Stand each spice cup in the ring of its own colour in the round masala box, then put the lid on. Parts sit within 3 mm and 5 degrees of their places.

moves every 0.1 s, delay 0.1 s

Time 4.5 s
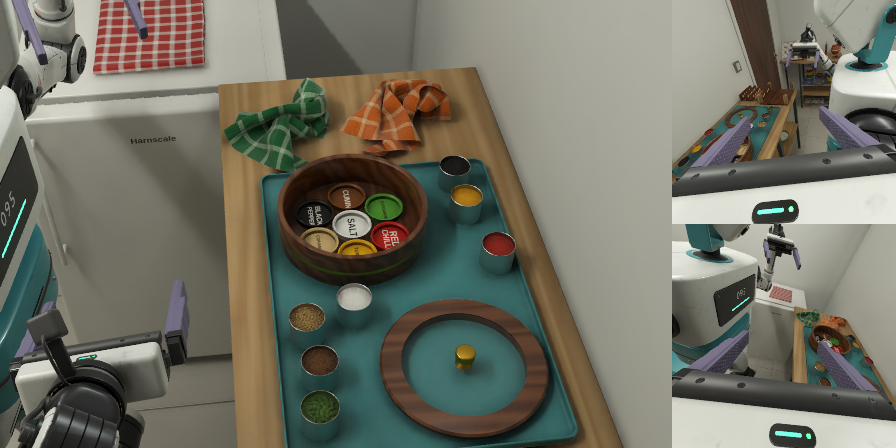C545 R443690408490540591598490515128e411723322 L419678509542533415410501456128e380730577

hold
B505500498
B518500494
B533500490
B542500488
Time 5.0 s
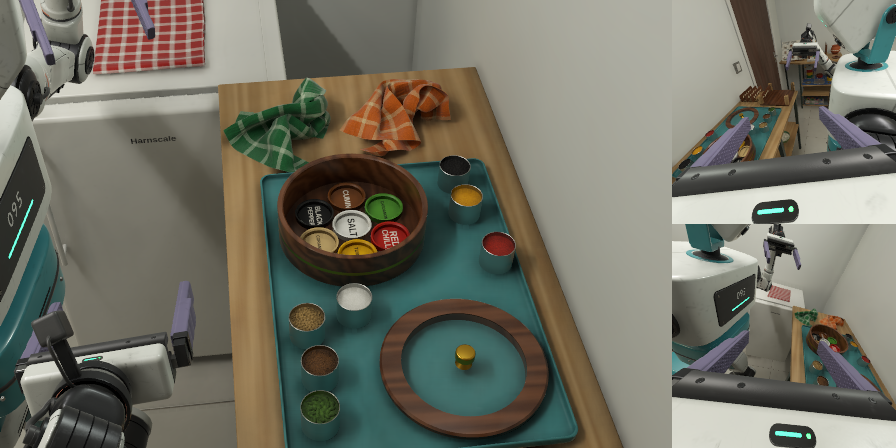C545 R445689407491540591598489514128e413723321 L422678509542532415410501457128e385730576

B539499488
B527499492
B511500497
hold
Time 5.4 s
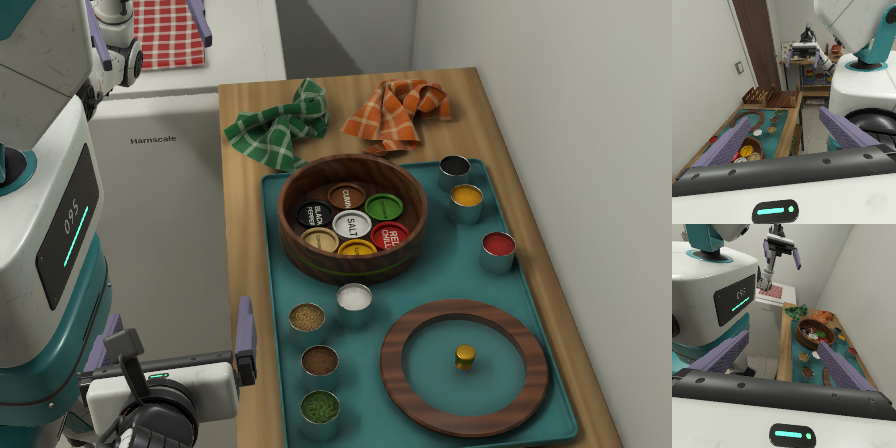C545 R461690403494540592599490511128e425723319 L442678505538533414408501460128e405730575

hold
hold
hold
hold
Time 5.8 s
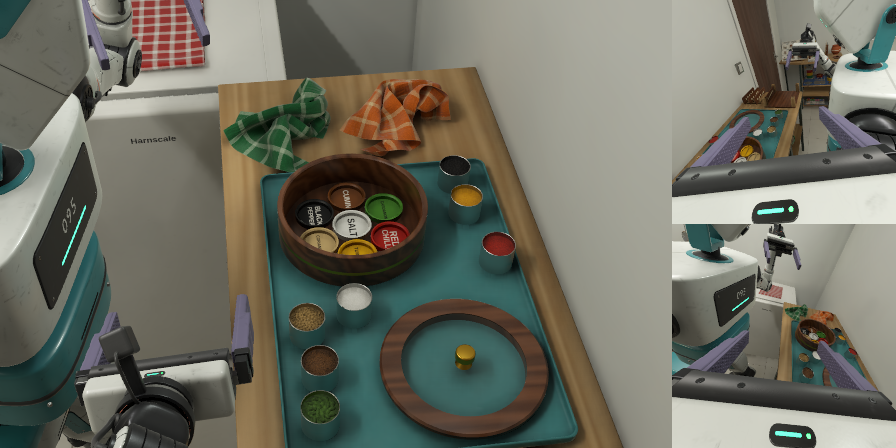C545 R460690403494540592599490511128e425723319 L441678506538533414409501460128e405730575

hold
R499500493 L506503491497503499460
R499500483 L513507481493506498460
R498500472 L520510470490508498460
R496500464 L525513462489510497500
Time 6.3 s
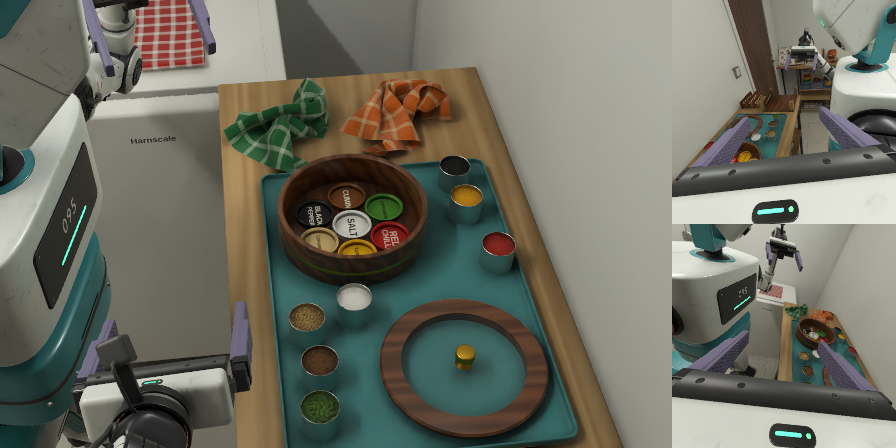C545 R460690400494540592599490511128e423723318 L444679502535528410407500464128e405734573

R496500462 L527514458489510497460
R497500465 L527514458490509498476
R498501475e490495495 L527515458492507498500
R498500485e491494495 L528515458494506499500
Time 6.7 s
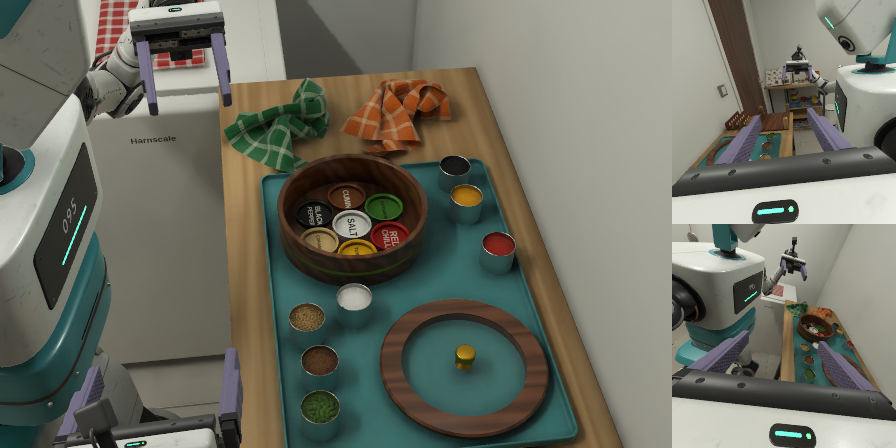C545 R459690384494540592599490510128e417722315 L455685484521512403402499479074e406741568

R499500493e495496497 L528515457497504501500
Re498498499 L527515457499502502500e523466516
L525514461502499503500e527462514
R500500500 L524514466504497503500e534476503
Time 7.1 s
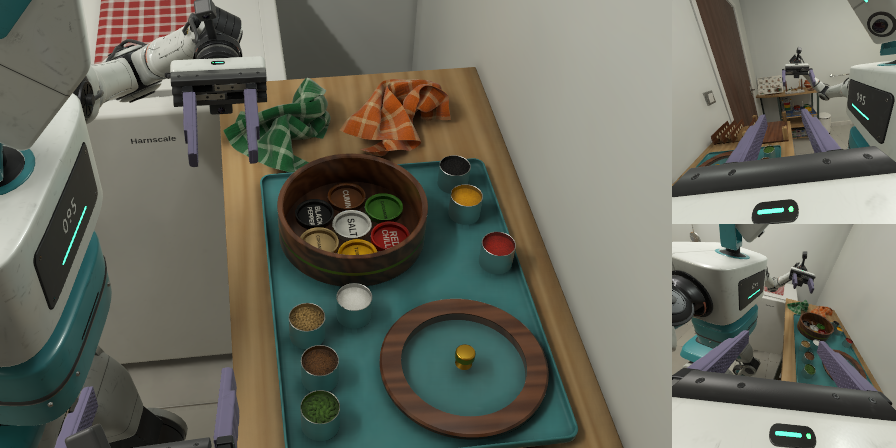C545 R459690380494540592599490511128e414720313 L466691467513506401401498487064e414733572

L522513467506496503500e540490492
L521512467508495505500e544491486
L520511467509494505500e545488483
L520512466512492506500e549488478
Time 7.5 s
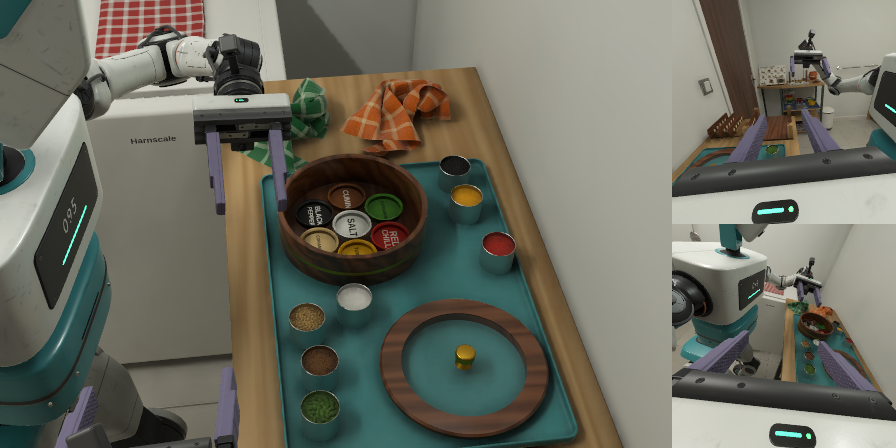C545 R459690380494540591599490511128e414720313 L477698449516515402402493483064e432726570

L521513465514491507500
L521514467515490507500
L519515471515490507500
L516515475515490507500
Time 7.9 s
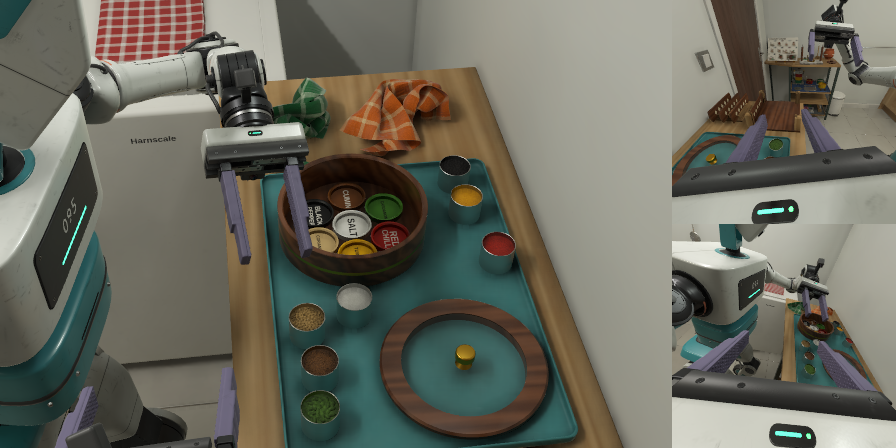C545 R459690380494540591599490511128e414720313 L485704434524535409405488470064e454721557

L515516477515490507500
L513517480515490507500
L512518482515490507500
L510519484515491507500
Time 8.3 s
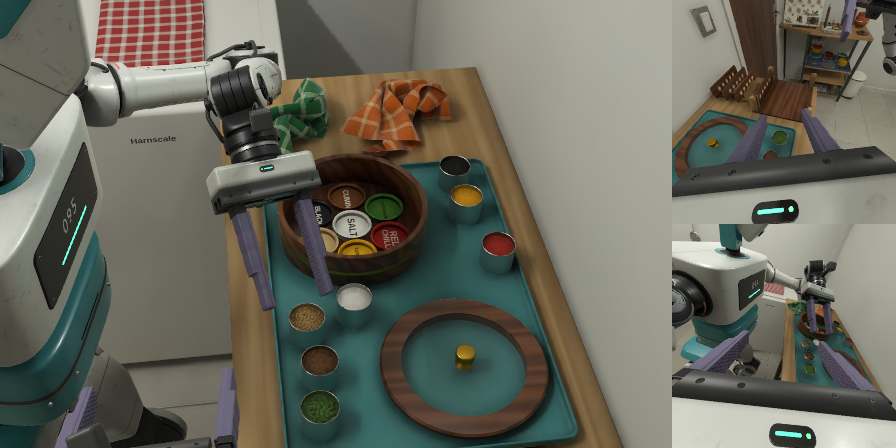C545 R459690380494540591599490511128e414720313 L492711424530557424412486454064e470712539

L509521486515491507500
L507522489514491506500
L505523492514491506500
L505523494515491507500
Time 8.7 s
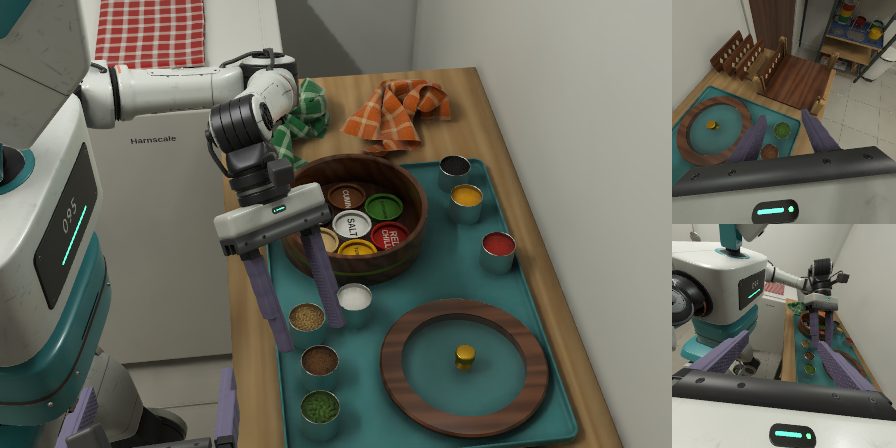C545 R459690380494540591599490511128e414720313 L496721417532576443421489440064e477704522

L504524496515491507500
L502524498514492507500
L501523500513492506500
L500520500510494504500
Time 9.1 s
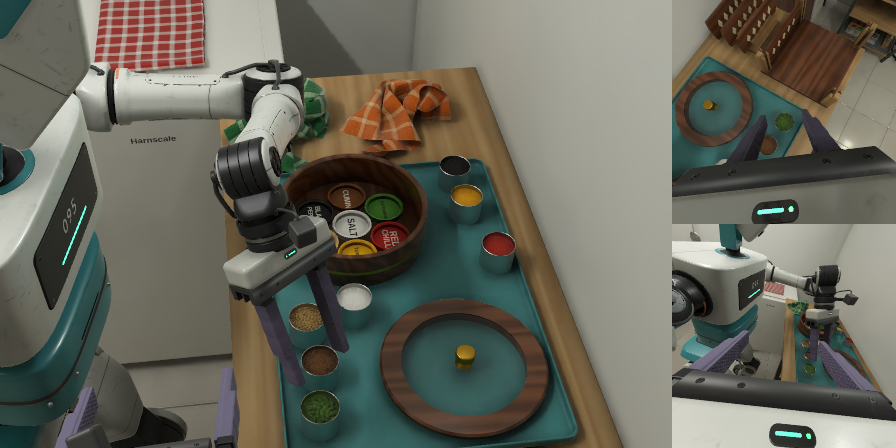C545 R459690380494540591599490511128e414720313 L497731415529590466431495428064e479699508

L500517500506497503500
L500511501
L500505500500499500500
hold
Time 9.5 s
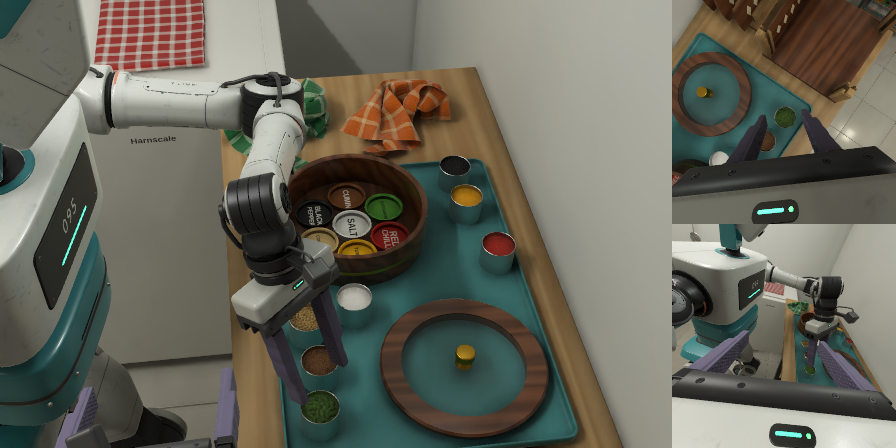C545 R459690380494540591599490511128e414720313 L498739415526594478435500424064e479699502

hold
L500512500
L500525501
L500533501
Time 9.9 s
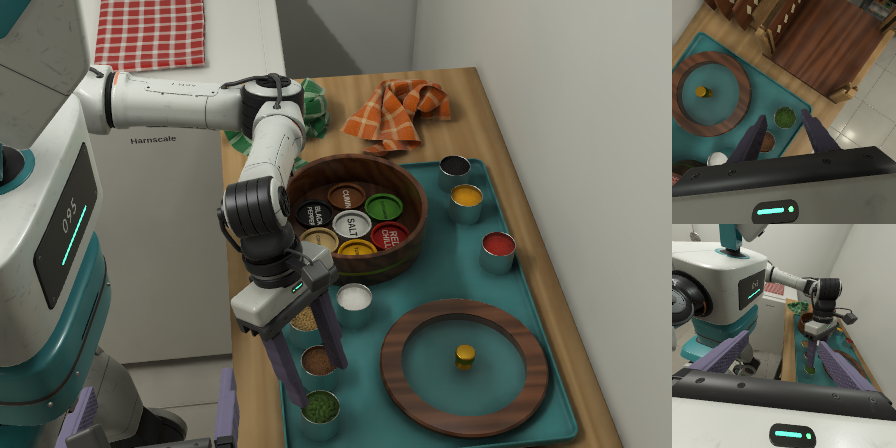C545 R459690380494540592599490511128e414720313 L498741415527594478436500423064e479700502

L500535500
L500528499
L500518500500501500477
L500509500
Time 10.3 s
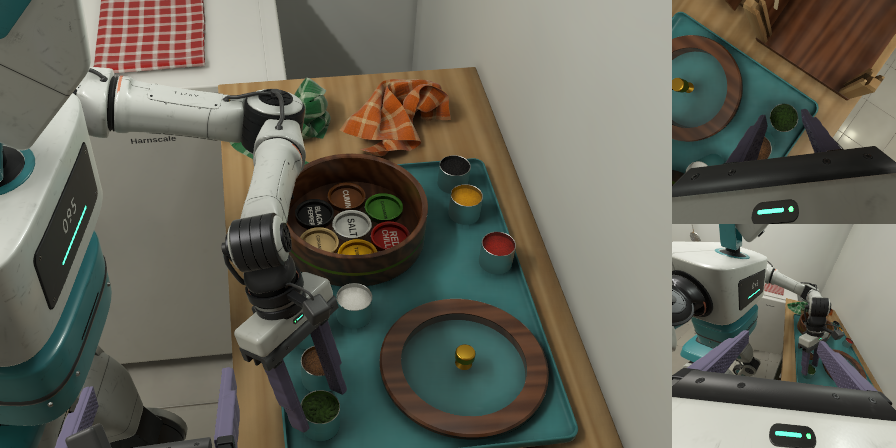C545 R459690380494540591599490511128e414720313 L498755415526594478436500423064e479707504

L500504500500500500500
hold
hold
hold
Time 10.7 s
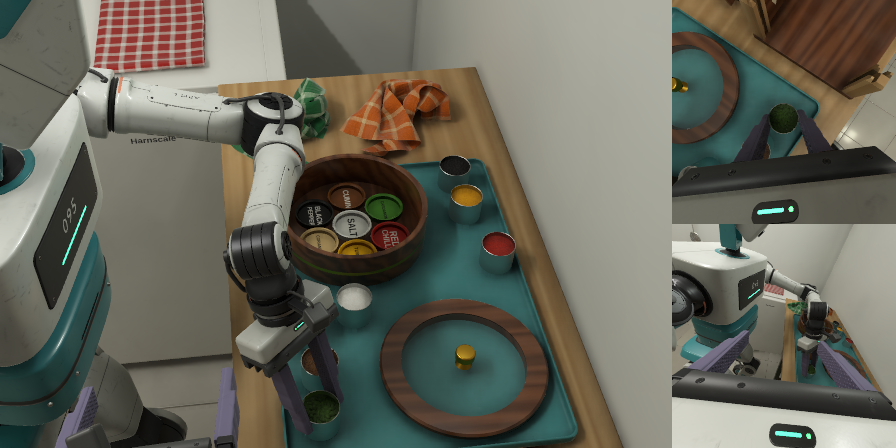C545 R459690380494540591599490511128e414720313 L498758415526594478436500424051e479709504

hold
L500488500
L500475500
L500462501500498500500
L501454504500495500500
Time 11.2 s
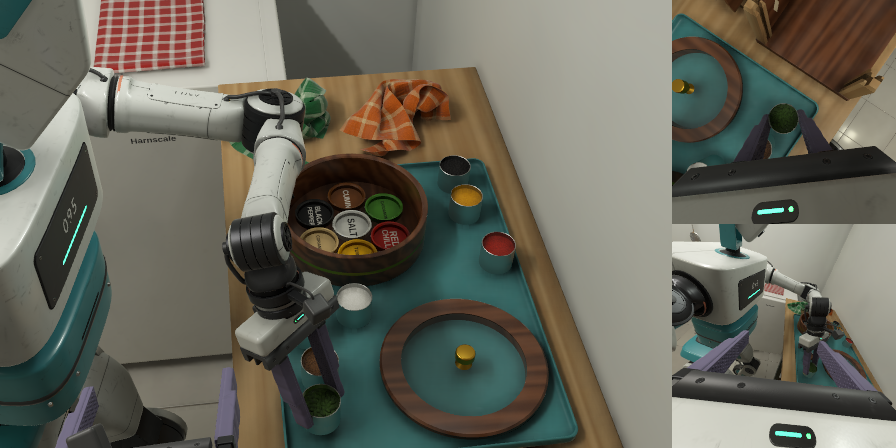C545 R459690380494540592599490511128e414720313 L498752416526594478436500423051e479706504

L504455516500493500500
L508463529500492500500
L511477541500491500500
L512490548501491500500e496487542
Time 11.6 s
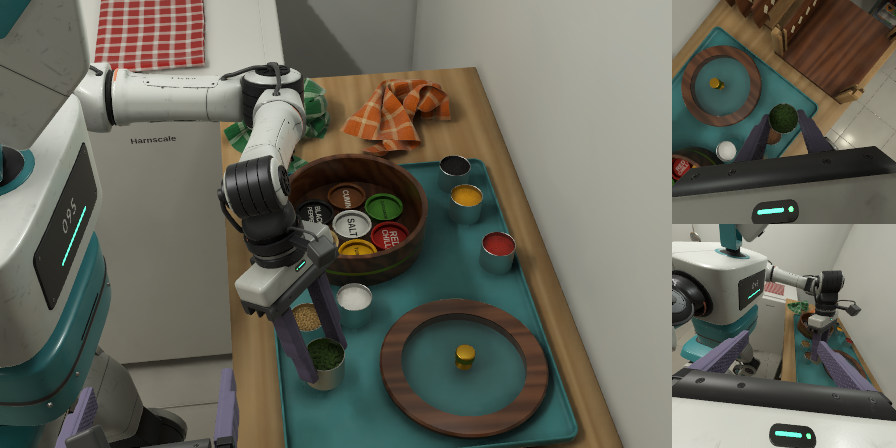C545 R459690380494540592599490511128e414720313 L499734422529594480443500418051e479696507

L513497551501491500500e493489546
L513499551500491501500e491498544
L512500551500491501500e490505539
L512501552501490500500e487504539
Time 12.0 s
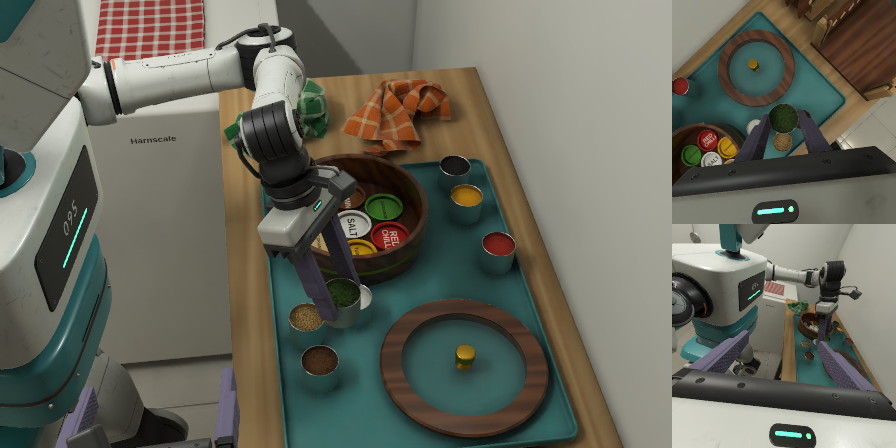C545 R459690380494540592599490511128e414720313 L505731444531594484455499411051e476693526

L513501551501490500500e485503537
L513500551500491500500
L513499551500491500500
L512499551501491500500
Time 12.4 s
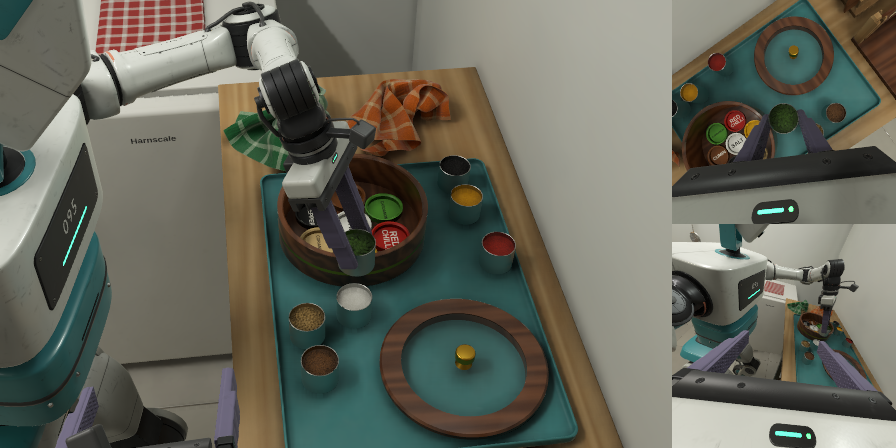C545 R459690380494540592599490511128e414720313 L510731467533594489469499405051e469695543

L512500551501491500500
L513500551500491500500
L513501551500491500500
L512503550501491500500
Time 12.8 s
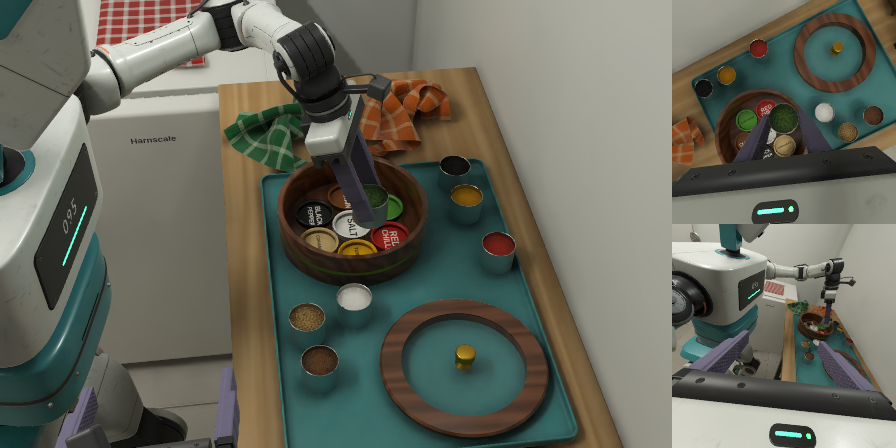C545 R459690380494540592599490511128e414720313 L515731490534594493482499402051e460696556

L512508548501491500500
L511513543500491500500
L507516529500494500500
L503515514501497500500
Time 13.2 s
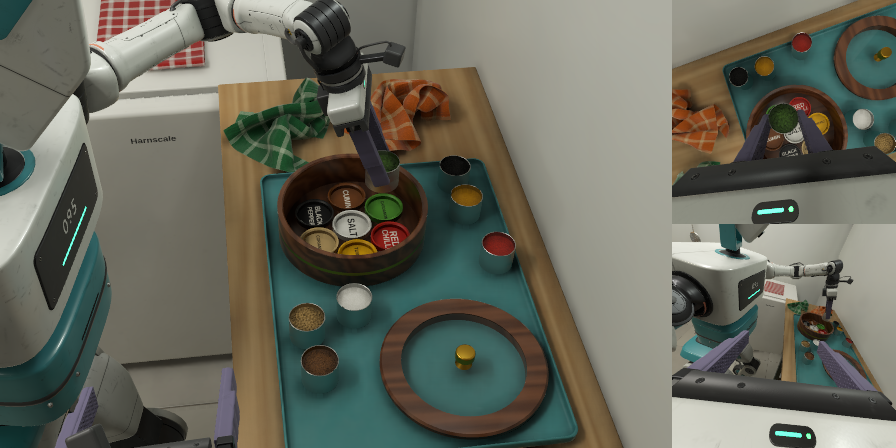C545 R459690380494540592599490511128e414720313 L520735512534594498496499400051e450698565

L501509504
hold
L500500500
hold
L500502500
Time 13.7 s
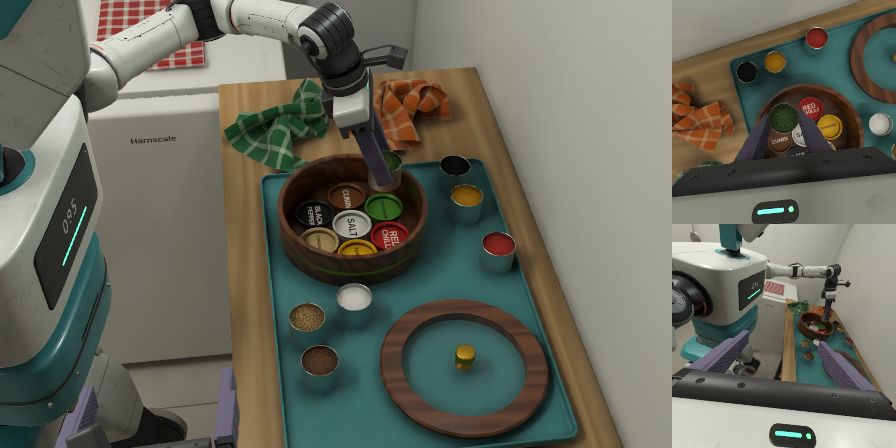C545 R459690380494540591599490511128e414720313 L521739515534594500499500400051e448700567

L501512500
L501524500
L501529499
L500528499
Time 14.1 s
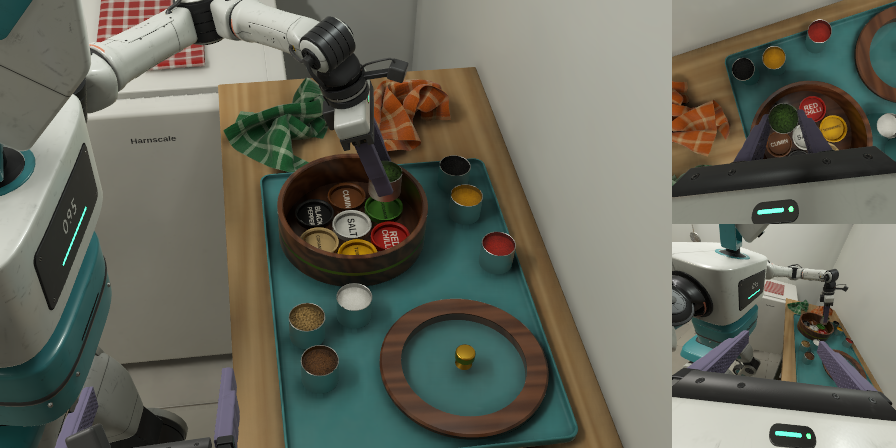C545 R459690380494540592599490511128e414720313 L521744515534594500498500400051e448702567

L500521500
L500514500500500499510
L500507500500500499508
hold
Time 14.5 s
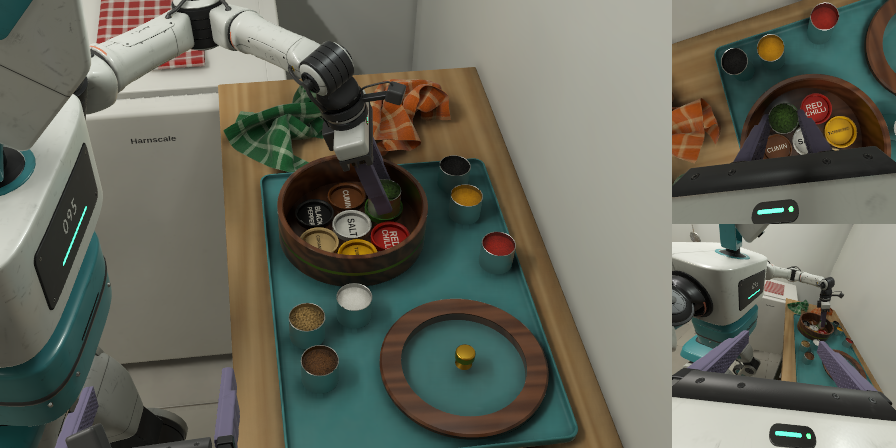C545 R459690380494540591599490511128e414720313 L521755515535594500498500400051e446705568

hold
hold
hold
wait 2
L500488500e501493500
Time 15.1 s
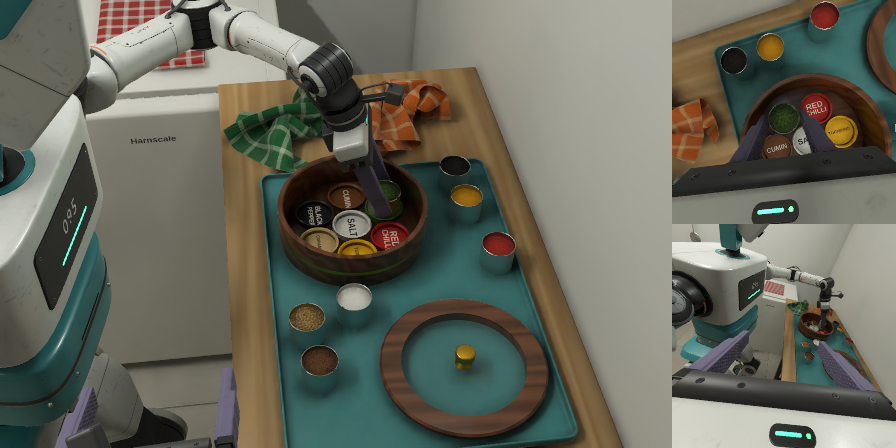C545 R459690380494540592599490511128e414720313 L521755515535594500498500400059e446705568

L501475500500501500500
L505463497500502500500
L513457492500503500505
L527465483500505500500
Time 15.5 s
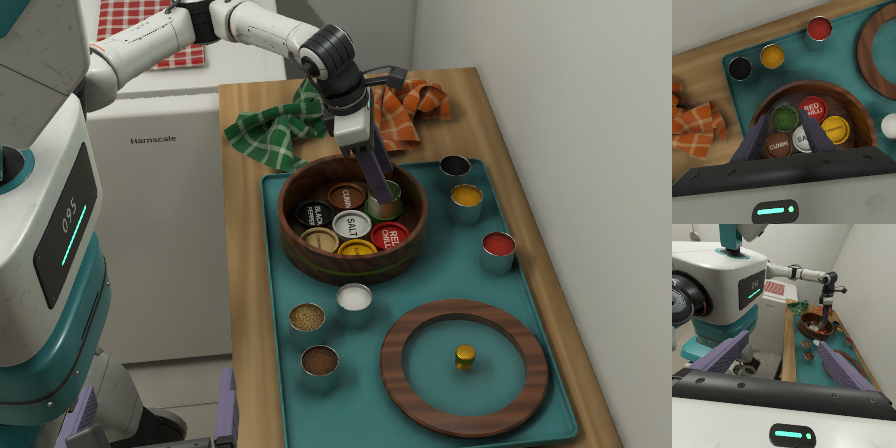C545 R459690380494540592599490511128e414720313 L522747515535594499497500400059e448701567

L539480476500506499500
L546491472500506499500
L548497471500506499500
L548501471500506498500
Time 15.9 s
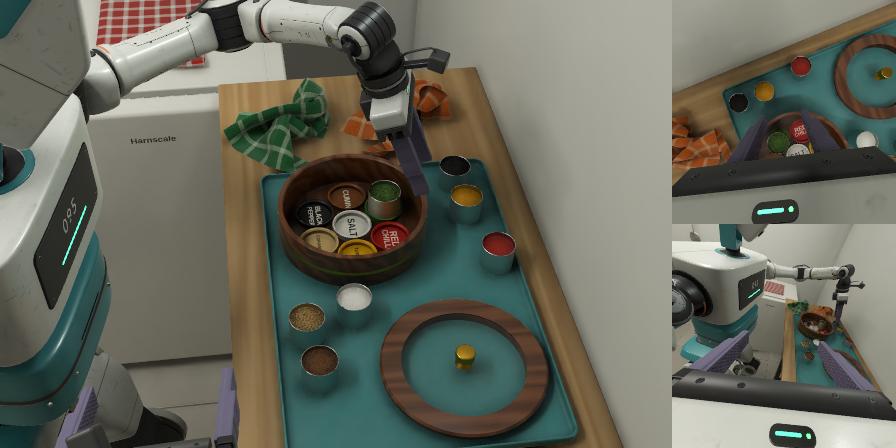C545 R459690380494540591599490511128e414720313 L538734505535594496489500401064e461698554

L547505472500506497500
L544513474500506497500
L539521478500505498500
L525524486500504498500
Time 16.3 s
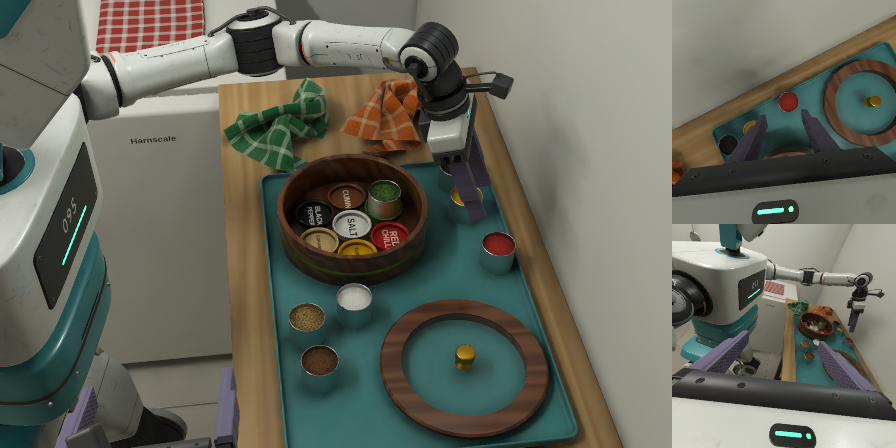C545 R459690380494540591599490511128e414720313 L558736493535593492479500402064e473696536

L511521494
L504512500
L502504501
hold
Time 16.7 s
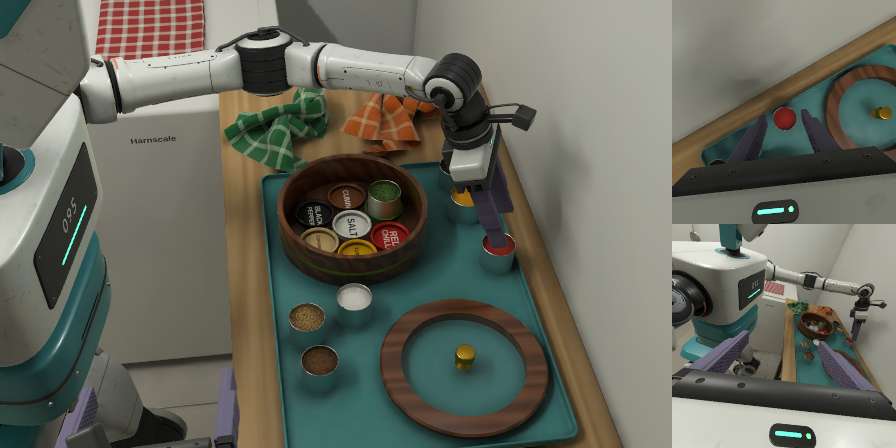C545 R459690380494540591599490511128e414720313 L565744489536593491476500403064e475699529

hold
L500509500
L500518500
L500524500
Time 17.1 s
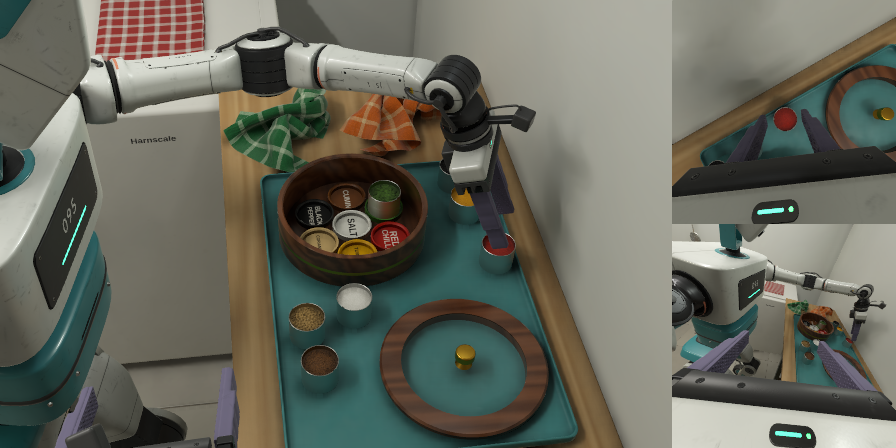C545 R459690380494540592599490511128e414720313 L565746490537593491476500403064e475700530

L500524500
L500519500
L500512500500500500478
L500507500
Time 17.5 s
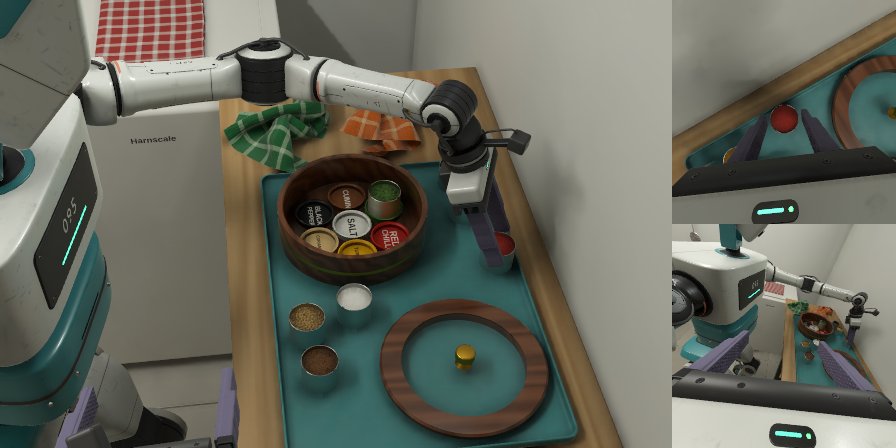C545 R459690380494540592599490511128e414720313 L565756490537593491476500403064e475704530

hold
L500501500
hold
hold
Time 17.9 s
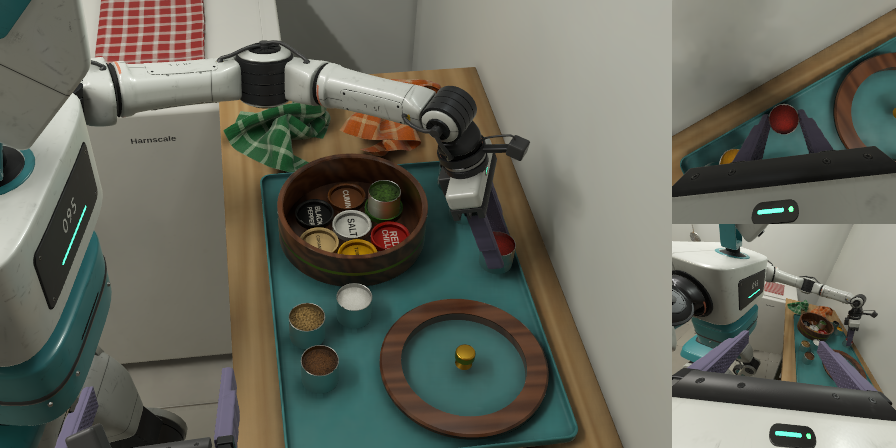C545 R459690380494540592599490511128e414720313 L565758490537593491476500403051e474705531

hold
hold
L500490500
L500477500
L500461500500503500500
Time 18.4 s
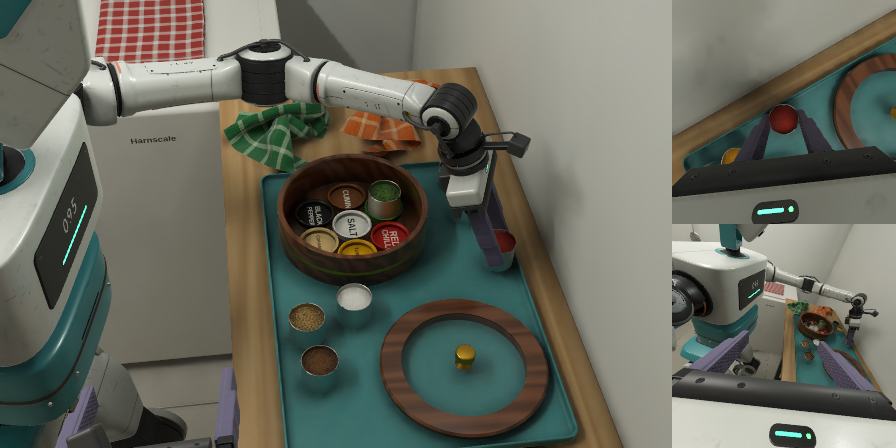C545 R459690380494540591599490511128e414720313 L565755490537593491476500403051e475704530

L496453500500506500500
L485455502500510500500
L472463507500512500500
L460476511500513500500
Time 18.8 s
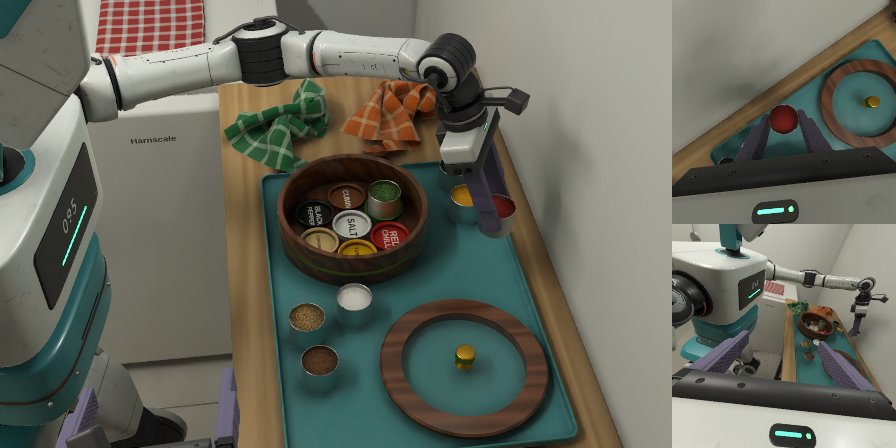C545 R459690380494540592599490511128e414720313 L561736490536592487465500406051e474696532

L452488512500514501500
L449498512500514501500
L449504512500514501500
L452510511500513501500
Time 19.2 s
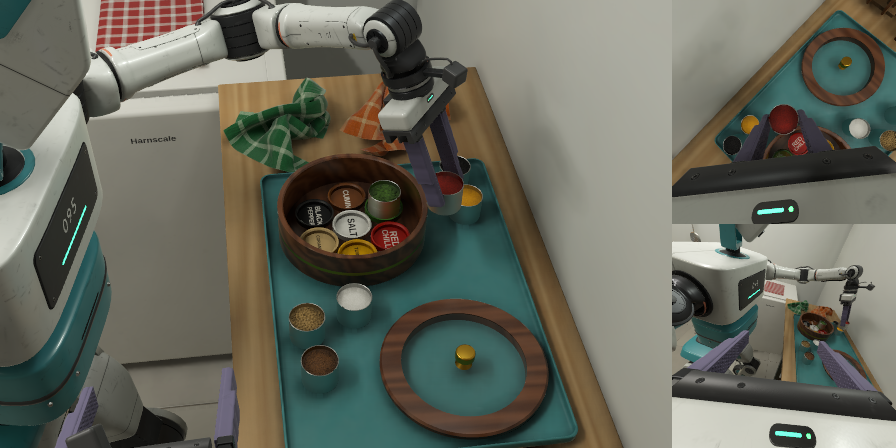C545 R459690380494540592599490511128e414720313 L540731495533592480446501416051e465697550

L457514509499512502500
L471517506499509502500
L486517503500505501500
L495511501
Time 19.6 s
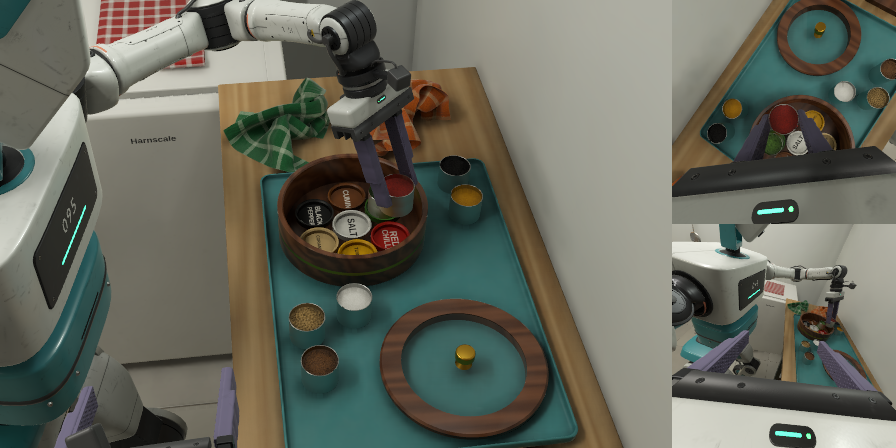C545 R458690380494540592599490511128e414720313 L525737499529592475434500425051e454701562

hold
hold
L500512500
L501525499
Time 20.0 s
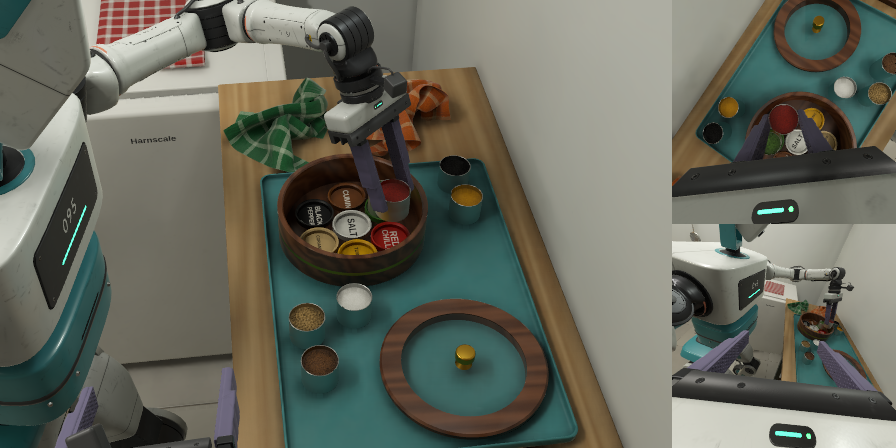C545 R459690380494540592599490511128e414720313 L524739498528592475433500425051e453702563

L501531500
L500529500
L499521500
L499513500500500500510
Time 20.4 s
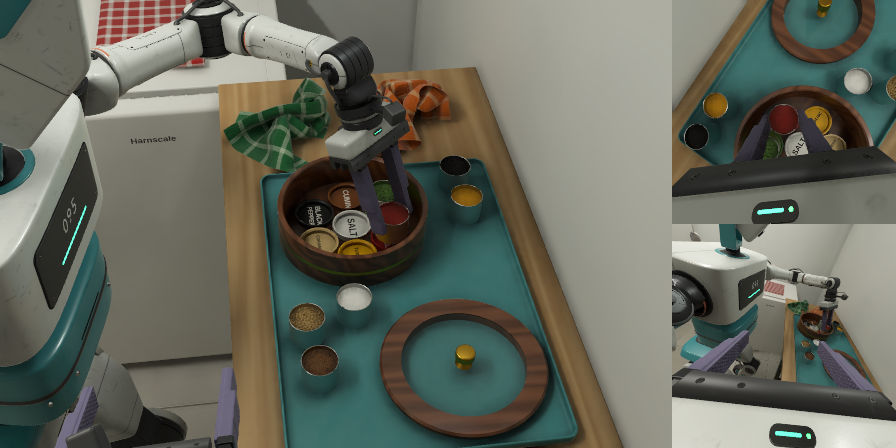C545 R459690380494540591599490511128e414720313 L524751498528593475434500425051e451707564

L500506500500500500506
L501502500
hold
hold
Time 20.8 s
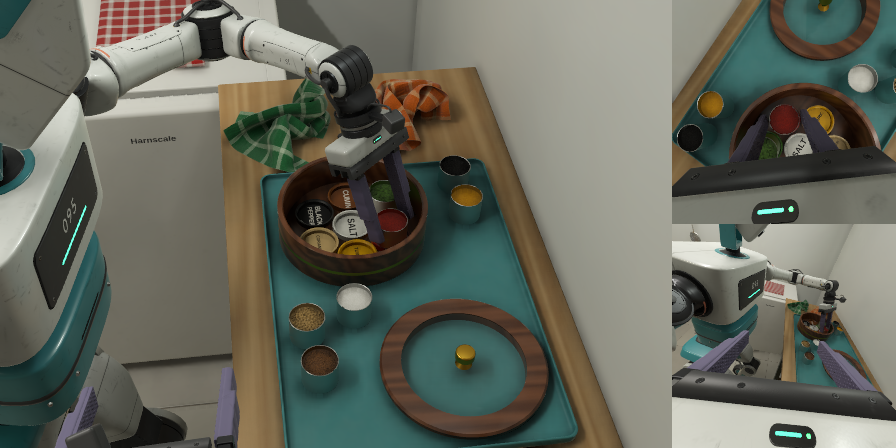C545 R459690380494540591599490511128e414720313 L524755498528593475434500425058e450708564

hold
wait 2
L500488500e501491501
L500475500500499500500e502489500
L501466502500494500500e505489497
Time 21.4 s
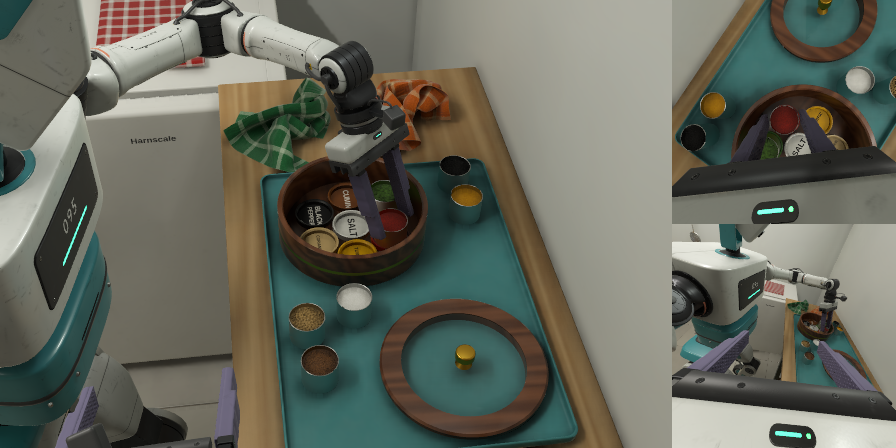C545 R459690380494540591599490511128e414720313 L524751498529592475434500425057e450706564

L504465503500489500505e508486495
L513470507500485501500e511489491
L521477511500482501500e513490489
L526486514500481500500
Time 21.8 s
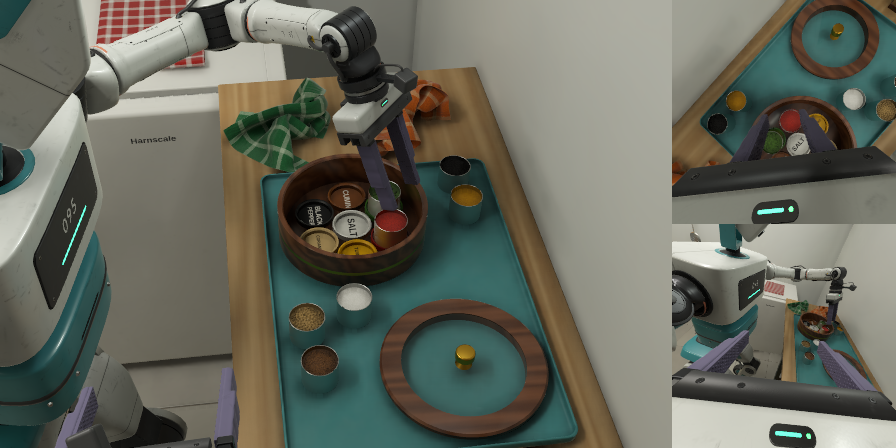C545 R459690380494540592599490511128e414720313 L527738500531593479446500416057e454701562

L529493517500481500500
L531497517500481500500
L530500517501481500500
L529504516501481500500
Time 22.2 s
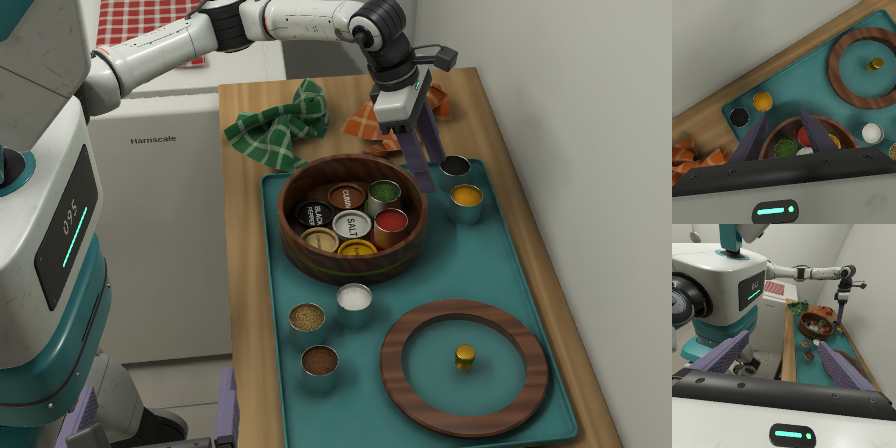C545 R459690380494540591599490511128e414720313 L541734508536593490476499403062e459698557

L528509516501481500500
L524515514500482500500
L519519512500483500500
L512520507501488499500
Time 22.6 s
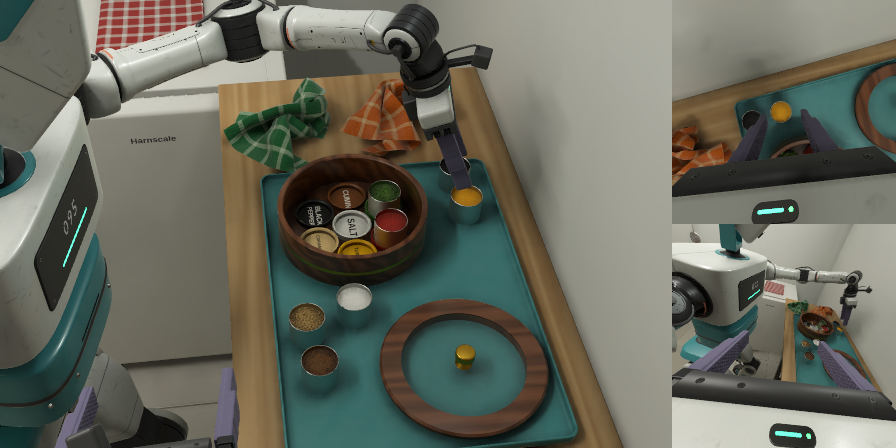C545 R459690380494540591599490511128e414720313 L551738514536593500501499400062e465698550

L505516503501494499500
L501509501
hold
L500500500500500500500
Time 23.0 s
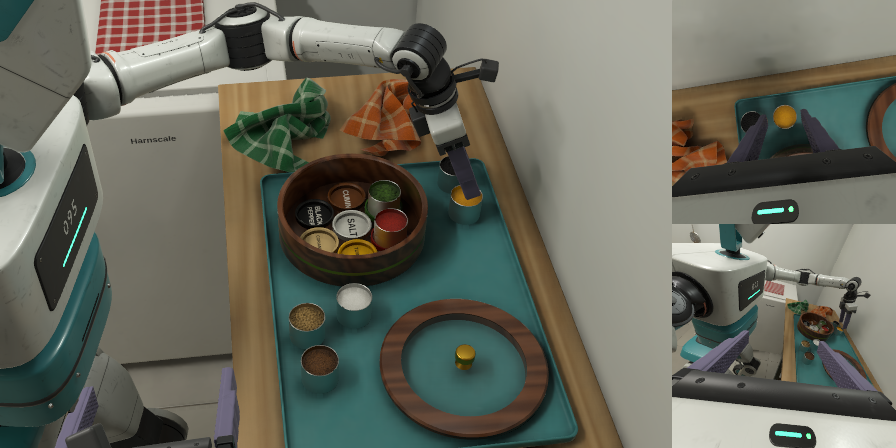C545 R459690380494540591599490511128e414720313 L554745516536593505513500401062e466700548

hold
L500501500
L500508500
L500517500
L500523500
L500525500
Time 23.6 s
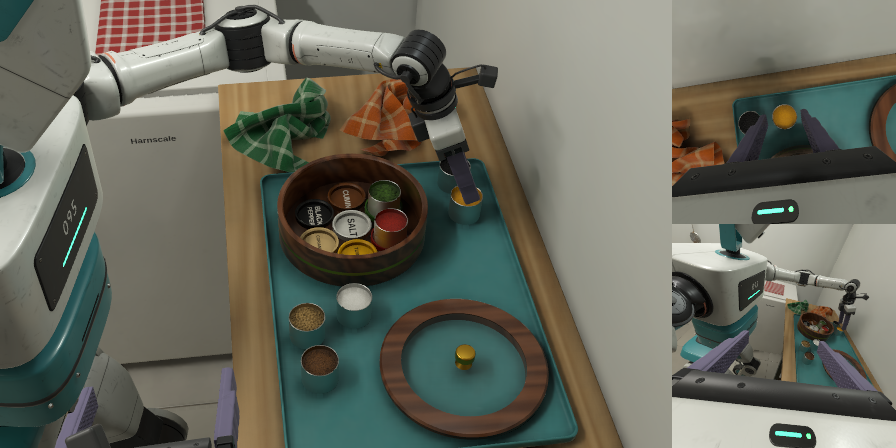C545 R459690380494540592599490511128e414720313 L554748516536593505513500401062e466702548

L500519500
L500512500499500500479
L500506500
L500503500
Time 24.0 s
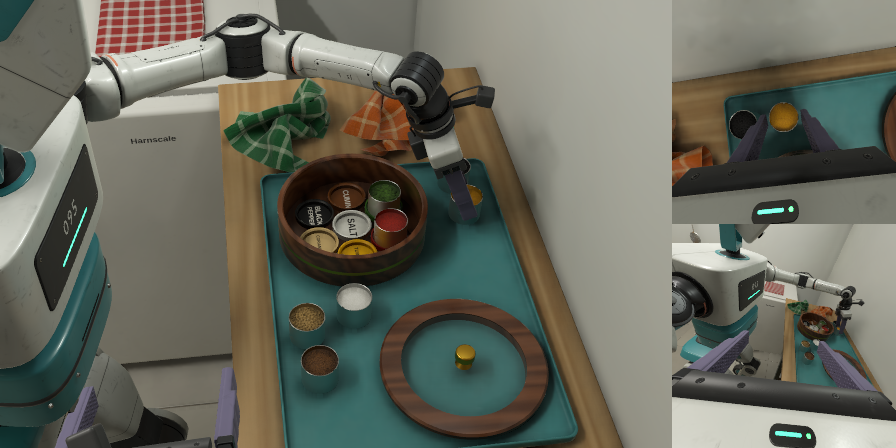C545 R459690380494540592599490511128e414720313 L554757516536593504513500401062e465705549

hold
hold
hold
hold
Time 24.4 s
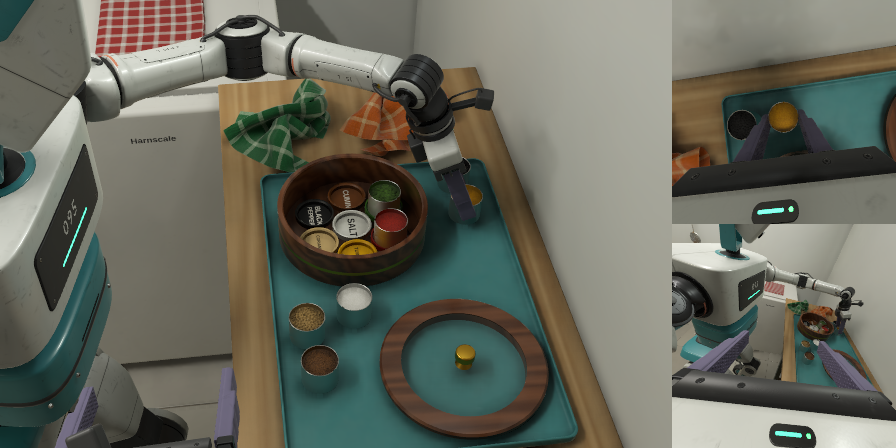C545 R459690380494540592599490511128e414720313 L554758516536593504513499401051e465706549

hold
L500490500
L500478500
L499463499500502500500
L497455498501505500500
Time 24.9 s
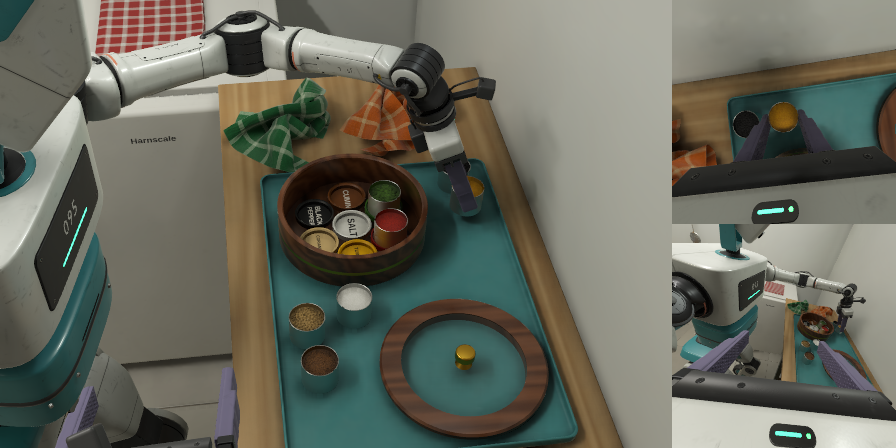C545 R459690380494540591599490511128e414720313 L554751516535593504513499401051e465704549

L488455492500508500500
L477462485500510500500
L467475481500511500500
L460488476500511500500
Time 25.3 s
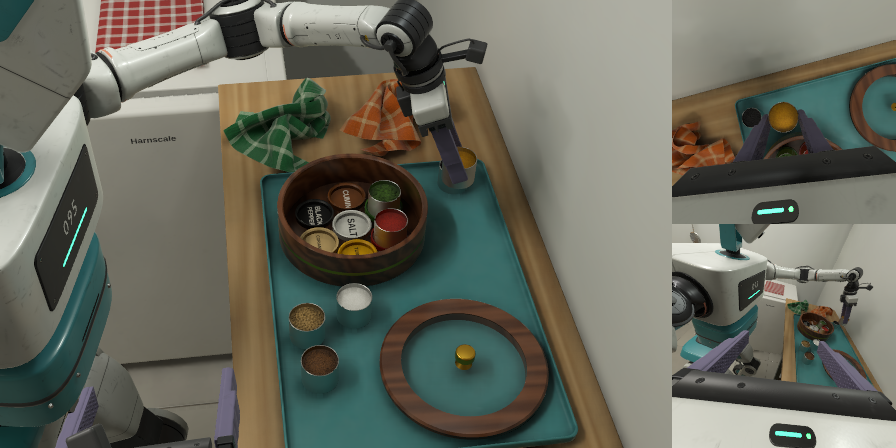C545 R459690380494540592599490511128e414720313 L547733512537593500500500400051e465697550

L457496474500511501500
L456500474500511501500
L456503474499511501500
L456505474499512501500
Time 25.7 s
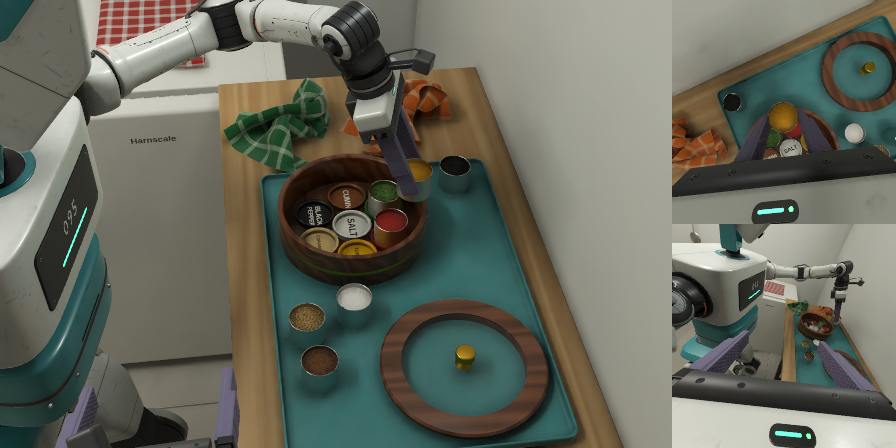C545 R459690380494540592599490511128e414720313 L531731502537593495485500401051e460697556

L458510475500511502500
L463515478500510502500
L476517485499507501500
L489516493499503501500
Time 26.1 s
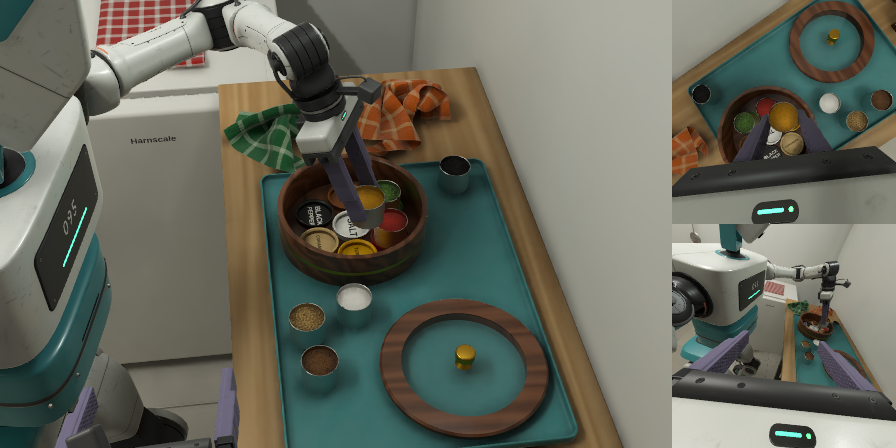C545 R459690380494540592599490511128e414720313 L512736490534593488467500405051e456700560

L496510497
L499503499500501500500
hold
hold
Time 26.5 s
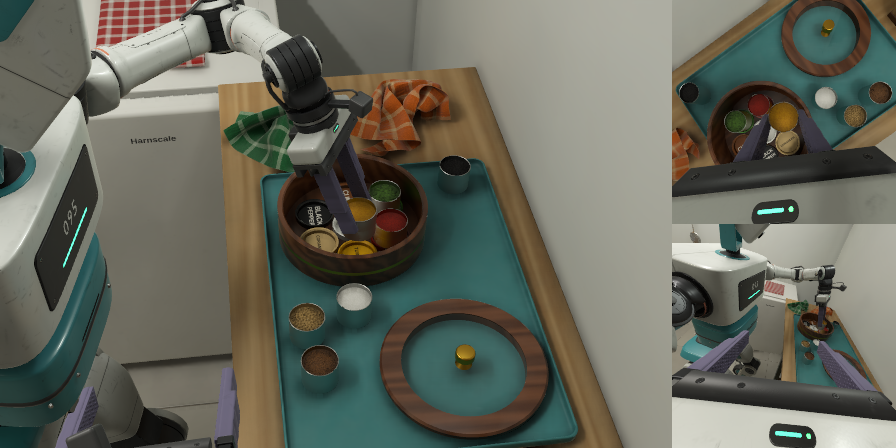C545 R459690380494540592599490511128e414720313 L510739489533593487465500406051e455702561

L501513500
L501525499
L500530500
L499528500e494508504
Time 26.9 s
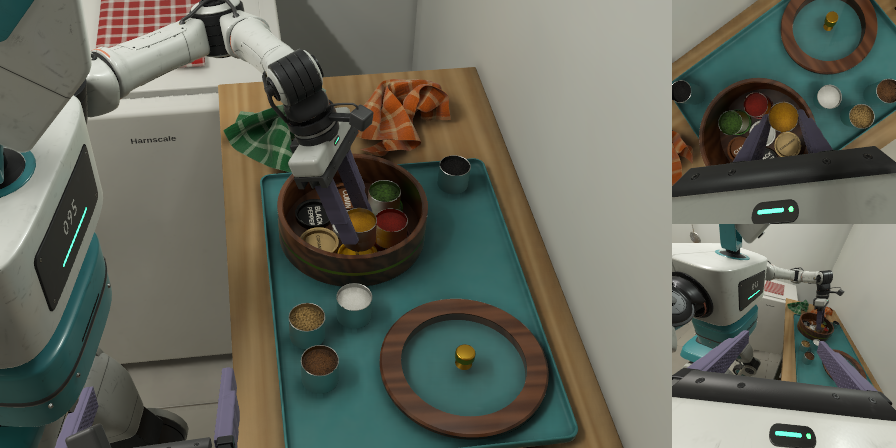C545 R459690380494540591599490511128e414720313 L510746489533593487465499406051e455704561

L500521500e495504504
L500513500500500500510
L500507500500500500506
L500503500
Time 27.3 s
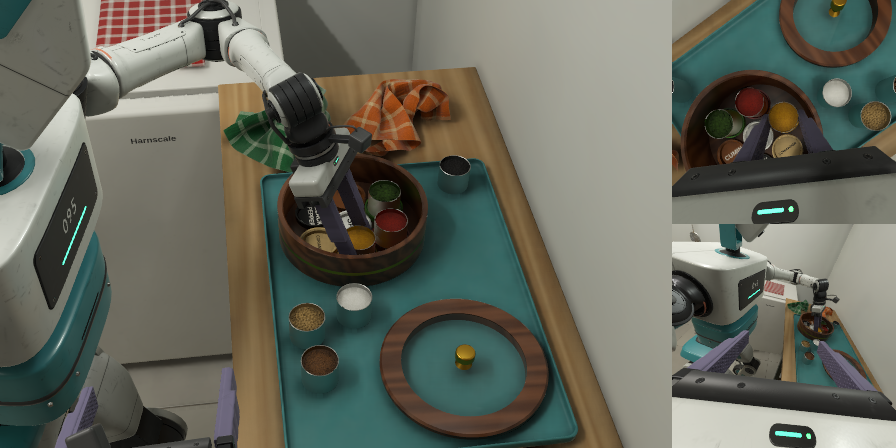C545 R459690380494540591599490511128e414720313 L510754489533593487465499406051e453706562

hold
hold
hold
hold
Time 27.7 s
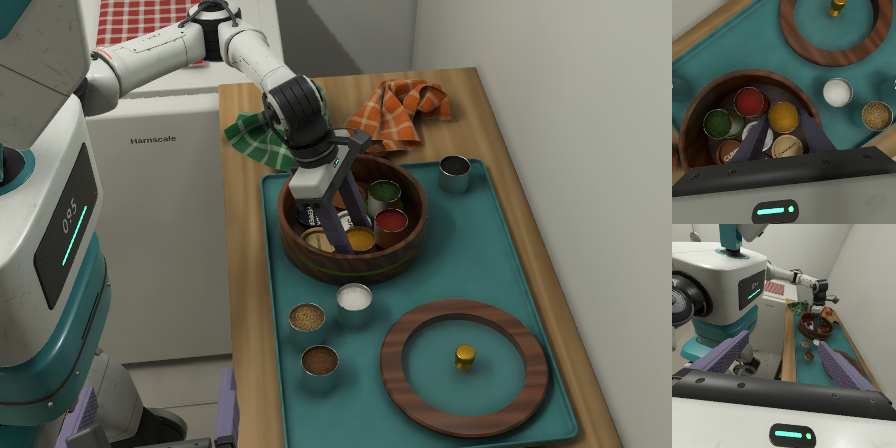C545 R459690380494540592599490511128e414720313 L510755489534593487465499406057e453707562

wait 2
L500490500
L500479500500499500500
L500467498500497501500
L500459495500493501506
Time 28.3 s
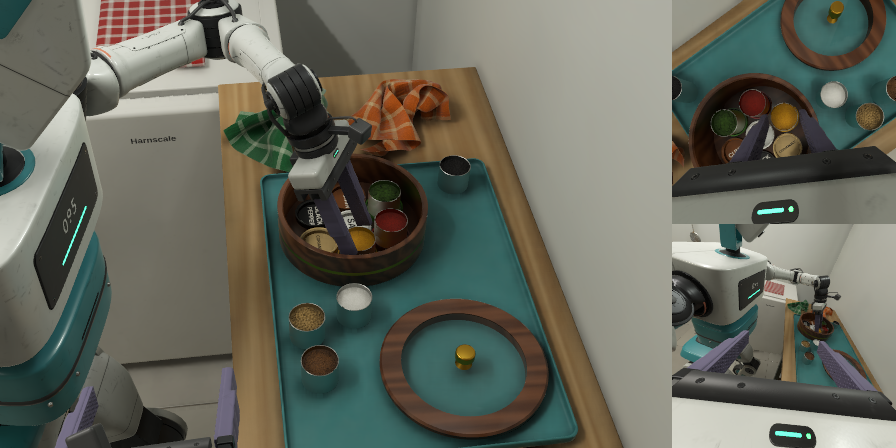C545 R459690380494540591599490511128e414720313 L510749489534593487467499406057e453705562

L499463482500489501500
L497474467501487501500
Re500499500 L497488458501486502500e531482458
L497500456501486502500e527482457
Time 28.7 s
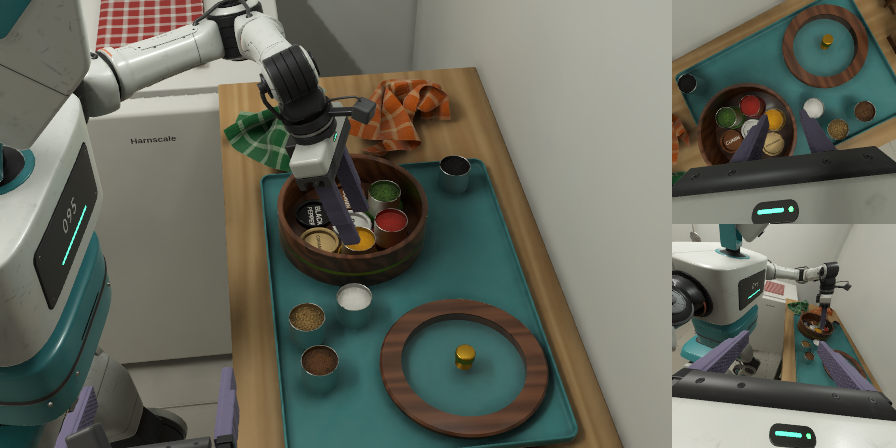C545 R459690380494540591599490511128e414720313 L509735478534594493483499401063e463699552

L497513462500486501500e521494461
L498523470500488501500e515505468
L498524483500492501500e508508482
L499518493500496500500
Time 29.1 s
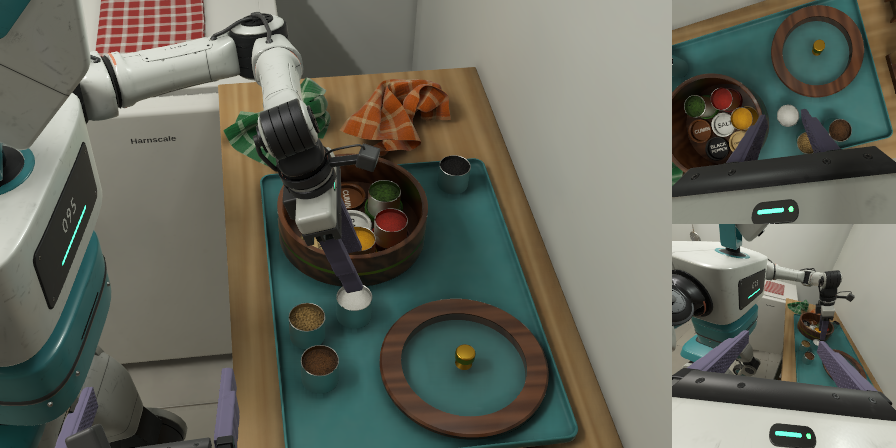C545 R459690380494540591599490511128e414720313 L509741463532595501502501400063e473695535

L500509498
hold
hold
hold
L499508501
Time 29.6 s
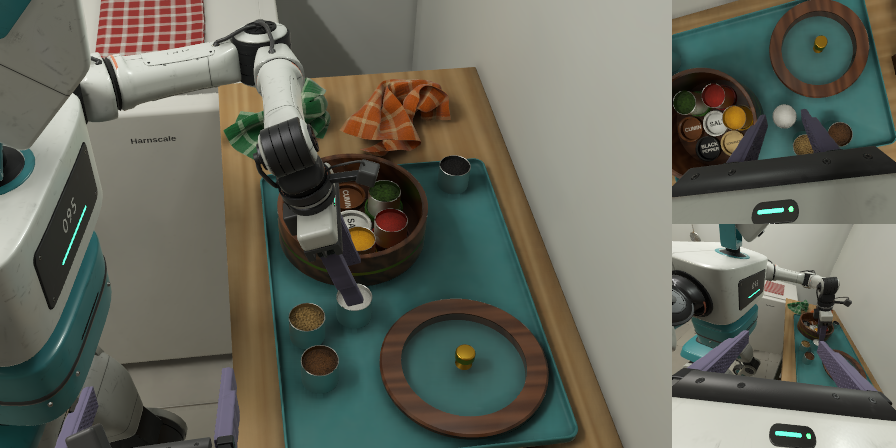C545 R459690380494540591599490511128e414720313 L509745462532595502505500400063e474697533

L499518501
L500524500
L500524500
L500519500
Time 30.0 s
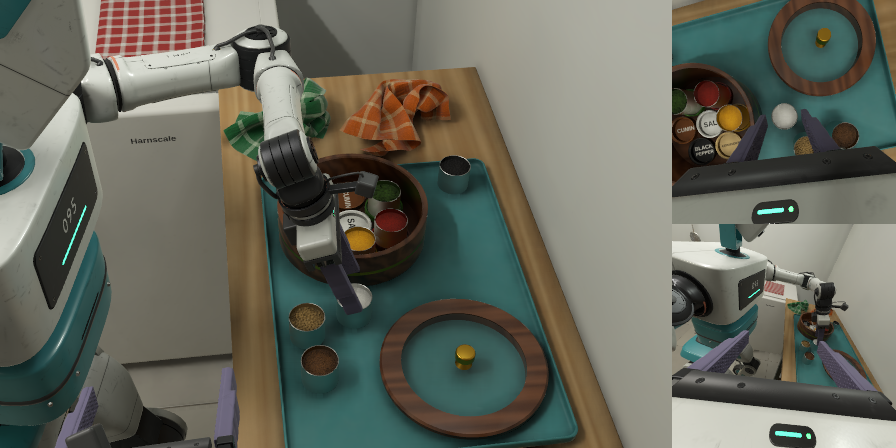C545 R459690380494540591599490511128e414720313 L508751462532595502504500400063e474701534

L500512500499500500478
L500506500
L500503500
hold
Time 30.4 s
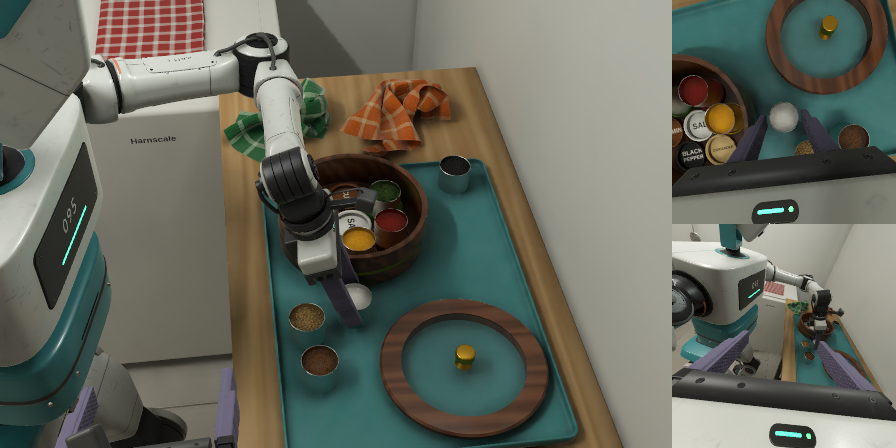C545 R459690380494540591599490511128e414720313 L508757463532595501505500400063e473704535

hold
hold
hold
hold
L500489500
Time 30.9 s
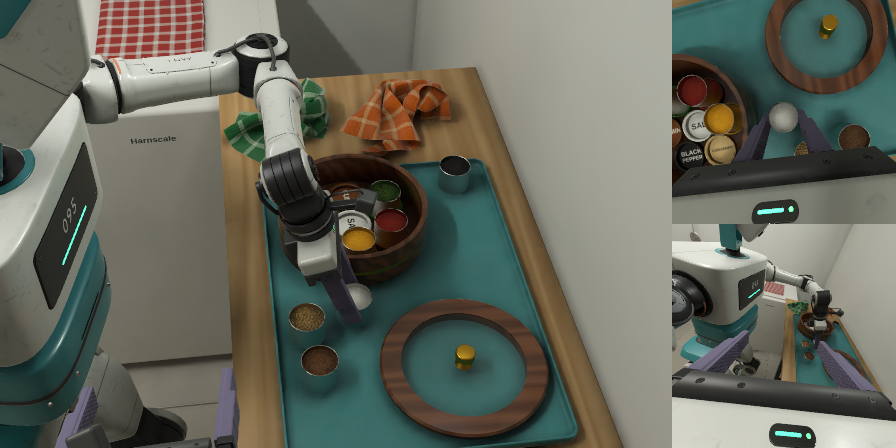C545 R459690380494540592599490511128e414720313 L508758462532595501505500400051e473704535

L500476500
L500461500500503500500
L500452503500506500500
L500455517500509500500
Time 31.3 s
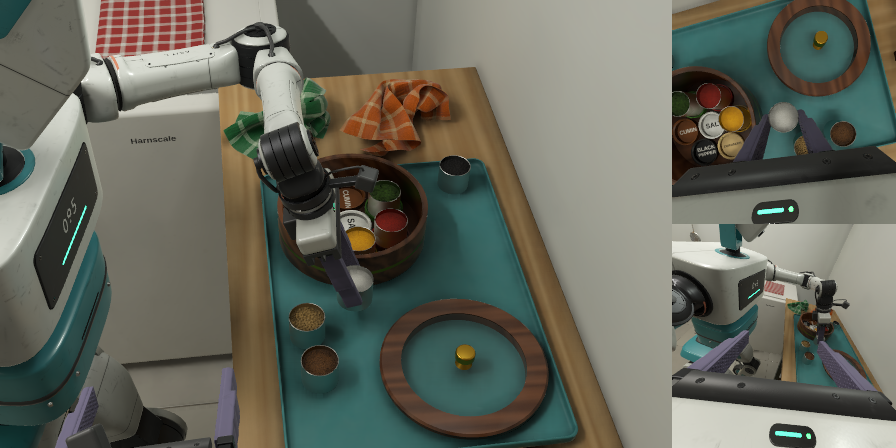C545 R459690380494540592599490511128e414720313 L508748462532595500503499400051e473699534

L500464531500512500500
L500477542500513500500
L500490549500512500500
L500498552501512500500
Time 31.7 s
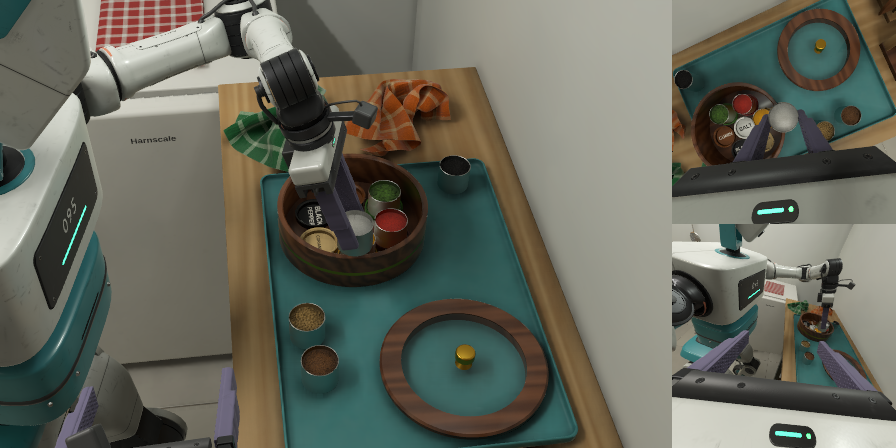C545 R459690380494540592599490511128e414720313 L508731477532595494483499401051e467693546

L500503552501512500500
L500508548500512500500
L500513543500511500500
L500516529501508500500
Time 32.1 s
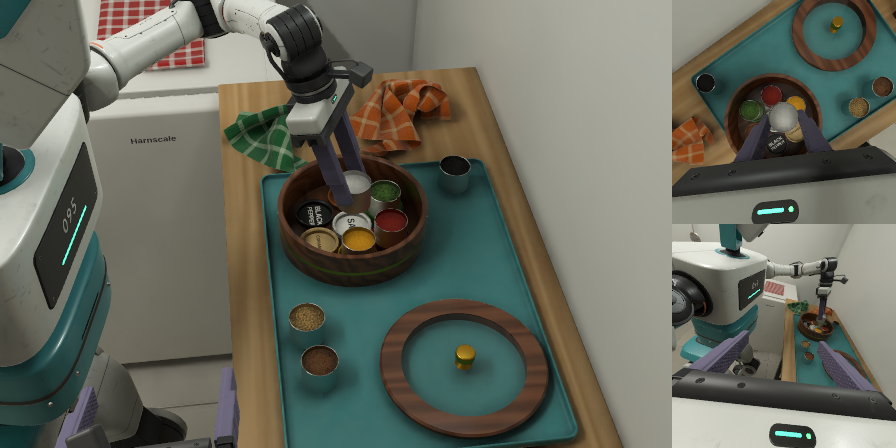C545 R459690380494540592599490511128e414720313 L508733500530595488466499406051e451697564

L500516514501504500500
L500510504
L500503501
hold
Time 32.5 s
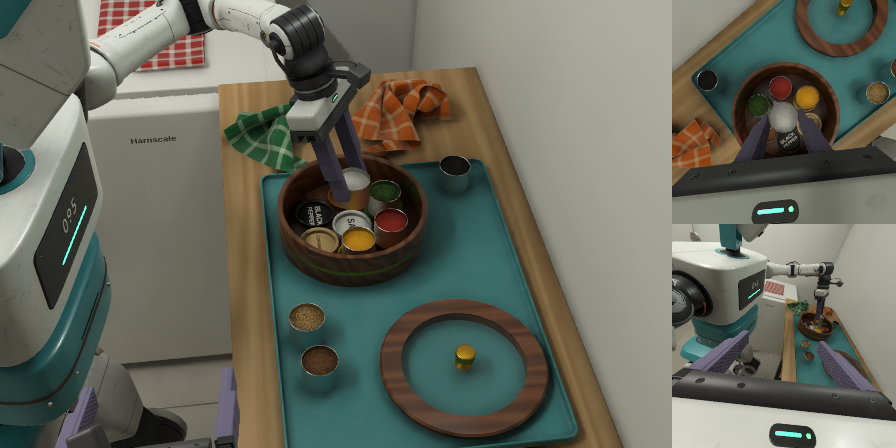C545 R459690380494540592599490511128e414720313 L508739505529595487460500408051e444699570

hold
L500512499
L500525499
L500530500500501500500
L500528500e494503504
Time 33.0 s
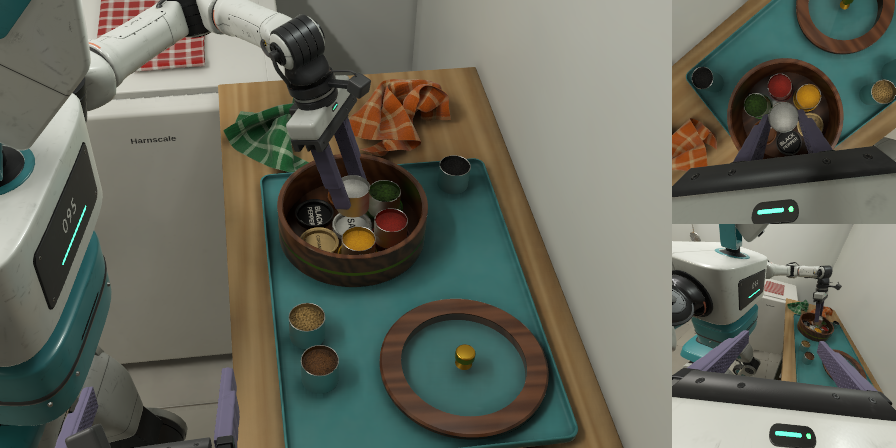C545 R459690380494540592599490511128e414720313 L508744505529595487461500408051e443701570

L500521500e496503502
L500512500500500500510e498503501
L499507500500500500506
hold
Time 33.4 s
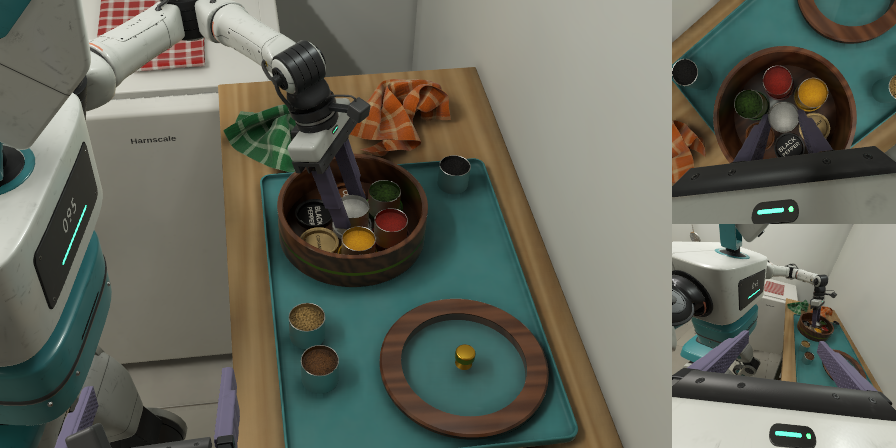C545 R459690380494540591599490511128e414720313 L508754505529595487460500409051e441702571

hold
L500501500
hold
L500500500
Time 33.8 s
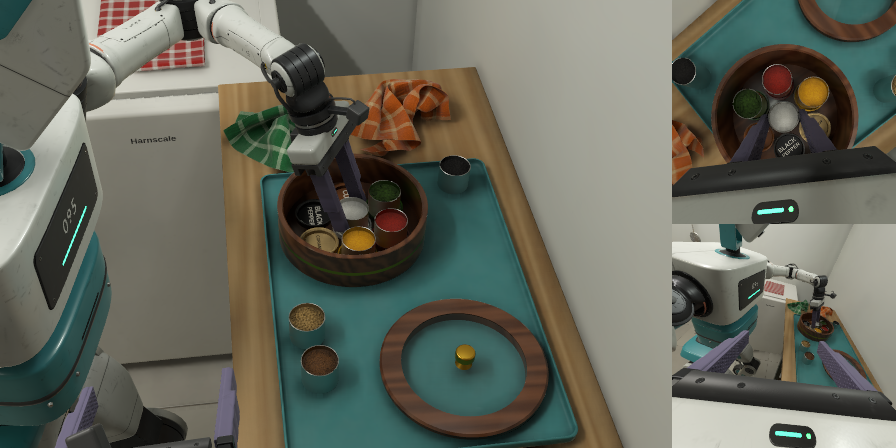C545 R459690380494540591599490511128e414720313 L508755505529595487460500408057e441703571

hold
hold
L500490500
L500478499
L499465496500499500500
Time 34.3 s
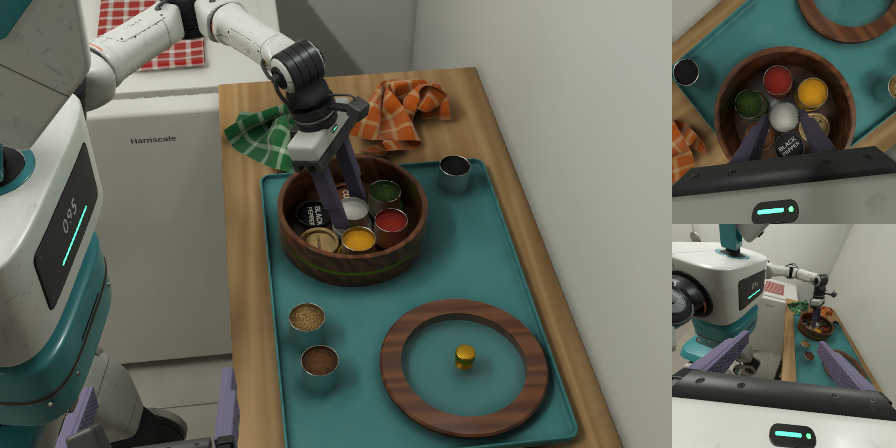C545 R459690380494540591599490511128e414720313 L508752505529595487460500408057e441702571

L497458491500499501507
L493465476500498501500
L489477462
L486488455500498500500
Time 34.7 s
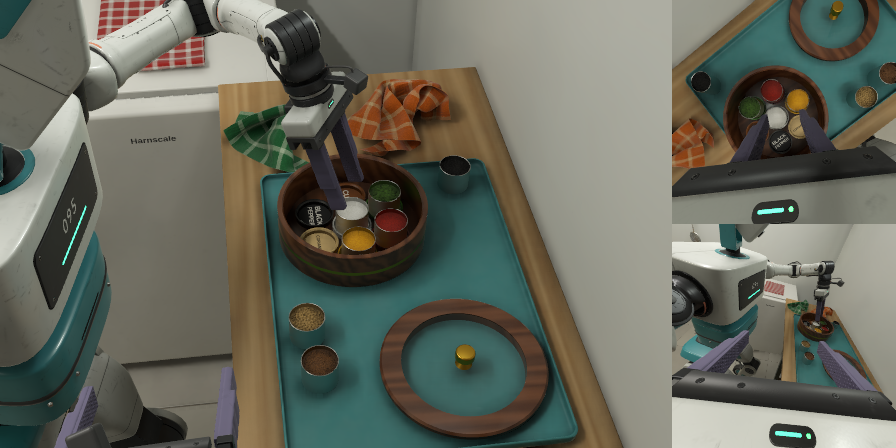C545 R459690380494540591599490511128e414720313 L506736498529595488462499407063e447698567

L485495452500497501500
L485499452
L486500452500498500500e528492465
L485503452500498500500
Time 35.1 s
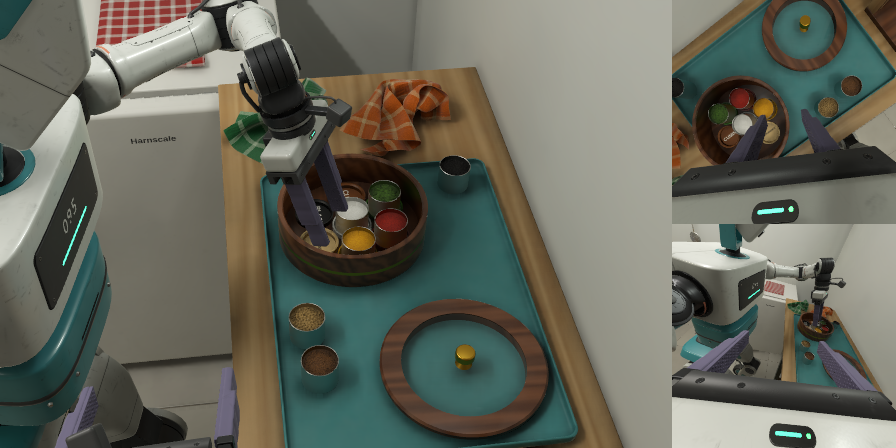C545 R459690380494540591599490511128e414720313 L500734479529595489465499406064e461696554

L486506453500498500500
L487515458500498501500
L489521465500498501500
L493521478
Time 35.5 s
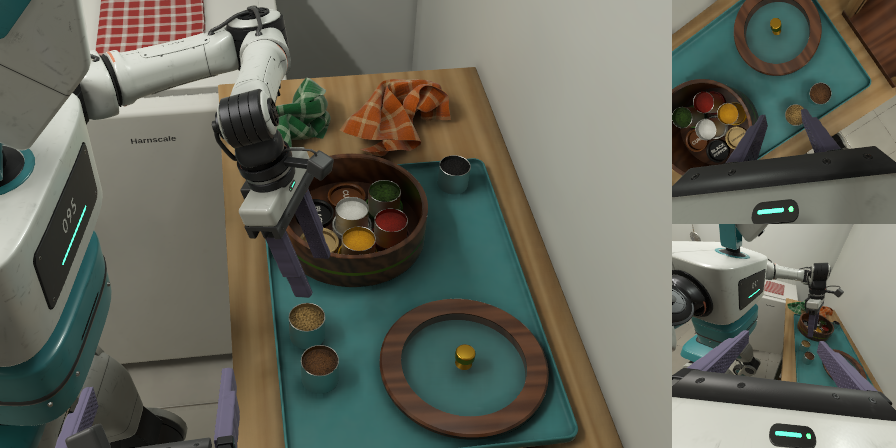C545 R459690380494540591599490511128e414720313 L494739457528595491469500405064e472694537

L497517490
L499510498
L500503500
hold
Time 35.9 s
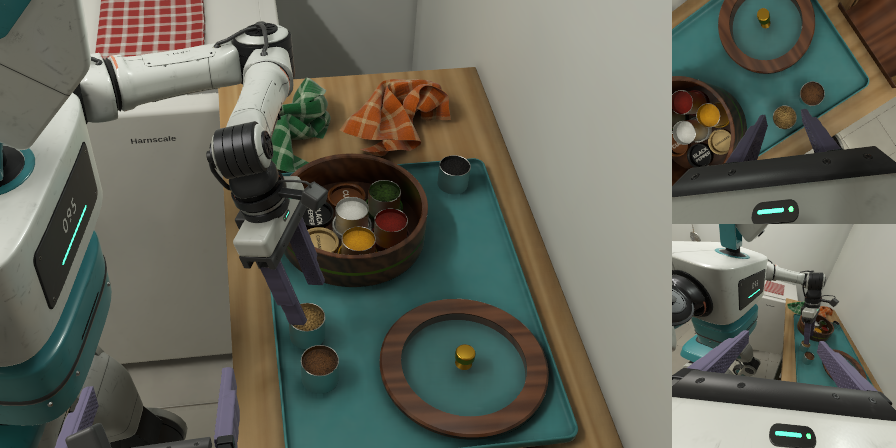C545 R459690380494540591599490511128e414720313 L492745453528595491469500405064e475698532

hold
L500508500
L500518500
L500524501
L500524501
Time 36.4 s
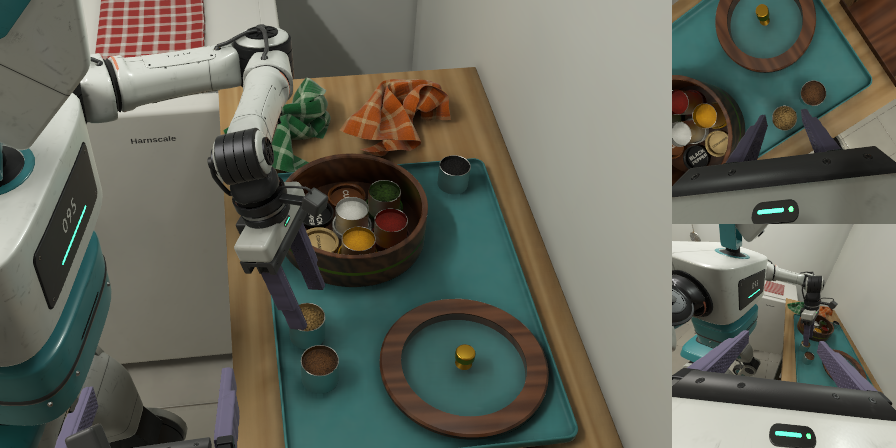C545 R459690380494540592599490511128e414720313 L492747453528595491469500405064e474700532

L500518500
L500512500500499500477
L500507500
L500504500
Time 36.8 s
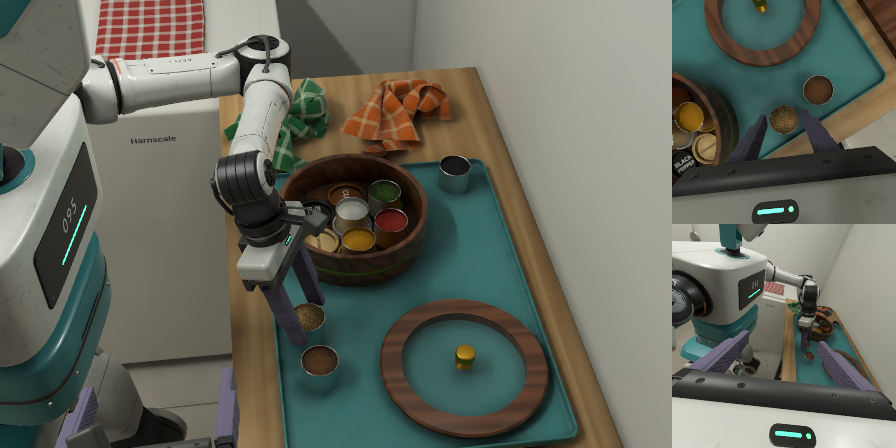C545 R459690380494540591599490511128e414720313 L492756453528595491469500405064e474704533

hold
hold
hold
hold
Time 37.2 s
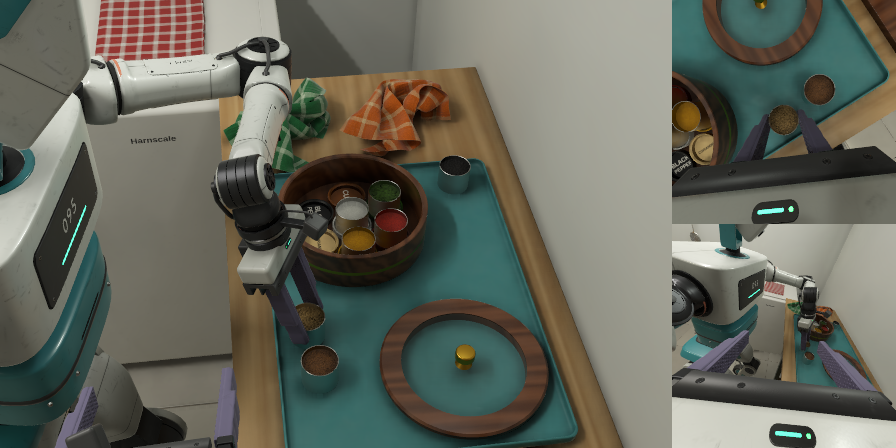C545 R459690380494540592599490511128e414720313 L492758453528595491470500405051e474705533

hold
L500489500
L500477500
L500463501500497500500
Re500501500 L501454504500493500500e502471496
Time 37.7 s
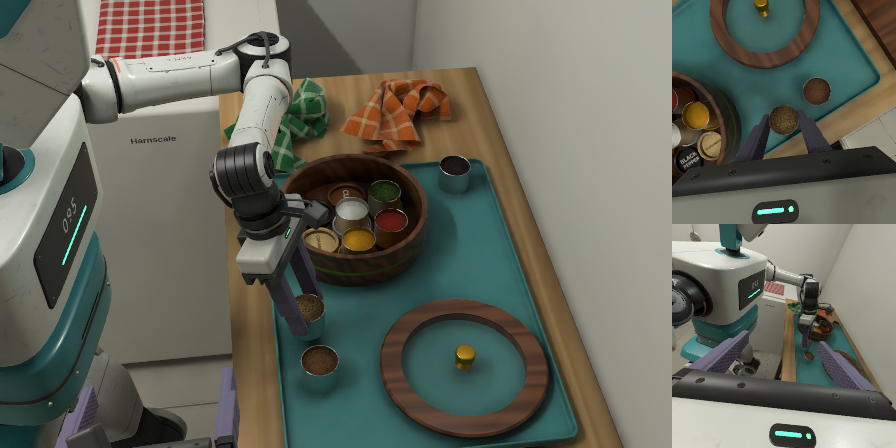C545 R459690380494540591599490511128e414720313 L492753453528595491470500405051e474702533

L501455515500489500500e497463506
L502463529500485500500e489460519
L504476542500484500500e483472530
L505489549500484500500e480489535
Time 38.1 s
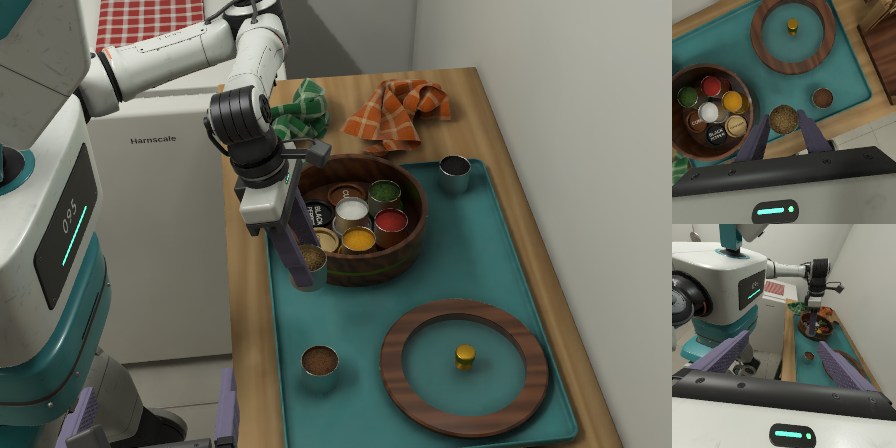C545 R459690380494540592599490511128e414720313 L493733462530595496489500401051e472687536

L505497552500483500500e478499536
L505502552501483501500e477503535
L505508549501485500500
L504514542501486500500
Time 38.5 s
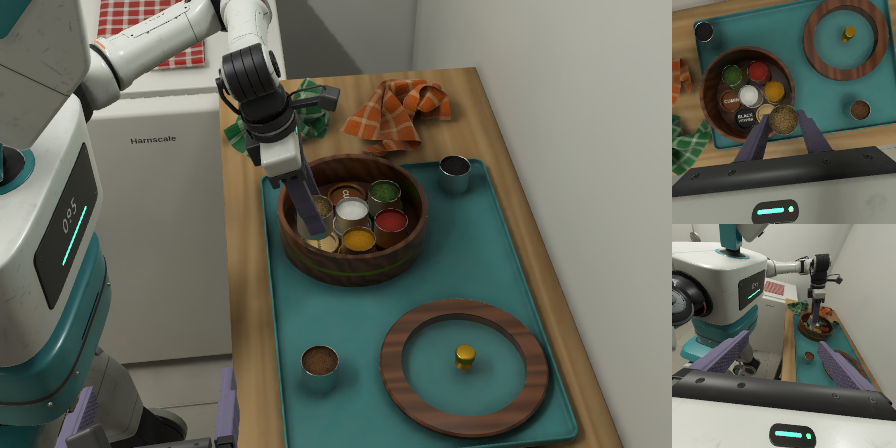C545 R459690380494540592599490511128e414720313 L495732485529595504514499401051e462685552

L502516528501490500500
L501515513500495500500
L500509504
hold
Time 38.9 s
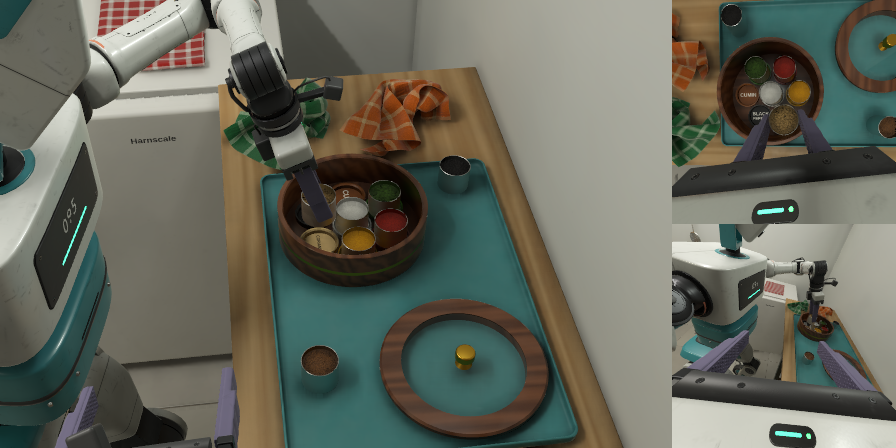C545 R459690380494540592599490511128e414720313 L496739495529595507526499404051e455689561

hold
hold
L500512499
L500525499
L500530500
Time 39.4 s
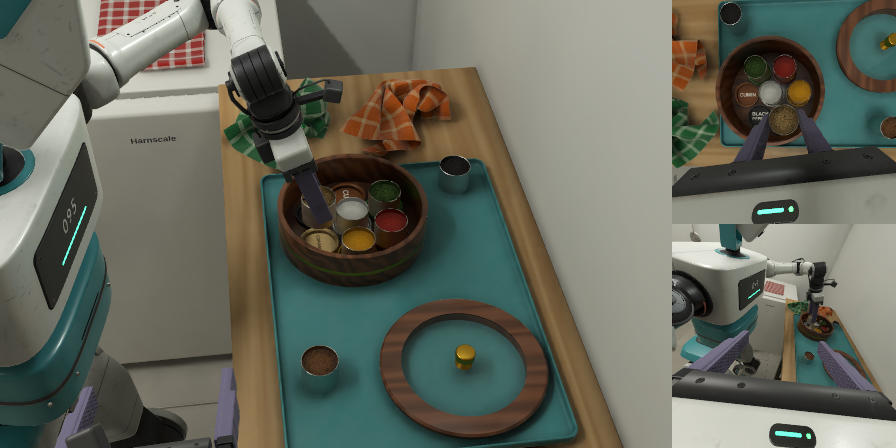C545 R459690380494540592599490511128e414720313 L496739495529595507526499403051e455691561

L500528500
L500521500
L500513500500500500510
L500507500500500500508
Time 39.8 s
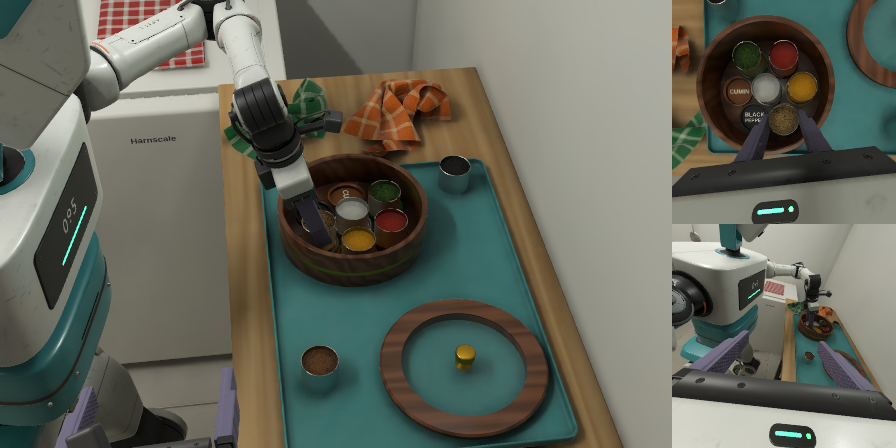C545 R459690380494540591599490511128e414720313 L496753495529595507526500403051e454696562

L500503500
hold
hold
hold
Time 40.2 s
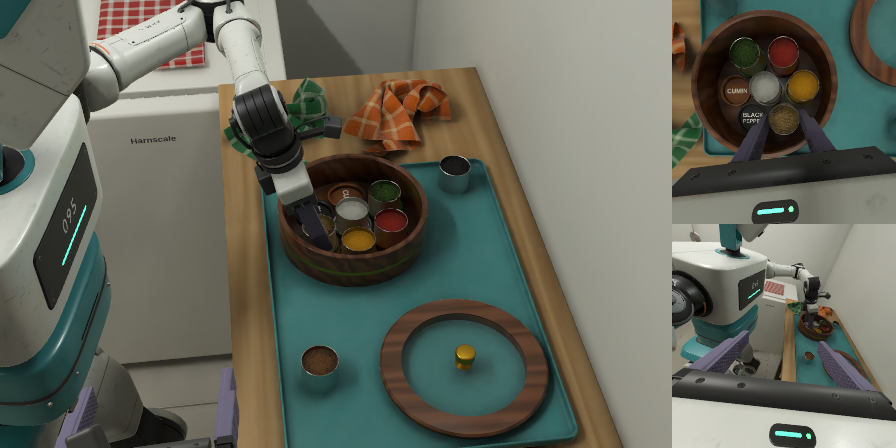C545 R459690380494540591599490511128e414720313 L496755495529595508526500403056e454697562

hold
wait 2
L500487500
L500474499
L500464495501505500500
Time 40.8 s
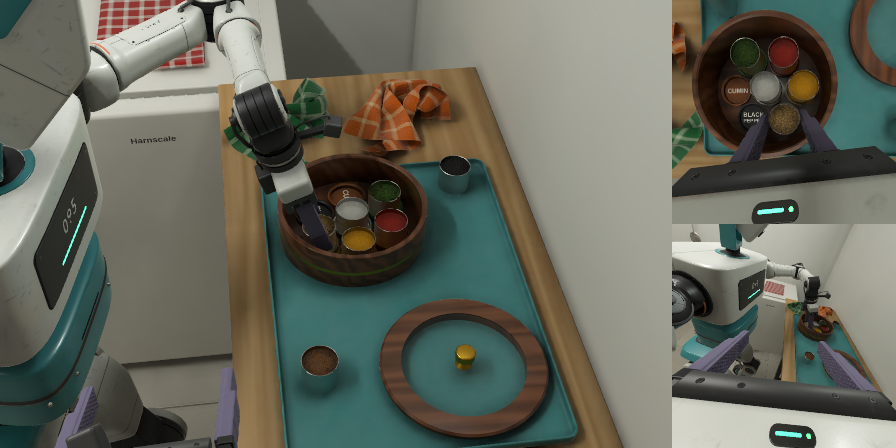C545 R459690380494540591599490511128e414720313 L496753495529595507526499403059e454696562

L501460489501511500505e505479494
L501467476500516500500e511482486
L501479463500518500500e518490480
L501490456500519500500e521494475
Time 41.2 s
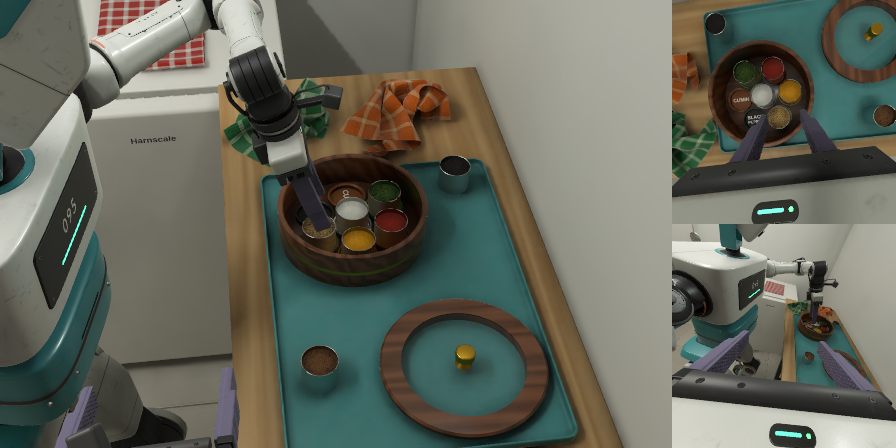C545 R458690380494540591599490511128e414720313 L496737490530595503511500401059e457689558

L502495454499519499500
L501498454499519499500
L501499454500519499500
L501500454500519499500
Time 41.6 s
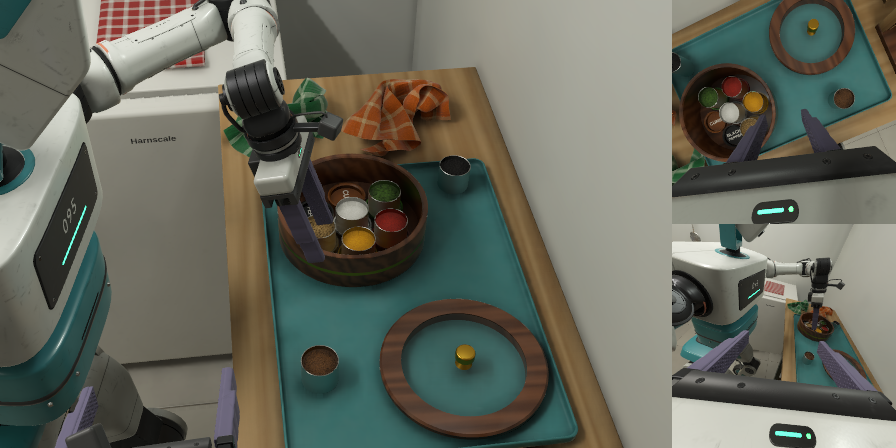C545 R459690380494540591599490511128e414720313 L497734470530595494482500402064e467687546

L500501454499519500500
L500504455499519500500
L500507455499519499500
L500514459499518499500
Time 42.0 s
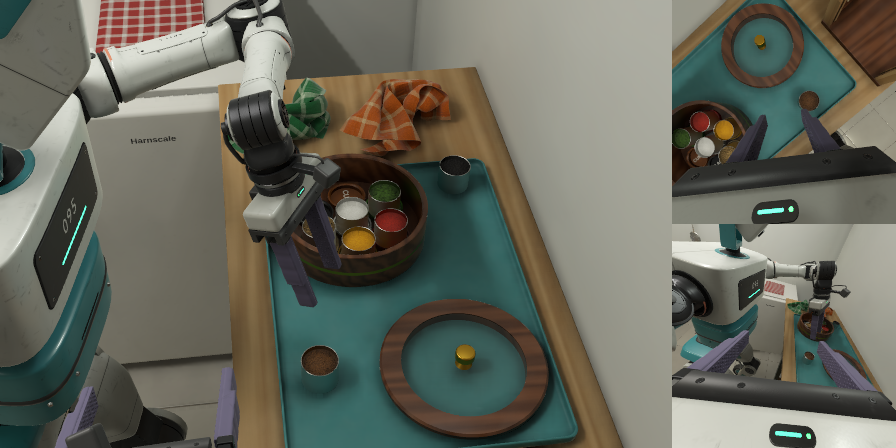C545 R459690380494540591599490511128e414720313 L497734452528595487458500409064e474687532

L500519466499517499500
L500520479499512499500
L500518490499506499500
L500511497
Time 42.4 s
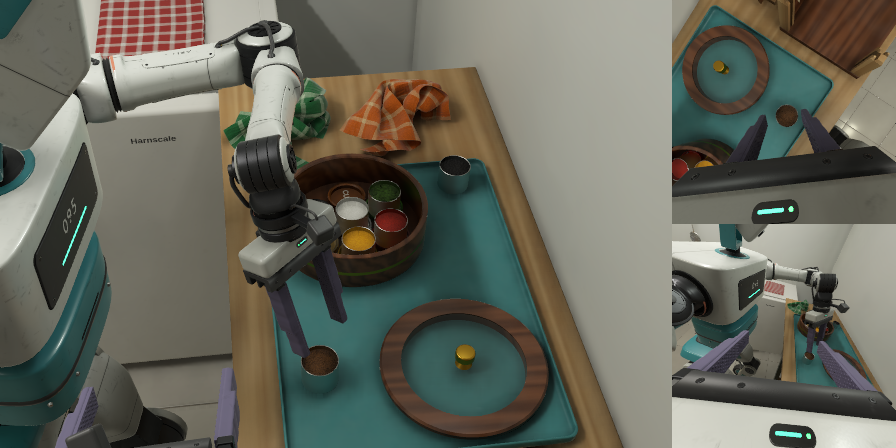C545 R459690380494540591599490511128e414720313 L497742434524595479434500425064e477691522

hold
L500500501500500500500
hold
L500501500
L500508500
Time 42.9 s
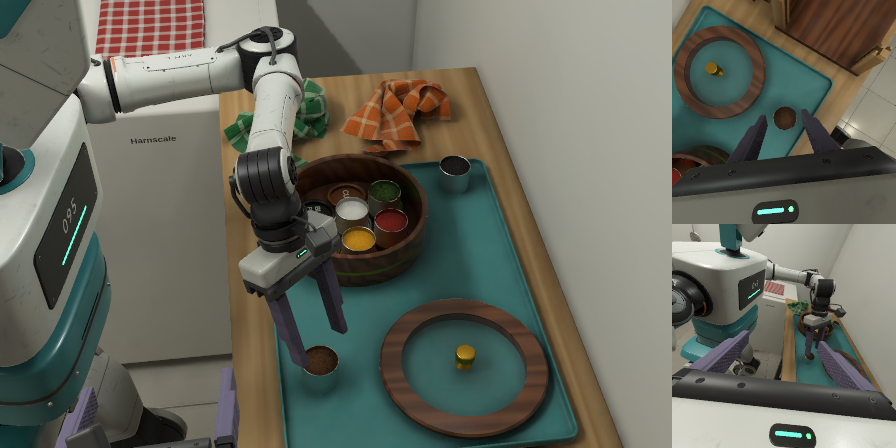C545 R459690380494540591599490511128e414720313 L497745434524595478432500426064e477693522

L500517500
L500523500
L500524500
L500519500e500505501
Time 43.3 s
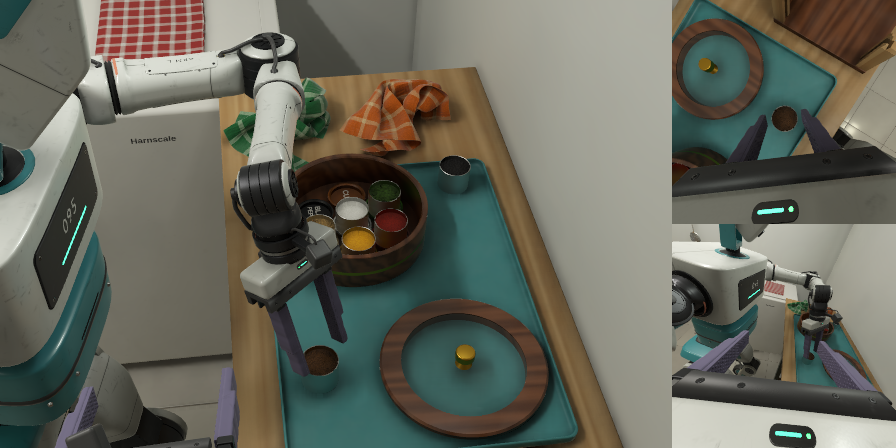C545 R459690380494540591599490511128e414720313 L497751434524595478433500426064e477696523

L500512500500500500478e500502500
L500506500
L500503500
hold
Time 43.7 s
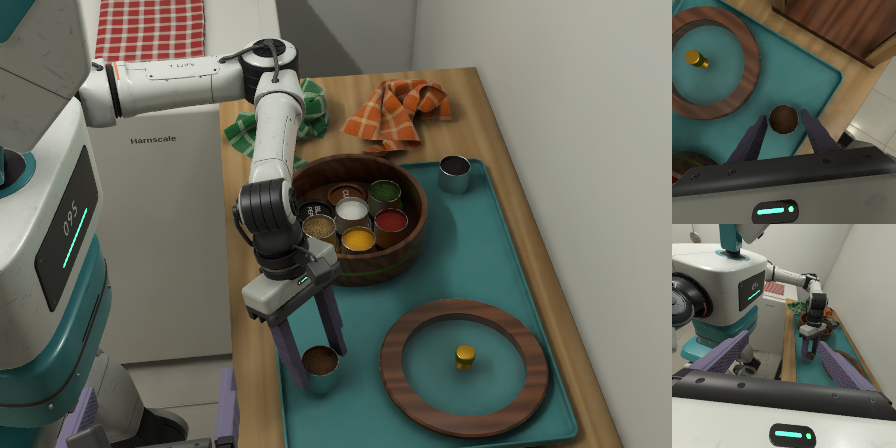C545 R459690380494540591599490511128e415721313 L497757434524595479433500426064e477699523

hold
hold
hold
hold
L500489500
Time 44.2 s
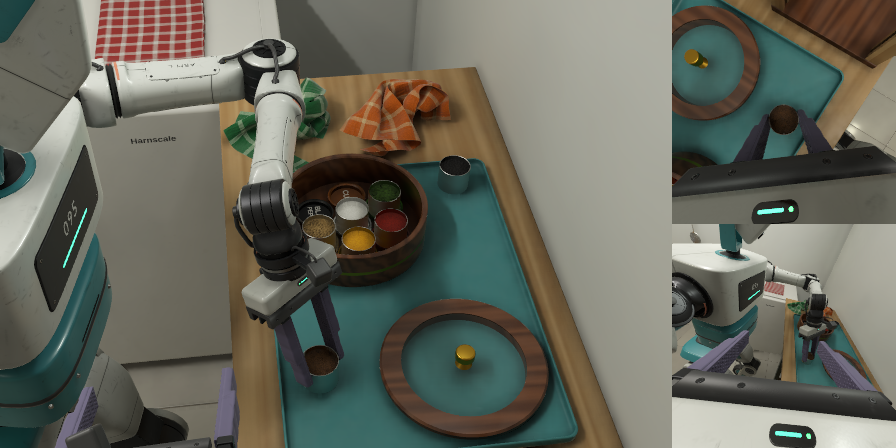C545 R459690380494540592599490511128e415720313 L497758434524595478433500426051e477699523

L500476500
L500462500500501500500
L500454504500502500500
L502455516500502500500
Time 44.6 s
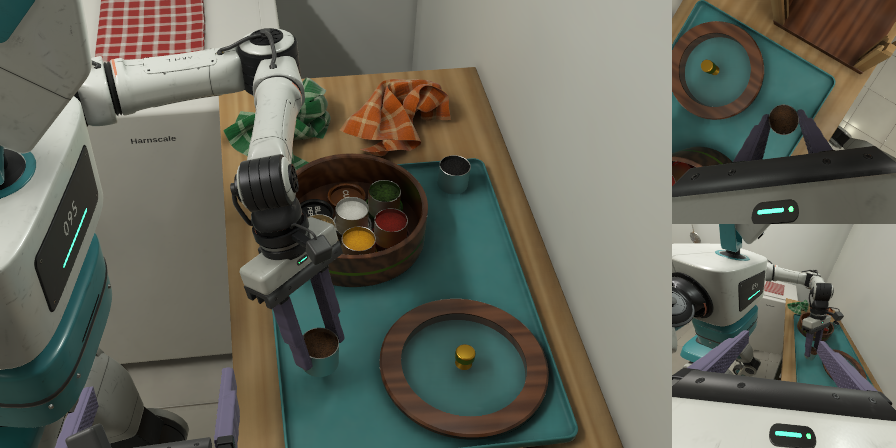C545 R459690380494540592599490511128e415720313 L497745434524595478432500427051e477694523

L504463529500502500500
L505477540500503500500
L506489547500503500500
L506497551500503501500
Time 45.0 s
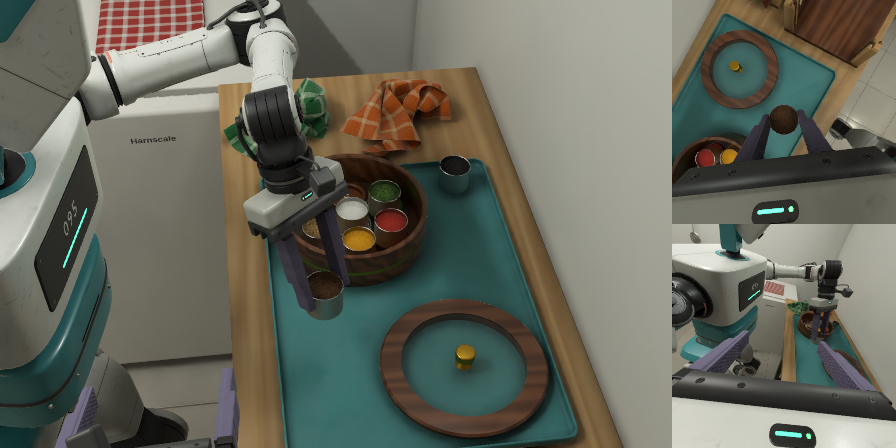C545 R459690380494540592599490511128e415721313 L499731448523594477429500430051e473688533

L506500552501503501500
L506500551501503500500
L506500550501503500500
L506500551500502500500
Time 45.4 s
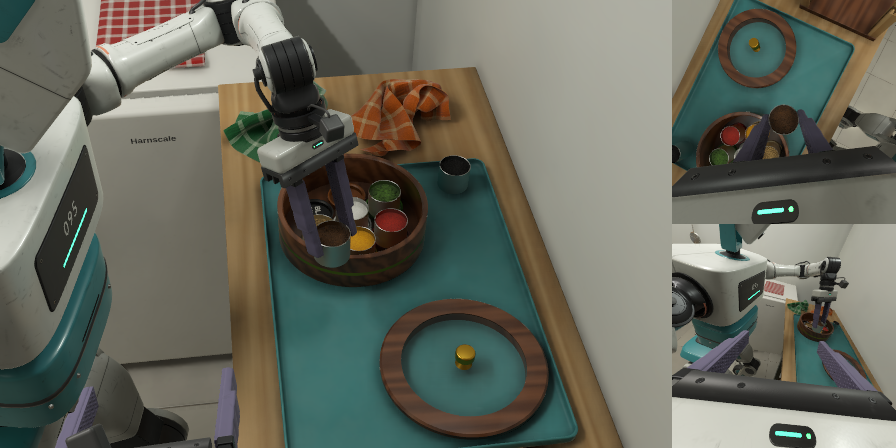C545 R459690380494540592599490511128e414721313 L501731471522594476426500433051e463691552

L506500551500502500500
L506500551501503500500e470503527
L507500550501503500500e471501523
L507501550501503500500e471502521
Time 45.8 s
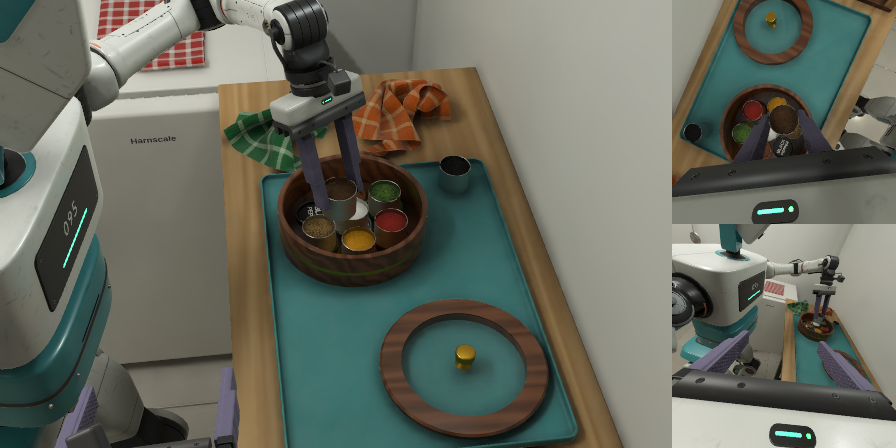C545 R459690380494540592599490511128e415721313 L504731494521595475423500437051e449694566

L506504551501503500500
L505509548500503500500
L505513542500502500500
L504515528501501500500
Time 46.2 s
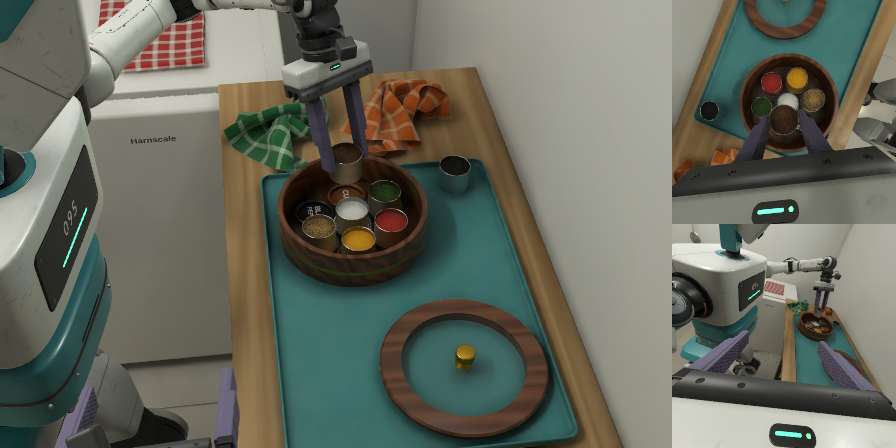C545 R459690380494540592599490511128e414720313 L506734515519594473420500440051e437696574

L502515514
L501509505
L500503501
hold
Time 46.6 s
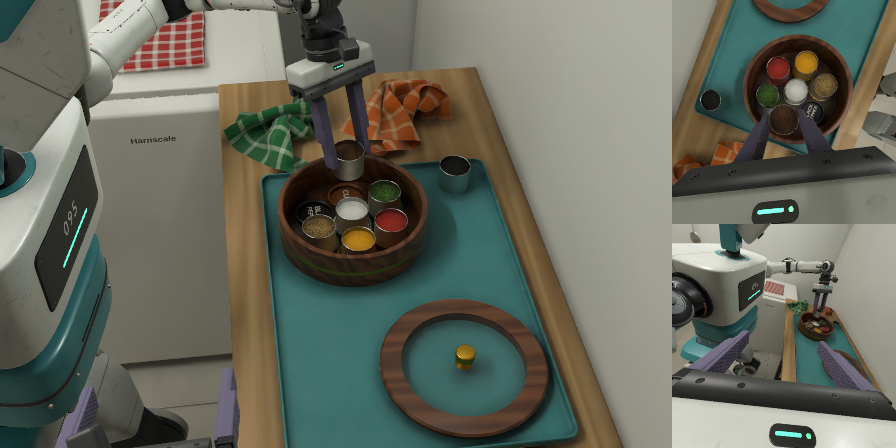C545 R459690380494540592599490511128e414720313 L507739521519595474420500441051e432697576

hold
L500512499
L500525499
L499530500
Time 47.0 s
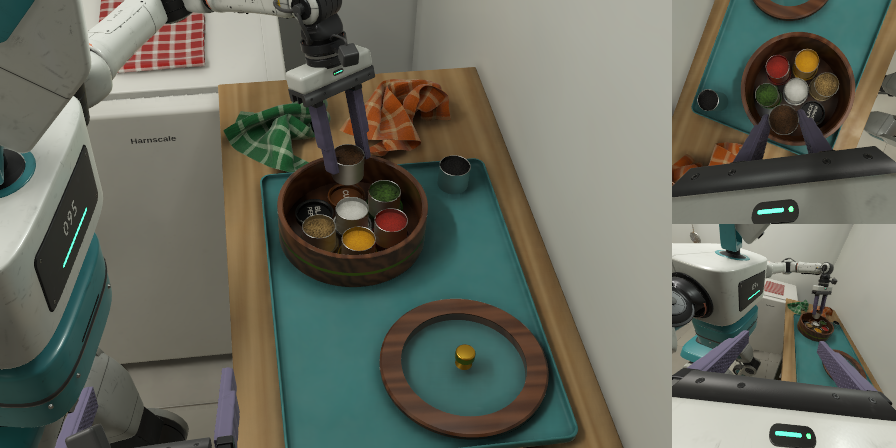C545 R459690380494540592599490511128e414720313 L507743521519595474420500441051e432698576

L500528500
L500521500
L500513500500501500510
L500506500500501500506
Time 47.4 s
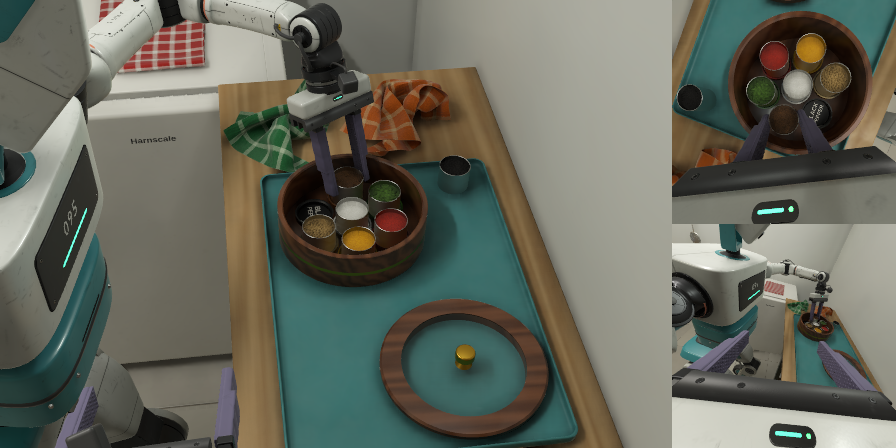C545 R459690380494540591599490511128e414720313 L507754521519595474419500441051e430700577

L500502500
hold
hold
hold
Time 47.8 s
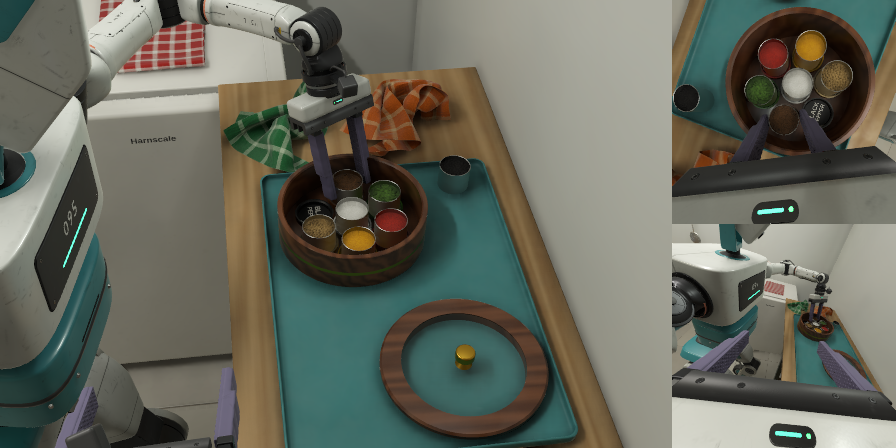C545 R459690380494540591599490511128e414720313 L507755521519595474419500441057e430700577

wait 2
L500488500
L501476500500499500500
L503467501500494499500
L506463502500489500507
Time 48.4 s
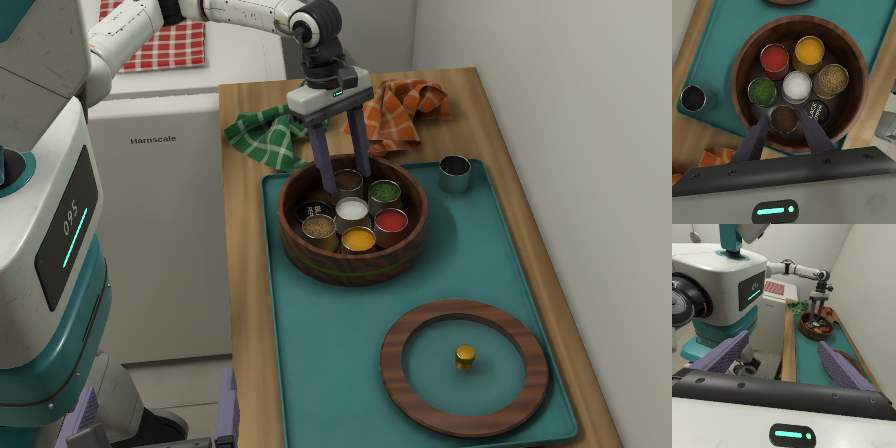C545 R459690380494540591599490511128e414720313 L507751521519595474419500441057e430699577

L515469504499485500500
L526478506499483500500
L532487508500482500500e519494490
L534493509500481499500e519493489
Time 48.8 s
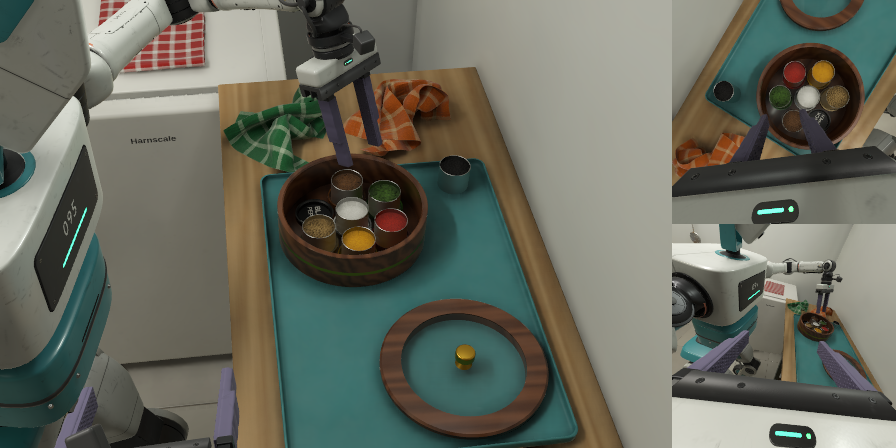C545 R459690380494540591599490511128e414720313 L513736523525594478434500425065e436697574

L535496510500481499500
L536498510500482499500
L536500510500482499500
L535502510500481499500
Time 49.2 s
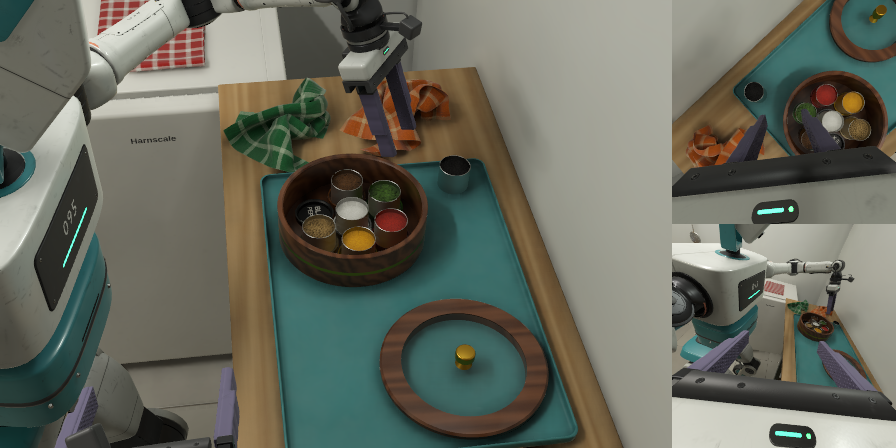C545 R459690380494540591599490511128e414720313 L529734527530594485458500409064e445695569

L534505510501481499500
L533509510501482498500
L530514509500482498500
L524519507500483499500
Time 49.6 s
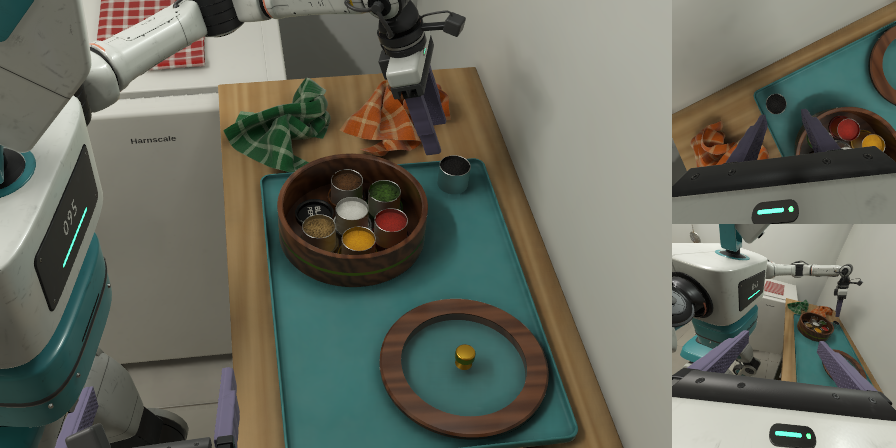C545 R459690380494540591599490511128e414720313 L544736532534594495485500401064e454695562

L515520504500489499500
L507517502500494499500
L502509502
hold
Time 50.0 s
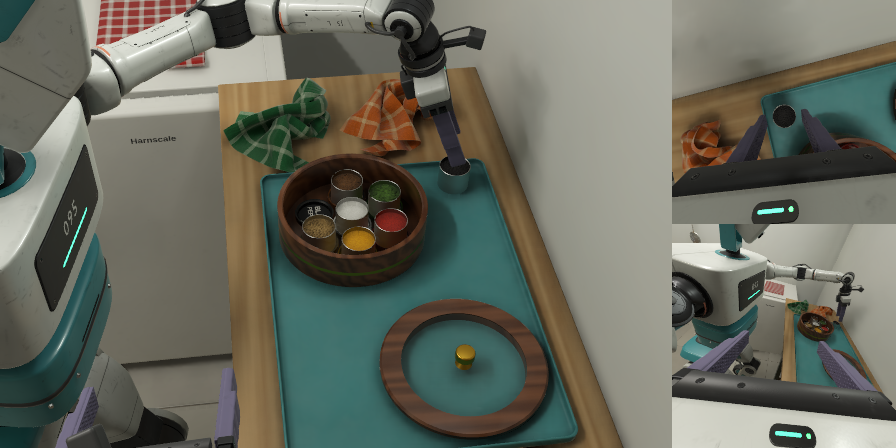C545 R459690380494540591599490511128e414720313 L551744534535594501503500400064e458697558

hold
hold
L500509500
L500518500
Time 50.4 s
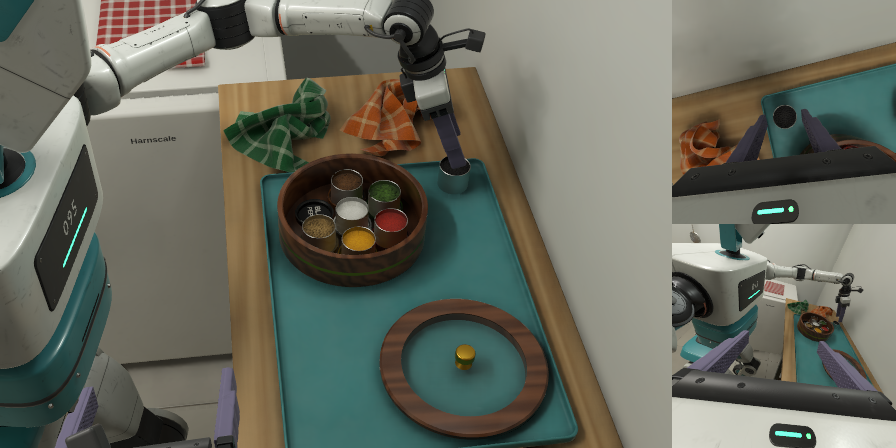C545 R459690380494540591599490511128e414720313 L551745534535594501504500400064e458697558

L500523500
L500524500
L500519500
L500512500500500500477
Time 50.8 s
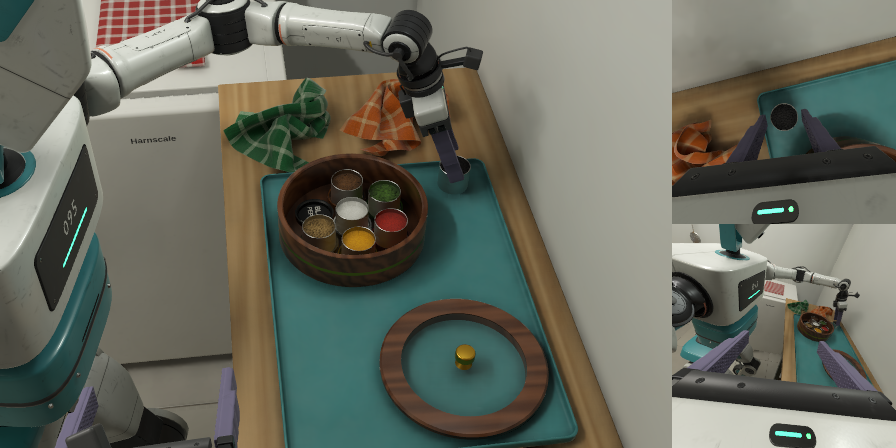C545 R459690380494540592599490511128e414720313 L551754534535594501504500400064e457701559

L500506500
L500503500
hold
hold
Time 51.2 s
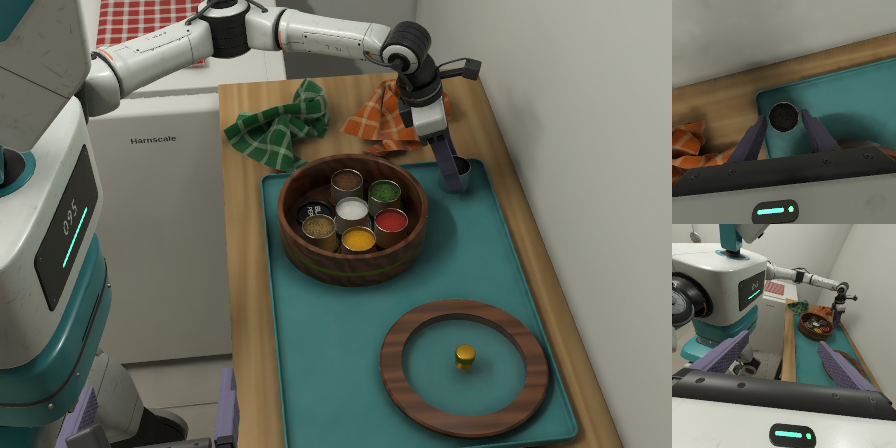C545 R459690380494540592599490511128e414720313 L551758534535594501504500400063e457702559

hold
hold
hold
L500490500
L500478500
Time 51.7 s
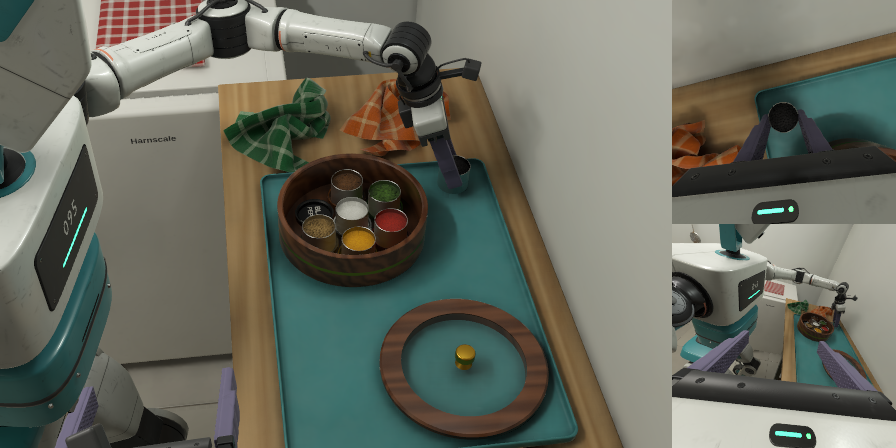C545 R459690380494540591599490511128e414720313 L551757534535594501504500400051e457702559

L499464499500502500500
L497455498500504500500
L487455495500506500500
L476462491500507500500
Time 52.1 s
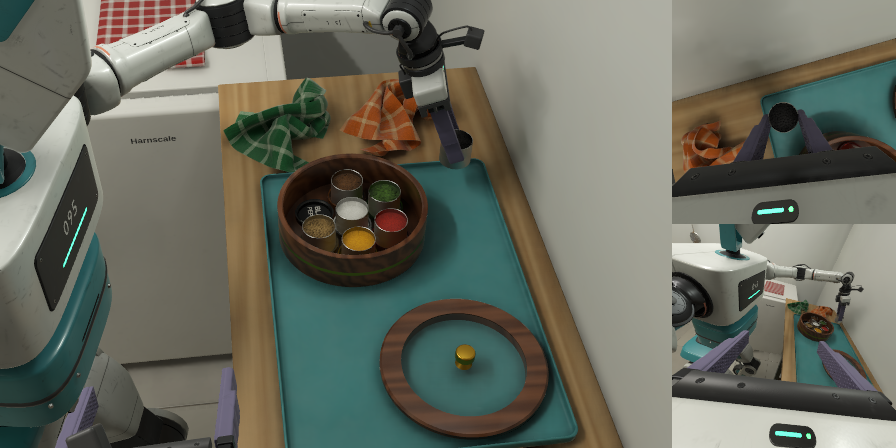C545 R459690380494540592599490511128e414720313 L550741534535594499500500400051e458697558

L464475487500508500500
L457487484500509501500e477496520
L453495482500509501500e475497520
L452499482500508501500
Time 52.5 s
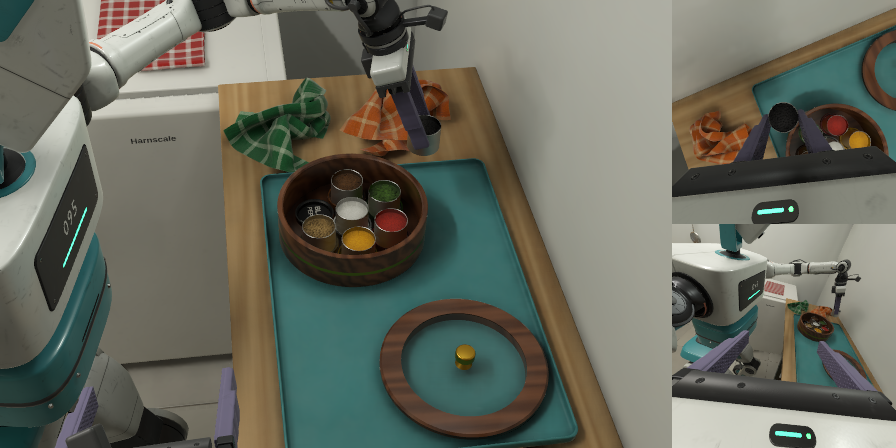C545 R459690380494540592599490511128e414720313 L534731527535593496487500401051e450694565

L452501482499508501500
L452502482499509501500
L452503482500509502500
L452504482500509502500
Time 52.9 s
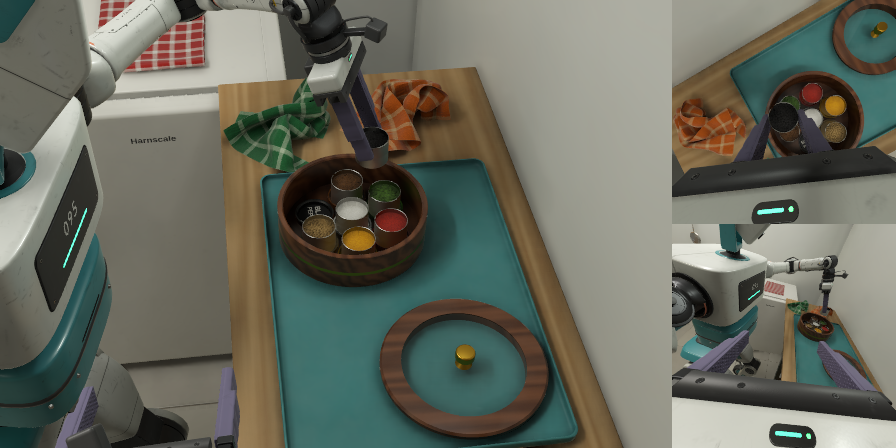C545 R459690380494540592599490511128e415720313 L513731519535593491474501403051e439694573

L455509483499508501500
L461514485499508501500
L474517490499505501500
L487516495499503501500
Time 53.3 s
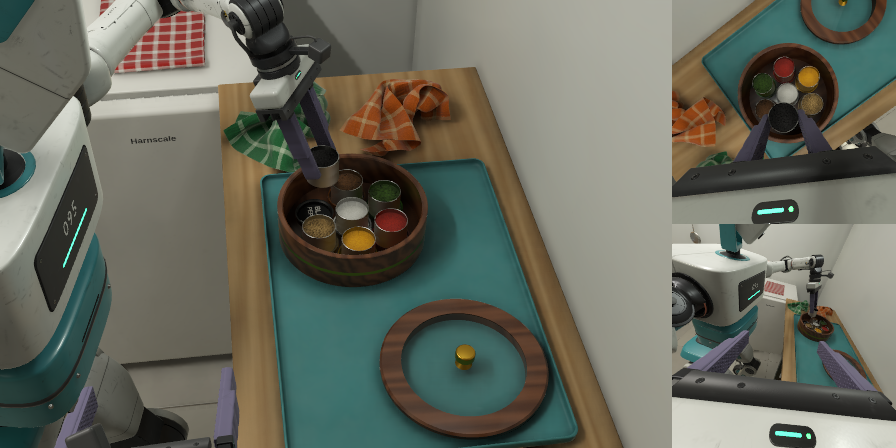C545 R458690380494540592599490511128e415720313 L495735512533594487463500407051e429696577

L496510498
L499503499
hold
hold
L500512500
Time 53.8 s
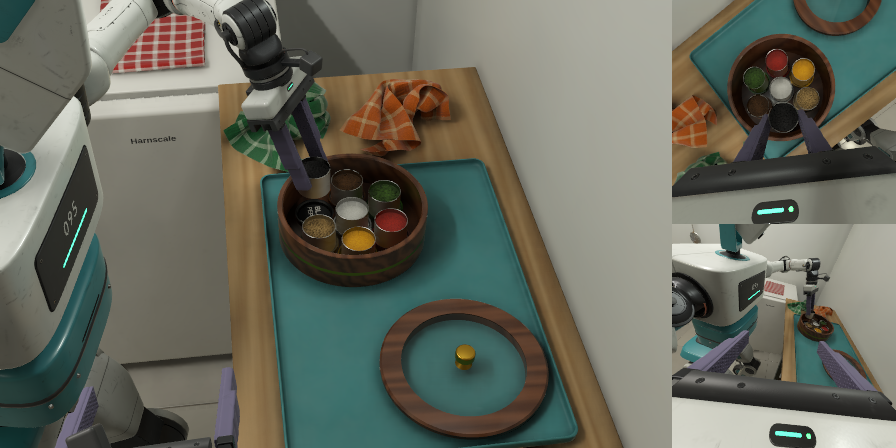C545 R459690380494540592599490511128e415720313 L493739512532594486461499408051e427696578

L501525500
L501530500
L500528500
L499521501
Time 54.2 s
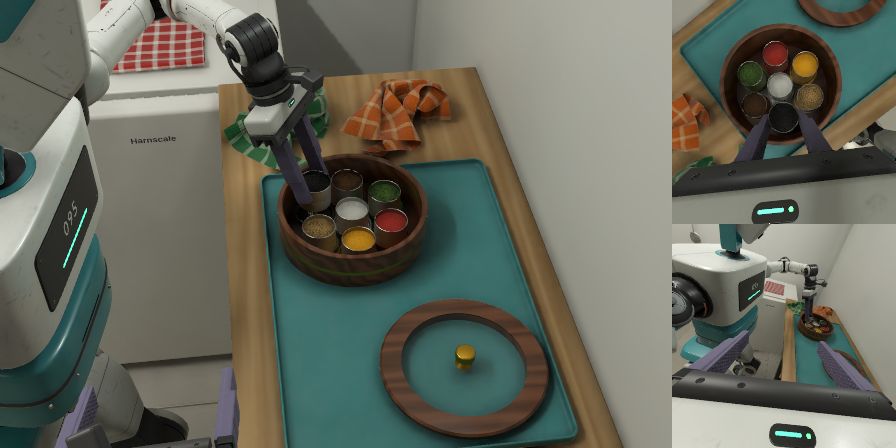C545 R459690380494540591599490511128e415720313 L493748511532594486461499408051e425698579

L499513501500500500510
L500507500500500500506
hold
hold
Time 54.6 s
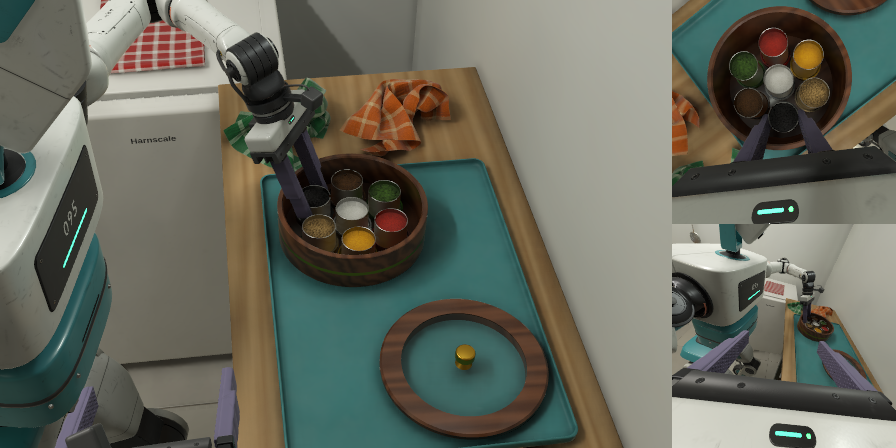C545 R459690380494540591599490511128e415720313 L493755512532594486461499408051e424699579

hold
hold
L500500500
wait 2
L500489500
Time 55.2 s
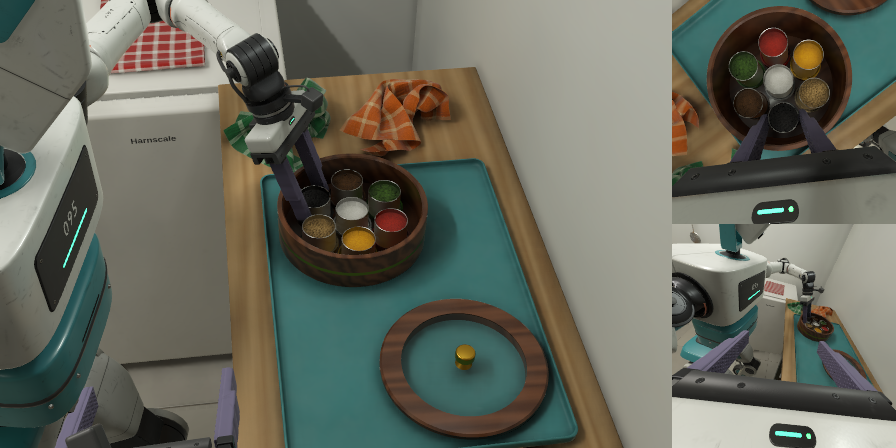C545 R459690380494540591599490511128e415720313 L493755512532594486461499408057e424699579

L500476499
L502464496
L507458491501499500493e521491492
L516466479e536490485
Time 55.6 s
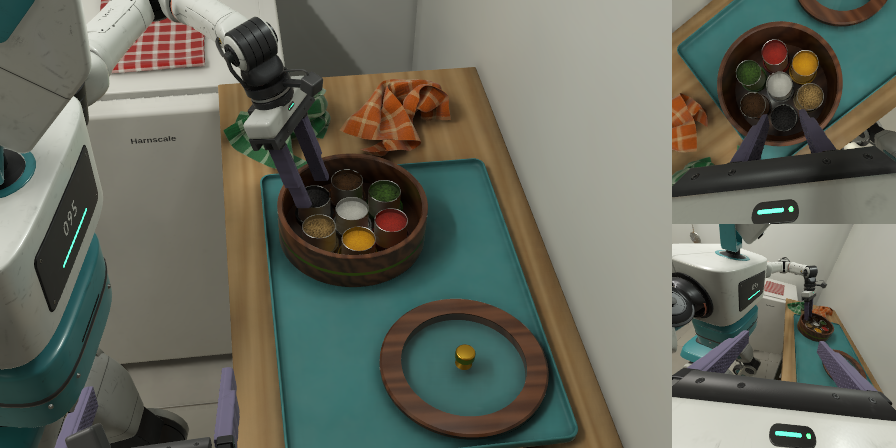C545 R459690380494540591599490511128e415720313 L493745511532594486461499408057e426698578

L525479467500499500500
L530490460
L531495458500499499500
L530498459
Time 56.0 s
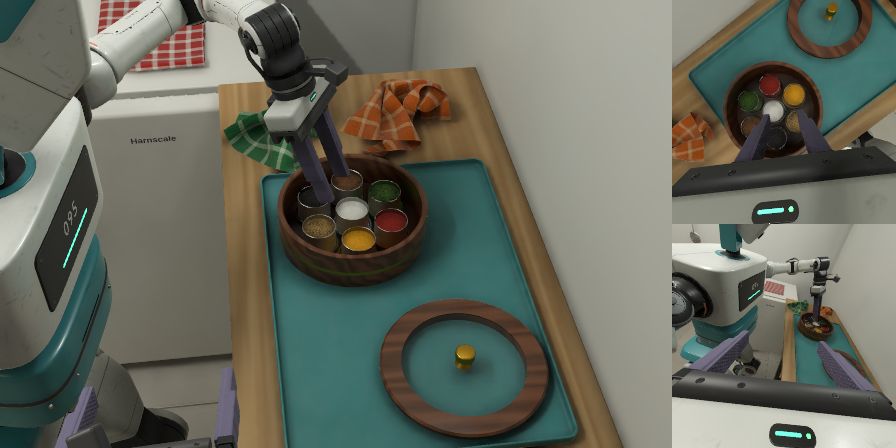C545 R459690380494540591599490511128e415720313 L503734498532594487463500407050e446694569

L531500459
L531500459499499499500
L531500458
L531500458e525495461
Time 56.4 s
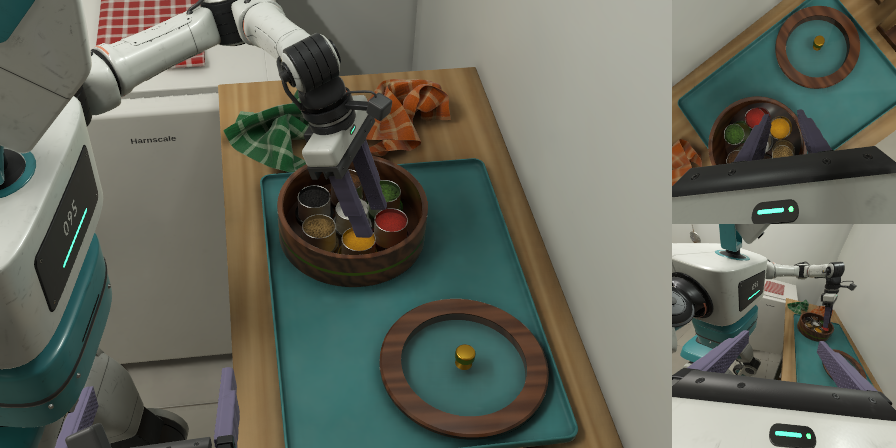C545 R459690380494540591599490511128e414720313 L517734480532594487464500407050e463693552

L531500459500499498500e522493459
L532500459
L532501459
L532503459499499499500
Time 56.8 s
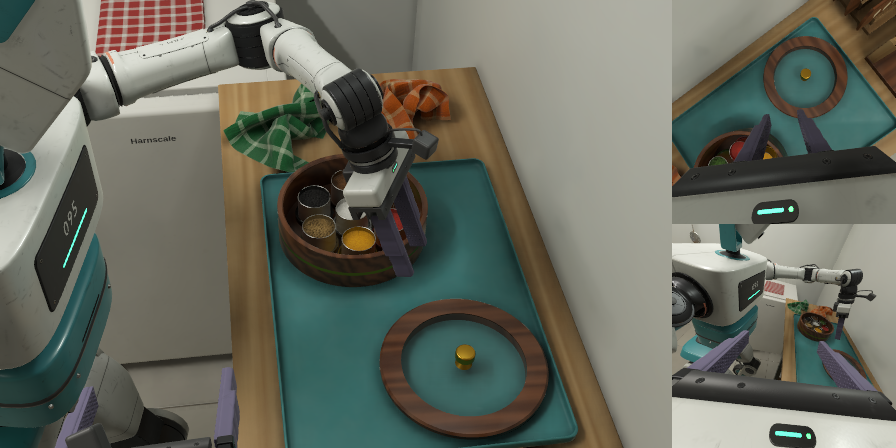C545 R459690380494540591599490511128e415720313 L529734464533594488465500406050e474691533

L531506460
L528513463499499498500
L524521469
L516522481
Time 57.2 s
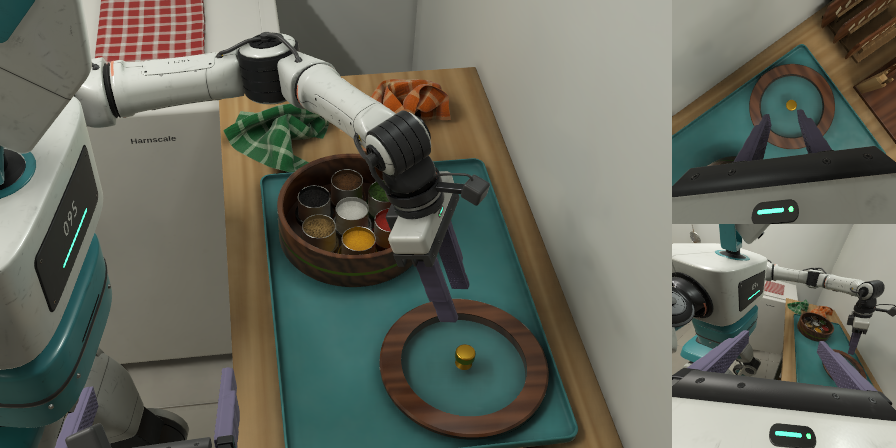C545 R459690380494540591599490511128e415720313 L544737444533594488467500406050e479690512

L508519493
L503511499
hold
hold
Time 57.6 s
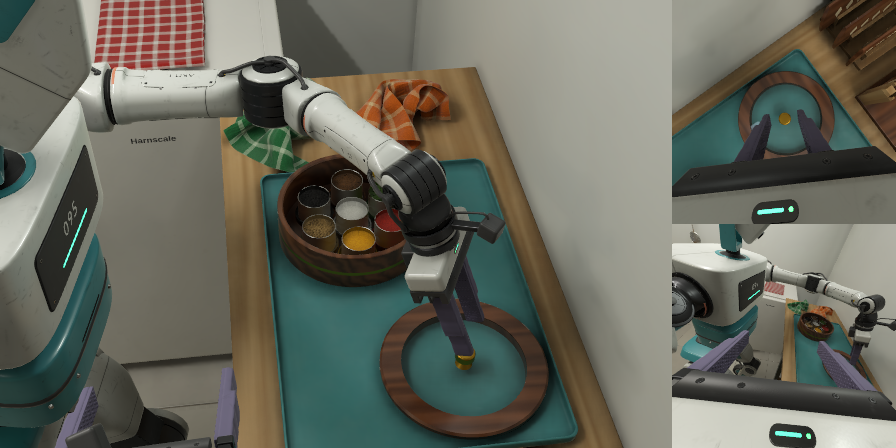C545 R459690380494540591599490511128e415720313 L548744439534593488467500406050e479694505

L501510501
L501519501
L500525501
L500525500
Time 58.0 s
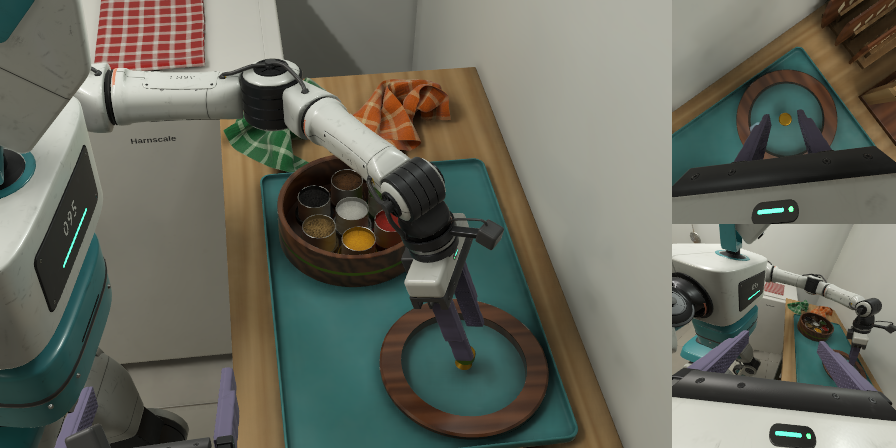C545 R459690380494540592599490511128e414720313 L548748439534593488467500406050e479696506

L500520500
L500512500500500500468
L500507500
L500503500
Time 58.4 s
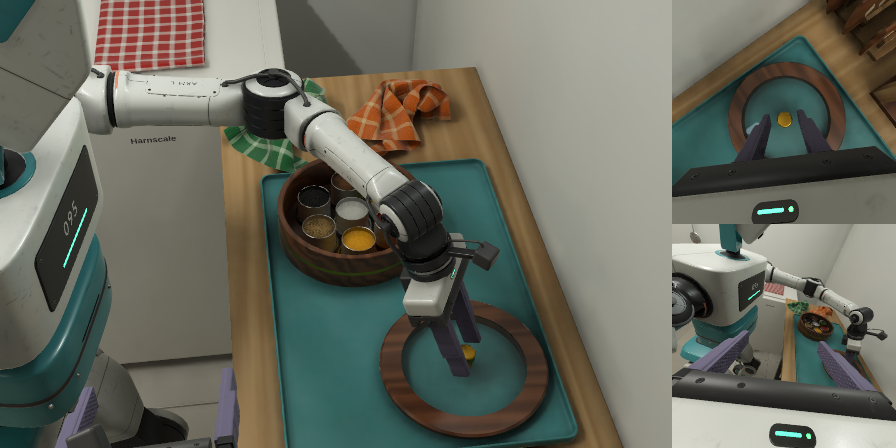C545 R459690380494540592599490511128e415720313 L548757439534593488467500406050e479700507

L500501500
hold
hold
hold
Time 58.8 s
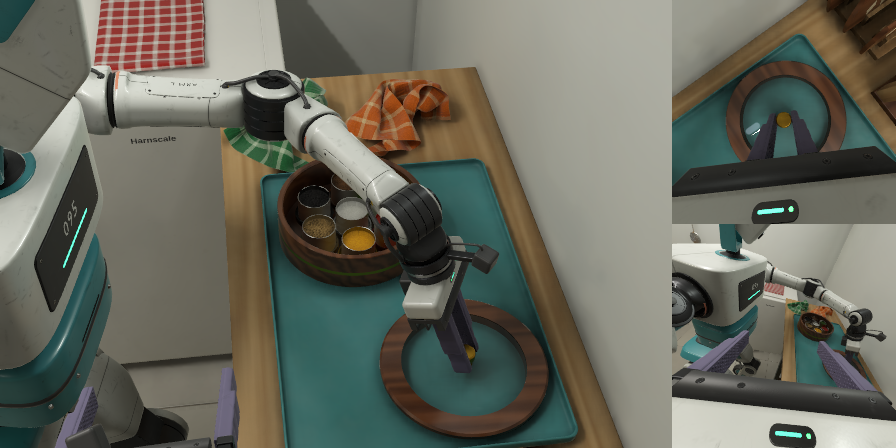C545 R459690380494540592599490511128e415720313 L548758439534593488466500406027e479701507

hold
L500489501
L500477501
L500460499500499499500
L498450501500498499500
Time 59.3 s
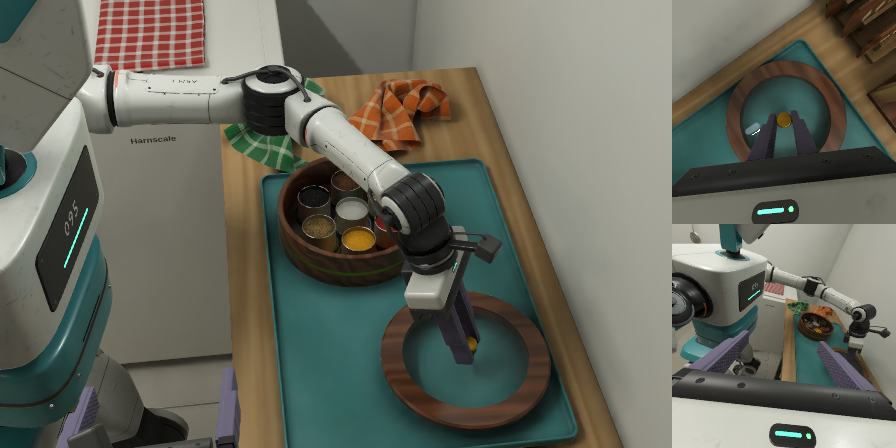C545 R459690380494540591599490511128e415720313 L548752439534593488467500406027e479698507

L493450511500497500500
L487459523500496500500
L481473534499495500500
L476486541500495500500
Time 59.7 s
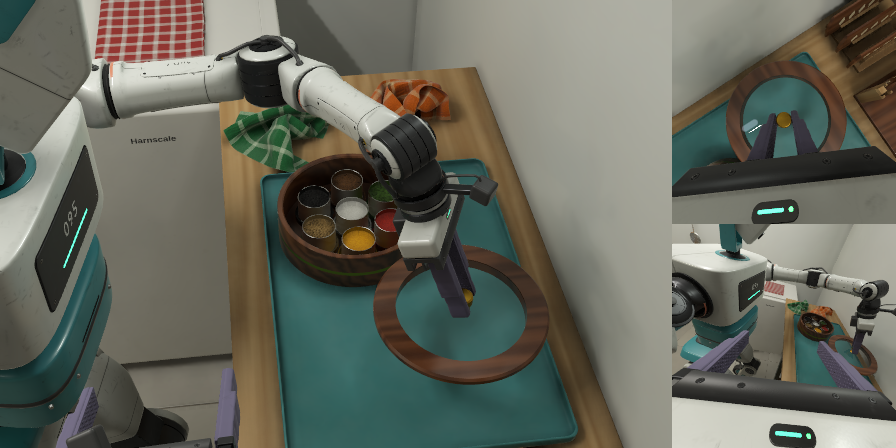C545 R459690380494540592599490511128e415720313 L545734444535593490471500404027e479689510

L474494545500496500500
L474498546500496500500
L474500546500496501500
L473500545500495501500
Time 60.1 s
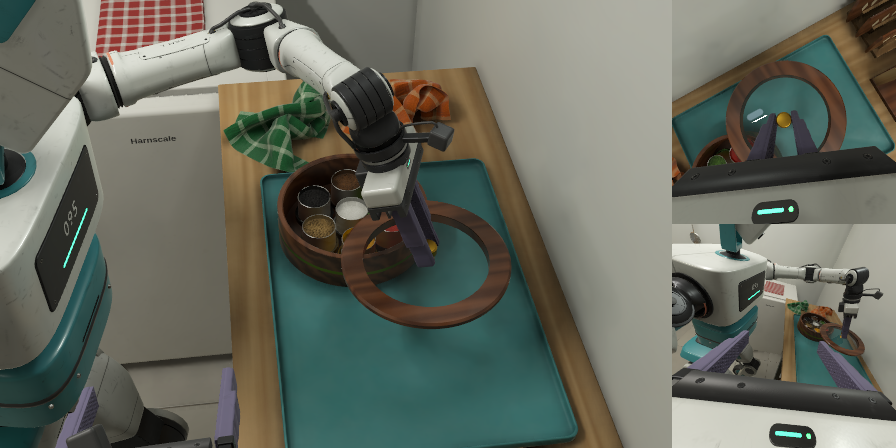C545 R459690380494540592599490511128e415721313 L533731465536593492478500402027e474689531

L473499545500495501500
L473500546500496501500
L473501546500496501500
L474502545500495500500
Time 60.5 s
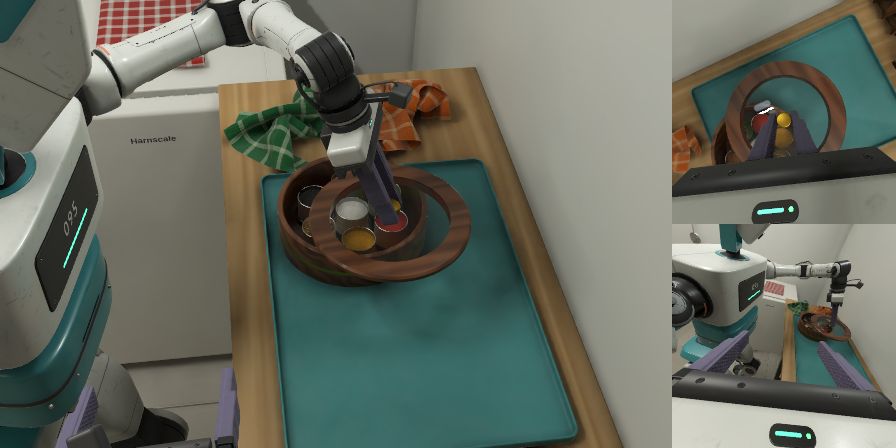C545 R459690380494540592599490511128e415721313 L521731485536593494485499401027e464691550

L475505543501495500500
L477509539501496501500
L484512527
L491513514500499500500
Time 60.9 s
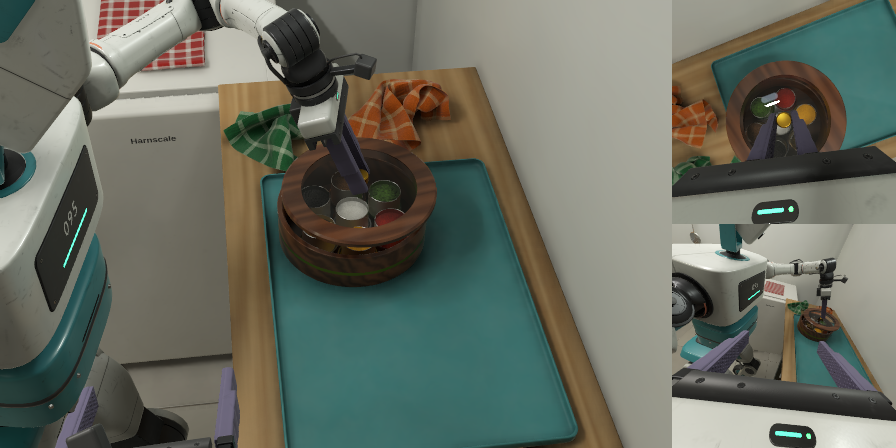C545 R459690380494540592599490511128e415721313 L511733501537593497491500400027e450693565

L496508505
hold
L500498500
hold
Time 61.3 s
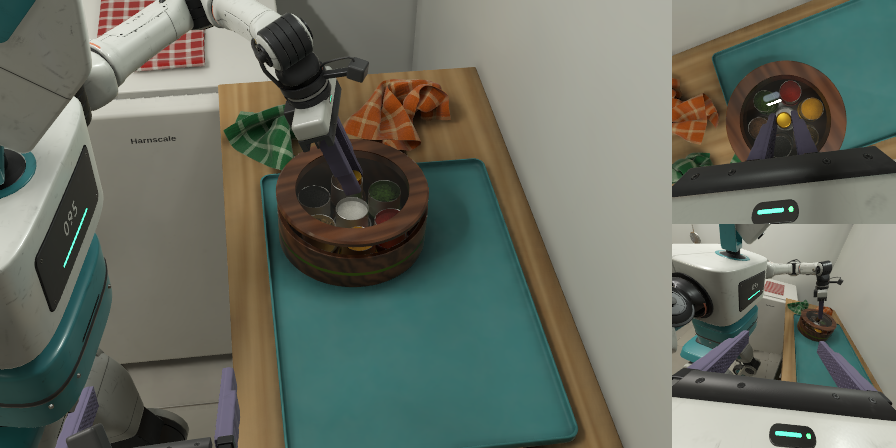C545 R459690380494540592599490511128e415720313 L509737505537593497492500400027e446695568

hold
hold
L500504500
L500510499
L500512500
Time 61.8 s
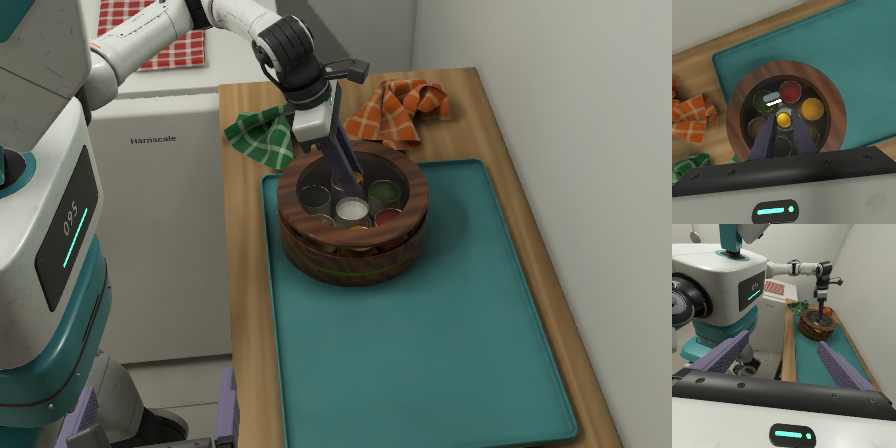C545 R459690380494540591599490511128e415720313 L509738505537593497492500400027e446696568

L500510500
L499507500
L499503500
L500501500
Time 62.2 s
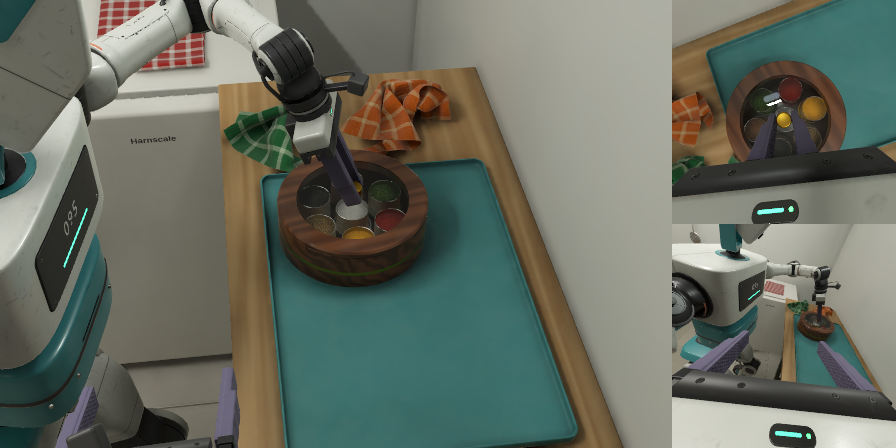C545 R459690380494540591599490511128e415720313 L509743505537593497492500400027e445697569

hold
hold
L500500500500500500521
hold
hold
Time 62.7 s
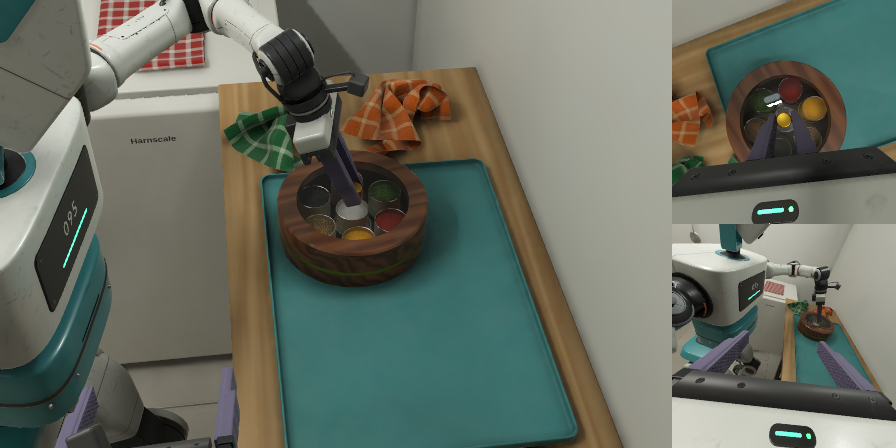C545 R459690380494540591599490511128e415720313 L509743505537593497492500400029e445697569

hold
hold
hold
L500495500e500493499
L500484500e503491497
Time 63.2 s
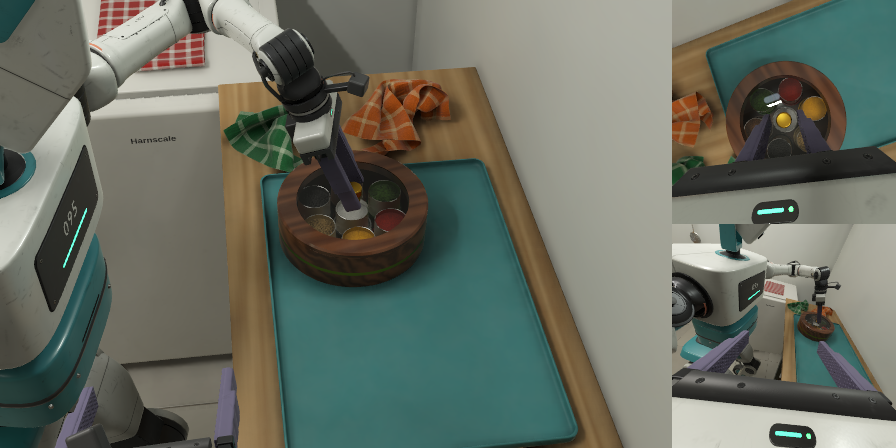C545 R459690380494540591599490511128e415720313 L509743505537593497492500400048e445697569

L496470500e503490497
L488459500e501485498
L478457500
L467464500
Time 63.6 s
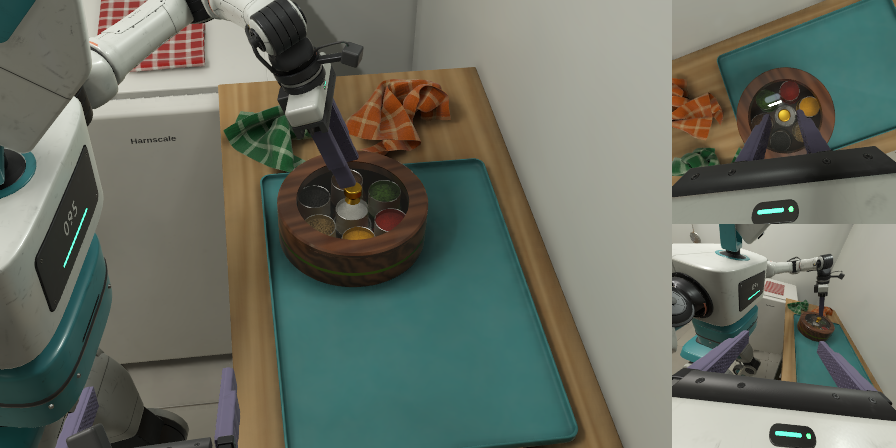C545 R459690380494540592599490511128e414720313 L506728505537593497492500400048e446692568

L467475500
L475485500
L485493500
L494498500
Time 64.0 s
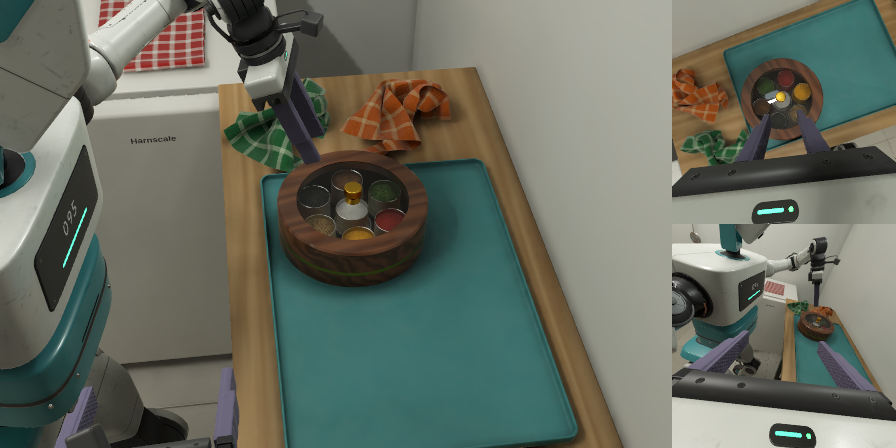C545 R459690380494540592599490511128e414720313 L493718505537593497492500400048e443688570

hold
hold
hold
L500500500
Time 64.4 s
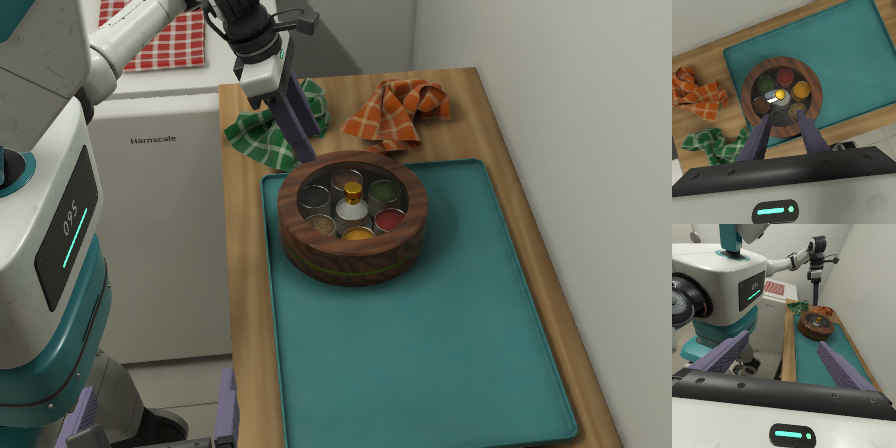C545 R459690380494540592599490511128e414720313 L492718505537593497492500400048e442688570

hold
hold
hold
hold
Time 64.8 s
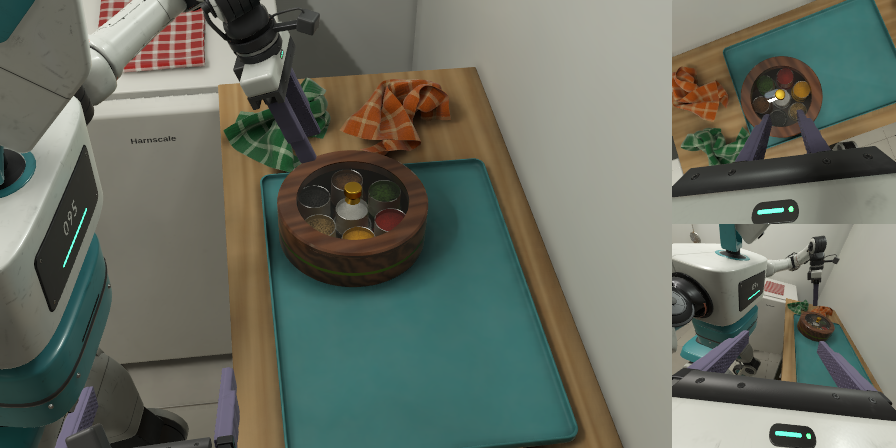C545 R459690380494540591599490511128e414720313 L492718505537593497492500400048e442688570

hold
hold
hold
hold
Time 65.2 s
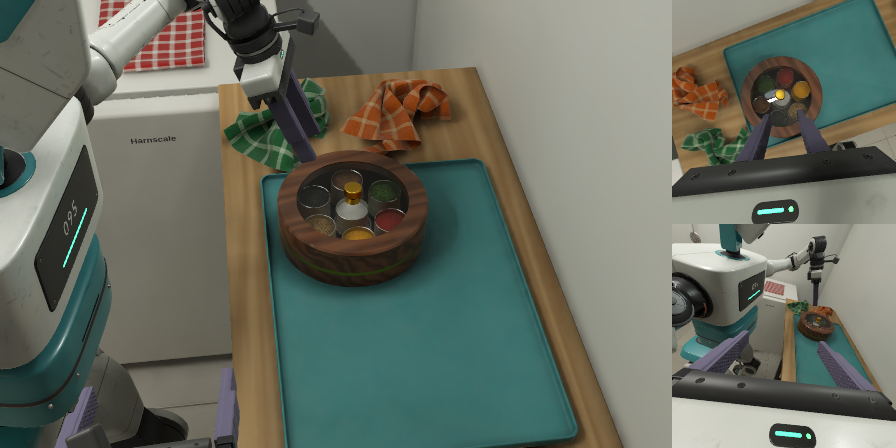C545 R459690380494540591599490511128e414720313 L492718505537593497492500400048e442688570

done
